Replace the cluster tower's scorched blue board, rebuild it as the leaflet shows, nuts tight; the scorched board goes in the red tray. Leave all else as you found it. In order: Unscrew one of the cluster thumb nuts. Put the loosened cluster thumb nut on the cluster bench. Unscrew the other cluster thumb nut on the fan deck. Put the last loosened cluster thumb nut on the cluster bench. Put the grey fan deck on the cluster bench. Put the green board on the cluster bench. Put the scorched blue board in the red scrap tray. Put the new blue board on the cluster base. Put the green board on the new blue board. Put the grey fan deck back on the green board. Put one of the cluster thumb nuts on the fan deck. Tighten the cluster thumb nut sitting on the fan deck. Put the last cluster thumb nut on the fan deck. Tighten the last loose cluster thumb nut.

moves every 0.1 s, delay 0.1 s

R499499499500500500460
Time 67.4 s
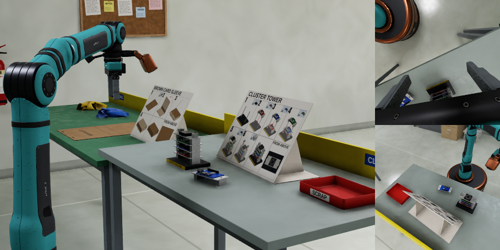C510 R432568759500600500472500596110

R505501501500503500460
R515505504500507500460
R531511509500514500460
R546518515500520500460
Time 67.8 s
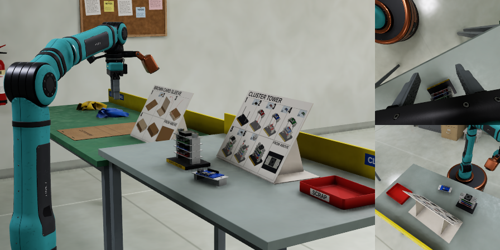C510 R437569760500600500479500598049

R556522519500525500500
R561525521500527500500
R563525521500528499500
R563525521500528499500
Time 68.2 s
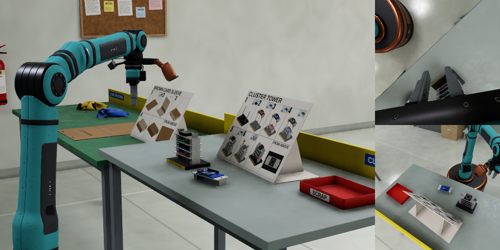C510 R456577767499600500508500600030

R563525521500528499500
R563525521500528499500
R563524521500528499500
R562525520500527499500
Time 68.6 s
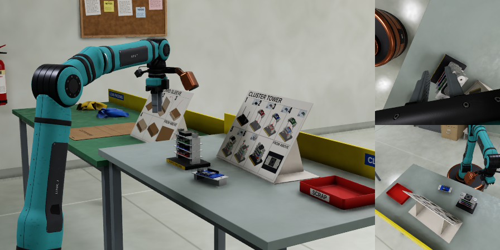C510 R477586774500600500539500592030

R554521518500524499500
R542517514501519499500
R527510508501513499500
R513504503
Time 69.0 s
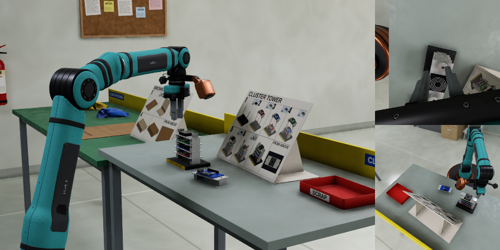C510 R492593779500600500560500580030

R505500500500503500500
hold
hold
hold
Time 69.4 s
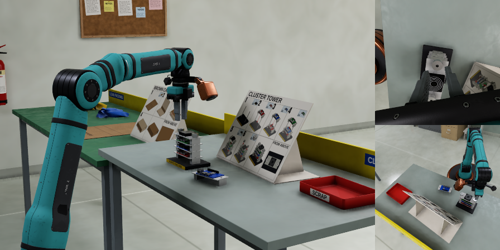C510 R494593779500600500562500578030

hold
hold
R498498498
R498497498
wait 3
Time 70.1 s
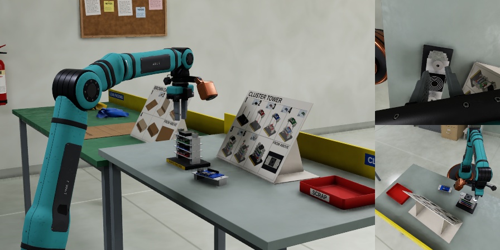C510 R493593779500600500562500579030

R500508498
R500518498500499500500
R500526498
R500526499
R499521499
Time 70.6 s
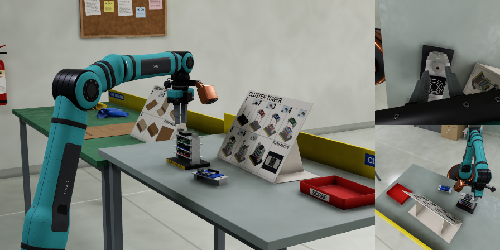C510 R494599779500600500561500579030

R500513499
R499506498
hold
hold
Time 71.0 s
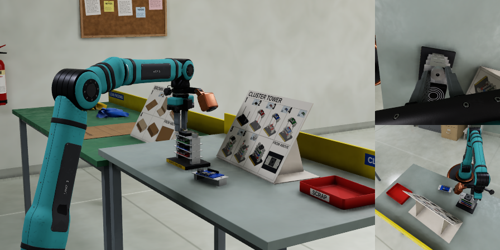C510 R494603779500600500561500579030

R499499499500500500484
hold
hold
hold
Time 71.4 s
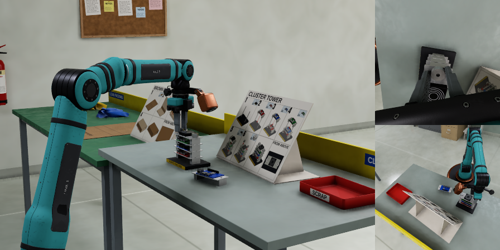C510 R494604779500600500561500579030

hold
hold
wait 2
R500498498500478500500
R500498498500456500500
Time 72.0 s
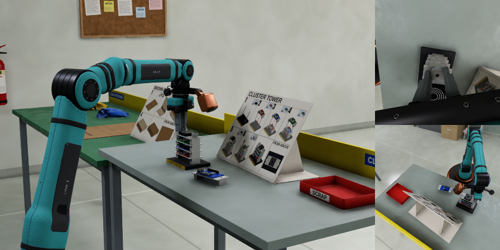C510 R494604779500600500558500581022

R500498498500437500500
R500498498500431500500
R500498498501430500500
R500498498501430500500
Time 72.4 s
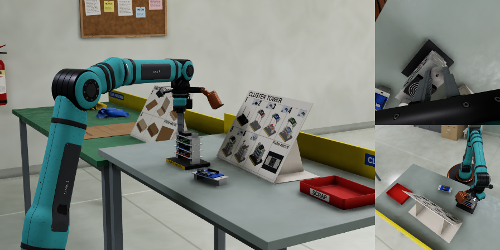C510 R494604779500600500499500600022

R500498498501430500500
R500498498501429500500
R500498498500429500500
R500498498500429500500
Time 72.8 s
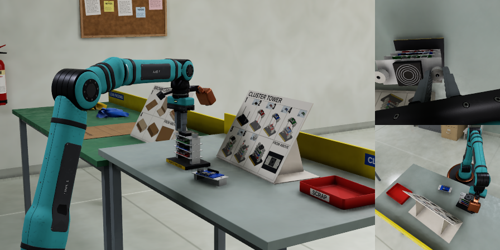C510 R494604779500600500428500569022

R500498498500430500500
R500498498500430500500
R500498498500430500500
R500498498500430500500
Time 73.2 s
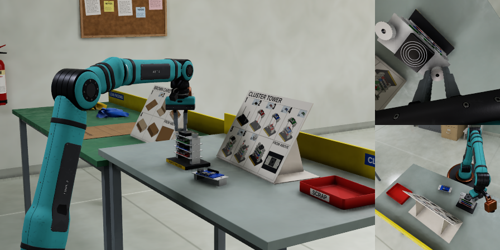C510 R494604779500600500401500487022

R500498498500429500500
R500498498500429500500
R500498498500429500500
R500498498500430500500
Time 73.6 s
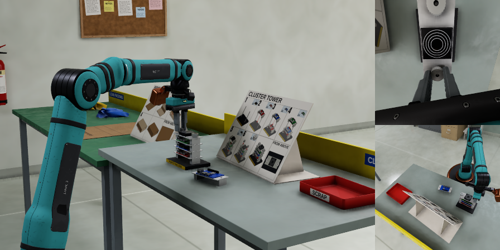C510 R493604779500600500433500426022

R501498498500430500500
R501498498500430500500
R501498498499430500500
R501498498499433500500
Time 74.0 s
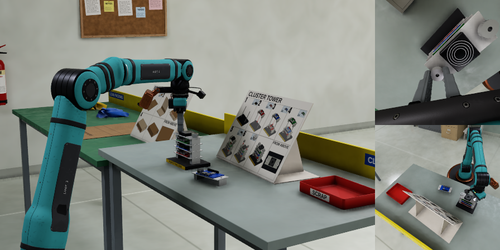C510 R493604779500600501516501401022

R501498498500452500500
R500498498500473500500
hold
hold
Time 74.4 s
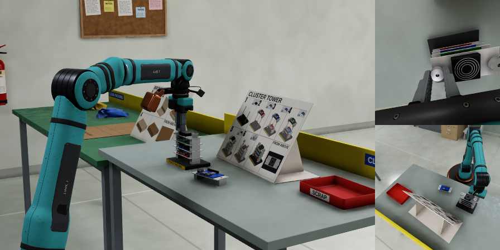C510 R493604779499600500555501417022

hold
hold
R499498499
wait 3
R500498499500500500510
R500498499500500500508
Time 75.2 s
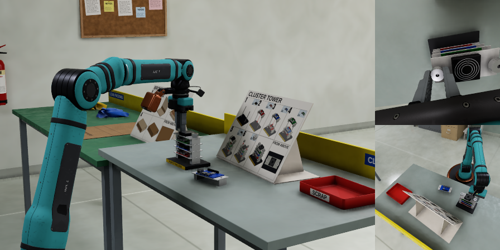C510 R493603779499600500555501417032

hold
R499499498
R499499498500508499500
R500499498500529499500
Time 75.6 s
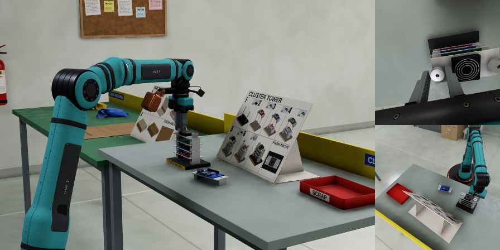C510 R493604779500600500554500416030

R500498499500550500500
R500498499500564500500
R500498499500569500500
R500498498500571500500
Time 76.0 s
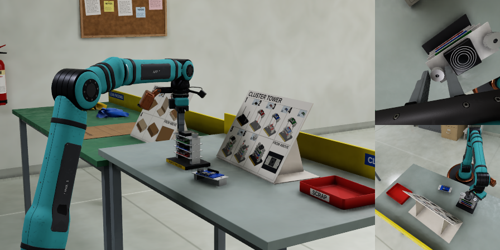C510 R494603779500600500495500400030

R499498498500571500500
R499499498501571500500
R499499499501571500500
R499499499501571499500
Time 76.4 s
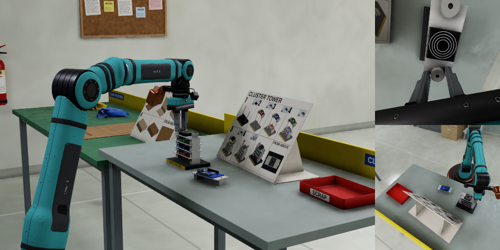C510 R494604779500600499431499427030

R500498499500570499500
R499498499500570499500
R499498499500570500500
R499498499501571500500
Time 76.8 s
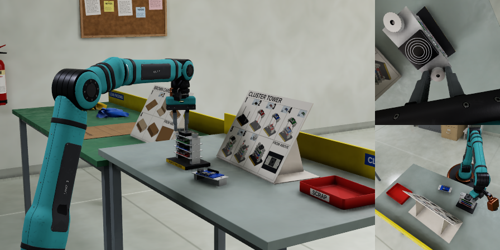C510 R494604779500600499400500509030

R499498498501571500500
R499498498500570499500
R499498498500570499500
R499499499499570499500
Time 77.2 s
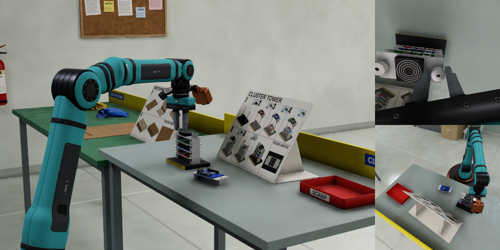C510 R494603779500600500430500572030

R499499499500571500500
R499499499500571500500
R500499499500571500500
R500498499500570500500
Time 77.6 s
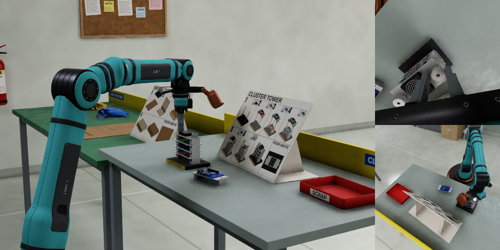C510 R494603779500600500514500599030

R500498499499570500500
R499498499499570500500
R499499499499571500500
R499499499500571500500
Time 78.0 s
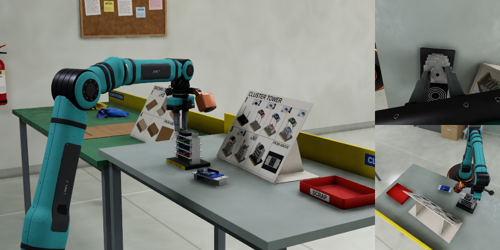C510 R494603779500600500575500567030

R499499499500569500500
R499498499500558500500
R499498499500544500500
R500498499500527500500
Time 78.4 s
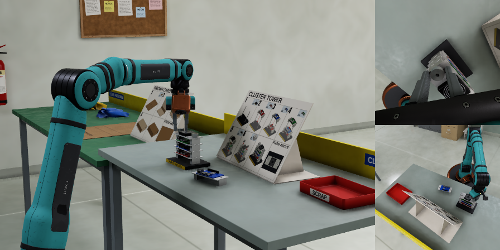C510 R494603779500600500600500493030

R500498498500514500484
hold
hold
hold
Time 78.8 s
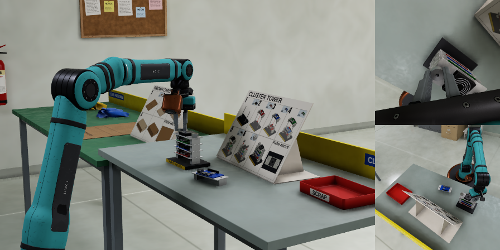C510 R494603779500600500598500480022

R499499498500497500491
R499499498500480500500
R499499498500458500500
R500499498500440500500
R500499498500431500500
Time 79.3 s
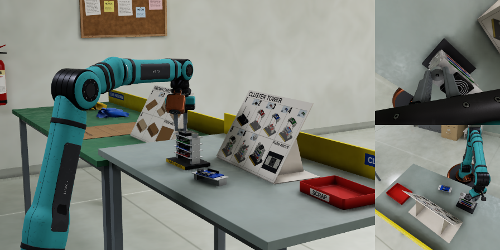C510 R494603779500600500600500497022

R500499498500429500500
R499499498500428500500
R499499498500429500500
R499499498500429500500
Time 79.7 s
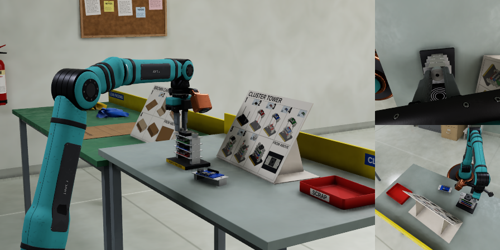C510 R494603779500600500565500576022

R499499498500429500500
R499499498500428500500
R499499498500428500500
R499499498500428500500
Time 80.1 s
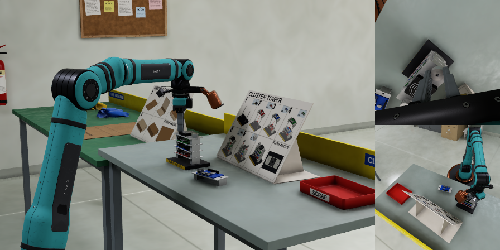C510 R494603779500600500491500600022

R499499498500428500500
R499499498500428500500
R499499497500429500500
R499499497500429500500
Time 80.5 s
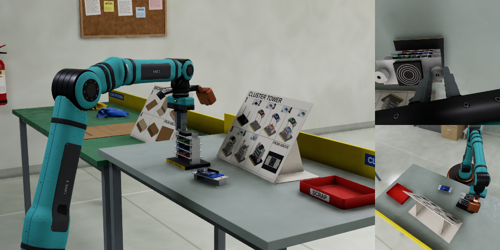C510 R494603779500600500422500562022

R499499497500429500500
R499499497500428500500
R499499497500428500500
R500499497500428500500
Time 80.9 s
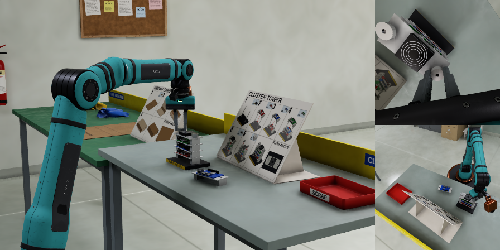C510 R494603779500600500401500487022

R500499497500429500500
R500499497500429500500
R500499497499429500500
R500499497499428500500
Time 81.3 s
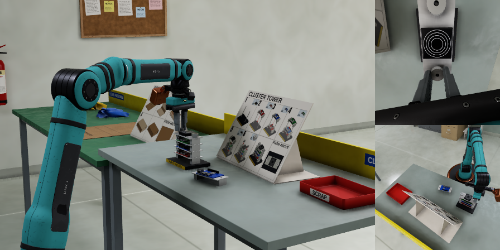C510 R493603779500600501441501419022

R500499498499428500500
R500499498499428500500
R500499498500429499500
R500499498500443499500
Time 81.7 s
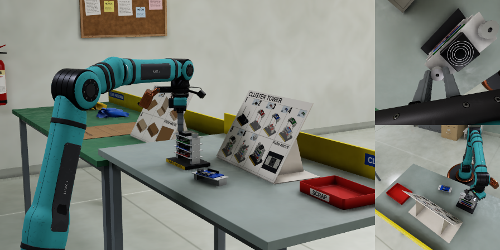C510 R493603779500600500517501402022

R500499498500464499500
hold
hold
hold
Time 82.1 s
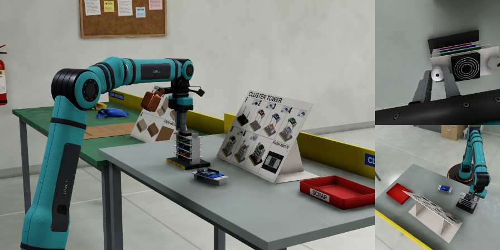C510 R493603779500600501555501416022

hold
R500499498499500500510
R500499498499500500508
hold
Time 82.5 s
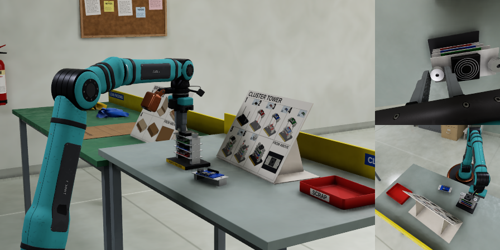C510 R494603779499600500555500417031

hold
R499498499500505499500
R499498499500524499500
R499498499500546499500
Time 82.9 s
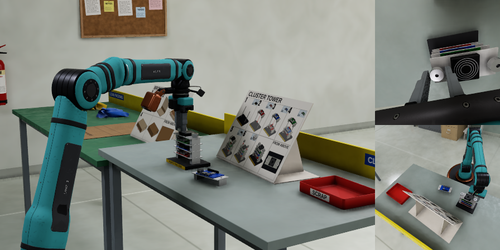C510 R494603779500600500550500413030

R499498499501562500500
R500498498501569500500
R500498498501570500500
R500498498500571500500
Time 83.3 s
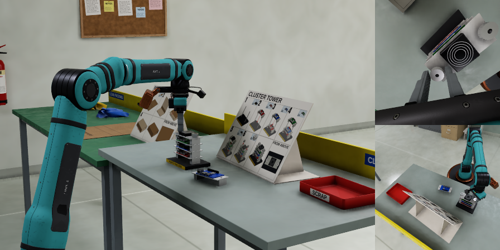C510 R494603779500600500489500401030

R499499499500570500500
R499499499500571500500
R499499499501571500500
R499498499501571499500
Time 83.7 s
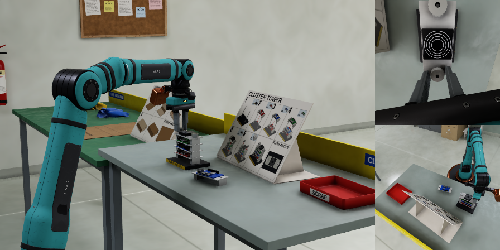C510 R494603779499600499415499448030

R499498499501570499500
R499498499500570499500
R499498499500570500500
R500498498500571500500
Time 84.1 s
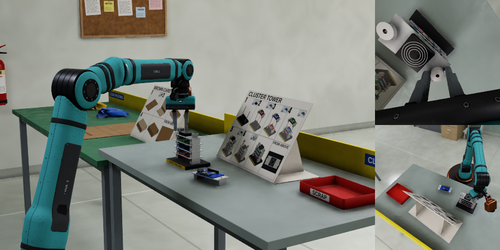C510 R494603779500600500403500525030

R500498498500571499500
R499498498500570499500
R499499499500570499500
R499499499500570500500
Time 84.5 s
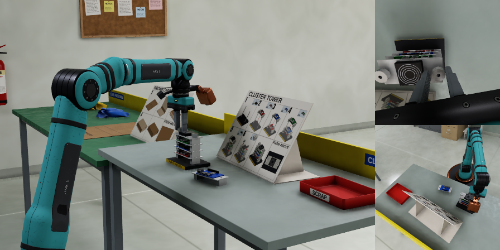C510 R494603779500600500451500587030

R499499499500571500500
R499499499500571500500
R499498499500571500500
R499498499499570500500
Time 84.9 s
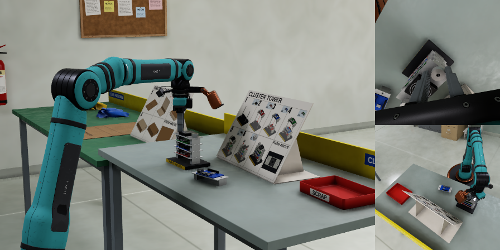C510 R494603779500600501530499595030

R500498499499570500500
R500499499499570500500
R500499499500571500500
R499499499500570500500
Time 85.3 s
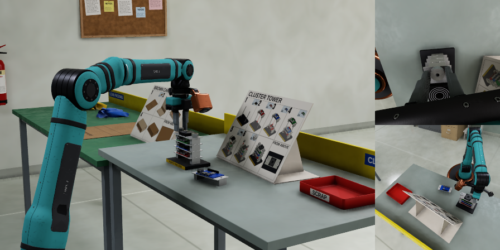C510 R494603779500600500589500545030

R499498499500561500500
R499498499500547500500
R499498499500530500500
R499499498500516501484
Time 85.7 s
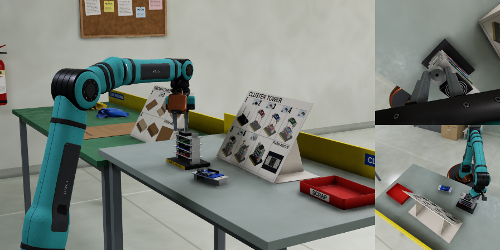C510 R494603779501600500599499486030

hold
R500499499
R500499499500500500500
hold
R500499499500484500492
R500499499500462500500
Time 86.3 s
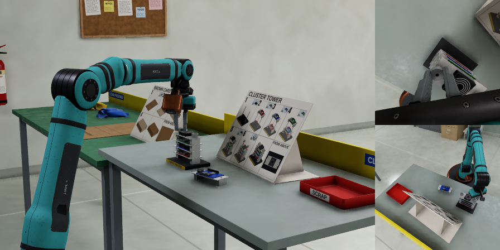C510 R494603779500600500598500481022

R500499499500442500500
R500499499500433500500
R499499499500430500500
R499499499500430500500
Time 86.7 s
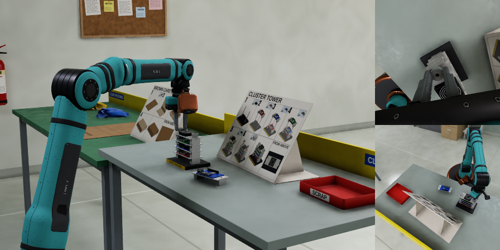C510 R494603779500600500595500532022

R499499498500430500500
R499499498500430500500
R499499498500430500500
R499499498500429500500
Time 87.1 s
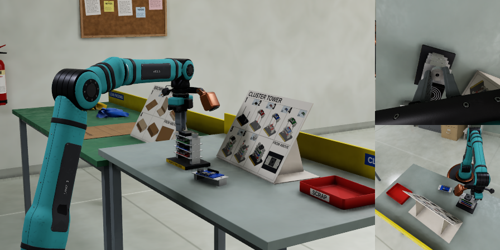C510 R494603779500600500534500594022

R499499498501429500500
R499499498501429500500
R499499498501430500500
R499499498500430500500
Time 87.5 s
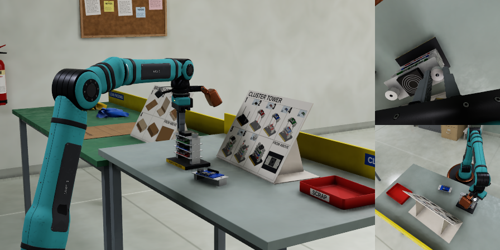C510 R494603779500600500455500589022

R499499497500430500500
R499499497500429500500
R499499497500429500500
R499499497500429500500
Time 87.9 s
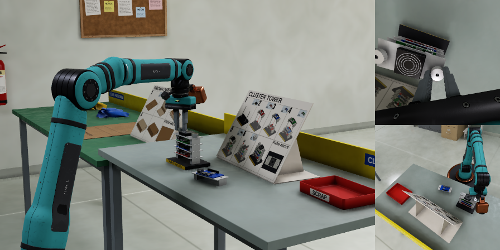C510 R494603779500600500405500530022

R499499497500430500500
R499499497500430500500
R500499497499430500500
R500499497499429500500
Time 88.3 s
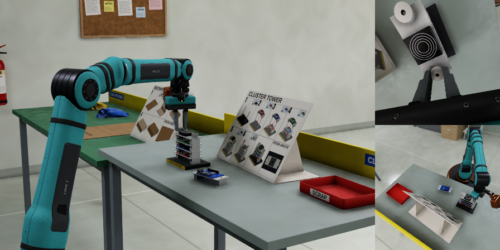C510 R493603779500600501412501452022

R500499497499429500500
R500499497499429500500
R500499497499430500500
R500499497499430500500
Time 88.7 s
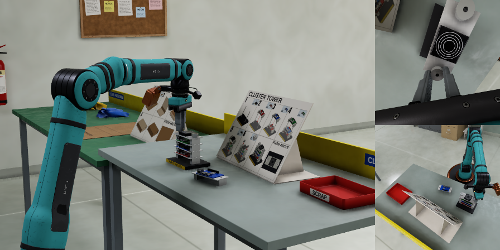C510 R493603779500600501475501403022

R500499498499430499500
R500499498500440499500
R500499498500461499500
hold
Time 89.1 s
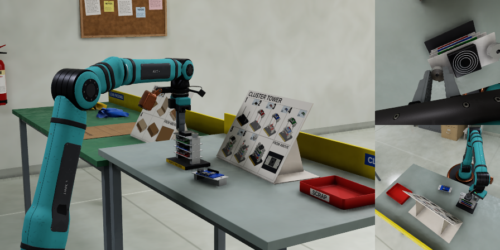C510 R493603779500600500547501412022

hold
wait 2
R499498499500500500500
hold
hold
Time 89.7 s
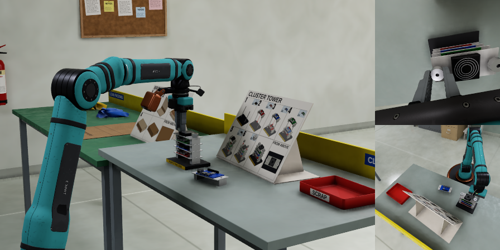C510 R493603779500600500556501417022

hold
R499498499500500500510
R499498499500500500508
hold
hold
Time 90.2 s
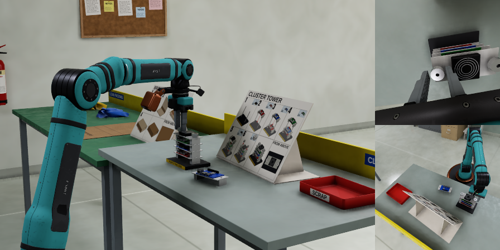C510 R493603779500600500556501417030

R500499498500501500500
R500499498500516500500
R501499498500538499500
R500499498500558499500
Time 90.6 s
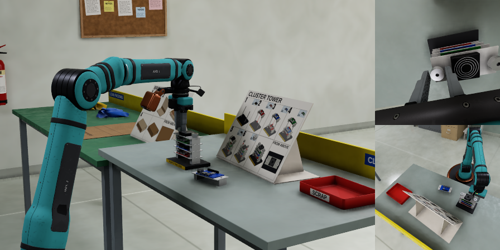C510 R493603779500600500543500410030

R500498499500567500500
R499498499500570500500
R500498499500570500500
R499499499500571500500
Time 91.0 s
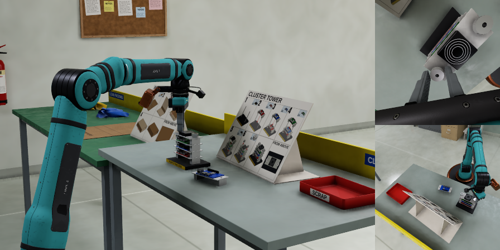C510 R494603779500600499467499405030

R499498498501571500500
R499498498501571500500
R499498498501571500500
R499499499500570500500
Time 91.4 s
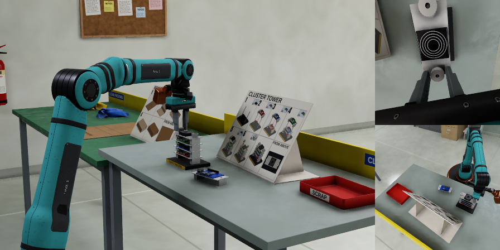C510 R494603779500600500414500450030

R500499499500570499500
R500499499500570499500
R499498499500571499500
R499498499500571499500
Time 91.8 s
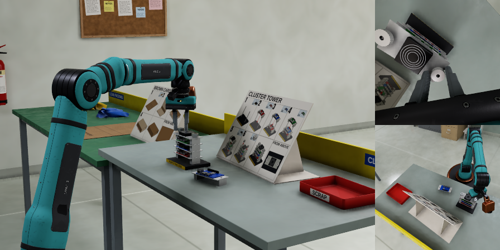C510 R494603779500600500407500537030

R499498499500571499500
R499498499500570499500
R499498499500570500500
R499498499500570500500
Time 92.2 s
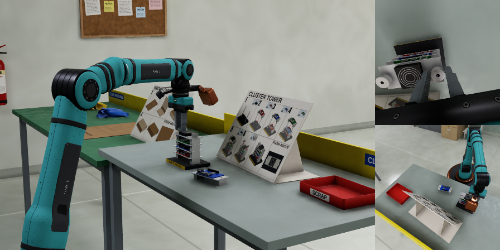C510 R494603779500600500462500593030

R500499499500570500500
R500499499500571499500
R499499498500571499500
R499498498500571500500
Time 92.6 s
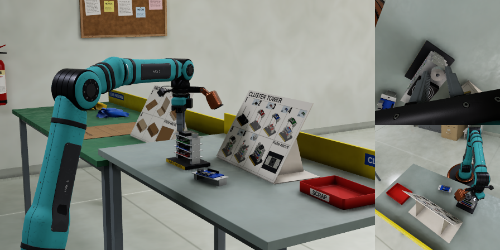C510 R494603779500600500541500591030

R499498499500570500500
R500498499500570501500
R499499499499570501500
R499499499500566501500
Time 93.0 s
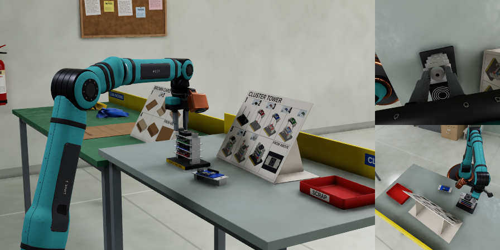C510 R494603779500600501594500534030

R499499499500553500500
R500498499500537500500
R500498498500521500500
R500498498500510500484
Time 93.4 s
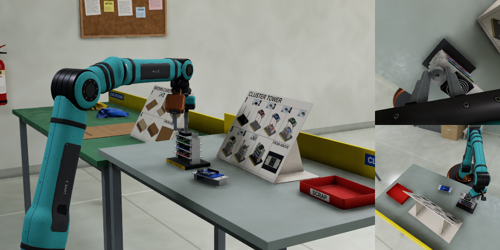C510 R494603779500600500599500483030

R499499499
hold
R499498499500500500500
R499498499500492500492
R499498499500471500500
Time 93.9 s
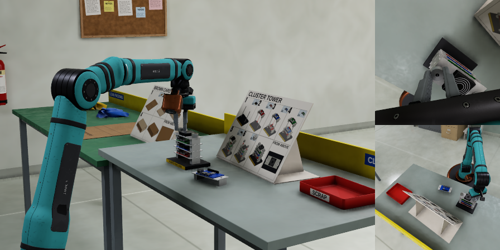C510 R494603779500600500598500480022

R499498499500450500500
R499498498500435500500
R499498498500431500500
R499498498500430500500
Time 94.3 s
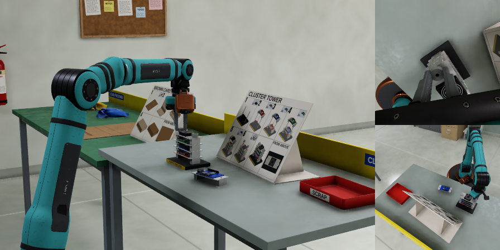C510 R494603779500600500594500534022

R499498498500430500500
R499498498500430500500
R499498498500429500500
R499498498500429500500
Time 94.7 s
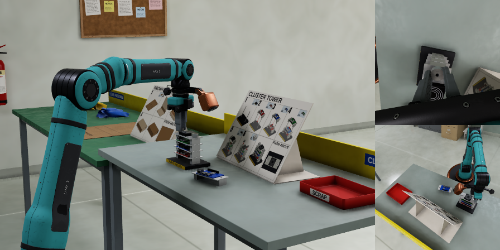C510 R494603779500600500541500591022

R498498498500429500500
R498498498500430500500
R498498498500430500500
R498498497500430500500
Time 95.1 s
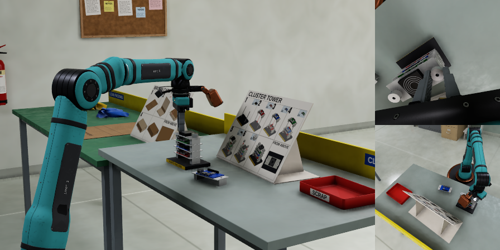C510 R494603779500600500463500593022

R498498497500429500500
R499498497500429500500
R499498497500429500500
R499498497500430500500
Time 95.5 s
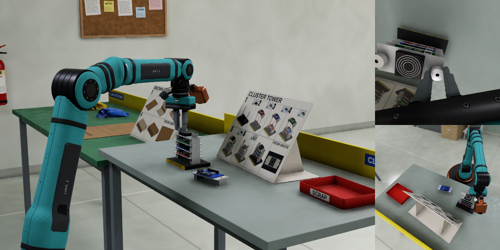C510 R494603779500600500407500537022

R499498497500430500500
R499498497500430500500
R500498497499430500500
R500498497499430500500
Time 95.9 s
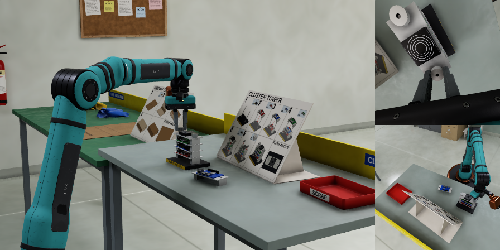C510 R493603779500600501409500459022

R500498497499429500500
R500498497499429500500
R500498497499429500500
R500498497499430500500
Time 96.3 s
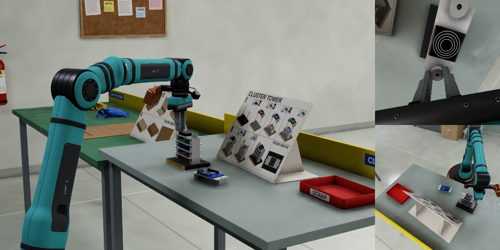C510 R493603779500600501467501406022

R501498497499430500500
R501498498499433499500
R501498498500452499500
R501498498500474499500
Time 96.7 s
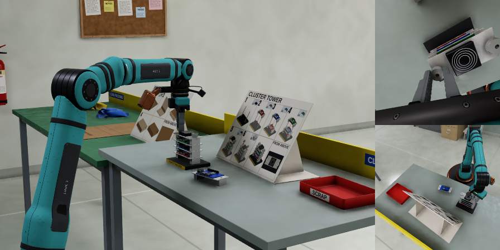C510 R493603779500600500543501410022

hold
hold
hold
hold
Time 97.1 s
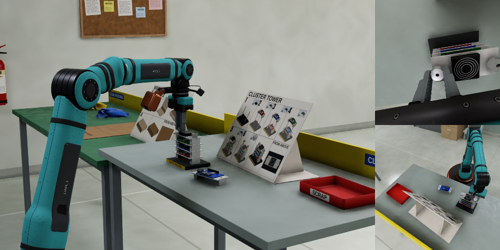C510 R493603779499600500556501417022

R499498499500500500500
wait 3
R500498499500500500510
R500498499500500500508
hold
hold
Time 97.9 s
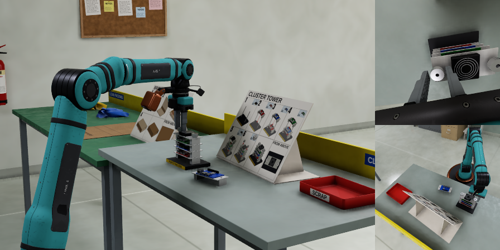C510 R493603779499600500556500417030

R499499498500509499500
R500499498500528499500
R500499498500548499500
R500498498500562500500
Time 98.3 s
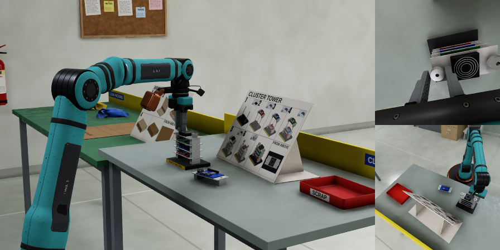C510 R493603779500600500542500409030

R500498499500568500500
R500498499500570500500
R500499499501571500500
R499499498501571500500
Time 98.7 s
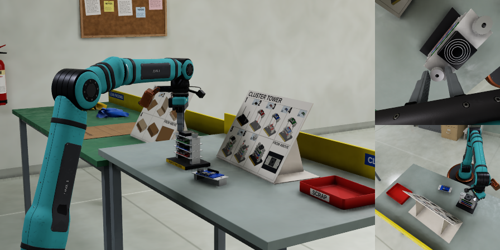C510 R494603779500600499477499403030

R499498498501571500500
R499498498500571500500
R499498499500571500500
R499499499500571499500
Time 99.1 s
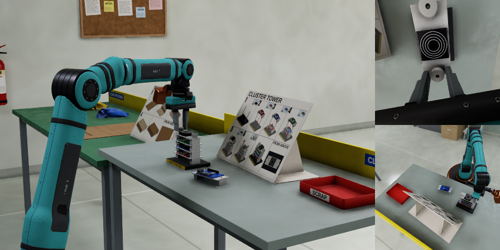C510 R494603779499600500409499459030

R499498499500570499500
R499498499500570499500
R499498499501570499500
R499499499501571499500
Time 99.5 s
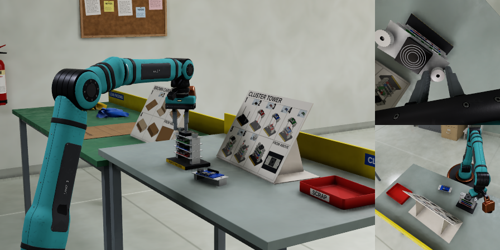C510 R494603779500600499407500537030

R499498498500571499500
R500498499500570500500
R500499499500570500500
R500499499500570500500
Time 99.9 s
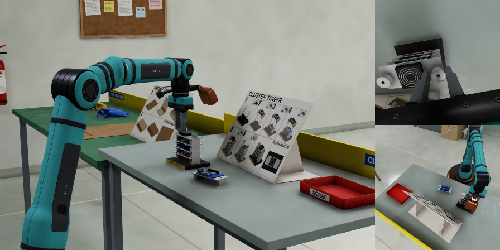C510 R494603779500600500453500588030

R499499499500571500500
R499498499499571500500
R499498499499571500500
R499498499499570500500
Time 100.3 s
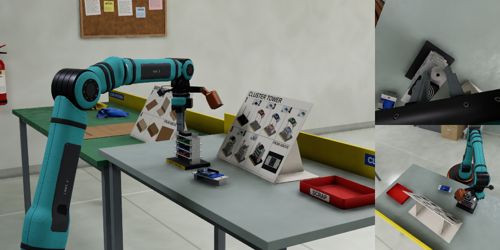C510 R494603779500600500541500591030

R499498499500570500500
R499498498500570500500
R500499498500570500500
R500499499500560500500
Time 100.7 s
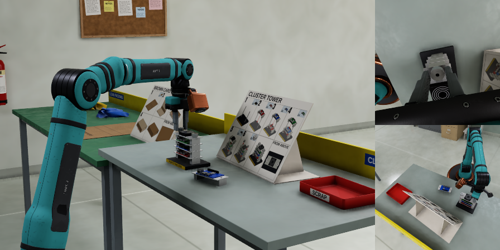C510 R494603779500600500590500543030

R500499499500546500500
R499499499500528500500
R499498499500515501484
hold
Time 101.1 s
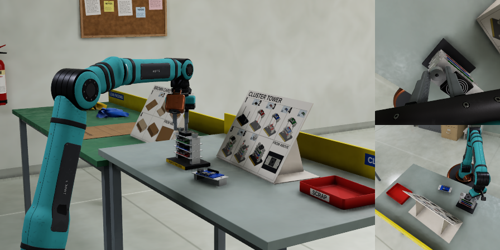C510 R494603779501600500599499483030

hold
R500499499500500500500
R500499499500498500500
R500498499500481500492
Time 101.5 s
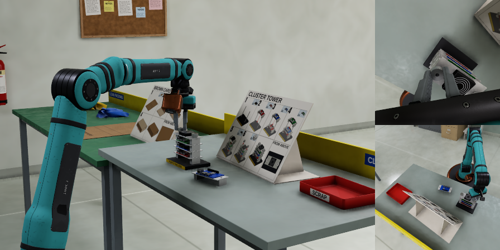C510 R493603779500600500598500480022

R500498499500459500500
R500498499500440500500
R500498499500432500500
R500498499500429500500
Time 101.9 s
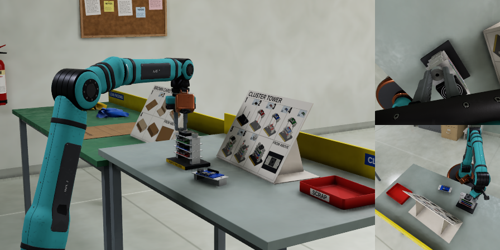C510 R494603779500600500594500534022

R499498498500429500500
R499498498500429500500
R499498498500429500500
R499498498500429500500
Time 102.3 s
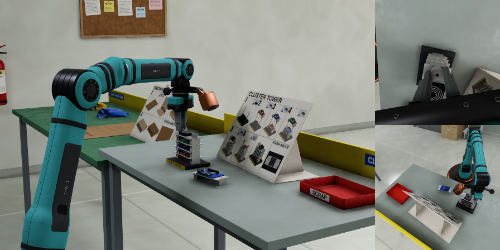C510 R494603779500600500540500592022

R499498498501429500500
R499498498501429500500
R499498498500429500500
R499498497500428500500
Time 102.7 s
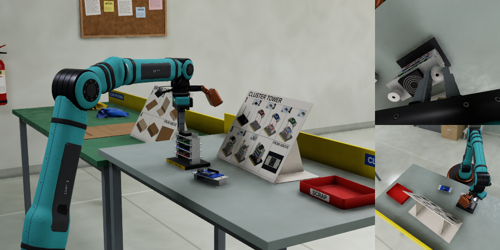C510 R494603779500600500461500592022

R499498497500428500500
R499498497500428501500
R499498497500429501500
R499498497500429501500
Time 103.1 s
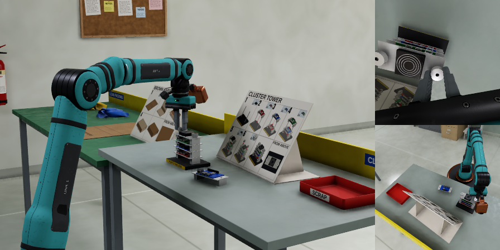C510 R494603780500600500406500534022

R499498497500429500500
R499498497500429500500
R500498497500429500500
R500498497499429500500
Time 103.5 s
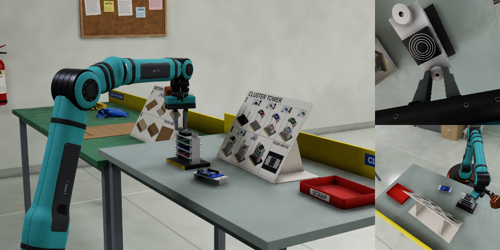C510 R493603780500600501411501455022

R500498497499429500500
R500498497499429500500
R500497497499437500500
R500495497499448500500
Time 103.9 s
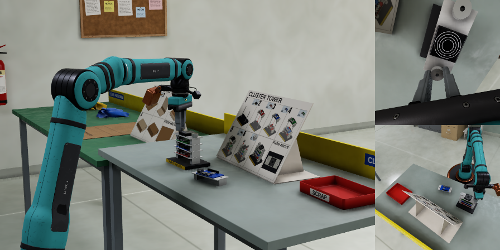C510 R493603779500600501470501405022

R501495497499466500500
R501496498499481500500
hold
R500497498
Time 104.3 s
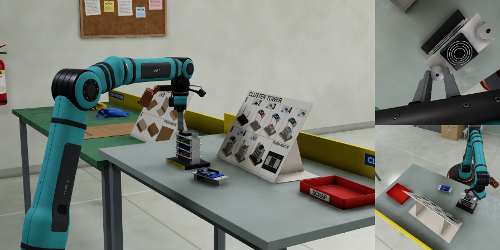C510 R493602779499600500501500400022

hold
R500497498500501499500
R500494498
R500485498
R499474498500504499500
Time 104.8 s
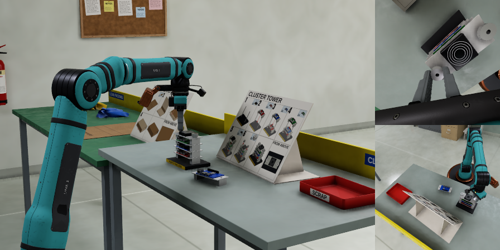C510 R493601779499600500501500400022

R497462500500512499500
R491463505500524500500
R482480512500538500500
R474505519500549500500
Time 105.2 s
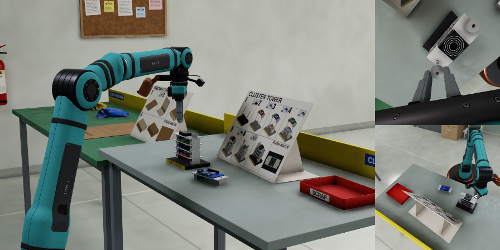C510 R492590781500600499479499402023

R469531523501555500500
R468549523501557500500
R470560521501558500500
R472565519501558500500
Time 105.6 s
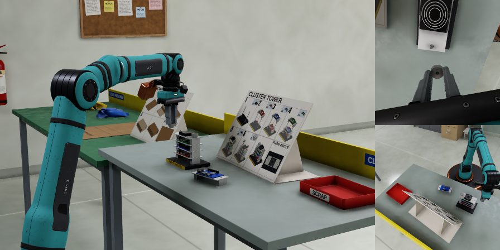C510 R482603788500600499425499434022

R476567516501557500500
R481565512501551500500
R487556507501537500500
R492543503501522499500
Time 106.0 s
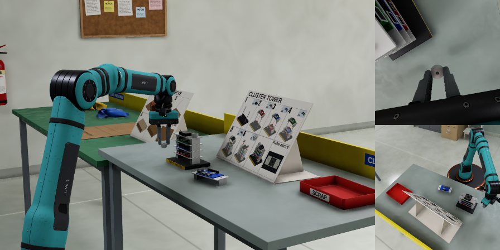C510 R475625794499600500401499488022

R496527500
R498515499
R500506499500501500500
hold
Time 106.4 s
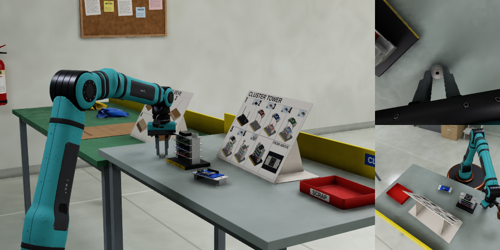C510 R474631794501600501400501496022

hold
R500502500
R500500500501500500516
R500499500
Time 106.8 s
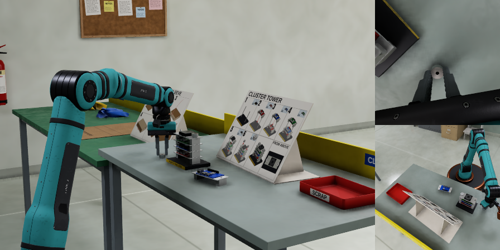C510 R475631794500600500400500496035

hold
hold
R499497498
hold
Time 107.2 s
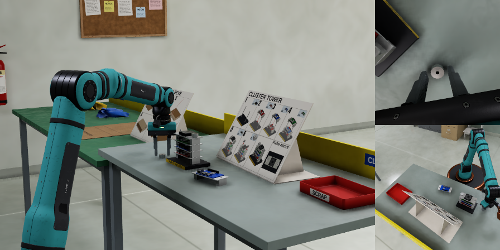C510 R475631794500600501400500496038

hold
R499487499
R499474499500501500500
R500454498500507500500
R502440496500517500492
R505432492500535500500
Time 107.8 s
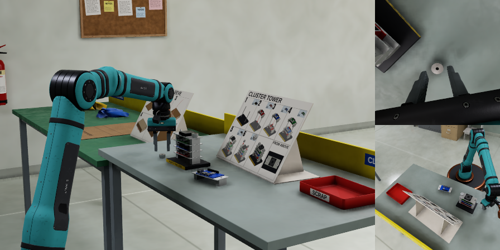C510 R475623794500600501400500500038

R510430487500551500500
R517433479500562500500
R524439470500567500500
R532452460500568500500
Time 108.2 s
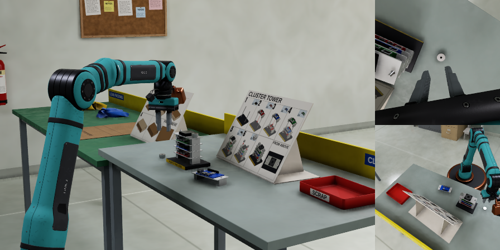C510 R478601790500600501415500553030

R539466453500569500500
R543484448499568501500
R546497446499568500500
R545509445499568500500
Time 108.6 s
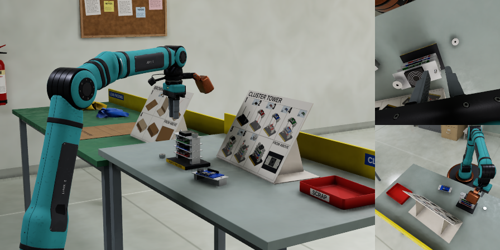C510 R491590775499600501477499597030

R543516448499567500500
R535518457499557500500
R527516468499543500500
R515511481499526499500
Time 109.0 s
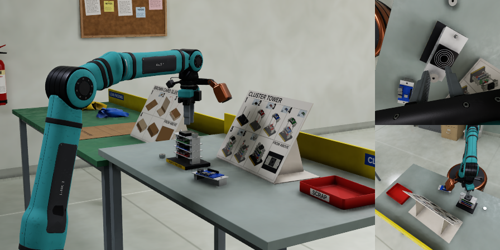C510 R503594760499600501542499591030

R507506490
hold
hold
hold
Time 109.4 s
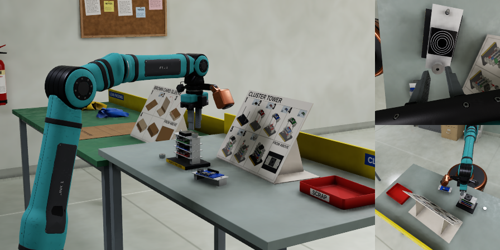C510 R507597756500600500561500579030

R500505499
R500511499
R500516499
R500516499
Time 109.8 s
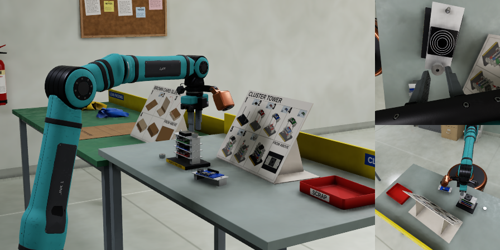C510 R507600756500600500561500579030

R499512499
R499508499
hold
hold
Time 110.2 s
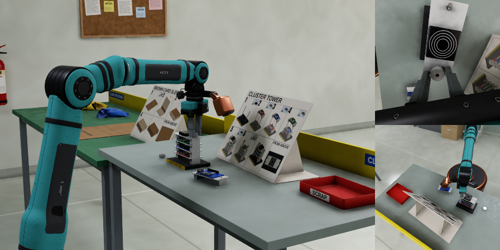C510 R507604756500600500561500579030

hold
R499499499500500500484
hold
hold
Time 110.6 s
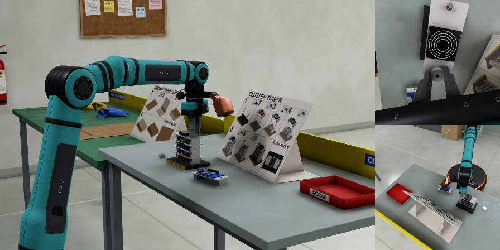C510 R507604756500600500561500579022

hold
R500499499500500500492
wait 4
R499499499500477500500
R499499499500455500500
R499499499500436500500
R499499499500430500500
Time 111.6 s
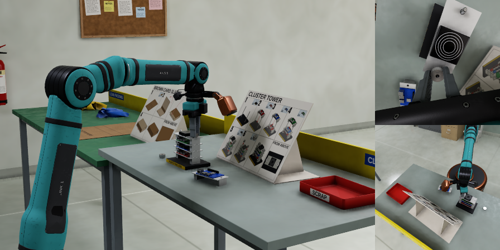C510 R507604756500600500536500593022

R499499499500429500500
R499499499500429500500
R499499499500429500500
R500499499500429500500
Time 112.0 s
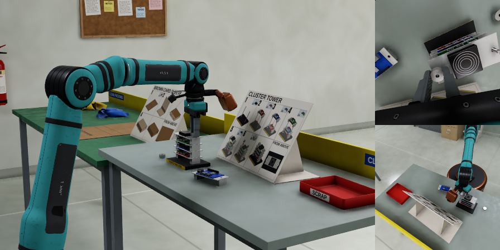C510 R507604756500600500449500586022

R500499499500429500500
R500499498501430500500
R500499498500430500500
R500499498500430500500
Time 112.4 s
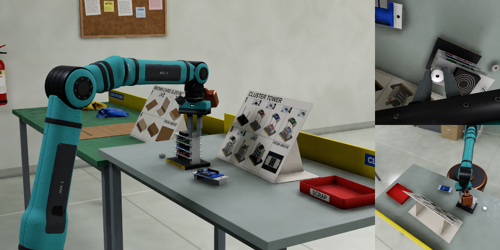C510 R507604756500600500403500523022

R499499499500429500500
R500499499500429500500
R500499499500429500500
R500499499500429500500
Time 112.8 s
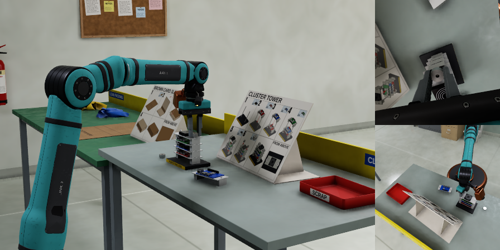C510 R507604756500600500411500454022

R500499498500429500500
R500499498500429500500
R500499499500429500500
R500499499500429500500
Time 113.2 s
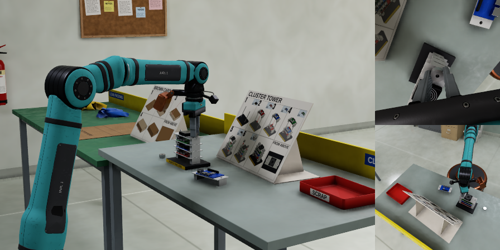C510 R507604756500600500482500402022

R500499499500433500500
R500499499500452500500
R500499499500474500500
hold
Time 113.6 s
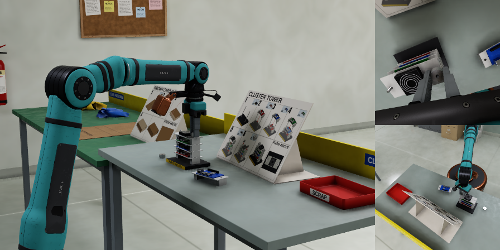C510 R507604756500600500542500409022

hold
hold
hold
R499499499500500500500
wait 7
R499498499500500500510
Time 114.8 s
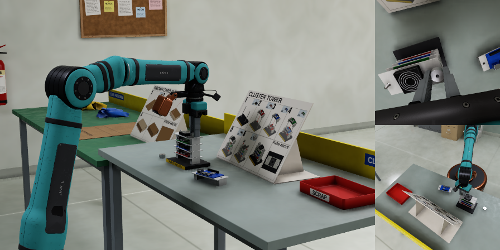C510 R507604756500600500544500410022

R499498499500500500508
hold
hold
R500499498500505500500
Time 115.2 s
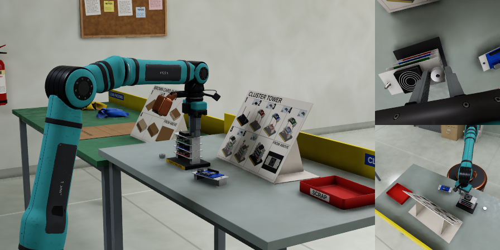C510 R507604756500600500544500410030

R500499498500524500500
R500499499500545500500
R500499499500561500500
R500498499500567500500
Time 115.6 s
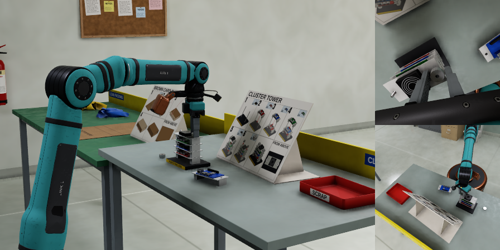C510 R507604756500600500506500400030

R500498499500570500500
R499498498501570500500
R499499499501571499500
R499499498501571499500
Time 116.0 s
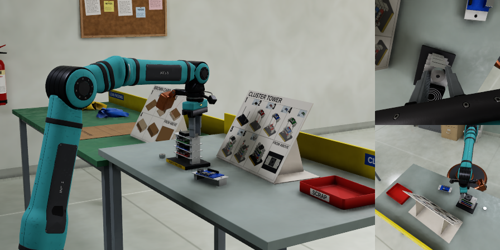C510 R507604756500600500433500426030

R499499499500571500500
R499498499500570500500
R499498499500570500500
R499498499500570500500
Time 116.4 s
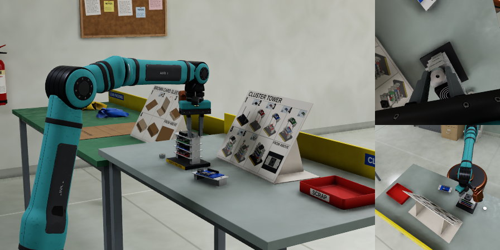C510 R507604756500600500400500497030

R499498499501571500500
R500499499500571500500
R499499499500571499500
R499499499500570499500
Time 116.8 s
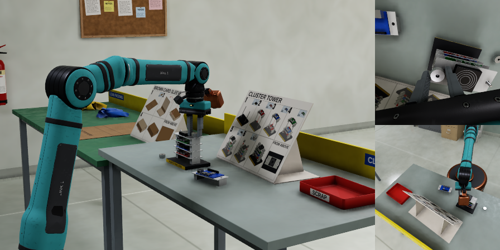C510 R507604756499600500429499570030

R499498499500570499500
R499498498500570500500
R500498498500571500500
R500499499500571500500
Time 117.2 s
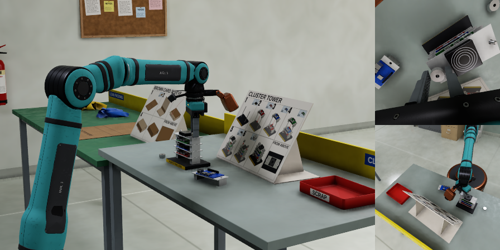C510 R507604756500600501501499600030

R499498499500571500500
R499499499500570500500
R499498499500570501500
R499499499500570501500
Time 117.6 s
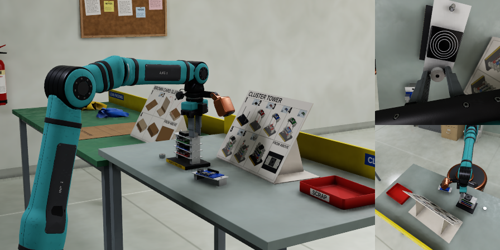C510 R507604756500600501573499568030

R499498499500570501500
R499499499499570501500
R500498499499562501500
R500499499500549501500
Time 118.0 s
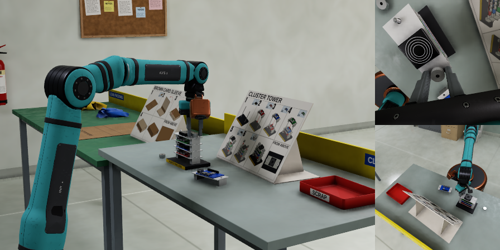C510 R507604756500600501600500505030

R500499499500532500500
R499499498500517500484
R499498498500507500500
hold
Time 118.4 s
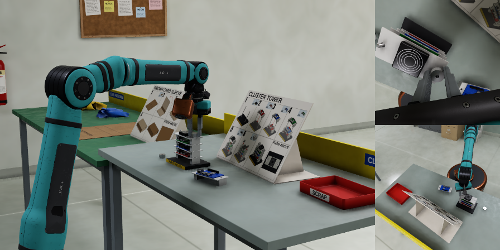C510 R507604756500600500595500468023

hold
hold
R499498499500486500492
R499498499500465500500
R499498499500445500500
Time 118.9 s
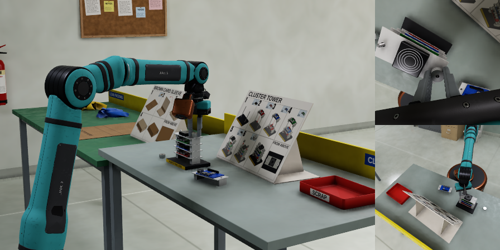C510 R507604756500600500598500480022

R500498499500434500500
R500498499500430500500
R500498499500429500500
R500498499500429500500
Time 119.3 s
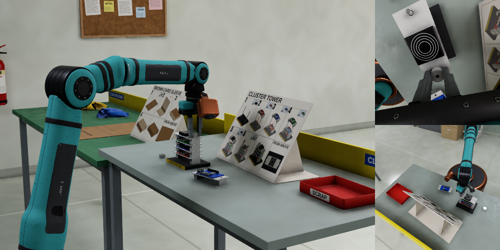C510 R507604756500600500584500554022

R500498499500430499500
R500498499501430499500
R500498499501430499500
R500498499501430500500
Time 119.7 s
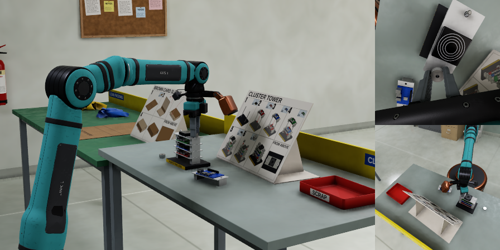C510 R507604756500600500520500598022

R500498499501429500500
R500498499501429500500
R500498499501429500500
R500498499501430500500
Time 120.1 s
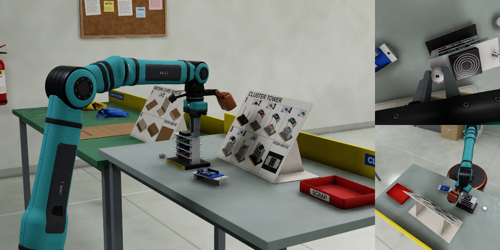C510 R507604756500600500443500582022

R500498499501430500500
R500498499501430500500
R500498499501429500500
R500498499501429500500
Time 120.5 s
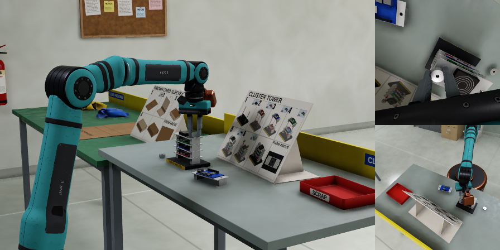C510 R507604756500600500401500516022

R500498499501429500500
R500498499501430500500
R500498499500430500500
R500498499500430500500
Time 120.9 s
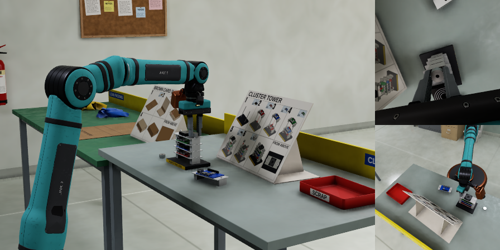C510 R507604756500600500420500440022

R499498499500430500500
R499498499500429500500
R500498499500429500500
R500498499500429500500
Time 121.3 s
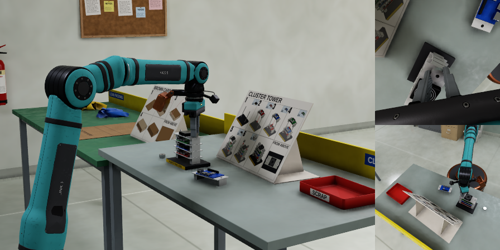C510 R507604756500600500489500401022

R500498499500438500500
R500498499500459500500
R500498499500480500500
hold
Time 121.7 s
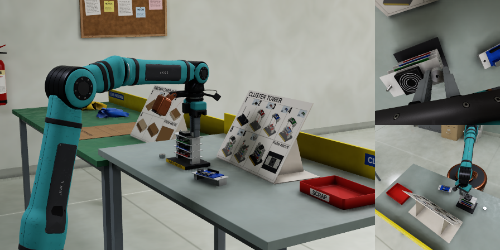C510 R507604756500600500543500410022

hold
hold
R499498499500500500510
R499498499500500500508
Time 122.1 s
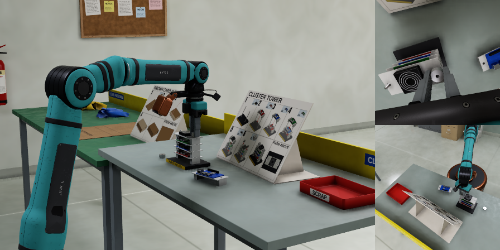C510 R507604756500600500544500410022

hold
hold
R499499499501502500500
R500499499501519500500
R500499498500540500500
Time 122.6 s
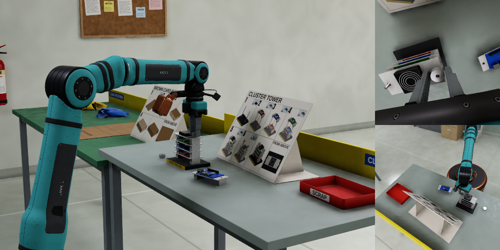C510 R507604756500600500543500410030

R500499498500559500500
R499499499500568500500
R499498499500570500500
R499498499500571500500
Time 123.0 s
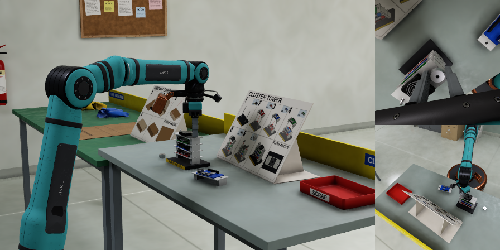C510 R507604756500600500481500402030

R499498499501571500500
R499499498501571500500
R499498498501570500500
R499498498500570500500
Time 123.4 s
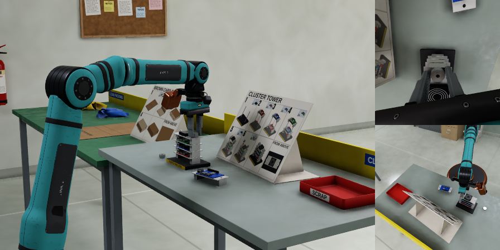C510 R507604756500600500416500446030

R500498499500570500500
R499499499500571500500
R499499499500571499500
R499499499500571499500
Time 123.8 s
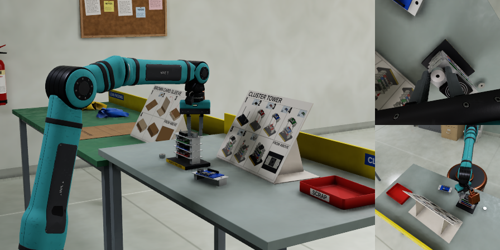C510 R507604756499600500403499523030

R499498499500570499500
R499498499500570500500
R499498499500570500500
R500499499500571500500
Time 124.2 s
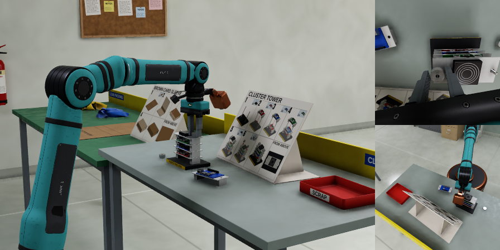C510 R507604756500600500449500586030

R500499499500571500500
R500499499500571500500
R499498499500570500500
R499498499499570500500
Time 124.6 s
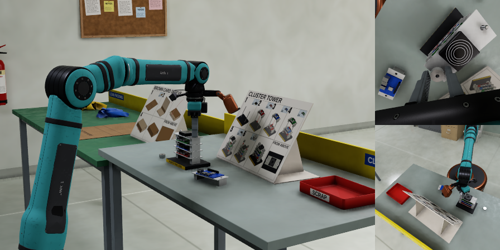C510 R507604756500600501527499596030

R499498499499570500500
R499499499499571500500
R499499499500571500500
R499499499500571500500
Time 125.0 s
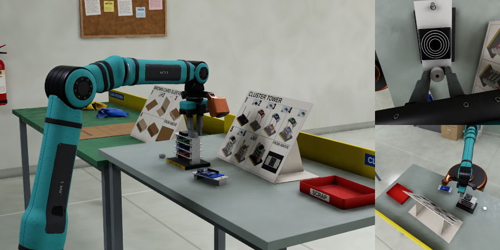C510 R507604756500600500588500547030

R500498498500564501500
R500498498500551501500
R500498499500535501500
R499499499500520500500
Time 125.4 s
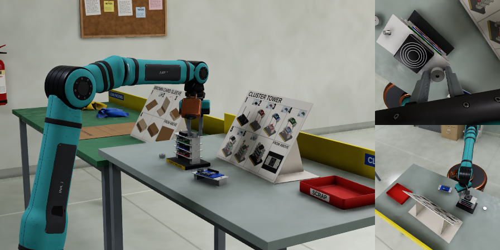C510 R507604756500600500599500485030

R499499499500509500484
hold
hold
hold
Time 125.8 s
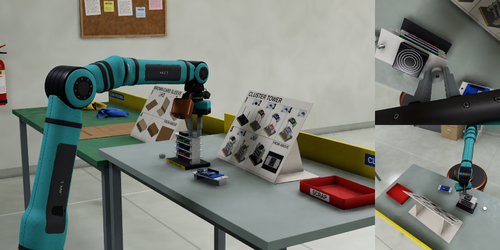C510 R507604756500600500594500467022

R499498499500490500491
R499498499500469500500
R499498499500448500500
R499498499500435500500
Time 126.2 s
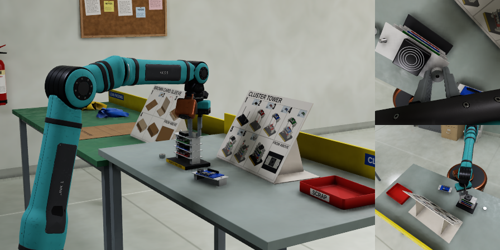C510 R507604756500600500600500493022

R500498499500431500500
R500498499500430500500
R500498498500429500500
R500498499500429500500
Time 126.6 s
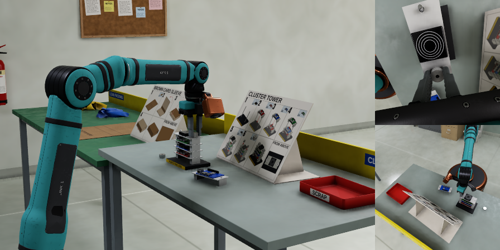C510 R507604756500600500575500567022

R500498499500429500500
R500498499501430500500
R500498499501430500500
R500498499501430500500
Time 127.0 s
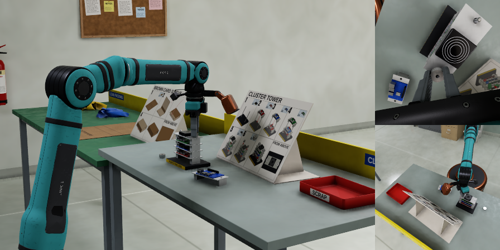C510 R507604756500600500504500600022

R500498499501430500500
R500498499501429500500
R500498499501429500500
R500498499501429500500
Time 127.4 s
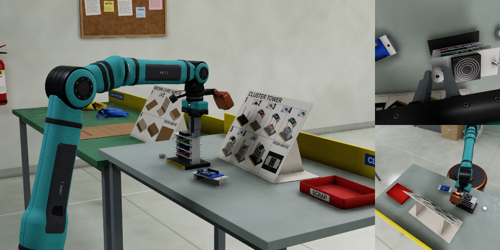C510 R507604756500600500430500572022

R500498499501430500500
R500498499501430500500
R500498499501430500500
R500498499501429500500
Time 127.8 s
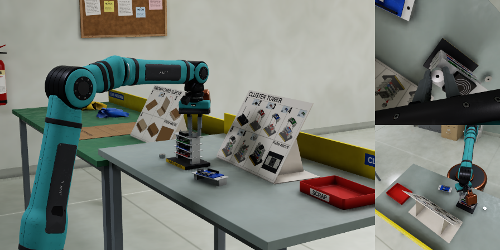C510 R507604756500600500400500500022

R500498499501429500500
R499498499501430500500
R499498499500430500500
R499498499500430500500
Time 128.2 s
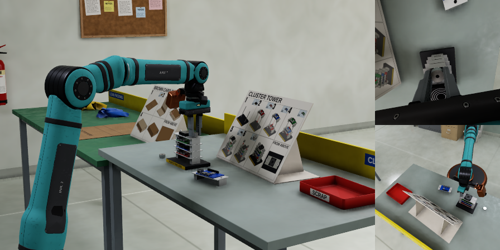C510 R507604756500600500431500428022

R499498499500429500500
R499498499500429500500
R499498499500429500500
R499498499500435500500
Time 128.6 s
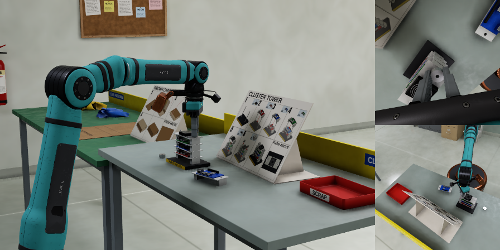C510 R507604756500600500505500400022

R499498499500454500500
hold
hold
hold
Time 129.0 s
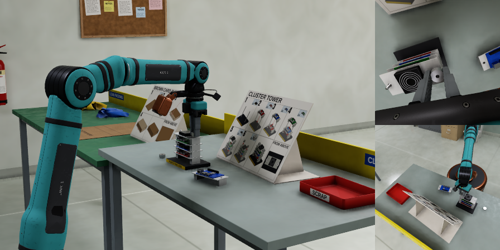C510 R507604756500600500543500410022

hold
R499498499500500500510
R499498499500500500508
hold
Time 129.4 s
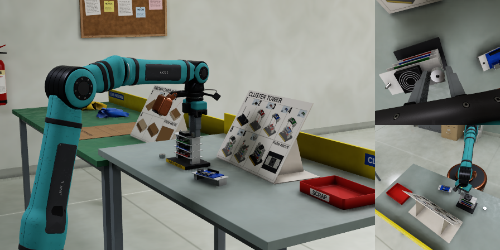C510 R507604756500600500544500410032

R500499498500514500500
R500499498500536500500
R500499498500556500500
R499499499500566500500
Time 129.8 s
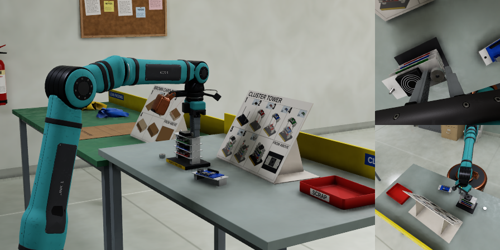C510 R507604756500600500514500401030

R499498499500569500500
R499498499500570500500
R500498499501571500500
R500499499501571500500
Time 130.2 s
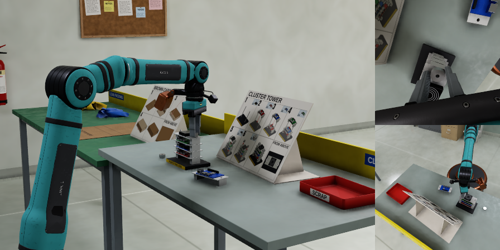C510 R507604756500600500440500420030

R499499499501571500500
R499498498500571500500
R499498498500571500500
R499498499500570500500
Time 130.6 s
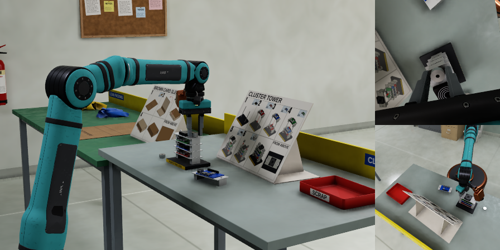C510 R507604756499600500401499489030

R499499499500570499500
R499499499500570499500
R499499499500571499500
R499498499500571500500
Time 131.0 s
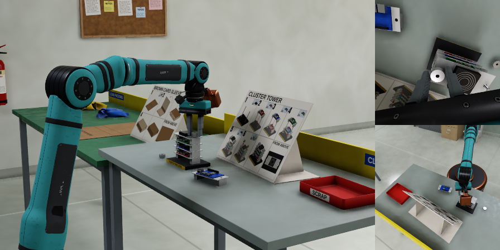C510 R507604756500600500423500564030

R499498499500571500500
R500498499500570500500
R500499499500570500500
R499499499500570500500
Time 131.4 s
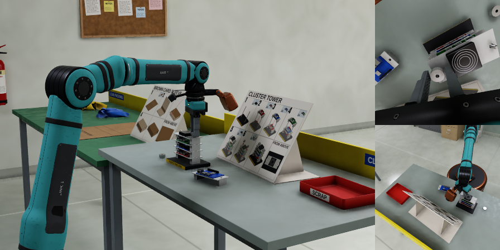C510 R507604756500600501493499600030

R499499499500571500500
R499498499499571500500
R499498499499571500500
R500498499499570500500
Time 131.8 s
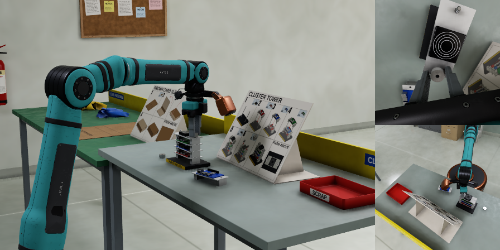C510 R507604756500600501568500574030

R499499499500570500500
R500499498500570500500
R499499498500566501500
R500498498500554501500
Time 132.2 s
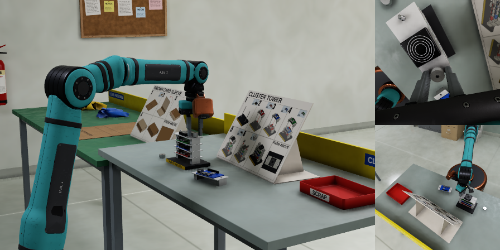C510 R507604756500600500600499503030

R499498499500539501500
R499498499500523500500
R499499499500511500484
R499499499500504500500
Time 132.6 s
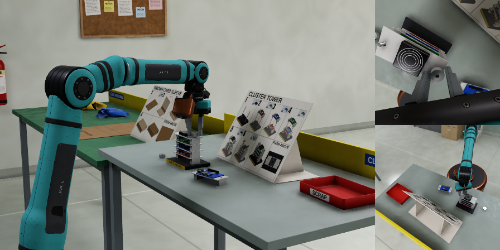C510 R507604756500600500595500468029

hold
hold
R500499499500493500500
R500499499500473500492
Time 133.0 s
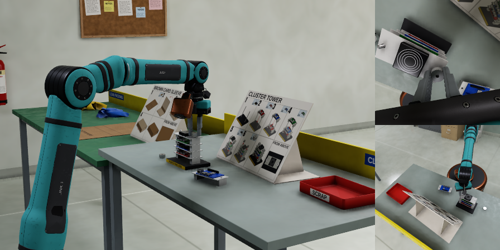C510 R507604756500600500595500468022

R500499499500452500500
R500499499500437500500
R499499499500431500500
R499499499500430500500
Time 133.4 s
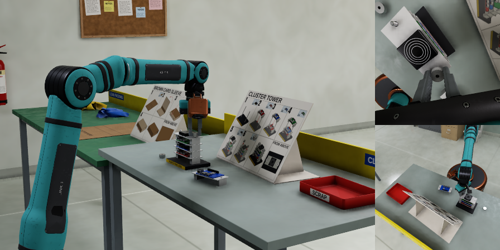C510 R507604756500600500596500528022

R499499499500429500500
R499499499500430500500
R499499499500429500500
R500498499501430500500
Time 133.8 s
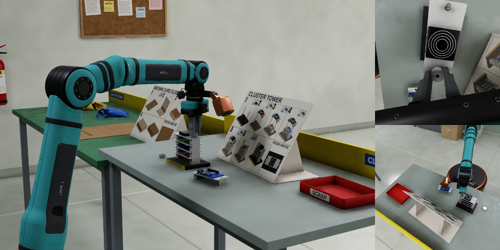C510 R507604756500600500546500589022

R500498499501429500500
R500498499501430500500
R499499499501429499500
R499499499501430500500
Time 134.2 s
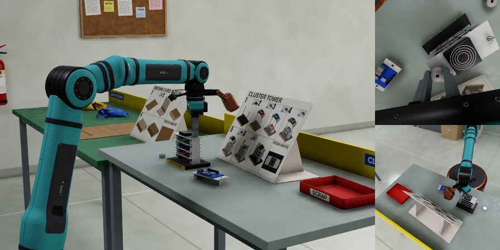C510 R507604756500600500478500597022

R499499499501430500500
R499498499501430500500
R500498499501429500500
R500498499501429500500
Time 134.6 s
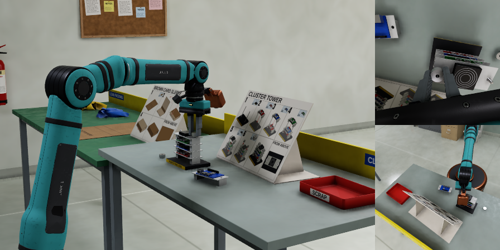C510 R507603756500600500410500543022

R500499499501429500500
R500499499501430500500
R499499499500430500500
R499498499500430500500
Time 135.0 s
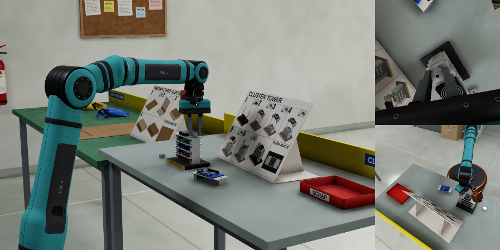C510 R507603756500600500404500474022

R499498499500429500500
R500498499500429500500
R500499499500429500500
R500499499500430500500
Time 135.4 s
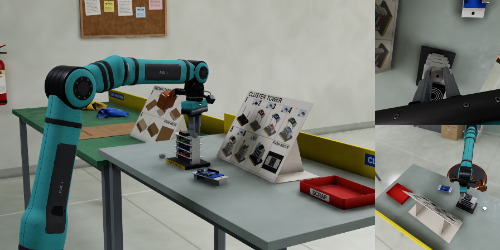C510 R507603756500600500462500408022

R500499499500430500500
R500499499500432500500
R500499499500450500500
R500499499500471500500
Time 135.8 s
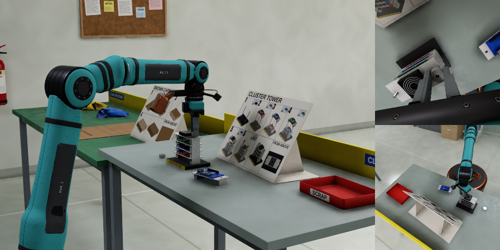C510 R507603756500600500536500407022

hold
hold
hold
hold
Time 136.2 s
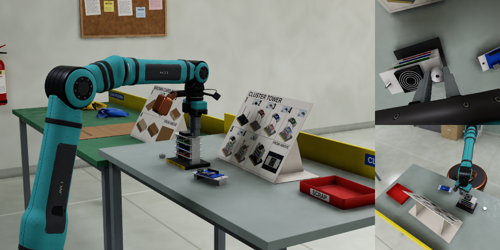C510 R507603756500600500544500410022

R500499499500501500510
R500499499500501500508
hold
hold
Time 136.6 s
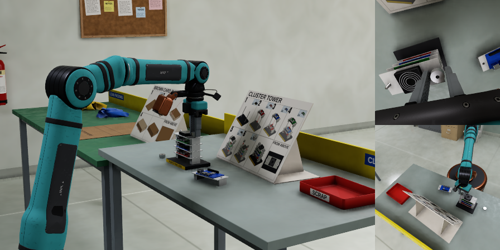C510 R507604756500600500544500410030

R499498498500510500500
R499498499500531500500
R499498499500552500500
R499498499500565500500
R499498499500570500500
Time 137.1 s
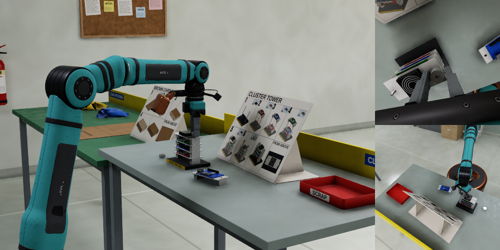C510 R507603756500600500509500400030

R499498498500571500500
R499499499501571500500
R499499498501571500500
R499499499501571500500
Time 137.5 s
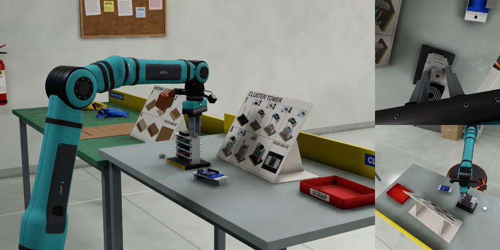C510 R507603756500600500435500424030

R499498499500570500500
R500498499500570500500
R500498499500570500500
R499499498500571499500
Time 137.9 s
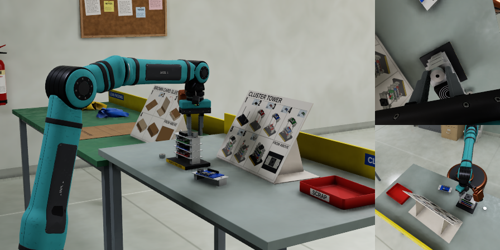C510 R507603756499600500400499495030

R499499498500571499500
R499499499500570499500
R499498499500570500500
R499498499500570500500
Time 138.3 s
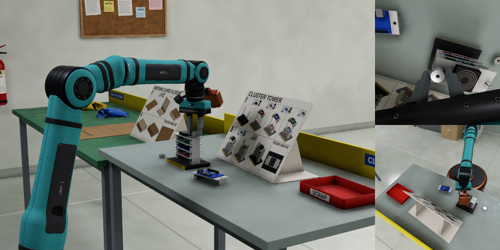C510 R507603756500600500427500569030

R499498499500571500500
R499498499500571500500
R499499499500571500500
R500499499500570500500
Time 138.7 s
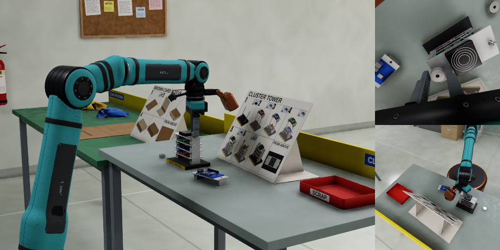C510 R507603756500600501499499600030

R500499499499570500500
R500498499499570500500
R499498499499571500500
R499498499500571500500
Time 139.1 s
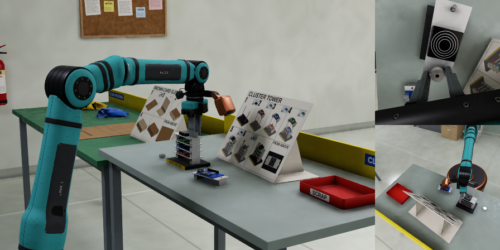C510 R507603756500600500572500570030

R499499499500571500500
R499499499500568501500
R499499499500557501500
R500498499500542501500
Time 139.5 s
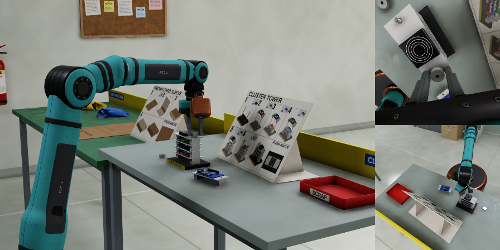C510 R507603756500600500600500498030

R500498498500525500500
R500498498500513500484
hold
R499499499
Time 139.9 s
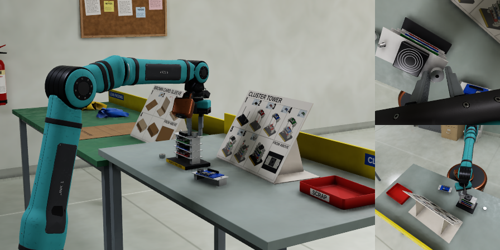C510 R507603756500600500595500468023

hold
R499499499500496500500
R499499499500477500492
R499499499500456500500
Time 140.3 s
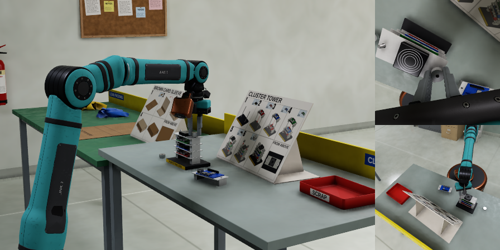C510 R507603756500600500596500473022

R499499499500438500500
R500499499500432500500
R500499499500430500500
R500499499500430500500
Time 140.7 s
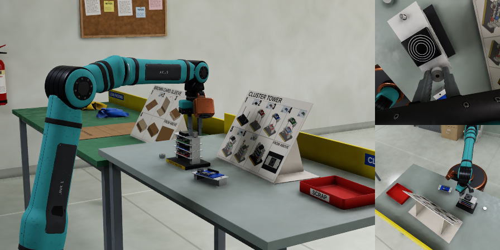C510 R507603756500600500590500543022

R499499499500429500500
R499499499500429500500
R499499499501429500500
R499499499501429500500
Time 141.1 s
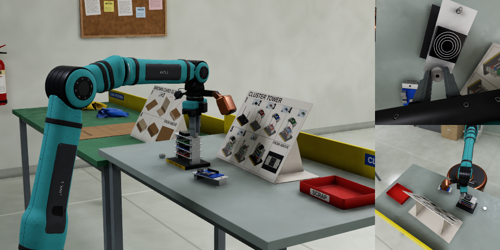C510 R507603756500600500531500595022

R499499499501429500500
R499499499501430500500
R499499499501430500500
R500499499501430500500
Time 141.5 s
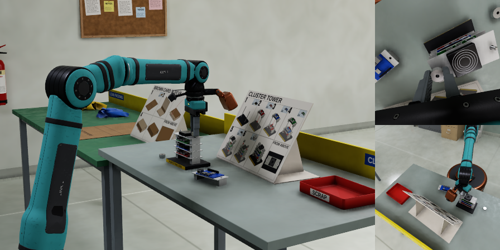C510 R507603756500600500453500588022

R500499499501429500500
R500499499501429500500
R499499499501429500500
R499499499501429500500
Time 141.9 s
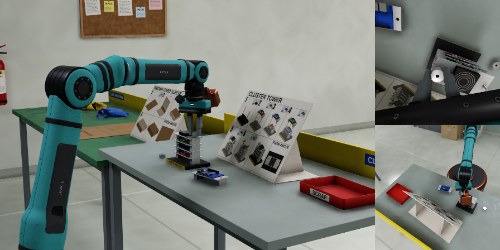C510 R507603756500600500404500526022

R499499499501429500500
R499499499500429500500
R499499499500430500500
R500499499500430500500
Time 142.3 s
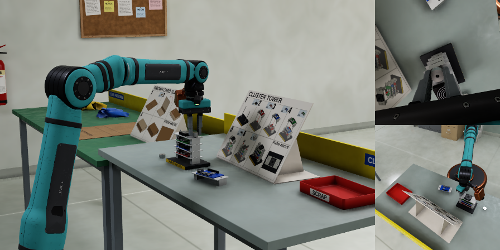C510 R507603756500600500414500448022

R500499499500430500500
R500498499500431500500
R500497499500440500500
R499495499500452500500
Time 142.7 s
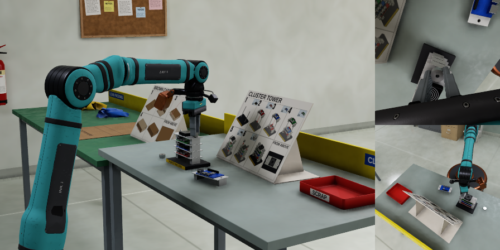C510 R507603756500600501475501403022

R499495499500471500500
R499496499500485500500
hold
hold
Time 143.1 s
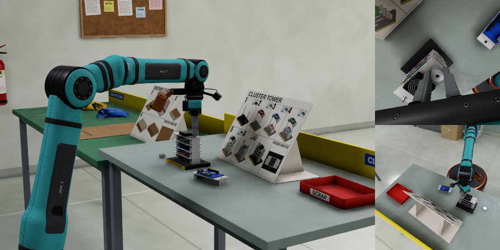C510 R507602756500600501501501400022

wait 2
R499497498
R499496499
R500494499
R500491499
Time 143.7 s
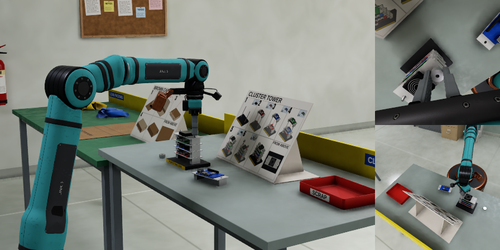C510 R507602756500600500501500400022

R499483499500501500500
R495476499500503500500
R482474501500510500500
R466480503500518500500
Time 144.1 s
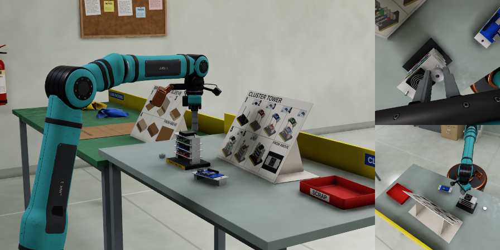C510 R506596756500600500498500400022

R449496506500526500500
R439513507500530500500
R437528508500532500500
R439539508501533500500
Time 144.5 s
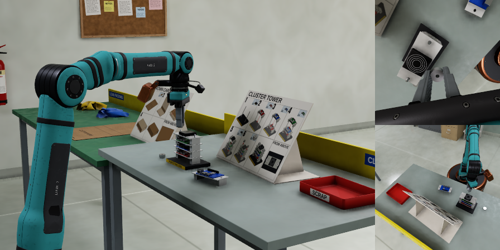C510 R488598759501600500467500406022

R443546508501534501500
R448553506501534501500
R457558505501533501500
R466562504501530500500
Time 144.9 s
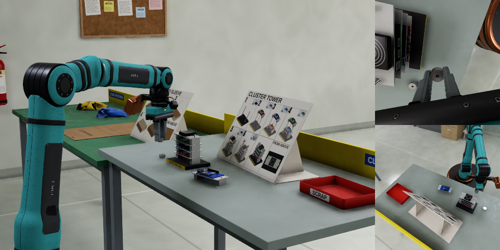C510 R471614762500600500434500425022

R477556502501523500500
R487545500501514500500
R494530499
R498518499
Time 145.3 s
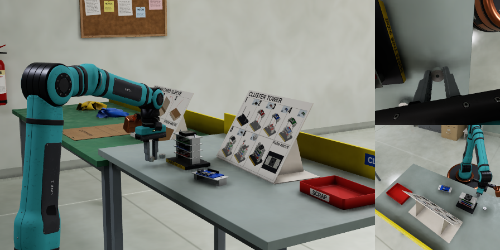C510 R465631763500600500420500441022

hold
R500502499
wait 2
R500499499500500500516
hold
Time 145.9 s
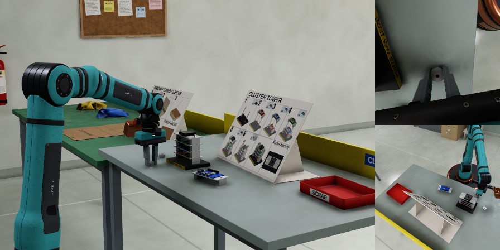C510 R465633763500600500419500441022

hold
R499499499
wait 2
R499487499
R500473499500502500536
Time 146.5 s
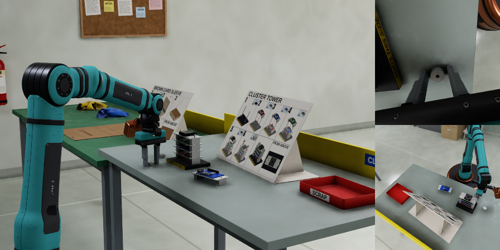C510 R465633763500600500419500441038

R501452499500511500500
R503438499500523500500
R505429499500541500500
R508426500500556500500
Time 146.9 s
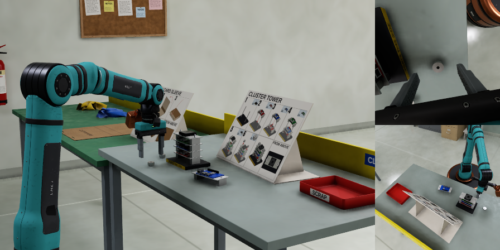C510 R466622763500600500414500449074

R513426501500567500500
R517426502500572500500
R522428502500574500500
R527430503500575500500
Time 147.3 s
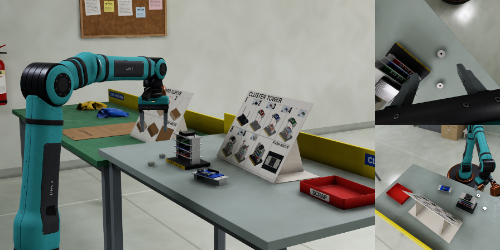C510 R470595763500600500403500525074

R535434504500575500500
R542442505499574500500
R549460506499574500500
R552483507499574500500
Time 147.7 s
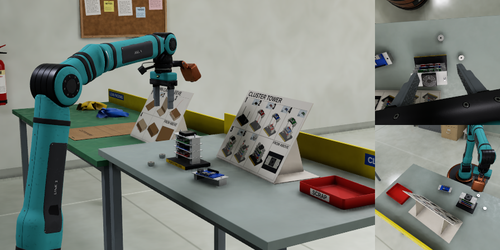C510 R480576765500600501446499584074

R548515507499574500500
R539540505499574500500
R527559503499572500500
R517565501500569499500
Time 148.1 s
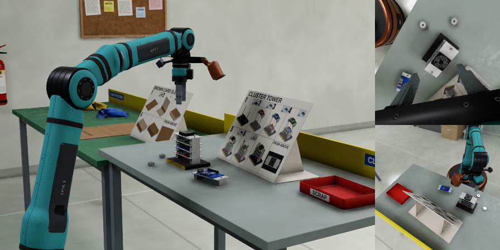C510 R497579767499600500537500593074

R509557500500556499500
R504543499500540500500
R501524499500522500500
R500511499
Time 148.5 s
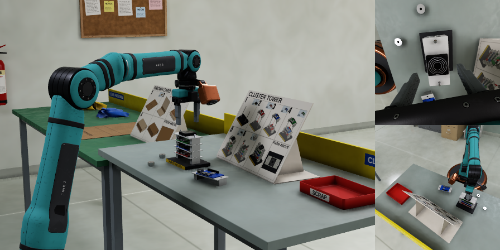C510 R500597767500600501584500554074

hold
hold
R499498499500500500500
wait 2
R499507499
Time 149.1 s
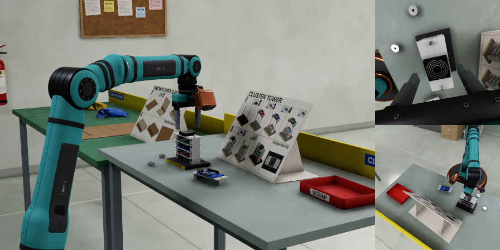C510 R500599768500600500587500550074

R499515499
R499521499
R499520499
R499515498
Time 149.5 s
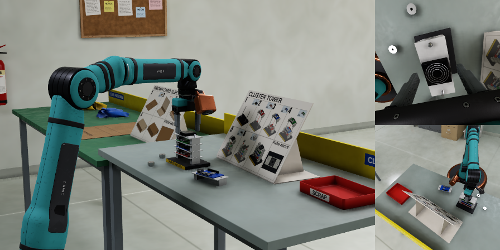C510 R500605768500600500586500550074

R499510499
hold
hold
hold
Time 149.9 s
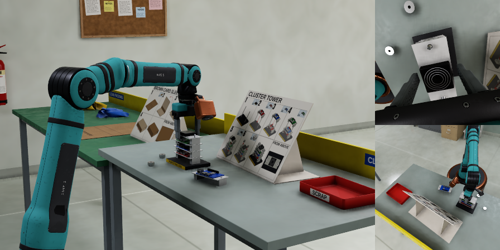C510 R500608768500600500586500550074

R500499498500500500472
hold
hold
hold
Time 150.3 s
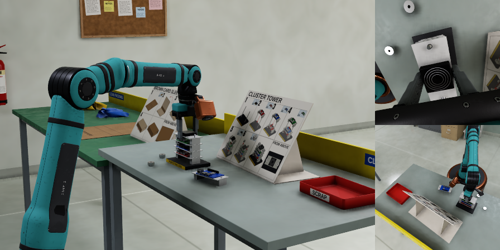C510 R500608768500600500586500550055

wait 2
R499489499
R499478499
R499466499
R499459499
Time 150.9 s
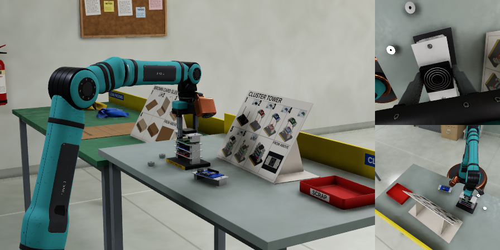C510 R500603768500600500587500550055

R499455501500499500500
R497455507500496500500
R492463523500489500500
R487474540500480500500
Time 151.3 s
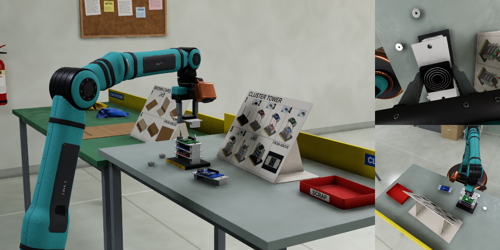C510 R500589770500600500584500554055

R482490555500474500500
R480504562500470500500
R480518563501469500500
R480527561501468500500
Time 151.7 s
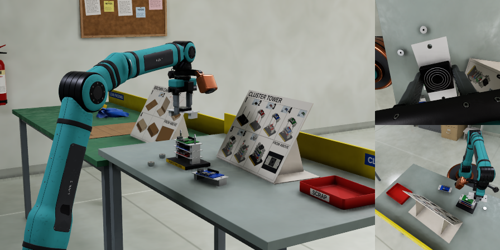C510 R494588789500600499563501577055

R482536556501468500500
R483543551501469500500
R486551544501469500500
R487557537501469500500
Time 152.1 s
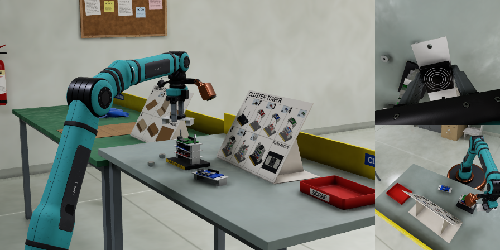C510 R489602807500600499532501595055

R491562528501472500500
R493563519501476500500
R496555510501484500500
R498543504501491500500
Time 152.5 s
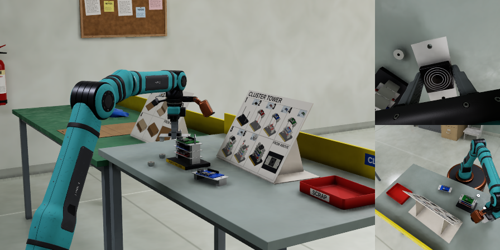C510 R487622815500600500503500600055

R499527500
R499516499
R499507498
hold
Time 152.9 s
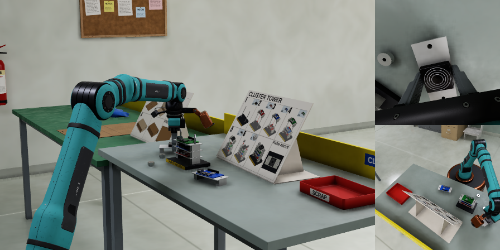C510 R486630816500600500500500600055

hold
hold
R500499499500500500519
hold
hold
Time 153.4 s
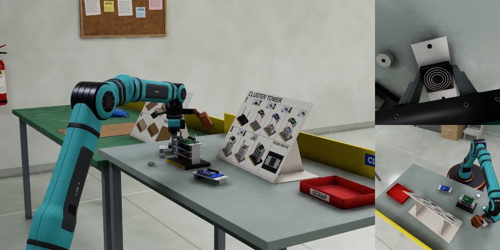C510 R486630816500600500500500600072

hold
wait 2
R499486499
R499472499
R500453496500503499500
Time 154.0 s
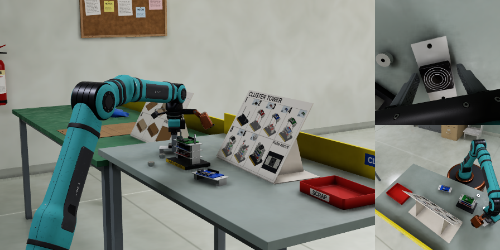C510 R486629816500600500500500600074

R502441491500507500500
R506437478500517500500
R510440464500526500500
R514451449500534500500
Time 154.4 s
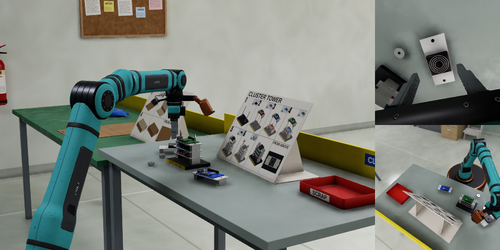C510 R488611812500600500511500599074

R517461440500537500500
R519472433500538500500
R520480430500538500500
R520488428500538500500
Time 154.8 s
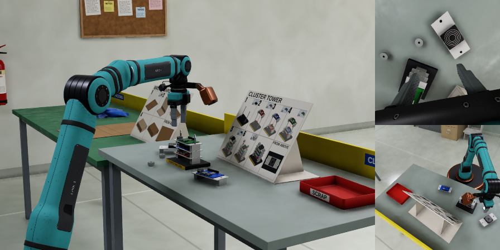C510 R493599793500600501551499586074

R519494431499537500500
R516500442499533500500
R512504457499526500500
R507505475499516500500
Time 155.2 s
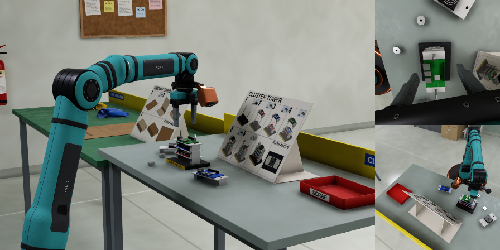C510 R499597772500600501581500559074

hold
hold
hold
hold
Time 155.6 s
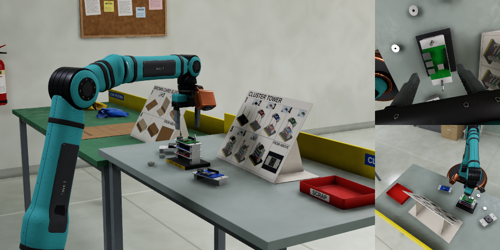C510 R500599768500600500586500550074

R499511498
R500523499
R500535499
R500537499
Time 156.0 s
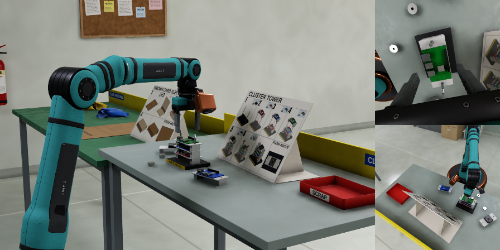C510 R500605768500600500586500551074

R499530499
R499520498
hold
R499503499
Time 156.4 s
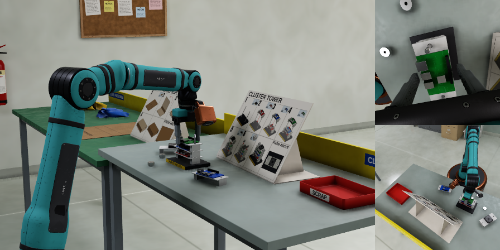C510 R500613768500600500586500551074

hold
R499499499501501500472
hold
hold
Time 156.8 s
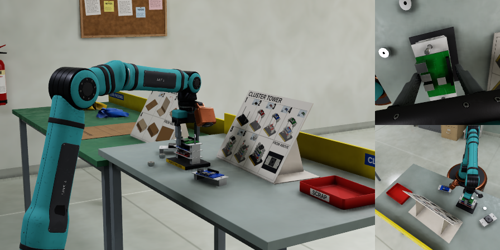C510 R500614768500600500587500550056

hold
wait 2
R499488499
R499477499
R500464499
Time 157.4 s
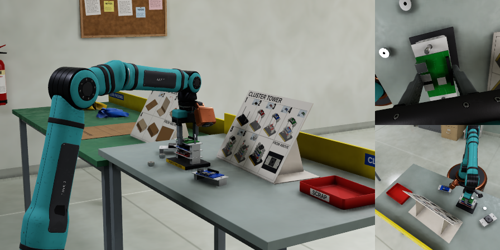C510 R500612768500600501587500550055

R500457498
R500454499
R498454497
R493460490
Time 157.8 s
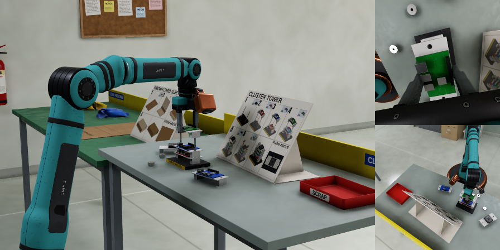C510 R500598768500600501587500550055

R486470479
R475487463
R467502451
R463520445
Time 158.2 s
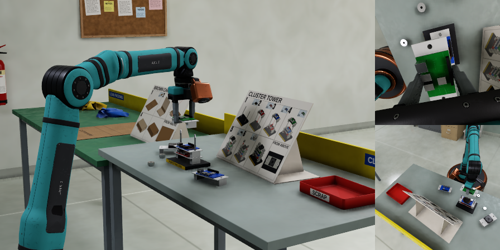C510 R494592758500600501587500550055

R465533447
R470547454499500500500
R475556463
R481563472
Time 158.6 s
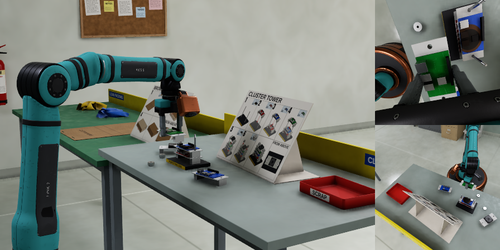C510 R484603744500600501587500550055

R487565481
R492558488
R496547494
R498530497
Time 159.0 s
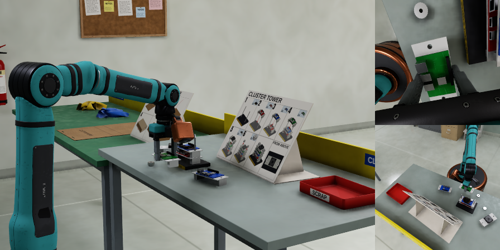C510 R480626738499600500587500550055

R499518499
hold
hold
hold
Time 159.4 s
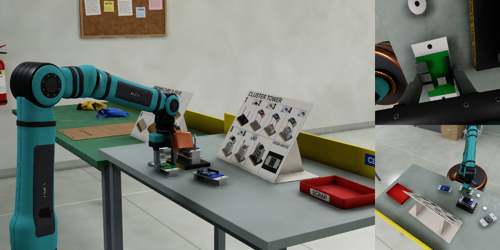C510 R480630738500600500587500550055

hold
R499499499500500500519
hold
hold
hold
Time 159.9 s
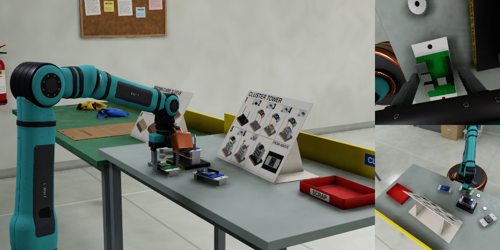C510 R480631738500600500587500550074

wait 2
R500489499
R500478499
R500460499
R501448500
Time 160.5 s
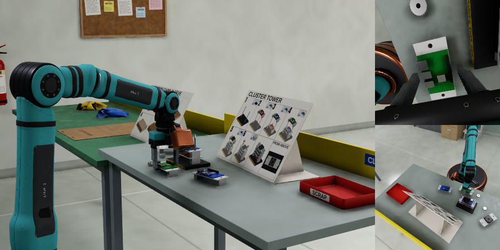C510 R480625738500600500587500550074

R504439505
R508437511
R515440520
R521447529
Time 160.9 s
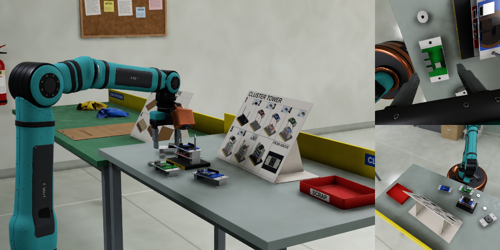C510 R482606741500600500587500550074

R528460538
R533473545
R536489549
R535500548
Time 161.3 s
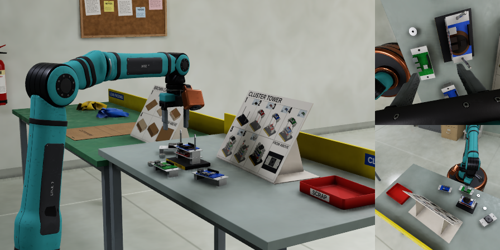C510 R493595755500600500587500550074

R528509539
R520511527
R510508514
R504504505
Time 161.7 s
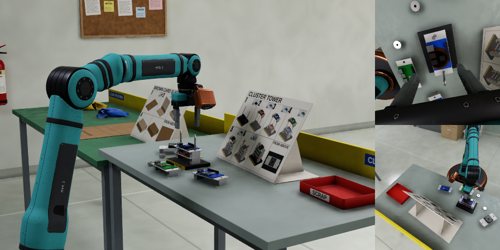C510 R501598766499600500587501550074

hold
hold
hold
hold
R500509499
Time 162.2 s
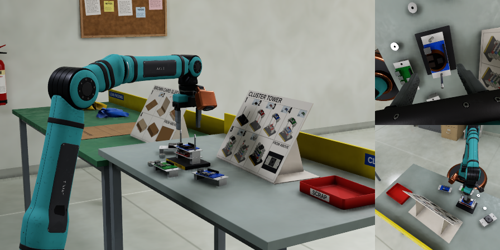C510 R501599766500600500587500550074

R499520499
R499536499
R499545499
R499545499
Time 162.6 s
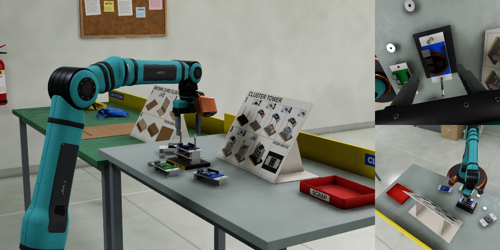C510 R501608766500600500587500550074

R500538499
R500525499
R499515498
R499506499
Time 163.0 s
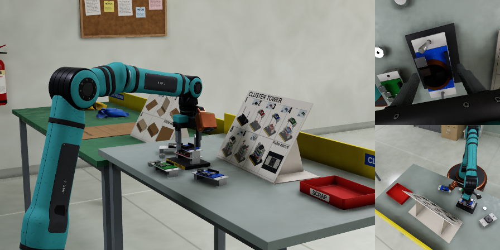C510 R501619766499600500587500550074

R499502499
hold
R500499499500499499472
hold
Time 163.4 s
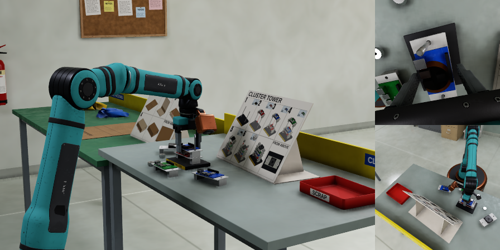C510 R501620766500600500587500550060

hold
R499498499500500500500
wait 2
R499488498
R499477498
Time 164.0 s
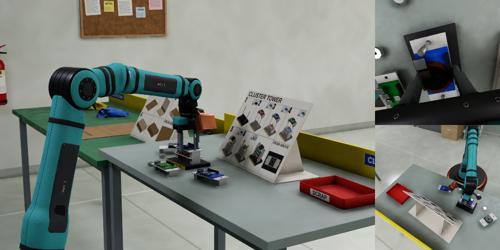C510 R501620766500600500586500550055

R500464498
R500458499
R500454499
R499453499
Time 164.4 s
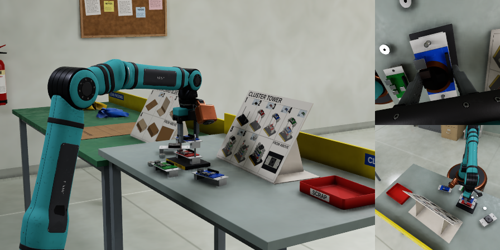C510 R501610766500600500586500550055

R499452499
R501454497
R511458489
R523464479
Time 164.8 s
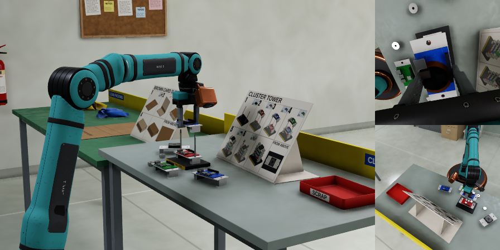C510 R502593766500600500586500550055

R537471467
R547477459
R553482454500499500500
R555485452
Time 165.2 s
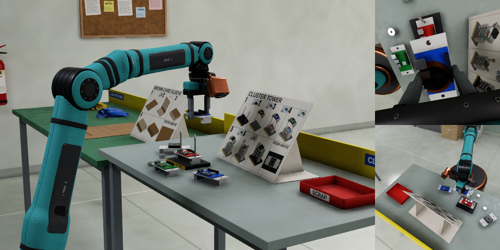C510 R513586756500600500586500550055

R555487451
R555488451500499499500
R556490450500498499500
R556491450
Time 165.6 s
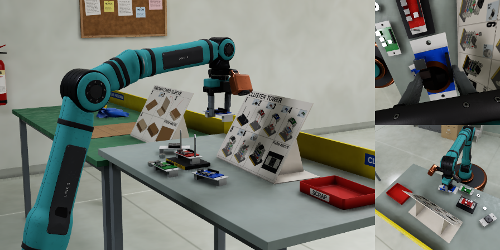C510 R533581738500600501585500552055

R557494450
R557494450500499499500
R556496450
R556498451499498500500
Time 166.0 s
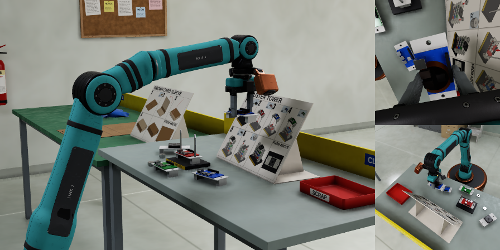C510 R552580722500600501585500553055

R556499451
R557501451
R557503450500499499500
R556505451500499499500
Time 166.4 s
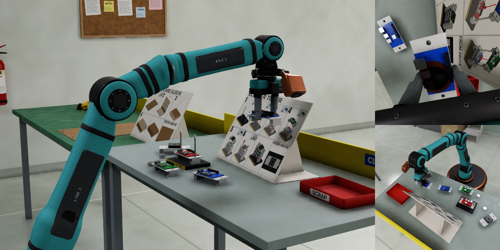C510 R571580706499600500584500555055

R556507451500498499500
R555510452
R555514452
R554517452500499500500
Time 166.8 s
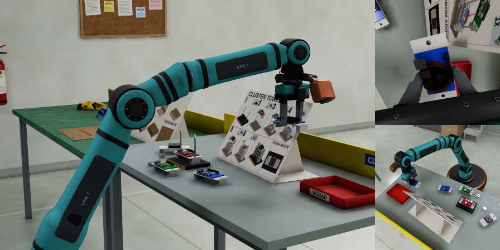C510 R589584690500600500583500556055

R553521453500498500500
R552527455
R548535458
R544542462500499499500
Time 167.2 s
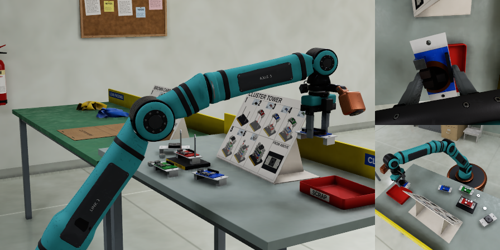C510 R606592675499600501582500558055

R536550468
R528555475
R517551484
R509539492
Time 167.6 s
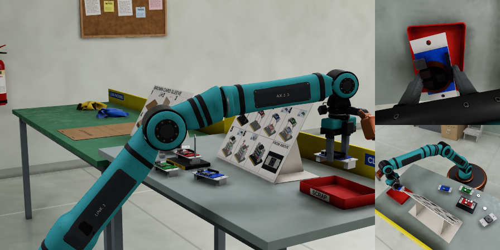C510 R616608666500600501581500558055

R502522498
hold
R499502500500499500500
hold
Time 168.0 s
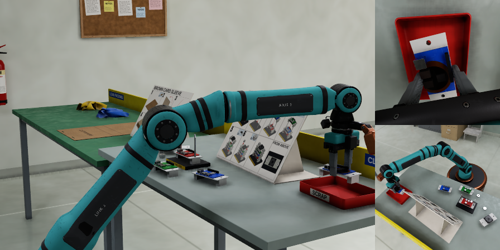C510 R618616665500600501581500558055

hold
hold
R499510500
R499521500
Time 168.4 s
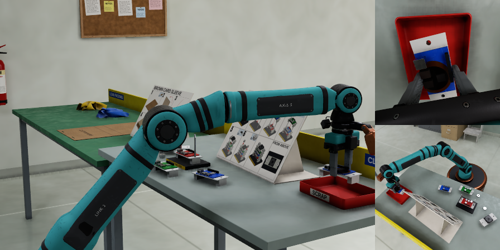C510 R618616665500600501581500559055

R499532500
R498534500
R498526500
R498517500
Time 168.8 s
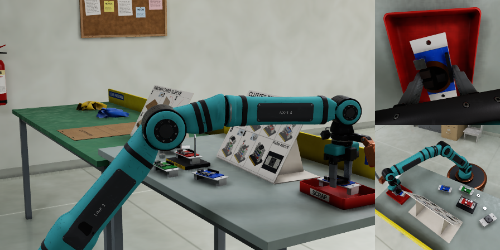C510 R618627665500600501581500559055

R499507501
hold
R499500501
hold
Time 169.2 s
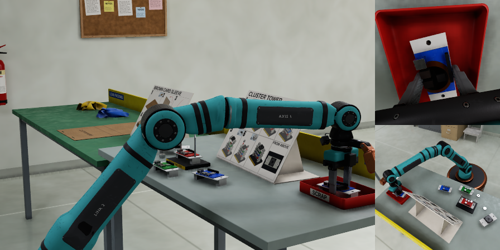C510 R618629665500600500581500559055

R499499500
hold
R499499500500500500513
hold
hold
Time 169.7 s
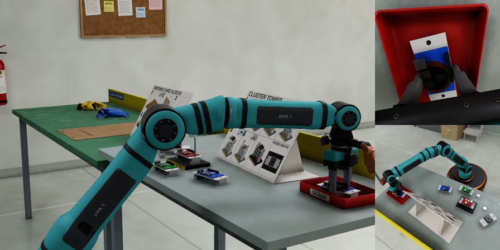C510 R618630665500600500581500559068

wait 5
R499499501
hold
hold
R499488501
R498476501
R497462501
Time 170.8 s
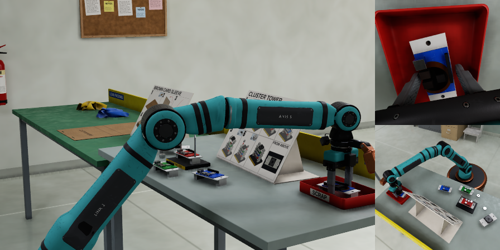C510 R618629665500600500581500559068

R492457503500500500506
R478465509
R462478516
R447490522500499500500
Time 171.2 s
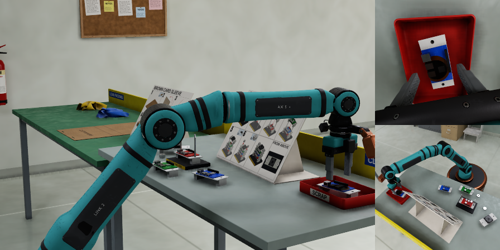C510 R615617667500600500581500559074

R439496525
R435499526500498500500
R434501528500498500500
R434501528500497500500
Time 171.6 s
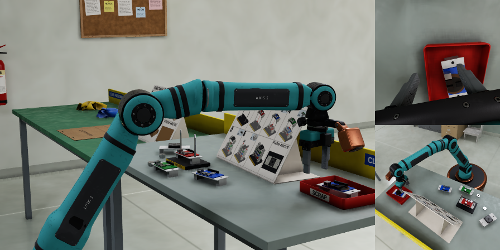C510 R595616675500600500580500560074

R434502528
R434502527500498500500
R434502527500498500500
R434502526
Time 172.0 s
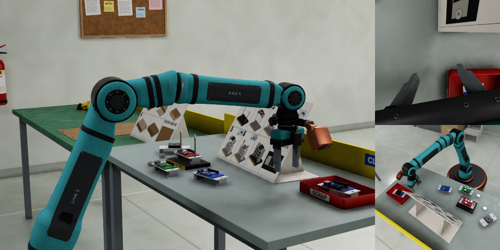C510 R574617685500600500578500562074

R434502527500498500500
R434502527500498501500
R434502527501497501500
R435502526
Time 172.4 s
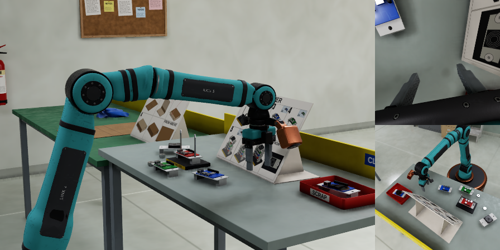C510 R553618694500600500577500564074

R435503526501498500500
R435503526500498500500
R438503525500498500500
R448502521
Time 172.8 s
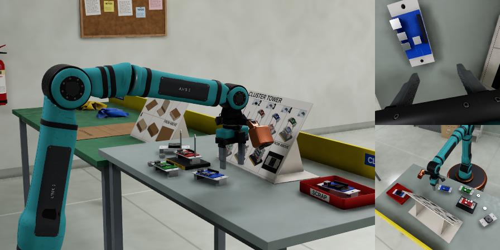C510 R532619703501600500575500566074

R461501515
R478500508500499501500
R490500504
hold
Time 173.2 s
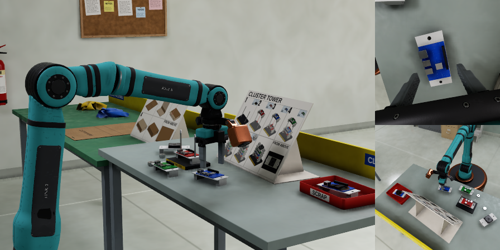C510 R520620708500600500575500567074

hold
R499498499
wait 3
R500499498
hold
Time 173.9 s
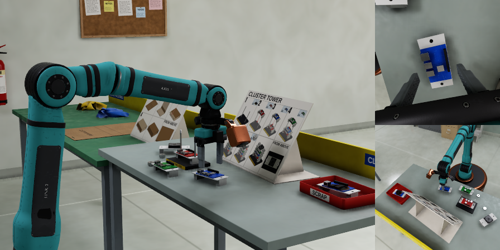C510 R520620709500600500574500567074

hold
hold
hold
R500508499
R500517498
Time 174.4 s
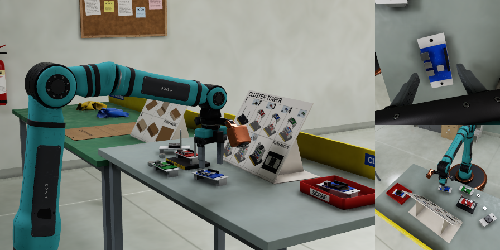C510 R520620708500600500574500567074

R501525498
R500525499
R500519499
R499513499
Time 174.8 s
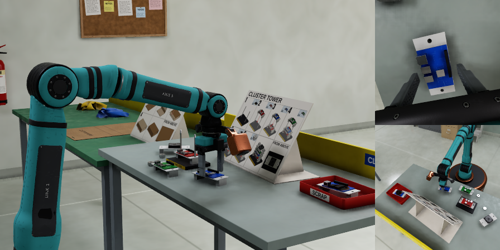C510 R520628708500600500574500567074

R499506499
hold
hold
R500499500500501500472
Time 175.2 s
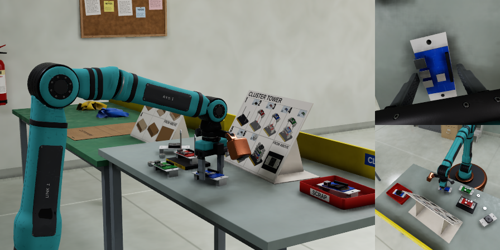C510 R520630708500600500574500567074

hold
hold
R499499499
hold
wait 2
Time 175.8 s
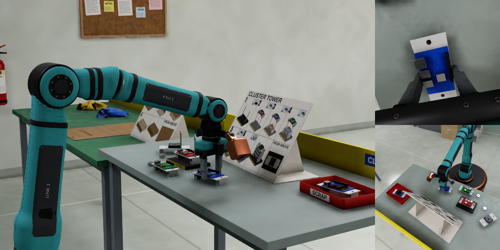C510 R520630708500600500575500566055

R499488500
R499476502501501500500
R497457507501502500500
R494444514500503500500
R491438523500504500500
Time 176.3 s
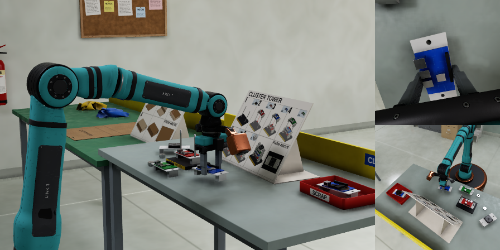C510 R520622709500600500576500565055

R488438532500505500500
R485443539500505500500
R483447545500505500500
R482453550500504500500
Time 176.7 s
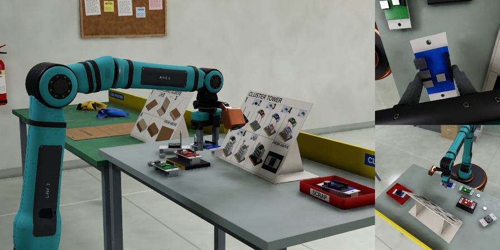C510 R516603720500600500579500561055

R480458554501504501500
R479464557501504501500
R478470560501504501500
R477479563501504500500
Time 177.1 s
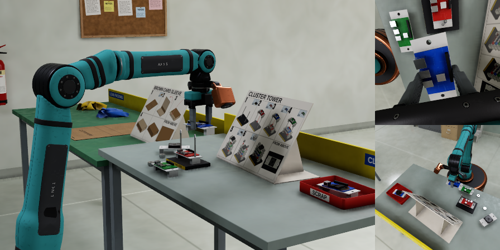C510 R510590738500600500582500557055

R477488564501504500500
R478504560501505500500
R481518552501505501500
R486527536
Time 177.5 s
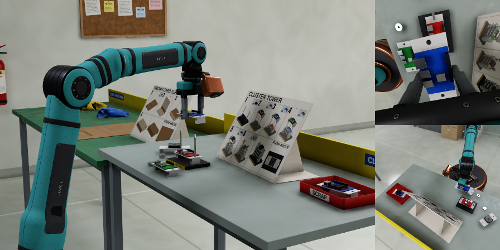C510 R504587759501600500585500553055

R492528520
R496518507500501500500
R499509501
hold
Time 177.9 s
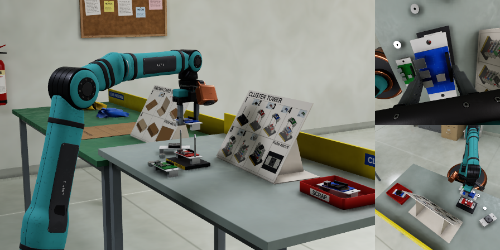C510 R501595766500600500586500551055

hold
R499499499
hold
R499501499
R499504499
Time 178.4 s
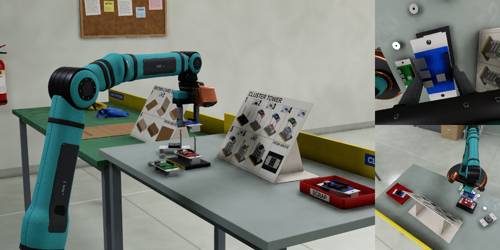C510 R501596766500600500586500550055

R499508498
R499511498
R499513498
R500513499
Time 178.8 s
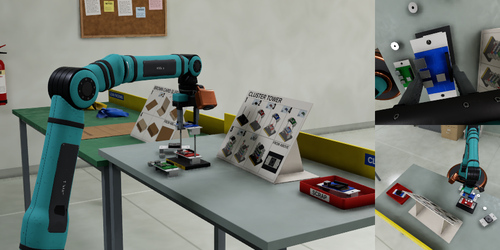C510 R501600766500600500586500550055

R500511499
hold
R499502499
hold
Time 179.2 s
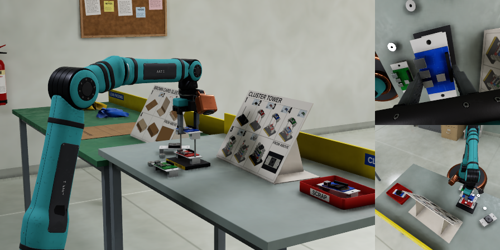C510 R501603766500600500586500550055

hold
R499507499
R499517499
R499528499
R500533499
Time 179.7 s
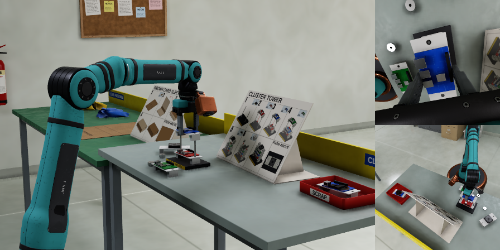C510 R501606766500600500586500550055

R500533499
R500530498
R499522498
R499514498
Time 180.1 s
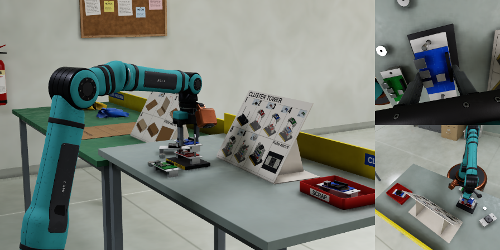C510 R501616766500600500586500550055

R499506499
hold
hold
R499499499500500500519
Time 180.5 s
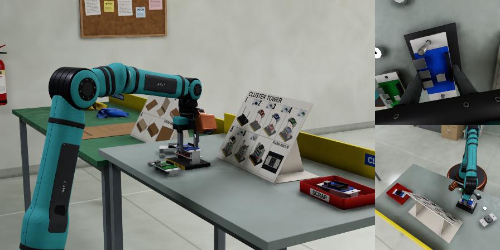C510 R501620766500600500586500550055

hold
hold
R500499499
hold
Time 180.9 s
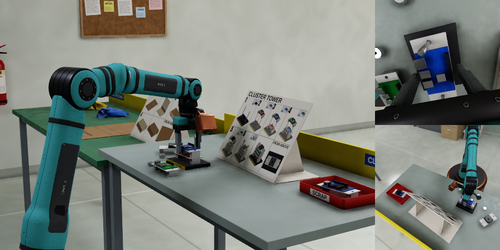C510 R501620766500600500586500550074

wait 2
R499487499
R499473499
R499455499
R499443498
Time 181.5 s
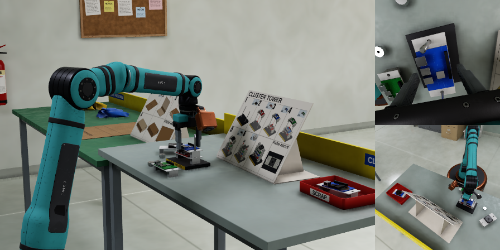C510 R501616766500600500586500550074

R498439496
R495442492
R484455478
R473470464
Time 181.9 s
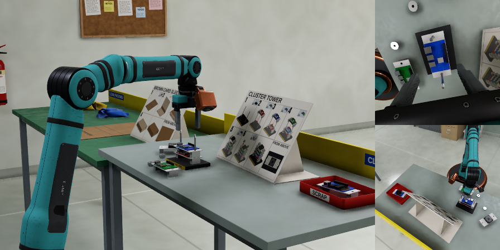C510 R500596764500600500586500550074

R463488450
R460504445
R462524447
R467540454
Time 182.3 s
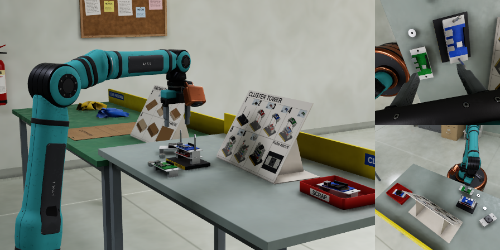C510 R487595748500600500586500550074

R475554465500501500500
R482560475
R490553485
R494541492
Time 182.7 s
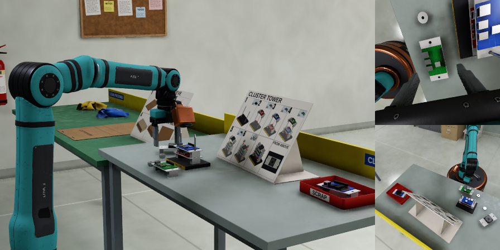C510 R481614739500600500587500550074

R497523496
R498511498
hold
hold
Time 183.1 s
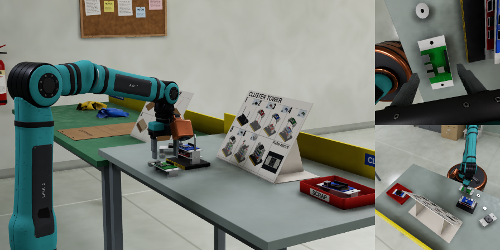C510 R480620738500600500587500550074

hold
R500508499
R500517499
R500525499
R500525499
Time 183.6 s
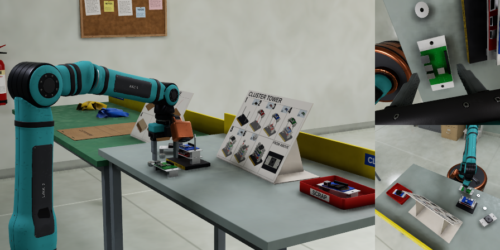C510 R480622738500600500587500550074

R499519499
R499513499
hold
hold
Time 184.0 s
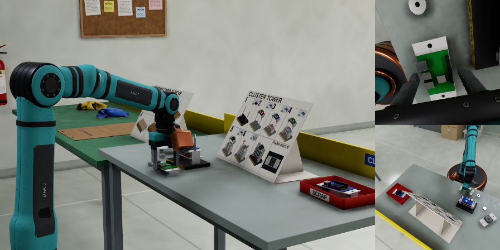C510 R480630738500600500587500550074

hold
R500499499500500500472
hold
hold
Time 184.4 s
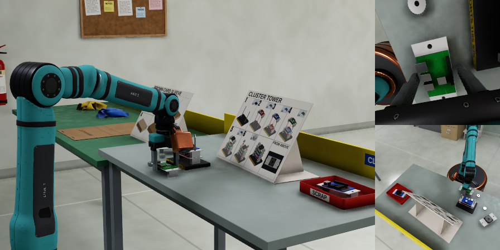C510 R480630738500600500587500550062

hold
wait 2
R499488499
R499475499
R501455501
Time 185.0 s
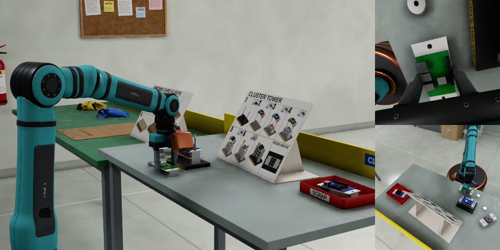C510 R480629738500600500587500550055

R503440504
R506432509
R509430513
R514434521
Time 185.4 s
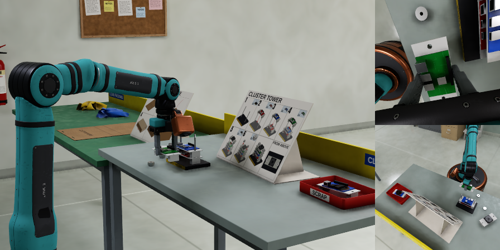C510 R481611740500600500587500550055

R519439528
R526451539
R531464546
R534485552
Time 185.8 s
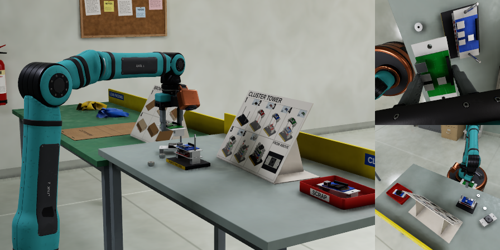C510 R488592750500600500587500550055

R534502551
R526516540501499500500
R517520526
R508515511
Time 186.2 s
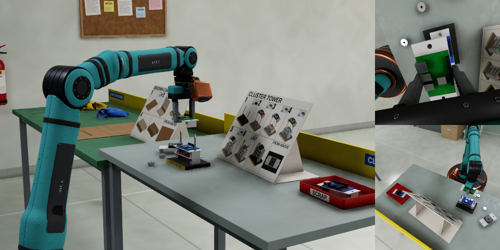C510 R499593766499600499587501550055

hold
hold
hold
hold
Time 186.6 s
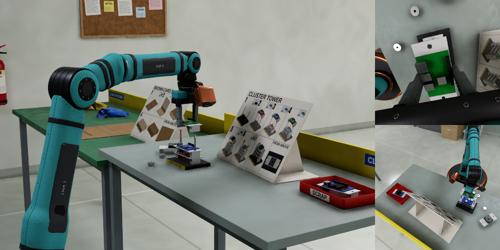C510 R500596767500600500586500550055

R500502499
R499506499
R499511499
R499513499
R499513499
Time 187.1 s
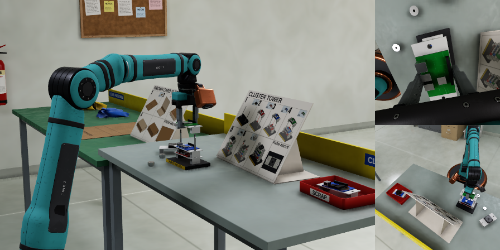C510 R500598768500600500586500550055

R500512499
R500508499
hold
hold
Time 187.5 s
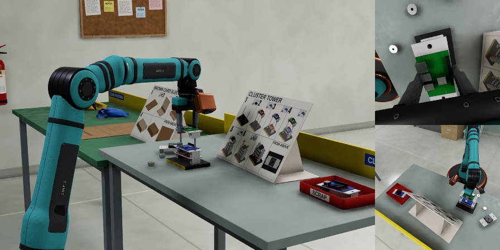C510 R500603768500600500586500550055

R499499499
hold
hold
R499507499
R499516498
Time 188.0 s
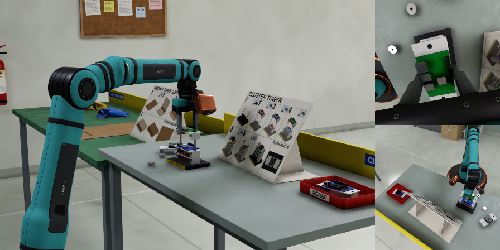C510 R500603768500600500586500550055

R499525498
R500527499
R500522499
R500514499
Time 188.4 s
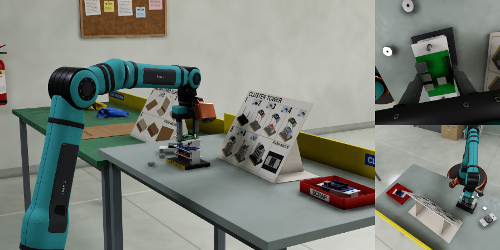C510 R500612768500600500586500550055

R499506499
hold
R499500499
hold
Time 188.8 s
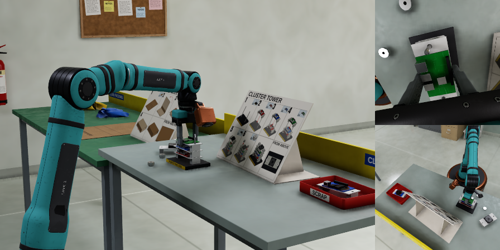C510 R500614768500600500586500550055

hold
R499499499500500500519
hold
hold
hold
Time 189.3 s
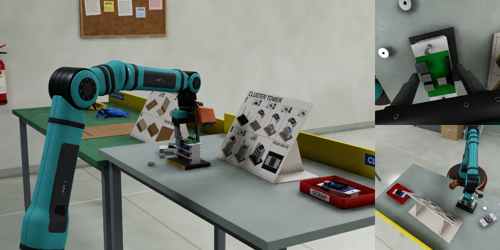C510 R500614768500600500586500551074

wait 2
R500487498
R500474498
R500456499
R498447502500499500500
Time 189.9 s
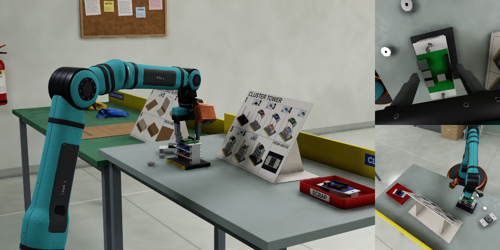C510 R500608768500600500586500550074

R494451515500493500500
R489464531500486500500
R484482549500477500500
R481496561500470500500
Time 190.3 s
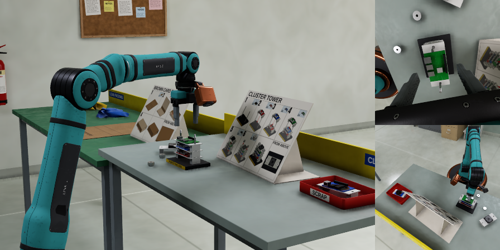C510 R498595776500600500579500561074

R479508567500466500500
R478516568501465500500
R478524565501465500500
R480532561501465500500
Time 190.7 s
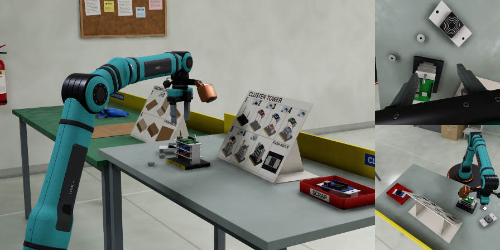C510 R492599798500600500550500586074

R482542553501464501500
R485549544501465501500
R490547529501470500500
R494538516501477500500
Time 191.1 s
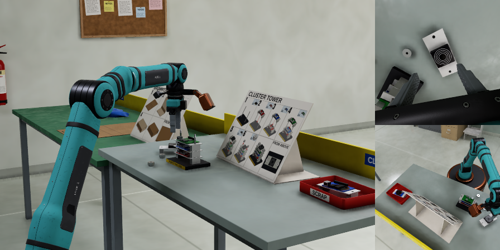C510 R487614814500600499513501599074

R497523505501486500500
R499510501501493500500
hold
hold
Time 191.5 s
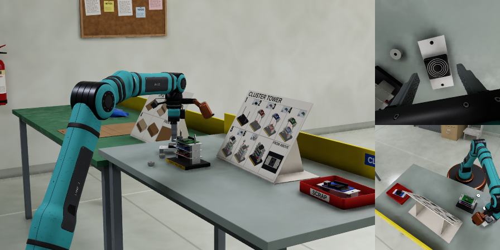C510 R486620816500600500500500600074

hold
hold
R499507498
R499517499
R499524499
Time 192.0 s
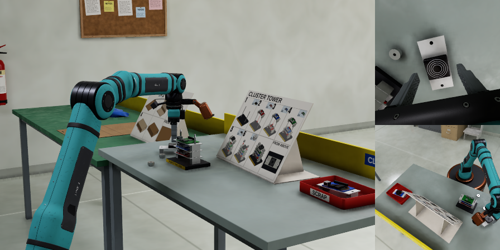C510 R486621816500600500501500600074

R500525499
R500519499
R500512498
R499506499
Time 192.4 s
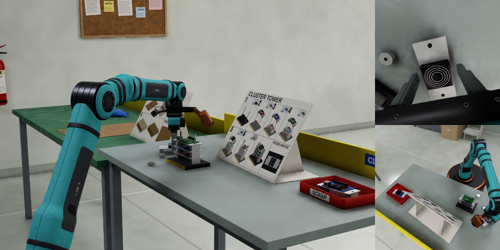C510 R486630816500600500501500600074

hold
hold
R499498499500500500472
hold
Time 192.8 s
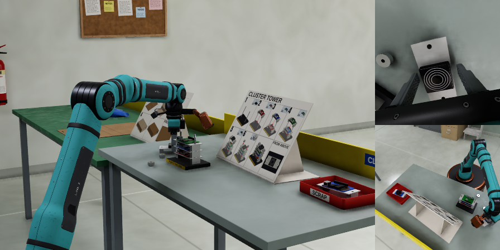C510 R486631816500600500501500600074

hold
hold
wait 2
R500487498500504500500
R501473497500508500500
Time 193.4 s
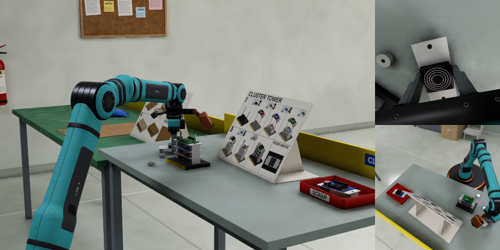C510 R486630816500600500501500600055

R505453495500515500500
R509439492500521500500
R516432488500525500500
R522432482500526500500
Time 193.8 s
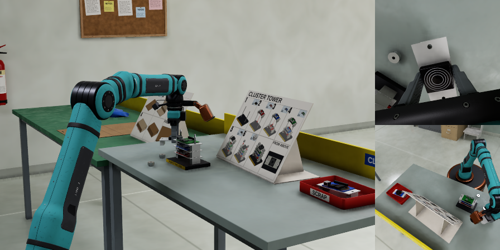C510 R488619815500600500514500599055

R527437473500526500500
R530443464500526500500
R530453453500527500500
R528463444499527500500
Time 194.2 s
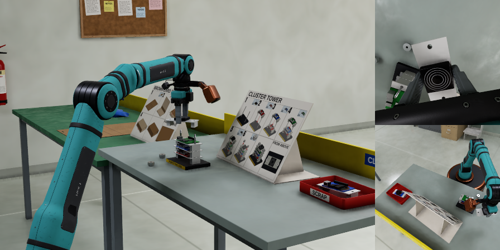C510 R497596806500600501547500588055

R521476436499527500500
R513488430499526500500
R502501429500526499500
R493510432500525499500
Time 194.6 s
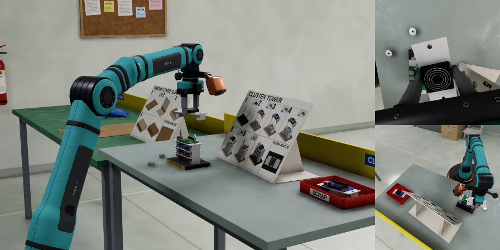C510 R504589785499600500571500570055

R489517447500521499500
R489518464499515500500
R493514481499509500500
hold
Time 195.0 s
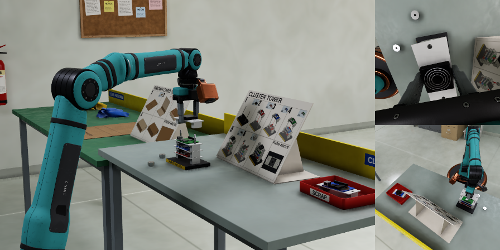C510 R501595769500600501585499552055

hold
hold
hold
R500502499
R500506498
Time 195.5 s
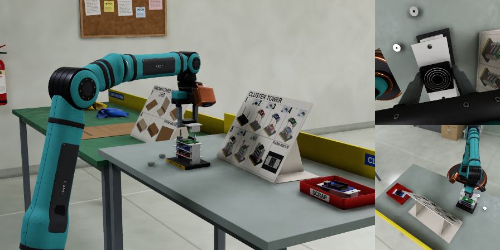C510 R500596768500600500587500550055

R500510498
R499512498
R499513499
R499513499
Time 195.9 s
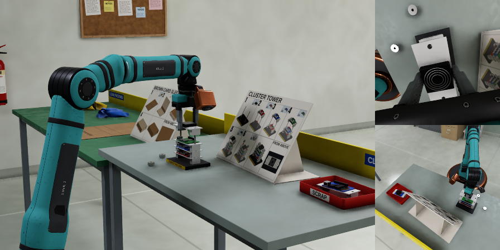C510 R500600768500600500587500550055

R499509499
hold
hold
hold
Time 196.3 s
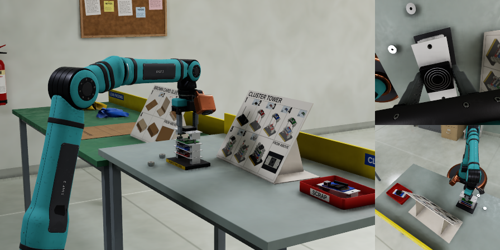C510 R500603768500600500587500550055

hold
R500505499
R500511499
R500514499
R499511499
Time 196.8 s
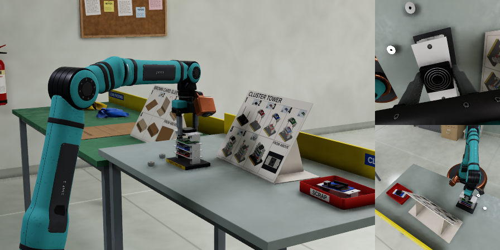C510 R500606768500600500587500550055

hold
hold
hold
hold
R500499499500500500519
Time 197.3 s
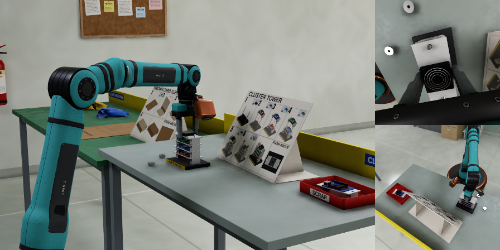C510 R500608768500600500587500550055

hold
hold
hold
hold
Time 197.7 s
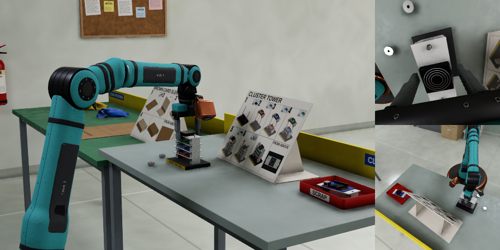C510 R500608768500600500587500550074

hold
R499488498
R499476498500499500500
R498458498500495500500
R498445499500488500464
R495436499500473500500
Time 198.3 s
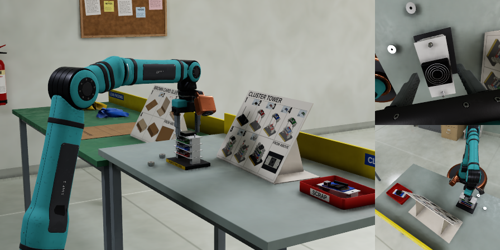C510 R500600768500600500585500552072

R491433498500458500500
R483435496500444500500
R474440494500436500500
R462456493500432500500
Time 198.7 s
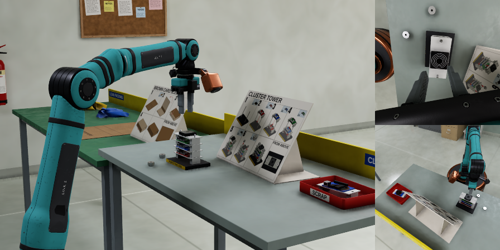C510 R498581767500600500560500580038

R453477492500431500500
R450505491500431500500
R451527491501431501500
R457544491500432501500
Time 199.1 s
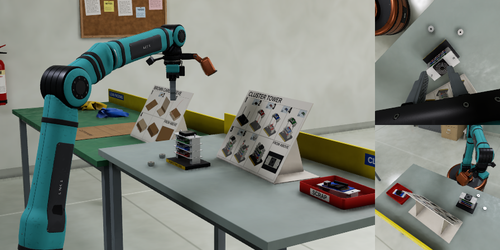C510 R483573765501600499477501597038

R463554493501432501500
R470559494501432500500
R476562495501431501500
R481564495500431500500
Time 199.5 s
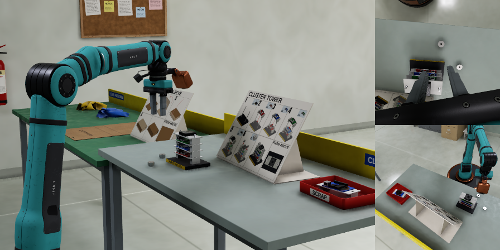C510 R471590764500600500415500553038

R485565496500432501500
R488565497501434500500
R491562497501438501500
R495552498501450501500
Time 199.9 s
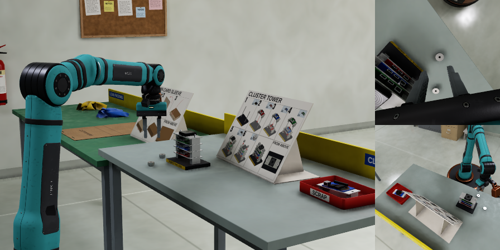C510 R466612763500600500402500478038

R497538498500464500500
R499522499500480500500
hold
hold
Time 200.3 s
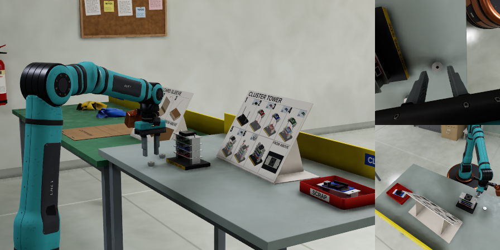C510 R465625763500600500419500441038

hold
hold
R499505499
R500512499
R500517499
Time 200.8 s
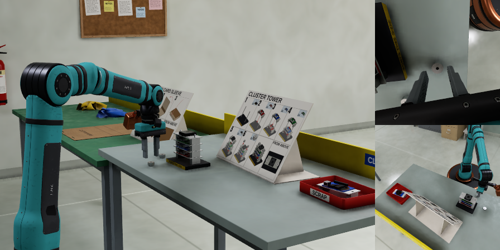C510 R465625763500600500420500441038

R500517499
R499513499
R499509499
R499504499
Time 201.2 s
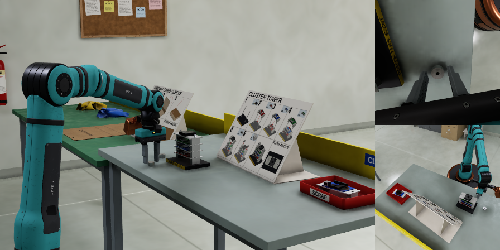C510 R465632763500600500419500441038

hold
hold
R500498499500500500476
hold
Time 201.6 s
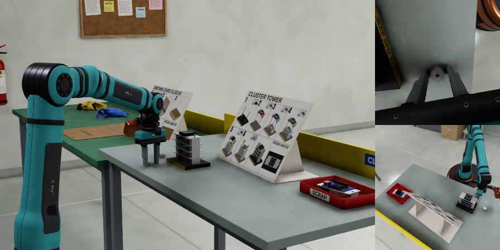C510 R465633763500600500419500441038

hold
R499499499
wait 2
R500488499500497500500
R501476498500494500500
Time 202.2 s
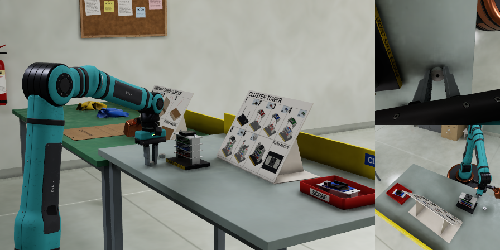C510 R465633763500600500419500441022

R506457498501490500500
R512445496501487500500
R522438496500485500500
R530438494500484500500
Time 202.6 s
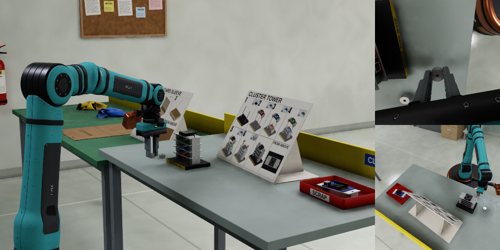C510 R468620762500600501427500432022

R539444493499484500500
R547450492500484500500
R554458490499484500500
R559466490500484500500
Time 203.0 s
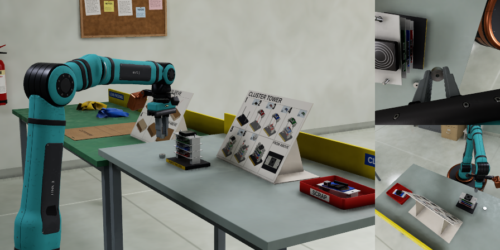C510 R480602760499600501441500420022

R563477489500484499500
R562487489500484499500
R550500491499487499500
R534507493499490499500
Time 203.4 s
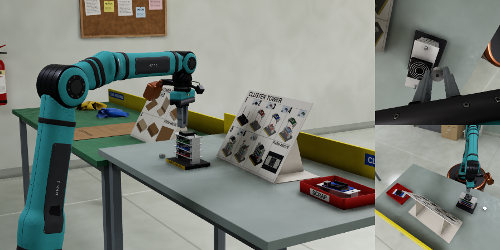C510 R498594757499600501454500411022

R517508496500494499500
hold
hold
hold
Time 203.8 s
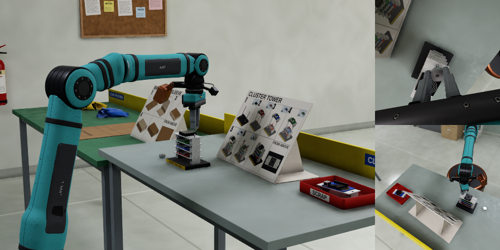C510 R507597756500600500463500407022

hold
R500505499
R500510499
R499513499
R499511499
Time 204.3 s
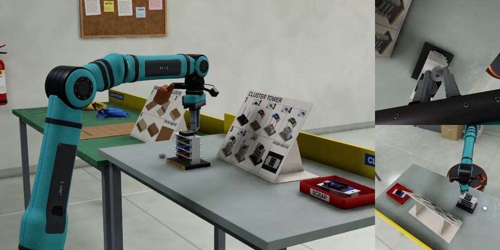C510 R507598756500600500463500407022

R499508499
R499507499
hold
R499502499
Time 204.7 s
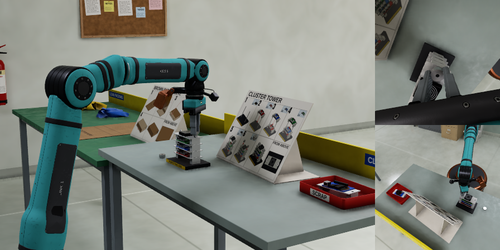C510 R507603756500600500463500407022

hold
hold
R500500499500522500500
R500500499500545500500
R500500499500564500500
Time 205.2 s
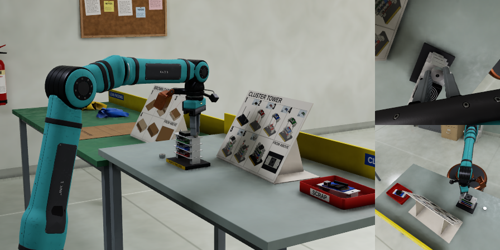C510 R507603756500600500454500411022

R499500499500570500500
R499500499500571500500
R500500499500571500500
R500500499500571500500
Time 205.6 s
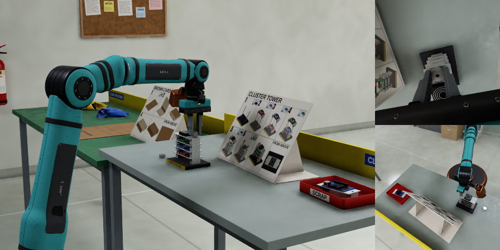C510 R507603756500600500408500460022

R500500499500571500500
R500500499500571500500
R500500499500572500500
R500500499500572500500
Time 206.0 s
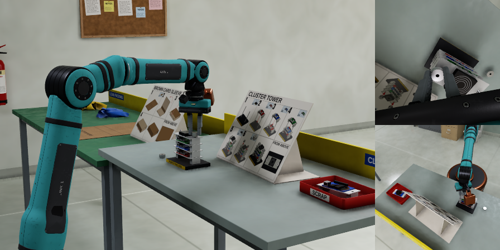C510 R507603756499600500412499547022

R500500499500572500500
R500500499499571500500
R500500499499571500500
R500500499499571500500
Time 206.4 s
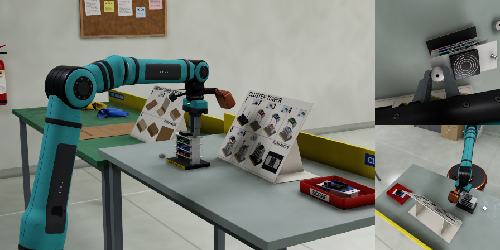C510 R507603756499600500474499596022

R500500499499571500500
R500500499499571500500
R500500499499572500500
R500500499499572500500
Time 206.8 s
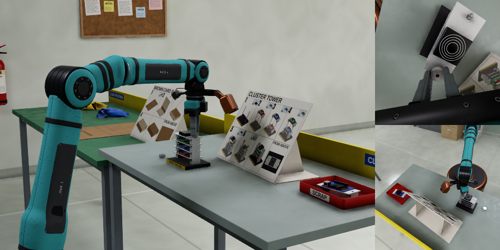C510 R507603756500600501551500586022

R500500499499572500500
R500500499499571500500
R500500499499571500500
R500500499500569500500
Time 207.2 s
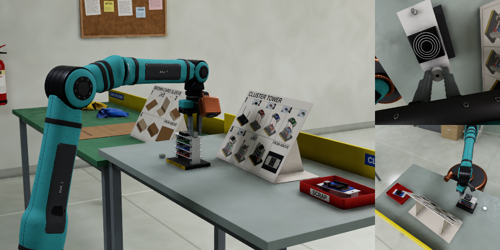C510 R507603756500600500598500522022

R500500499500551500500
R500500499500529500500
hold
hold
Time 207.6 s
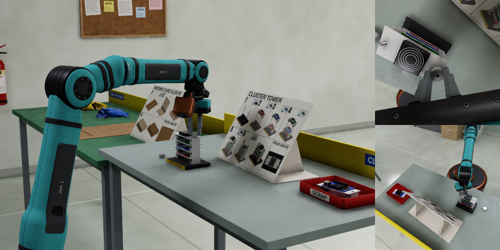C510 R507603756500600500595500469022

R499500499500501500500
hold
hold
R499498499
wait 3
R499498499500500500510
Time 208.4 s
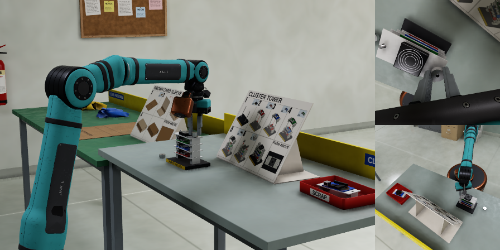C510 R507603756500600500594500467022

R499498499500500500508
hold
R500499498
R500499498500493500500
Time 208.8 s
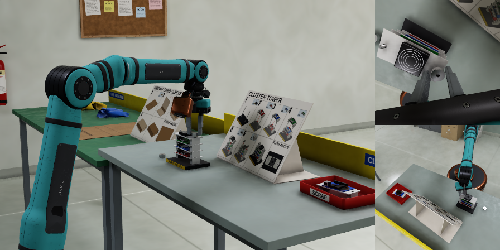C510 R507603756500600500594500467030

R500499498500473500500
R499499499500452500500
R499499499500437500500
R499499499500431500500
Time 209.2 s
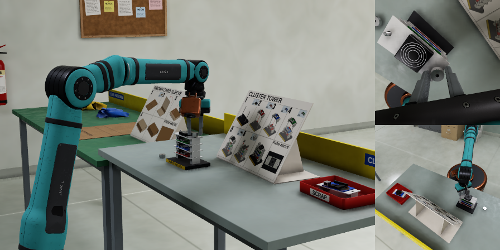C510 R507603756500600500600500509030

R499499499500430500500
R500499499500429500500
R499499499501429500500
R499498498501429500500
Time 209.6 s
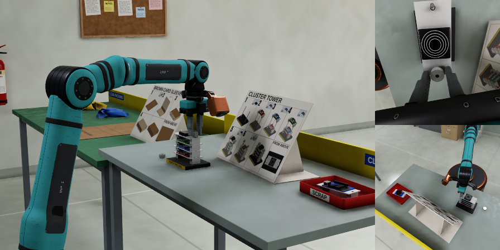C510 R507603756500600500563501578030

R499498498501430500500
R499498498501430499500
R500499499501430499500
R499498499501429500500
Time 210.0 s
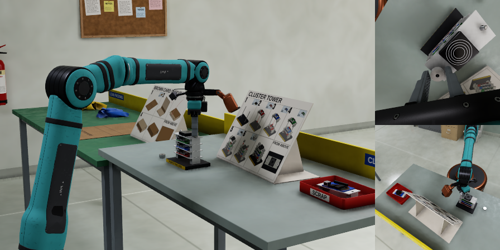C510 R507603756500600500487500599030

R500498499500429500500
R499498499500429500500
R500499499500430500500
R499498498501430500500
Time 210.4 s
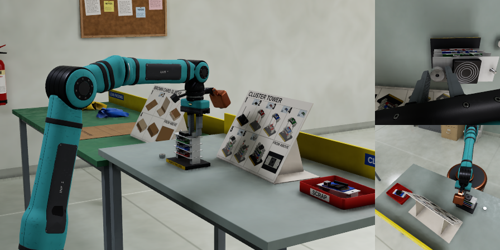C510 R507603756500600499419500559030

R500498498501430500500
R499498498501430500500
R499499499500429500500
R499499499500429500500
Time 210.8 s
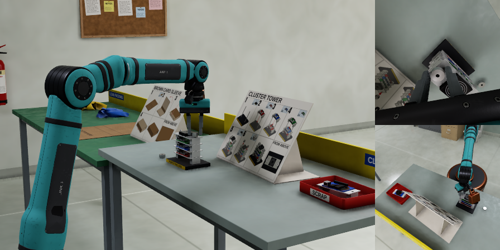C510 R507603756501600500401501483030

R500499499500429501500
R500498499500430501500
R500498499500430501500
R499498499500430500500
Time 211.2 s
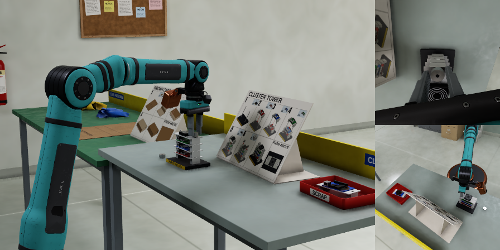C510 R507603756500600500444500417030

R499498499500429500500
R499498499500430500500
R499499499500440500500
R500499499500455500500
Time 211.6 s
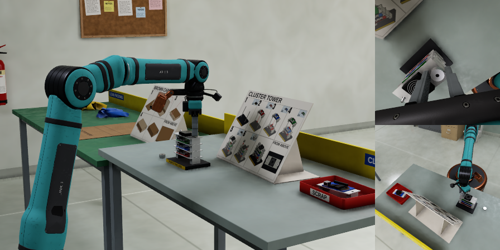C510 R507603756500600501519501402030

R499499499500472500500
R499498499499485500484
hold
hold
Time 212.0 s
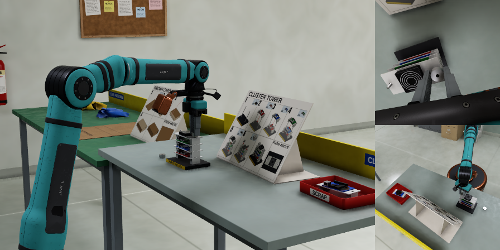C510 R507603756500600500543500410023

hold
R500498499500502500500
R500498499500518500492
R500498499500540500500
R500498499500559499500
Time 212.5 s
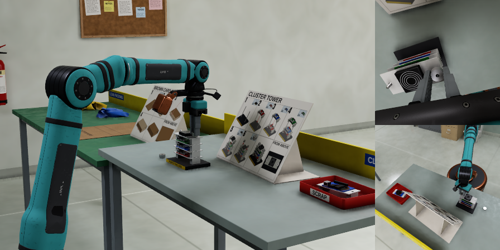C510 R507603756500600500535500406022

R499498499500568500500
R499499499500570500500
R499499499500571500500
R499499499500570500500
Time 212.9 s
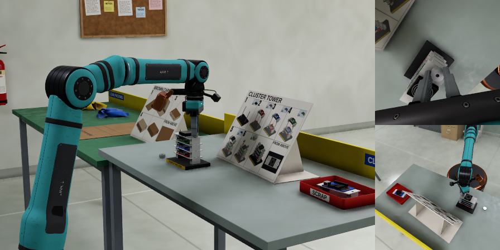C510 R507603756500600500462500408022

R500498499500570500500
R500498499500570500500
R500498499500571500500
R500499499500571499500
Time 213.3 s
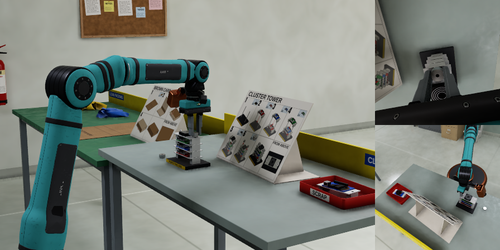C510 R507603756499600500407499463022

R500499499500571499500
R500499499500570499500
R500498499500570500500
R500498499500570500500
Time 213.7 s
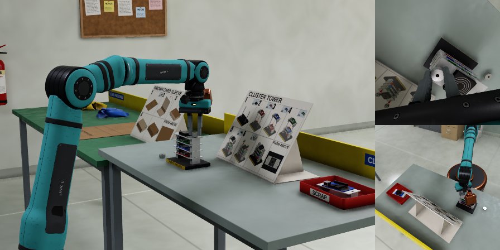C510 R507603756499600500409499542022

R500498499500571500500
R500499499499571499500
R500499499499571499500
R500499499499570500500
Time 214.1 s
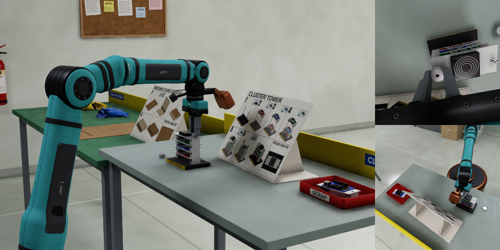C510 R507603756500600500467499595022

R500498499499570500500
R500498499499570500500
R500498499499571500500
R500498499499571500500
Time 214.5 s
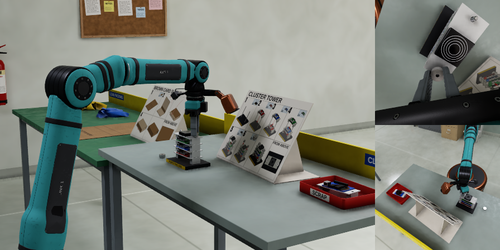C510 R507603756500600500545500589022

R500499499499571500500
R500499499499570500500
R500499499499570500500
R500499499500570500500
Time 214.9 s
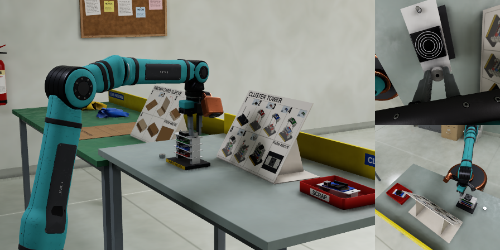C510 R507603756500600500596500529022

R500499499500558500500
R500499499500537500500
hold
R500498499500505500500
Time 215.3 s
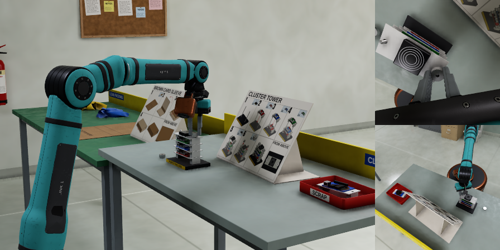C510 R507603756500600500595500469022

hold
hold
R499498499
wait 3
R499498499500500500510
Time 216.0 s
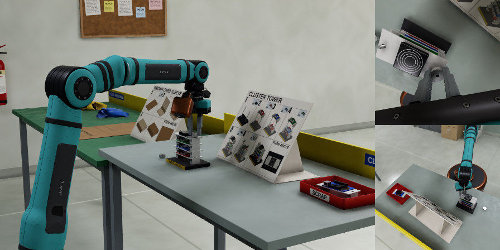C510 R507603756500600500594500467022

R499498499500500500508
hold
R500499498
R500499498500498500500
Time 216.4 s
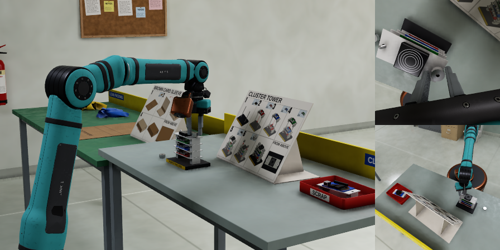C510 R507603756500600500594500467030

R500499498500482500500
R499499499500461500500
R499499499500443500500
R499498499500434500500
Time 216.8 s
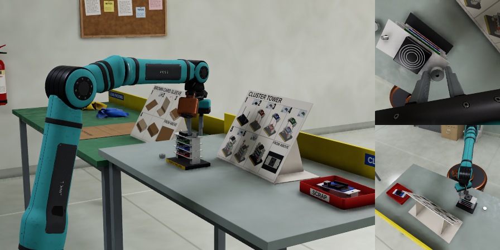C510 R507603756500600500600500500030

R499498499500431500500
R500498499501430500500
R500499499501429500500
R500499499501429500500
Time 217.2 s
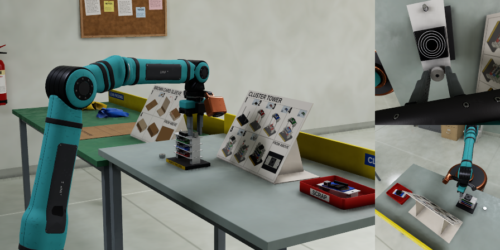C510 R507603756499600500570501571030

R499498498500429499500
R499498499500430499500
R499498498501430499500
R499499499501430500500
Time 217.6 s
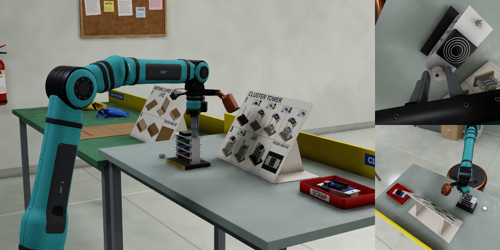C510 R507603756500600499497501600030

R499499498501429500500
R499498499500429500500
R499498499500429500500
R500498499500430500500
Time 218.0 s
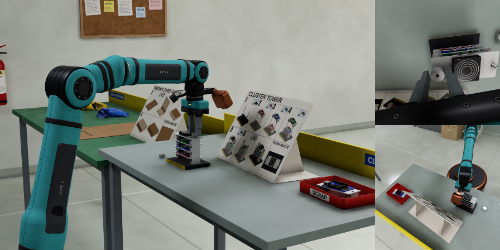C510 R507603756500600499426501567030

R500499499501430501500
R500499498501430501500
R499499498501430501500
R499498499500429500500
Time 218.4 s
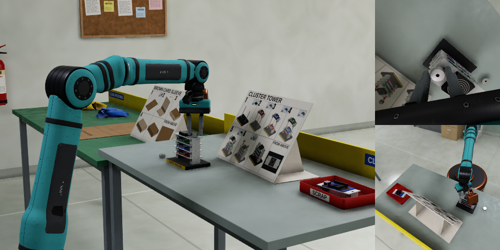C510 R507603756500600500400500493030

R499498499500429500500
R500498499500429500500
R500499499500430500500
R500499499500430500500
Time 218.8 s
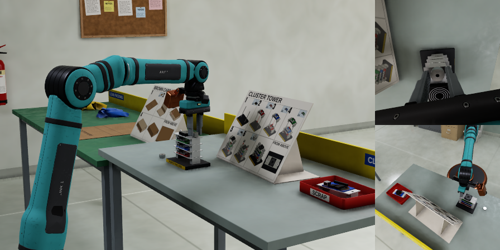C510 R507603756500600500436500423030

R499499499500430500500
R499498499500429501500
R499498499500434500500
R499498499500447500500
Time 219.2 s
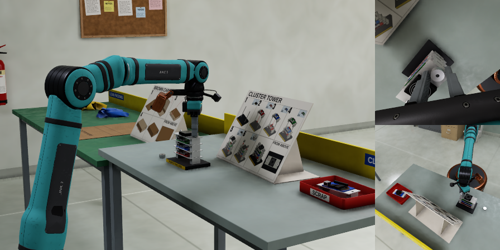C510 R507603756500600501510501401030

R499499499499463500500
R499499499499479500500
R500499499499490500484
hold
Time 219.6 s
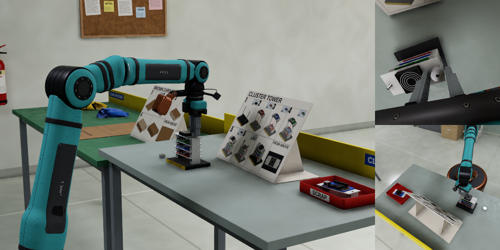C510 R507603756500600500543500410024

hold
hold
R499498499500508500500
R499498499500529500492
R499498499500550500500
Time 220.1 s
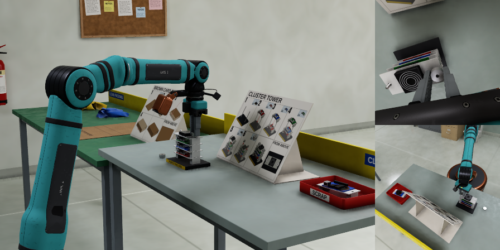C510 R507603756500600500540500408022

R499498499500565500500
R499498499500569500500
R499498499500570500500
R499498499500570500500
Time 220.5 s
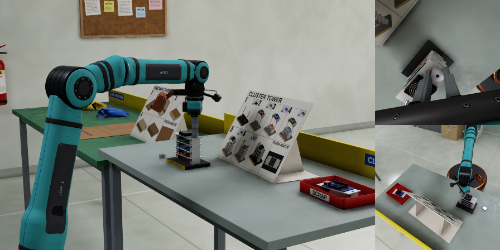C510 R507603756500600500471500404022

R499498499500570500500
R499498499500571500500
R499498499500571499500
R499498499500571499500
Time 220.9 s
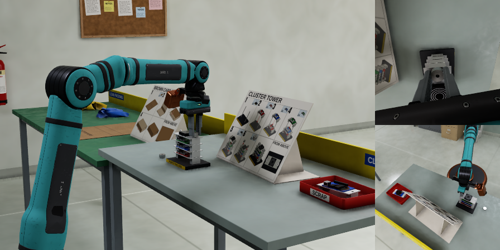C510 R507603756499600500411499454022

R499498499500570499500
R500498499500570499500
R500498499500570499500
R500498499500571499500
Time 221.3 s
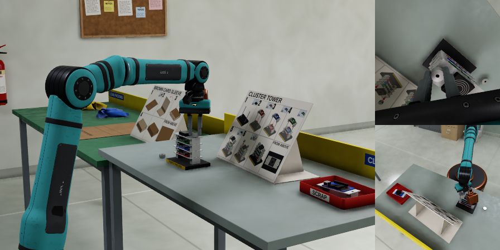C510 R507603756499600500405500532022

R500498499500571499500
R500498499500571499500
R500498499500570499500
R500498499500570500500
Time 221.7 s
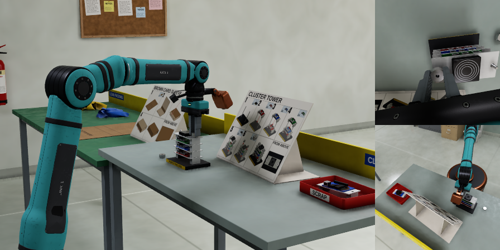C510 R507603756499600500458500591022

R500498499500570500500
R500498499499571500500
R500498499499571500500
R500498499499571500500
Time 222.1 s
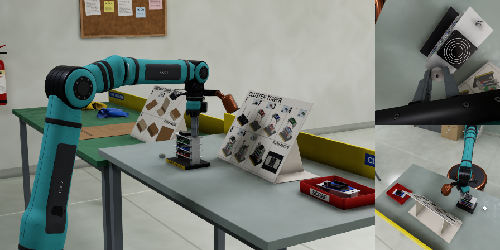C510 R507603756500600501527500596022

R500498499499570500500
R500498498499570500500
R500498498499570500500
R500498498500571500500
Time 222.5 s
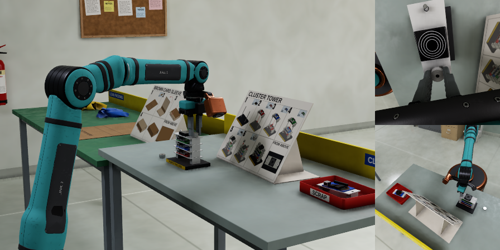C510 R507603756500600500592500538022

R500498498500567500500
R500498498500548500500
R500498498500526501500
hold
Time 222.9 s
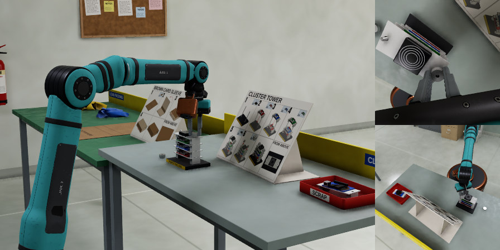C510 R507603756500600500596500471022

hold
R499498498500500500500
hold
hold
R499498498500500500510
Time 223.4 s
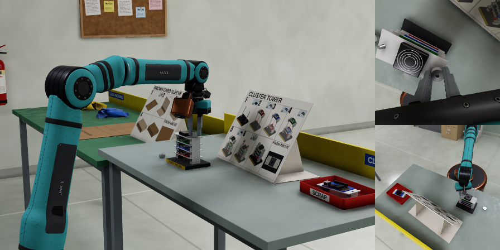C510 R507603756500600500594500467022

R499498498500500500508
hold
R500499499
R500499499500487500500
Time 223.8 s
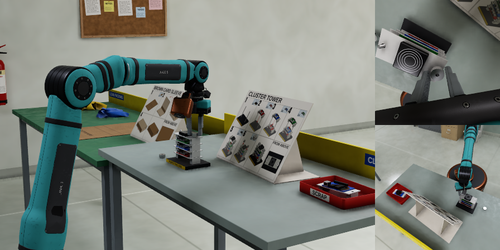C510 R507603756500600500594500467030

R500499499500466500500
R499498499500446500500
R499498499500434500500
R499498499500430500500
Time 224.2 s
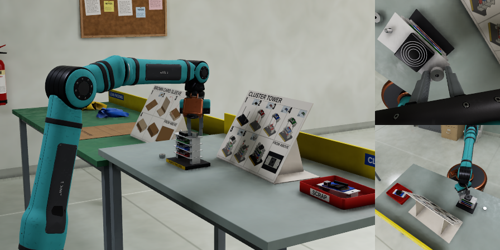C510 R507603756500600500599500514030

R499499499500429500500
R499499499500429499500
R499499499501430499500
R499498498501430499500
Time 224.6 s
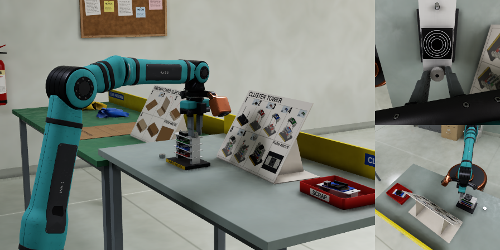C510 R507603756500600500558501582030

R500498498501430500500
R500498498500429500500
R500499499500429500500
R499499499501429500500
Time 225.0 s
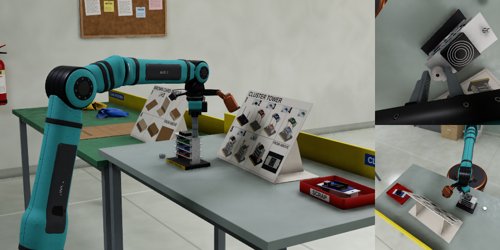C510 R507603756500600499481501598030

R499498499501430500500
R499498499501430500500
R499498499501430500500
R499499499500429500500
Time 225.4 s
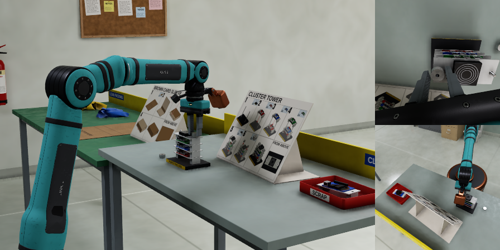C510 R507603756500600500416500555030

R500499498500429500500
R500499498500429500500
R500498499500430501500
R499498499500430501500
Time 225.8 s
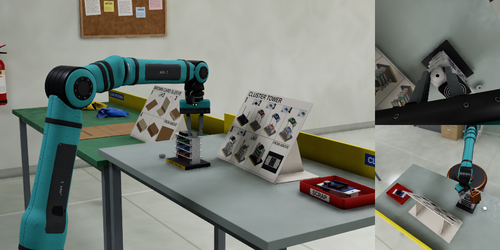C510 R507603756500600500401500487030

R499498499500430501500
R499499499500429500500
R500499499500429500500
R500499499500429500500
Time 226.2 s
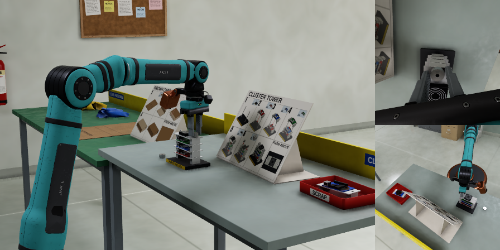C510 R507603756501600500449500414030

R500498499500430501500
R499498499500433501500
R499498499500445500500
R499499499500459500500
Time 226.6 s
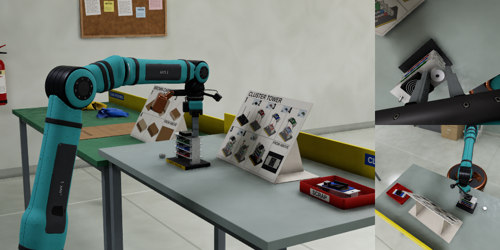C510 R507603756500600500523500403030

R499499498500476500500
R499499499500488500484
hold
hold
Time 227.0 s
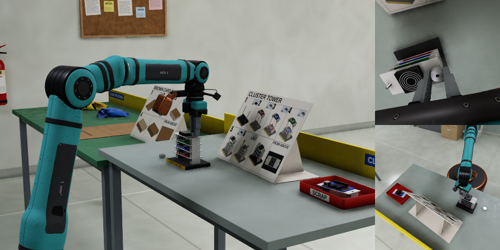C510 R507603756500600500543501410023

hold
R499498499500505500491
R499498499500524500500
R499498499500546500500
R499498499500562500500
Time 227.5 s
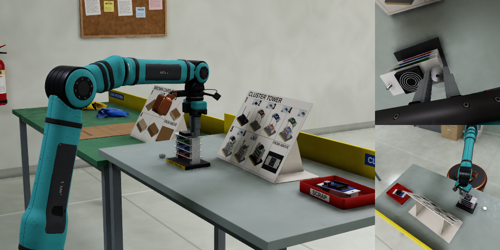C510 R507603756500600500531500405022

R499498499500569500500
R499498499500570500500
R499498499500571500500
R499498499500570500500
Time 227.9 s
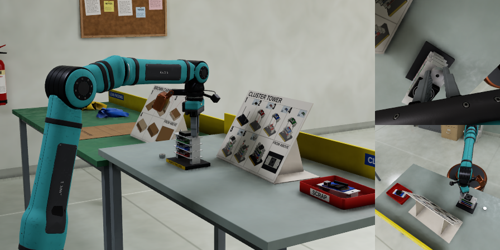C510 R507603756500600500456500410022

R499498499500570500500
R499498499500570500500
R499498499500571500500
R500498499500571500500
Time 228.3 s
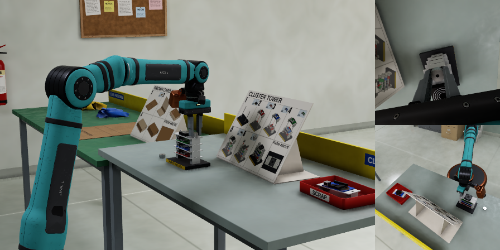C510 R507603756500600500405500469022

R500498499500571500500
R500498499500570500500
R500498499500570500500
R500498499500570499500
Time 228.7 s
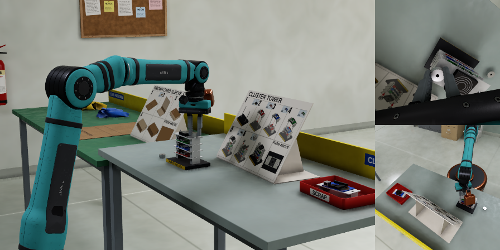C510 R507603756499600500412500547022

R500498499500571499500
R500498499500571499500
R500498499500571499500
R500498499500570500500
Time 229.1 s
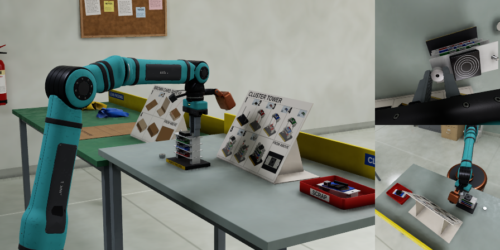C510 R507604756500600500473500596022

R500498499500570500500
R500498499499570500500
R500498499499571500500
R500498499499571500500
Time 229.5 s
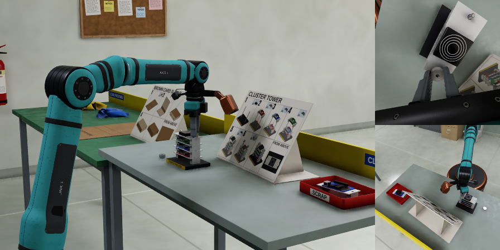C510 R507604756500600501551500586022

R500498499499571500500
R500498499499570500500
R500498499500570500500
R500498499500569500500
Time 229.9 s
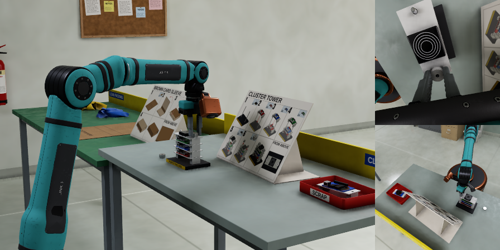C510 R507604756500600500597500523022

R500498499500553500500
hold
hold
R500498499500503500500
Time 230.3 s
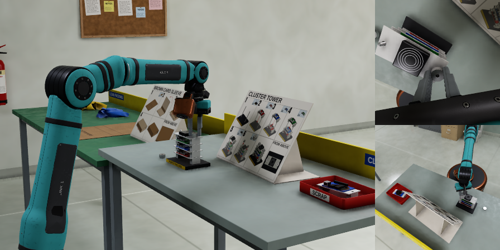C510 R507604756500600500595500468022

hold
hold
hold
R500498499500499500510
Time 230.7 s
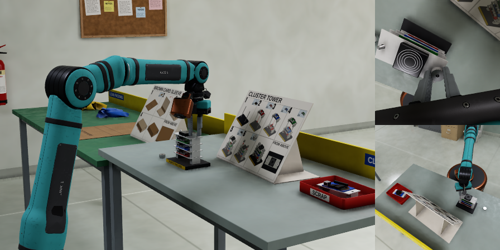C510 R507604756500600500594500466022

R500498499500499500508
hold
R499499498
R499499498500492500500
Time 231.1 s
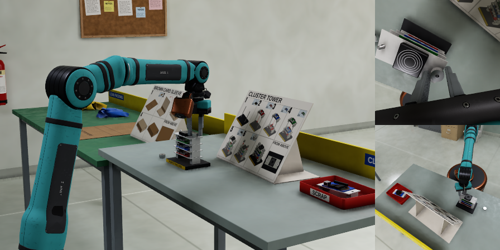C510 R507604756500600500594500467030

R499499498500471500500
R499498499500450500500
R499498499500435500500
R499498499500431500500
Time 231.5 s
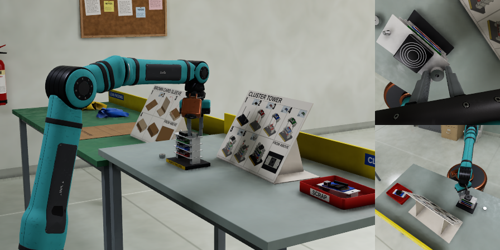C510 R507603756500600500599500510030

R499499499501429500500
R499499499501429500500
R499499498501429500500
R499498498500430499500
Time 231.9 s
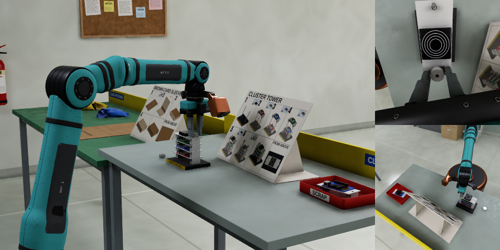C510 R507604756499600500561501579030

R499498498500430499500
R499498499501430499500
R500499499501429500500
R500499499501429500500
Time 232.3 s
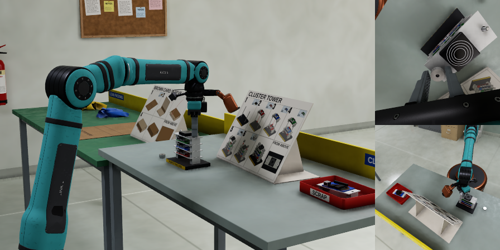C510 R507604756500600500485500599030

R500499499500429500500
R499498499500430500500
R499498499501430500500
R499498498501430500500
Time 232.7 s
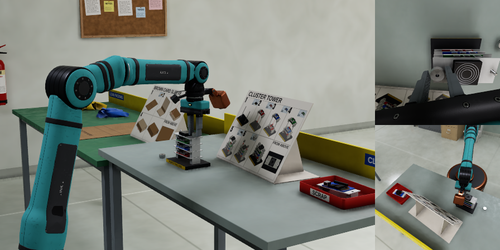C510 R507604756500600499419501558030

R500498498501429500500
R500499498500429500500
R500499499500429501500
R499499499500430501500
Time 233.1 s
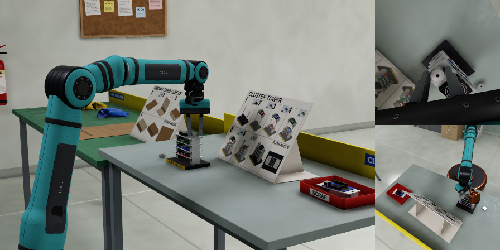C510 R507604756500600500402500481030

R499498499500430501500
R499498499500430500500
R499498499500429500500
R500499499500429500500
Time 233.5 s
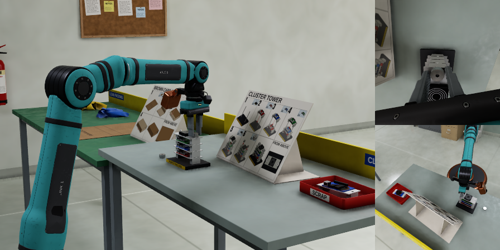C510 R507603756500600500446500416030

R500499499500429500500
R500499499500431500500
R499499499500442500500
R499498499499456500500
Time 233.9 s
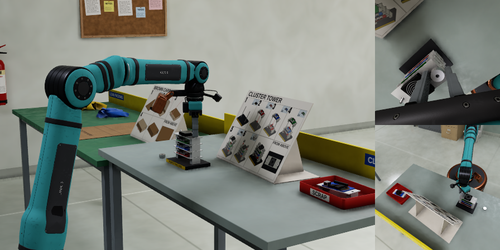C510 R507604756500600501521501402030

R499498499499474500500
R499498499499486500484
hold
hold
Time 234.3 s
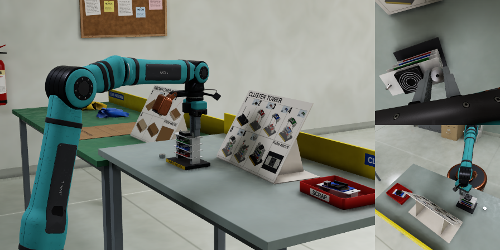C510 R507604756500600500544500410023

hold
R499499499500503500491
R499499499500521500500
R499499499500542500500
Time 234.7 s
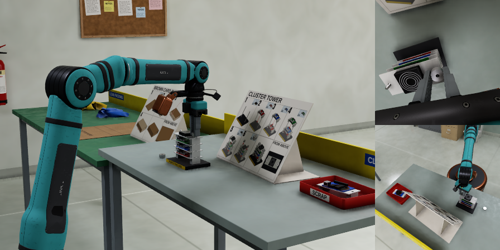C510 R507604756500600500542500409022

R499499499500560500500
R499499499500568500500
R499499499500571500500
R499499499500571500500
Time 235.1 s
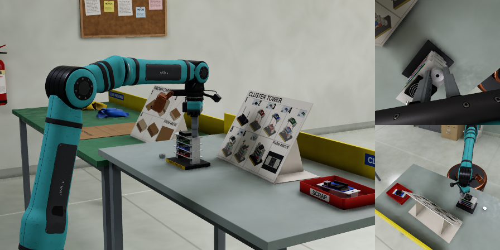C510 R507604756500600500469500405022

R499499499500571500500
R499499499501571500500
R499499499501571500500
R499499499500571499500
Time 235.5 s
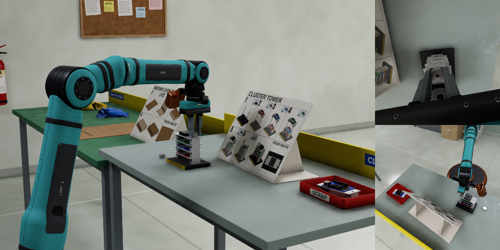C510 R507604756500600500414499448022

R499499499500571499500
R499499499500571499500
R500499499500571499500
R500499499500571499500
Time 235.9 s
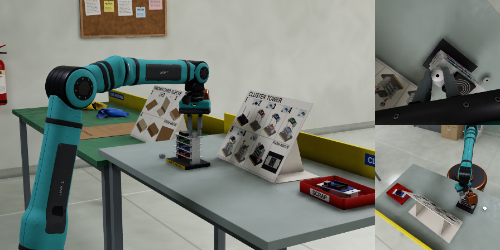C510 R507604756499600500407500536022

R500499499500571499500
R500499499500571499500
R500499499500571499500
R500499499500571499500
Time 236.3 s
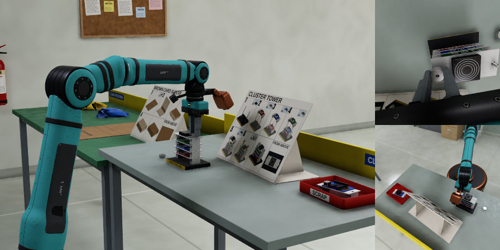C510 R507604756499600500462500592022

R500499499500570499500
R500499499500566500500
R500499499499560500500
R500499499499552500500
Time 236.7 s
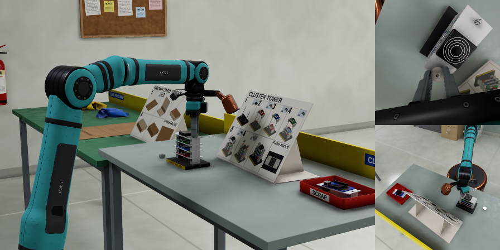C510 R507604756500600501536500593022

R500499499499545500500
R500499499499538500500
R500499499500532500500
R500499499500521500500
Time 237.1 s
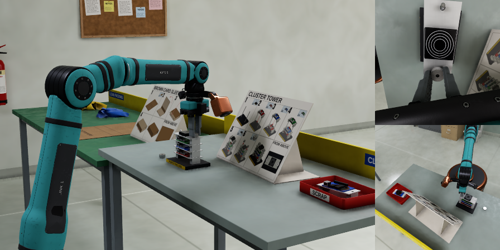C510 R507604756500600500574500567022

R500499499500512500500
hold
hold
hold
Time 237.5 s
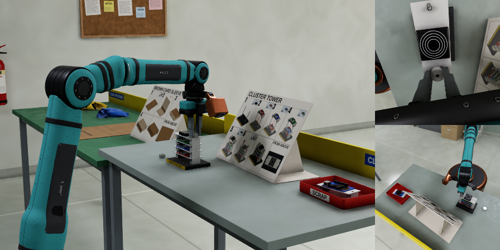C510 R507604756500600500580500560022

R500498499500501500510
R500498499500501500508
hold
R499498498
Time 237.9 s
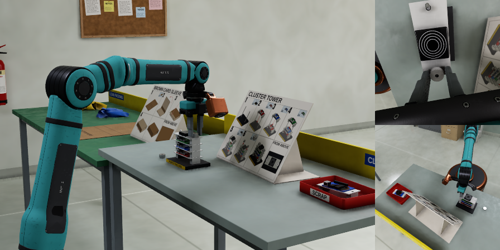C510 R507604756500600500581500559030

hold
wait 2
R499488499500499500500
R496476502500496500508
R487464513500484500500
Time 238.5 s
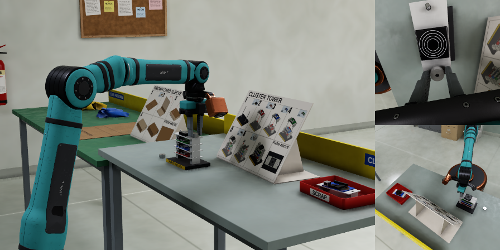C510 R507602756500600500581500559030

R475461526500469500500
R464466539500451500500
R457475547501438500500
R453487551501431500500
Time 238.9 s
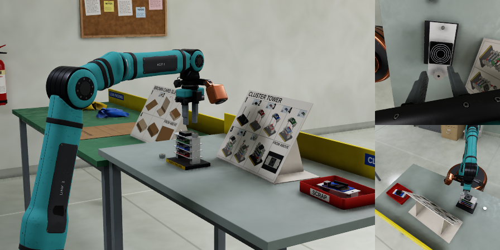C510 R499591765500600499554501584038

R451500552501428500500
R454517550501427500500
R458532546501426500500
R465547537501426501500
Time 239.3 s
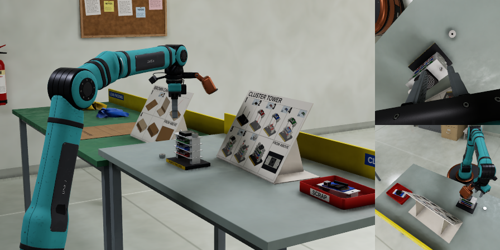C510 R484592782500600499475501597038

R472558529501427501500
R480565519501427501500
R487566512501430501500
R492557506501440500500
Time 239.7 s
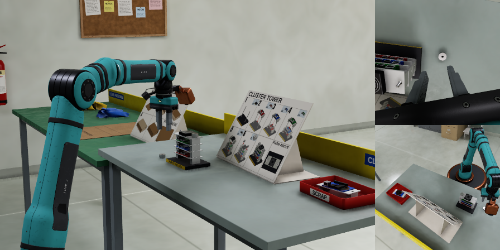C510 R476610792500600499411500546038

R496544502501455500500
R499525500501473500500
R500511499
R500503499
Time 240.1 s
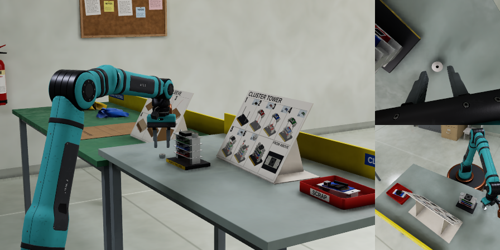C510 R474625793500600500400500497038

hold
hold
hold
R499505498
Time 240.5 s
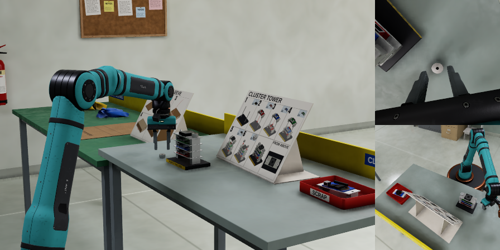C510 R474625794500600500400500496038

R499512498
R499517498
R499517499
R500513499
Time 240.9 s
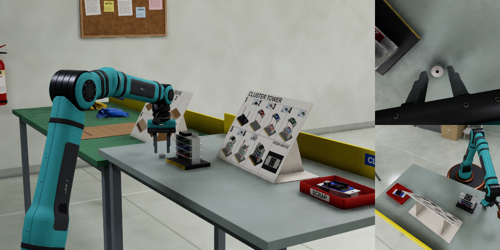C510 R474630793500600500400500496038

R500508499
hold
R499501499
R499499499
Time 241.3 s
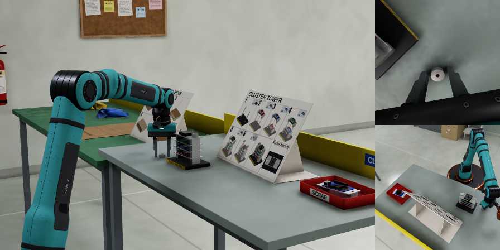C510 R475633793500600500400500496038

R499499499500500500476
hold
hold
hold
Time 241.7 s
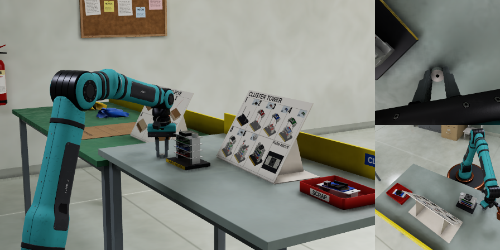C510 R474633793500600500400500496022

hold
R499498499500500500492
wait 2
R500486498500497500500
R501472498500494500500
R503452496500490500500
R507438494500488500500
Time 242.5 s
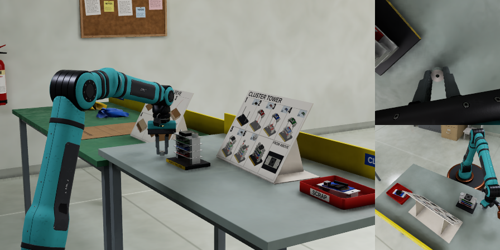C510 R475626793500600500400500491022

R512430490500487500500
R517428486500486500500
R524432480500486500500
R530439475500486500500
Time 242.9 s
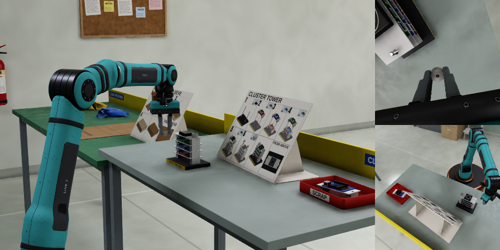C510 R480604789500600500403500475022

R536456471500486500500
R537475471500486500500
R529498477500488500500
R519513485500490500500
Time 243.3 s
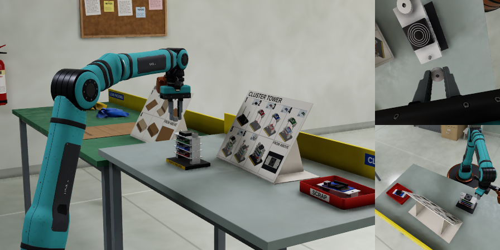C510 R491593781500600501408500461022

R508515492
hold
hold
hold
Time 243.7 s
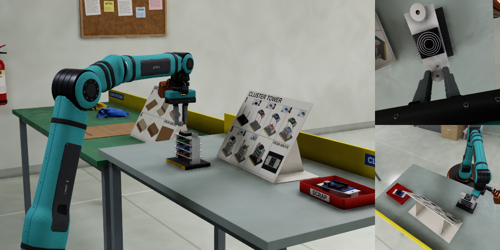C510 R493597779500600500410500456022

hold
R499504499
R499509499
R499512499
R500511499
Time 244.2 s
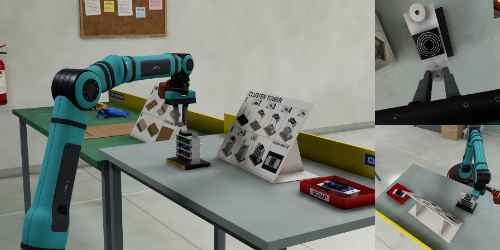C510 R493599779500600500410500456022

R500509499
R499507499
R499504499
hold
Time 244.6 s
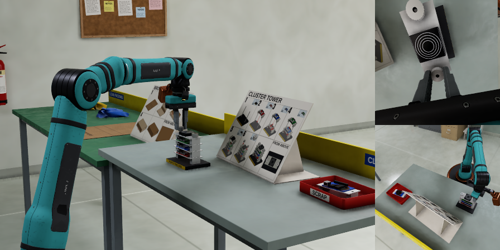C510 R493603779499600500410500456022

hold
R499500499500522500500
R499500499500544500500
R499500499500563500500
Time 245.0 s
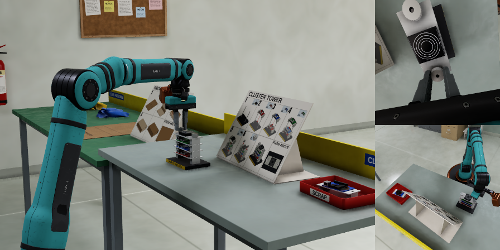C510 R493603779500600500404500473022

R499500499500569500500
R499500499499571500500
R500500499499571500500
R500499499500571500500
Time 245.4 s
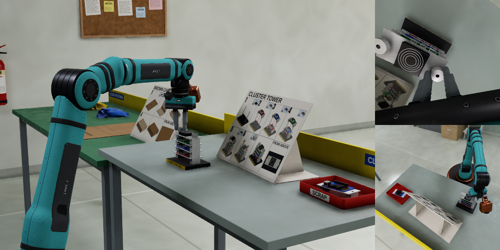C510 R493603779500600500413500549022

R500499499500571500500
R500499499500571500500
R500499499499571500500
R500499499499570500500
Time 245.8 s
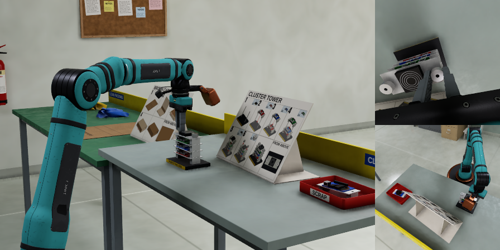C510 R493603779500600500476499597022

R500499499499570500500
R500499498499570500500
R500499498499571500500
R500499498499571500500
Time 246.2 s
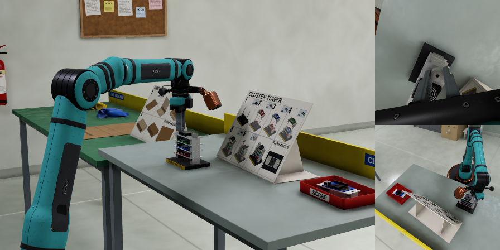C510 R493603779500600501553500585022

R500499498499571500500
R500499498499570500500
R499499498499570500500
R499499498499565500500
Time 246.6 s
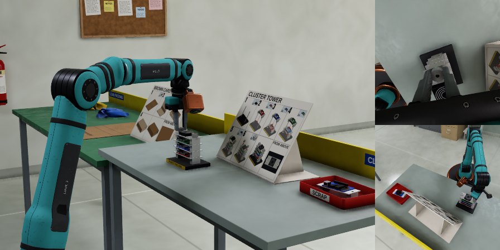C510 R493603779500600500598500521022

R499499498500546500500
hold
R499499498500508501500
hold
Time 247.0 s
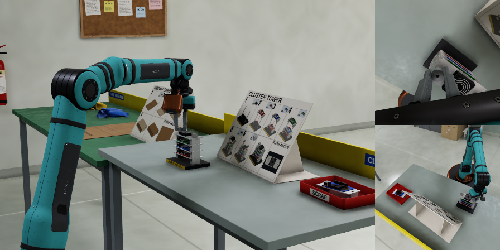C510 R493603779500600500598500481022

hold
R499499498500500500510
R499499498500500500508
hold
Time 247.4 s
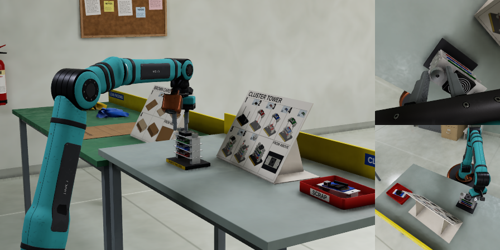C510 R493603779500600500598500480032

R500498499500486500500
R500498499500464500500
R500498499500444500500
R499498499500433500500
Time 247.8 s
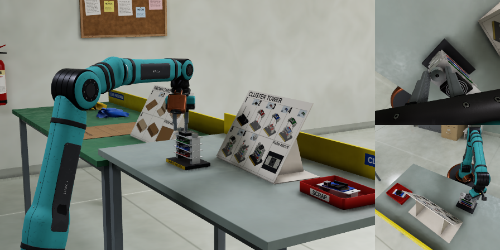C510 R494603779500600500599500511030

R499498499500430500500
R499498499500429500500
R499499499500429500500
R499499498500429499500
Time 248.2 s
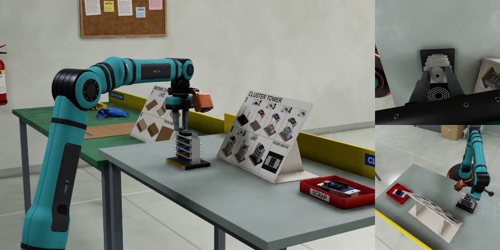C510 R493603779499600500561501579030

R499498498501430499500
R499498498501430499500
R499498499501430500500
R500499499500429500500
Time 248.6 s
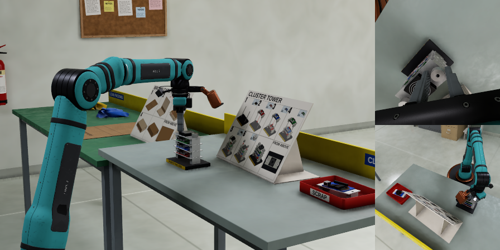C510 R493603779500600500486500599030

R500498499500429500500
R500498499501429500500
R499498499501430500500
R499498498501430500500
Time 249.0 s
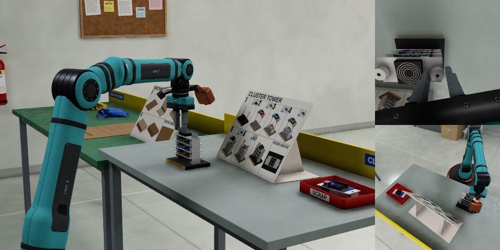C510 R493603779500600500418500558030

R499498498500430500500
R499498498500429500500
R500499499500429501500
R500499499500429501500
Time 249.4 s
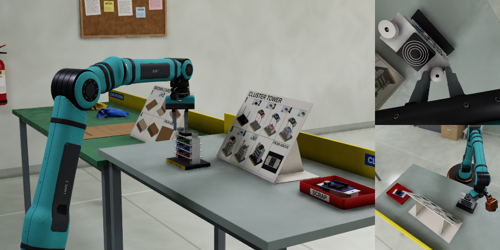C510 R493603779501600500402500481030

R500499499500430501500
R499498499500430500500
R499498499500430500500
R499498499500429500500
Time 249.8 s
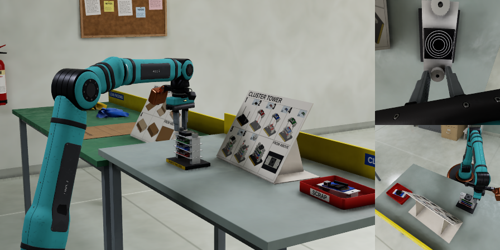C510 R493603779500600500445500416030

R500498499500429500500
R500498499500429500500
R499498499500434500500
R499499499499446500500
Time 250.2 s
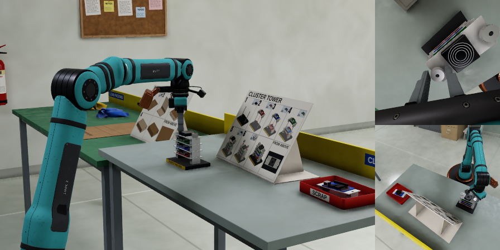C510 R494603779500600501522501403030

R499499499499461500500
R499499499499478500500
R499498499500489500484
hold
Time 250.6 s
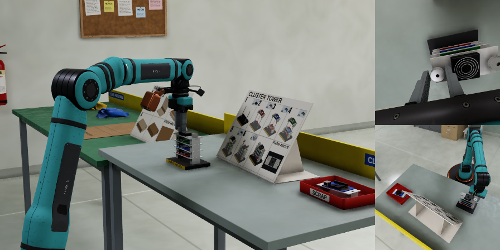C510 R493603779500600500555500416023

hold
hold
R499498498500507500491
R499498498500527500500
R499498498500548500500
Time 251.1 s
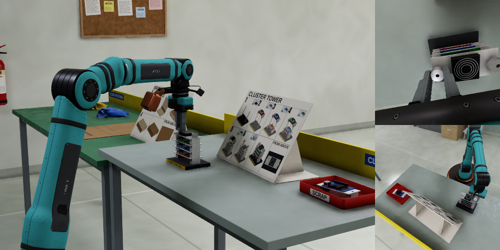C510 R493603779500600500553500415022

R499498499500563500500
R499498499500569500500
R499498499500571500500
R499498499500571500500
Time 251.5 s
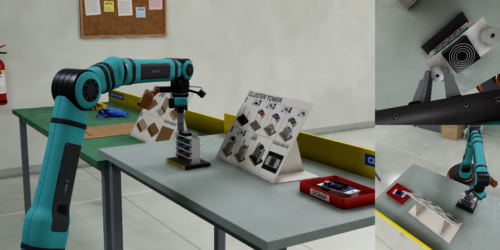C510 R493603779500600500487500401022

R499498499500571500500
R499498498500570500500
R499498498500570500500
R499498498500570500500
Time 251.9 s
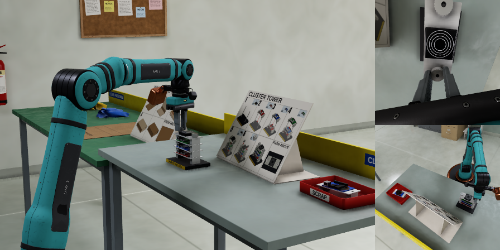C510 R493603779500600500419500441022

R499498498500571500500
R499498499500571500500
R499498499500571500500
R499498499500570500500
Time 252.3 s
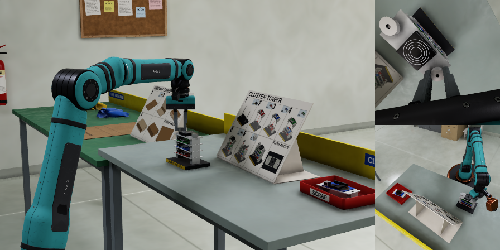C510 R493603779500600500402500517022

R499498499500570500500
R499498498500570500500
R499498498500571500500
R499498498499571500500
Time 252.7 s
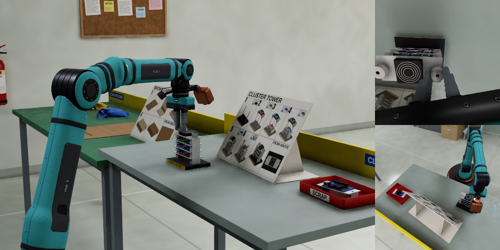C510 R493603779500600501444499583022

R499498498499571500500
R499498499499570500500
R499498499499570500500
R499498499499570500500
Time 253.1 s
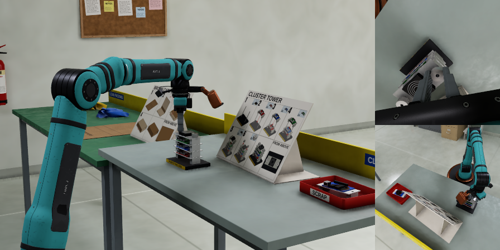C510 R493603779500600501521500598022

R499498499500571500500
R499498498500571500500
R499498498500570500500
R499498498500570501500
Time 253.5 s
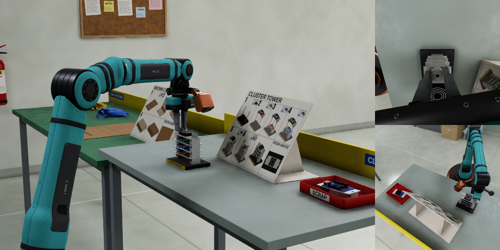C510 R493603779500600500585499552022

R499498499500568501500
R499498499500550501500
R499498499500528501500
R499498499500510501500
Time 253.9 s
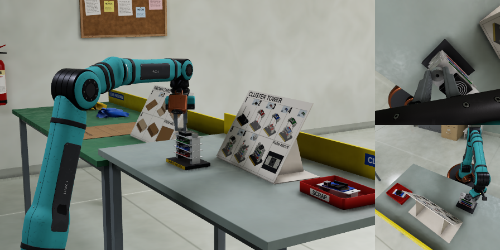C510 R493603779501600500599499485022

hold
hold
hold
R499498499500500500510
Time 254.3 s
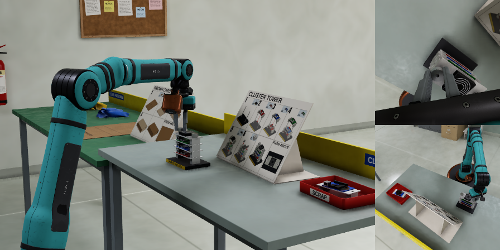C510 R493603779500600500598500481022

R499498499500500500508
hold
hold
R500498498500490500500
R500498498500469500500
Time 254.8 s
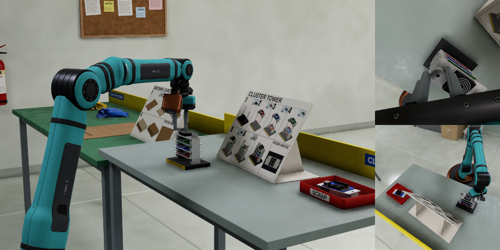C510 R493603779500600500598500481030

R500498498500448500500
R499499499500435500500
R499499499500431500500
R499499499500429500500
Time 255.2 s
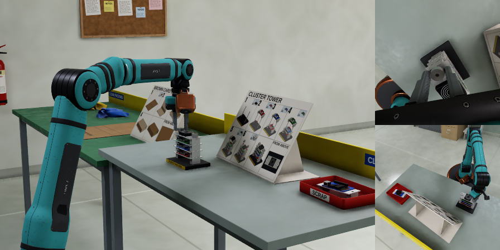C510 R494603779500600500593500536030

R499498499500429500500
R499498499501429500500
R499498499501430500500
R499498498501430500500
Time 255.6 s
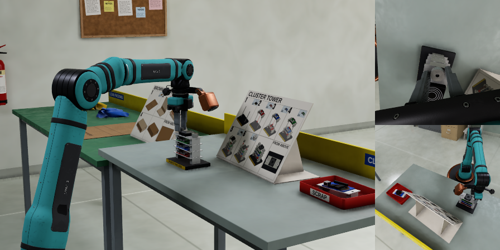C510 R493603779500600500539501592030

R500498498501430500500
R500498498501429500500
R500499499501429500500
R499499499501429500500
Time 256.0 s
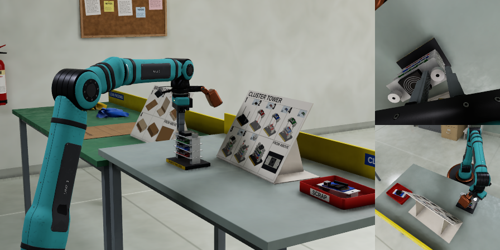C510 R494603779499600500460500592030

R499499499501430500500
R499498499501430500500
R499498498501430500500
R499498499500429500500
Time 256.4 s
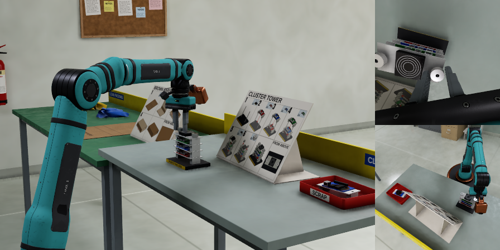C510 R493603779500600500406500535030

R500498499500429500500
R500499499500429500500
R500499499500430500500
R499498498500430500500
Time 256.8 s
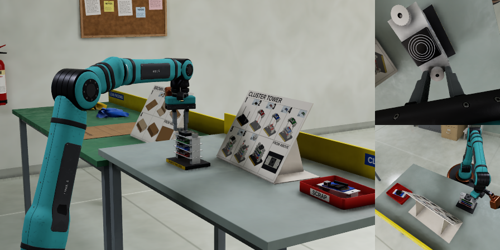C510 R493603779500600500410500456030

R499498499500430501500
R499498499500429501500
R500499499500429501500
R500499499500429500500
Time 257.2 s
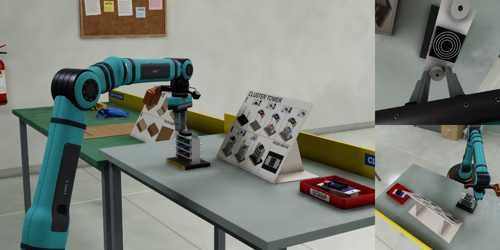C510 R493603779500600500469500405030

R499498498500432500500
R499498499500443500500
R499498499500458500500
R500499499500475500500
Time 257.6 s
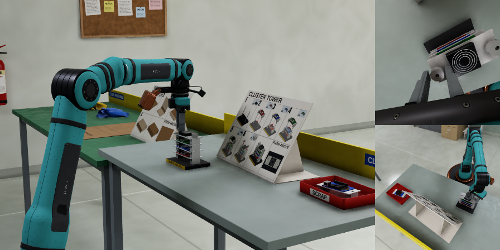C510 R493603779500600500541501409030

R500499499500487500484
hold
hold
hold
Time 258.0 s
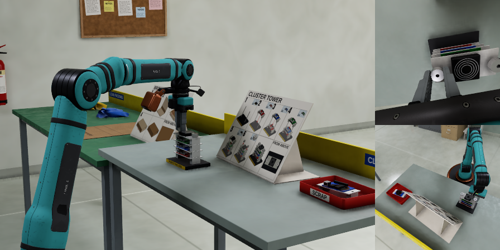C510 R493603779500600500556501417022

R499498498500504500491
R499498498500523500500
R499498498499544500500
R499498498499562500500
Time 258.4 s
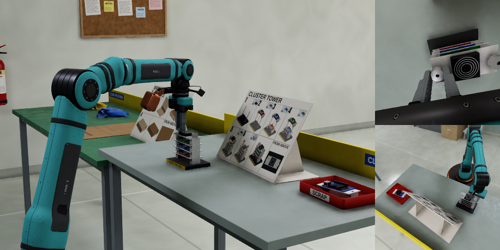C510 R494603779500600500538501408022

R499498498499568500500
R499499498500570500500
R499499499500570500500
R499499499500571500500
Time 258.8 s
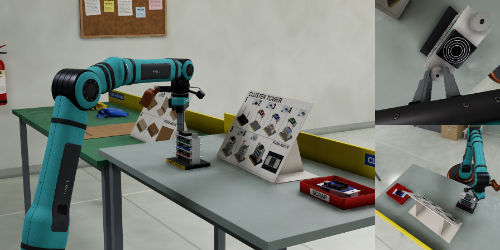C510 R494603779500600500462500407022

R499499499500571500500
R499499499500571500500
R499499499500570500500
R499499499500570500500
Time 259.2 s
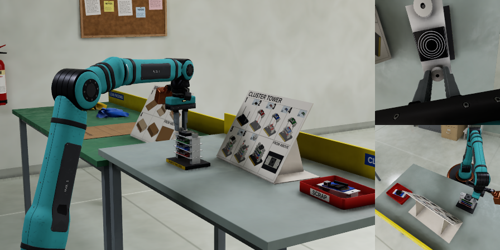C510 R493603779500600500407500464022

R499499499500570500500
R499499499500571500500
R499499499500571500500
R499499499500571500500
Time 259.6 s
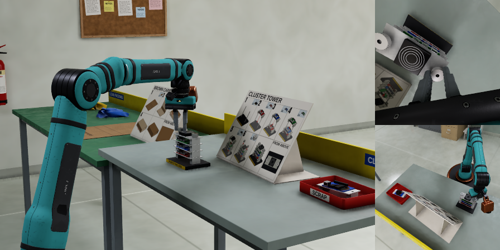C510 R493603779500600500409500542022

R500499499500570500500
R500499499499570500500
R500499499499570500500
R500499499499571500500
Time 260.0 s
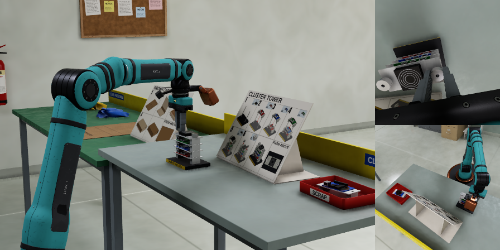C510 R493603779500600500467500594022

R500499499500571500500
R500499499499571500500
R500499499499570500500
R499499498499570500500
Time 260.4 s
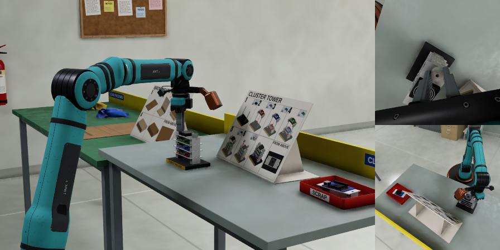C510 R493603779500600501546500589022

R499499498499570500500
R499499498499571500500
R499499498499571500500
R500499498500570500500
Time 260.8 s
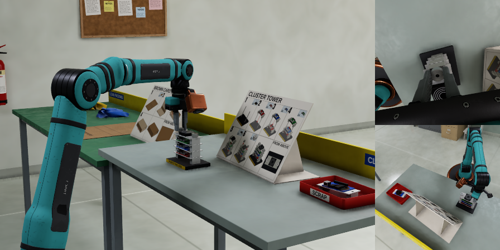C510 R493603779500600500592500538022

R499499498500554500500
R499499498500532500500
hold
hold
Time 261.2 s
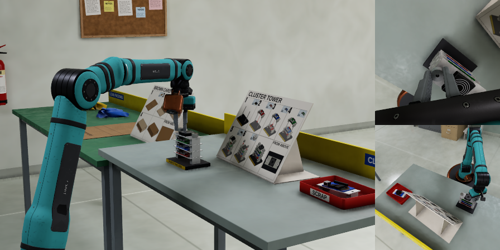C510 R493603779500600500598500481022

hold
hold
R499498499500500500500
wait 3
R499498499500500500510
R499498499500500500508
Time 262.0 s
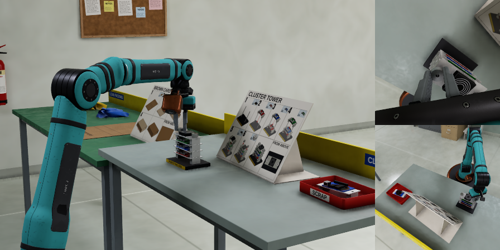C510 R493603779500600500598500480026

hold
hold
R500499498500496500500
R500499498500477500500
R500499498500456500500
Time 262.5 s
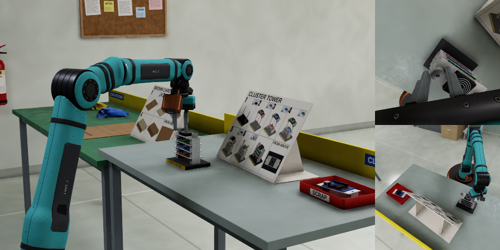C510 R493603779500600500598500482030

R499498498500439500500
R499498499500432500500
R499498499500430500500
R499499499500429500500
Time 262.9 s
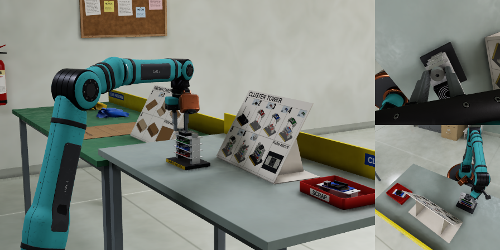C510 R493603779500600500593500537030

R499499499500429500500
R499498498501429500500
R499498498501429500500
R500498498501430500500
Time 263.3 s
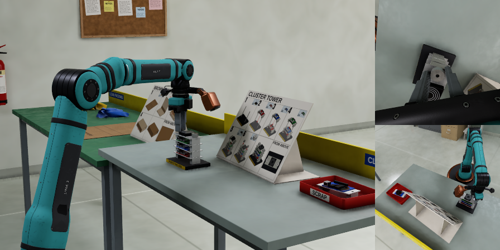C510 R493603779499600499527501596030

R500498499501430499500
R500498499501430499500
R499498499501429500500
R499498499501429500500
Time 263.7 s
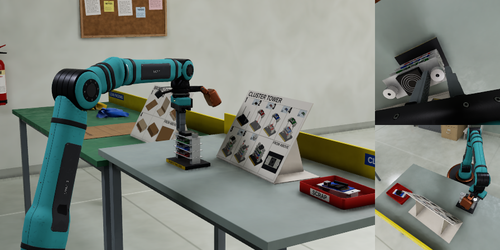C510 R493603779500600500450500586030

R499499499500429500500
R499499499500430500500
R499499498500430500500
R500498498500430501500
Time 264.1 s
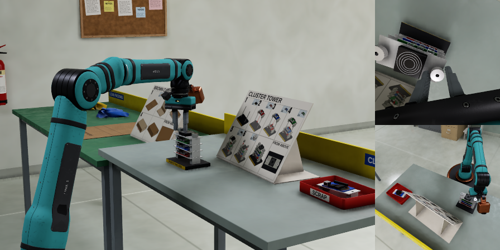C510 R493603779500600500406500533030

R500498498501429501500
R500498499500429501500
R499499499500429500500
R499499499500430500500
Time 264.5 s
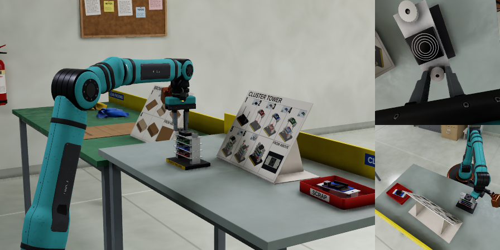C510 R493603779500600500416500446030

R499499499500430500500
R500498499500430501500
R500498499500429500500
R500499499500429500500
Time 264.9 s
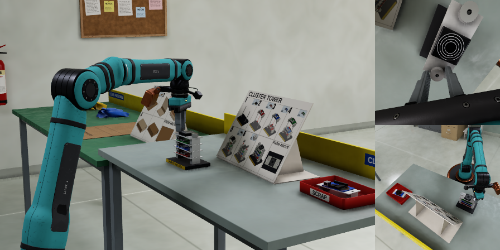C510 R493603779500600500481500402030

R499499499500438500500
R499499499499452500500
R499498499499469500500
R499498499499483500484
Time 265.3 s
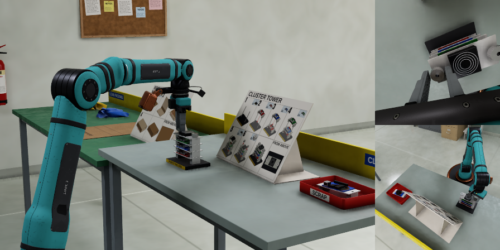C510 R493603779500600500546500411030

R499498498500492500500
hold
hold
hold
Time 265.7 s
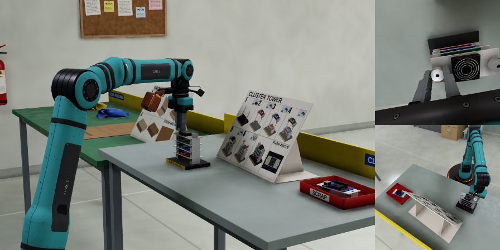C510 R493603779500600500556500417022

R499498499500514500491
R499498499500536500500
R499498499500557500500
R499498499500567500500
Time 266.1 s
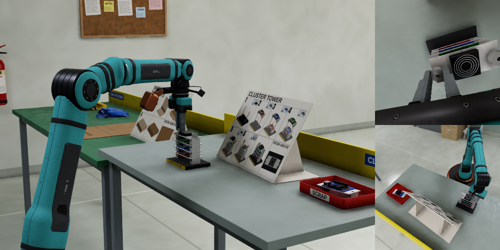C510 R493603779500600500537500407022

R499498498500570500500
R499498498500570500500
R499498498500570500500
R499498498500570500500
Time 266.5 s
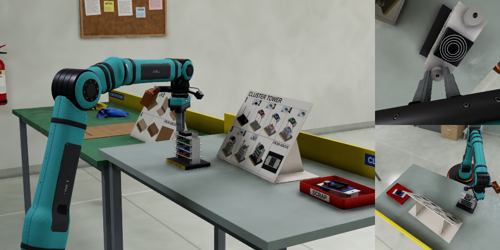C510 R493603779500600500451500413022

R499498498500571500500
R499498498500571500500
R499498498500571500500
R499498498500570500500
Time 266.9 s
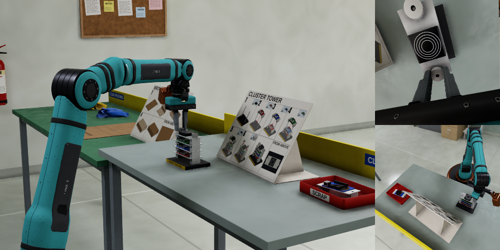C510 R493603779500600500403500475022

R499498498500570500500
R499498498500570500500
R499498498500571500500
R499498498500571500500
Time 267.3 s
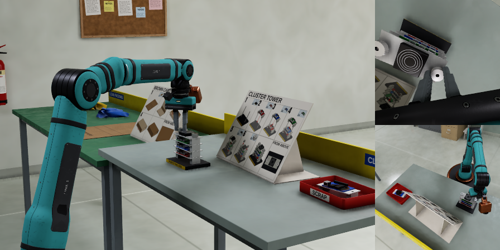C510 R493603779500600500415500553022

R499498498500571500500
R499498498500570500500
R499498498499570500500
R499498498499570500500
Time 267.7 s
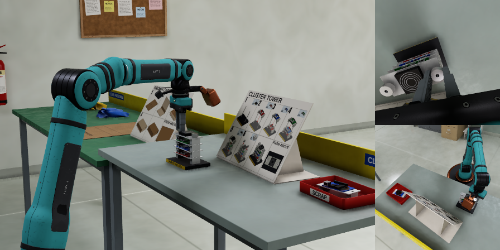C510 R493603779500600501479499598022

R499498498499571500500
R499498498499571500500
R499498498500571500500
R499498498500570500500
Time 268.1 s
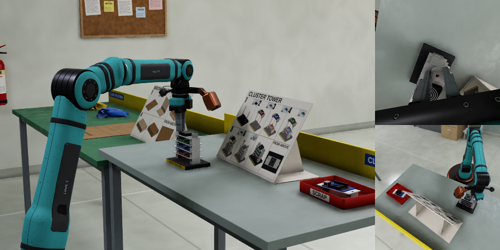C510 R493603779500600500556499583022

R499498498500570500500
R499498498500570501500
R499498499500570501500
R499498499500562501500
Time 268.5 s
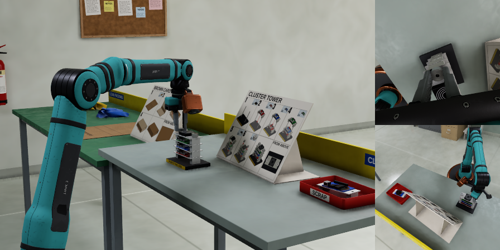C510 R493604779501600500596499527022

R499498499500542501500
hold
hold
hold
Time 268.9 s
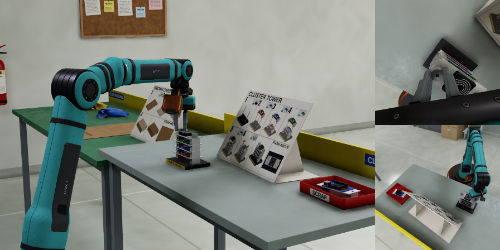C510 R493604779500600500598500481022

hold
R499498498500500500510
R499498498500500500508
R499498498500499500500
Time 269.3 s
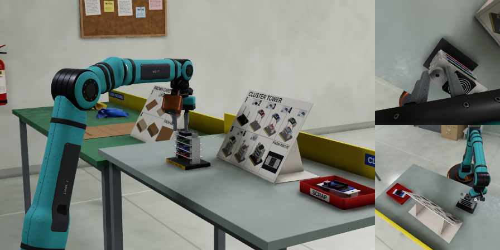C510 R493603779500600500598500481031

R500499499500482500500
R500499499500460500500
R500499499500441500500
R499499499500432500500
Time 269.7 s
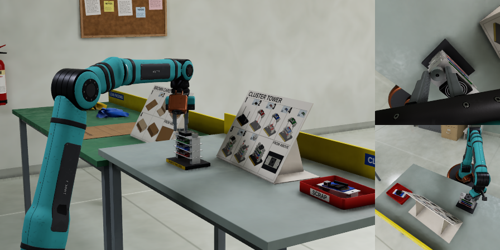C510 R494604779500600500599500515030

R499498499500430500500
R499498499500429500500
R499498499500429500500
R499498499501429500500
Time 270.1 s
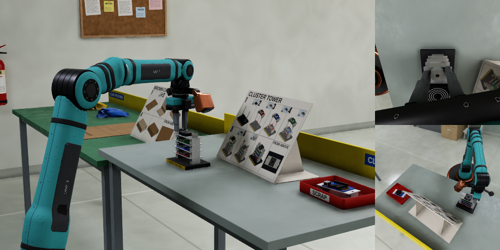C510 R493603779499600500558501581030

R499498499501430500500
R499498498501430500500
R500498498501430499500
R500499498501429499500
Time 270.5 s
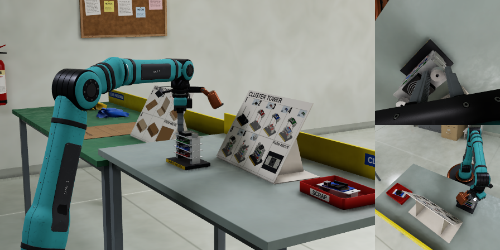C510 R493603779499600500482500598030

R500499499501429500500
R499499499500429500500
R499499499500430500500
R499498499501430500500
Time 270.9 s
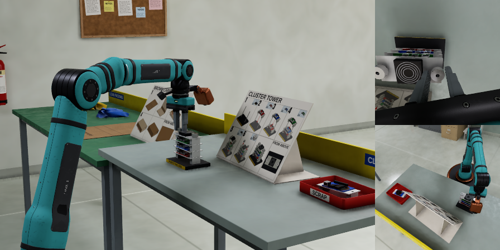C510 R493604779500600499422500563030

R499498498501430500500
R500498499500429501500
R500499499500429500500
R500499499500429500500
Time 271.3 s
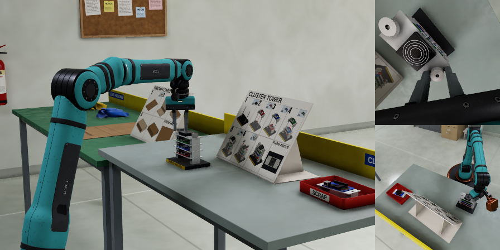C510 R493603779500600500403500477030

R499498499500430500500
R499498498500430501500
R499498499500430501500
R500499499500430501500
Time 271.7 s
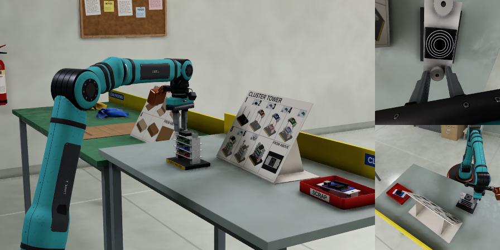C510 R493604779500600500449500414030

R499498499500429500500
R499498499500429500500
R499499499500435500500
R500499499500449500500
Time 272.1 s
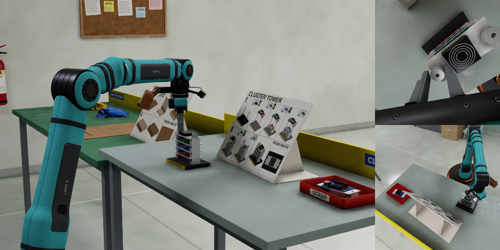C510 R493603779500600501526501403030

R500499498499465500500
R499498498499480499500
R499498499500491499484
R499498499500497500500
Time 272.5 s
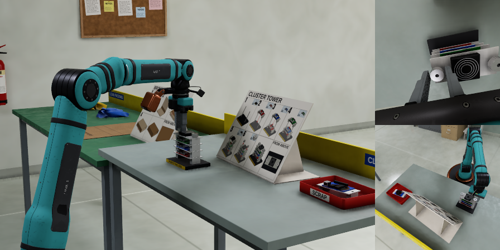C510 R493604779500600500555500417023

hold
hold
R500498499500510500491
R499498499500532500500
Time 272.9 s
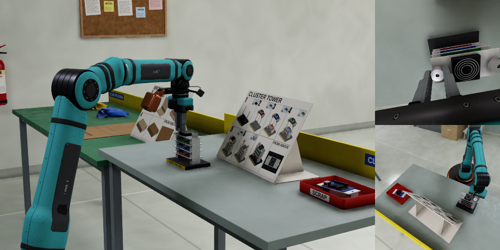C510 R493604779500600500556500417022

R499498499500553500500
R499498499500566500500
R500498499500570500500
R500498498500571500500
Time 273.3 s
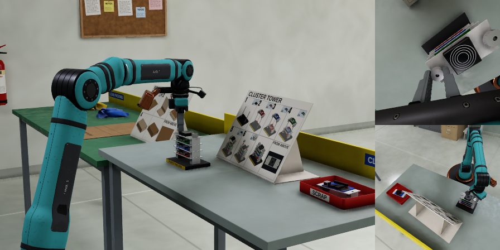C510 R493604779500600500492500400022

R500498498500571500500
R500498498500571500500
R499498498500571500500
R499498498500571500500
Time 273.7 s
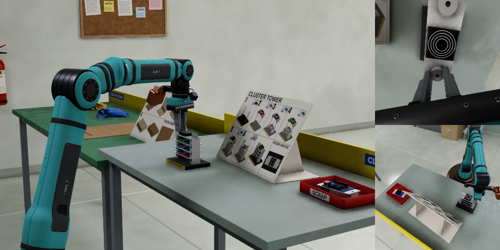C510 R493604779500600500429500430022

R499498498500571500500
R499498498500571500500
R499498498500572500500
R499498498500572500500
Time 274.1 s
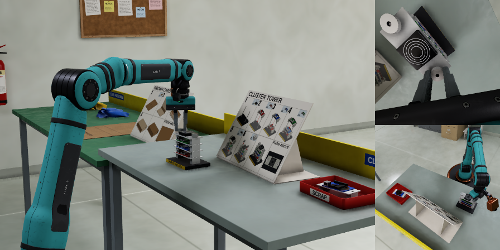C510 R493604779500600500401500513022

R499498498499572500500
R499498498499571500500
R499498498499571500500
R499498498499571500500
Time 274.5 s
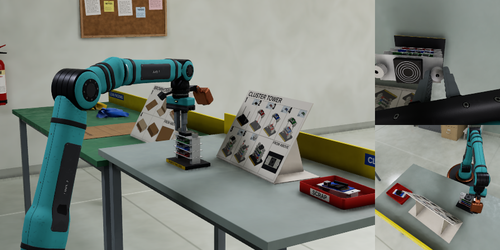C510 R493604779500600500442500581022

R499498498499571500500
R499498498499571500500
R499498498499571500500
R499498498499571500500
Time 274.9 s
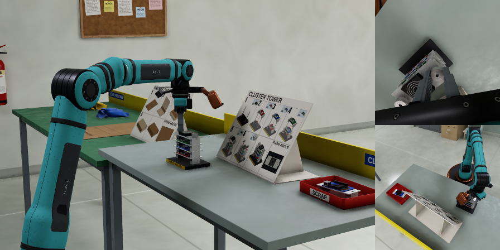C510 R494604779500600500519500598022

R499498498500571500500
R499498499500570500500
R499498499500565501500
R499498499500558501500
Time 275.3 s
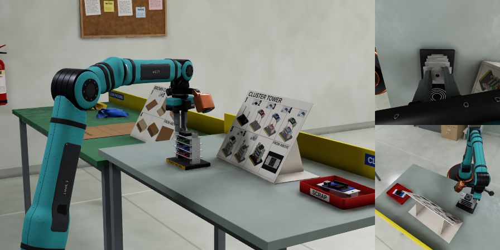C510 R493604779500600500583499555022

R499498499500550501500
R499498499500543501500
R499498499500537501500
R499498499500529501500
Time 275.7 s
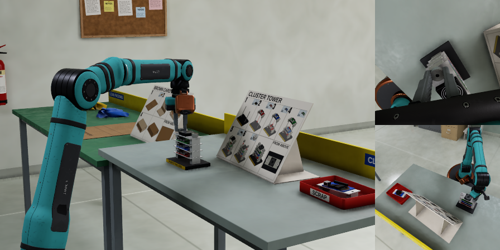C510 R493604779500600500600500506022

R499498499500518500500
R499498499500509500500
hold
hold
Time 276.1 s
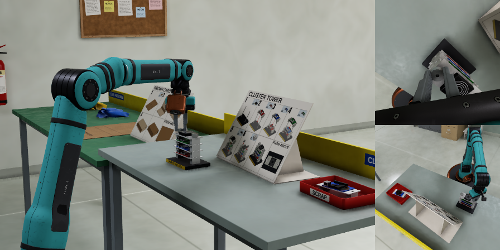C510 R493604779500600500600500491022

hold
R499498499500501500510
R499498499500501500508
hold
R500499498
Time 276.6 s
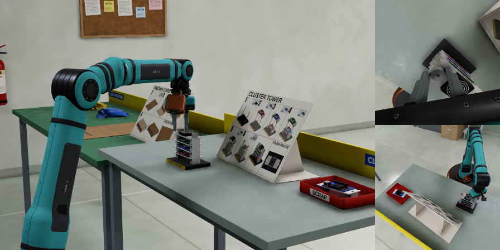C510 R493604779500600500600500490030

hold
hold
hold
R499490499
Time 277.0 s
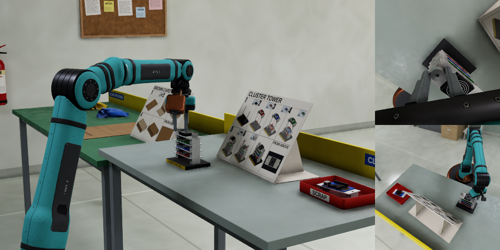C510 R493604779500600500600500490030

R499480500
R500465506
R501455513500500500540
R502452523500500500540
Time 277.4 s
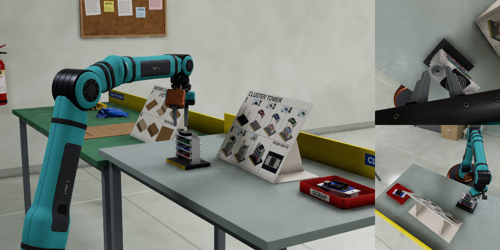C510 R494595781500600500600500490030

R502456529500500500540
R501466528500500500540
R501476523501500500540
R500486513
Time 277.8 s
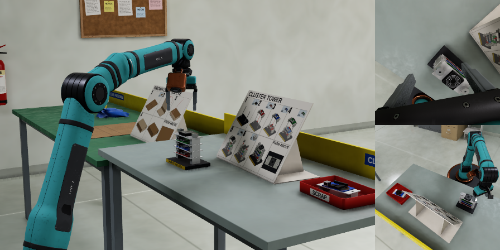C510 R495583790500600499599500490110

hold
hold
R499498499500500500500
hold
hold
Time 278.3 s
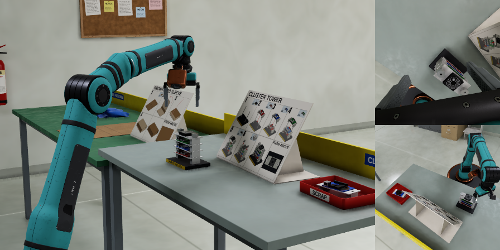C510 R495582791500600500599500490110

hold
hold
hold
hold
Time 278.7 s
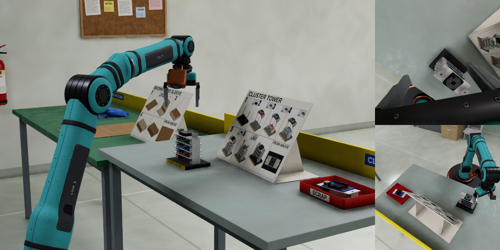C510 R495582792500600500599500490110

hold
hold
hold
hold
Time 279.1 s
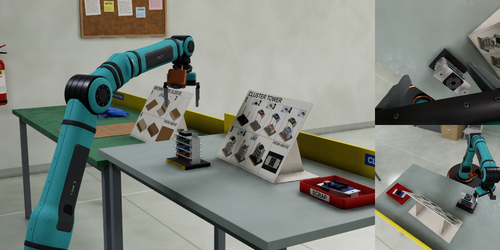C510 R495582792500600500599500490110

done
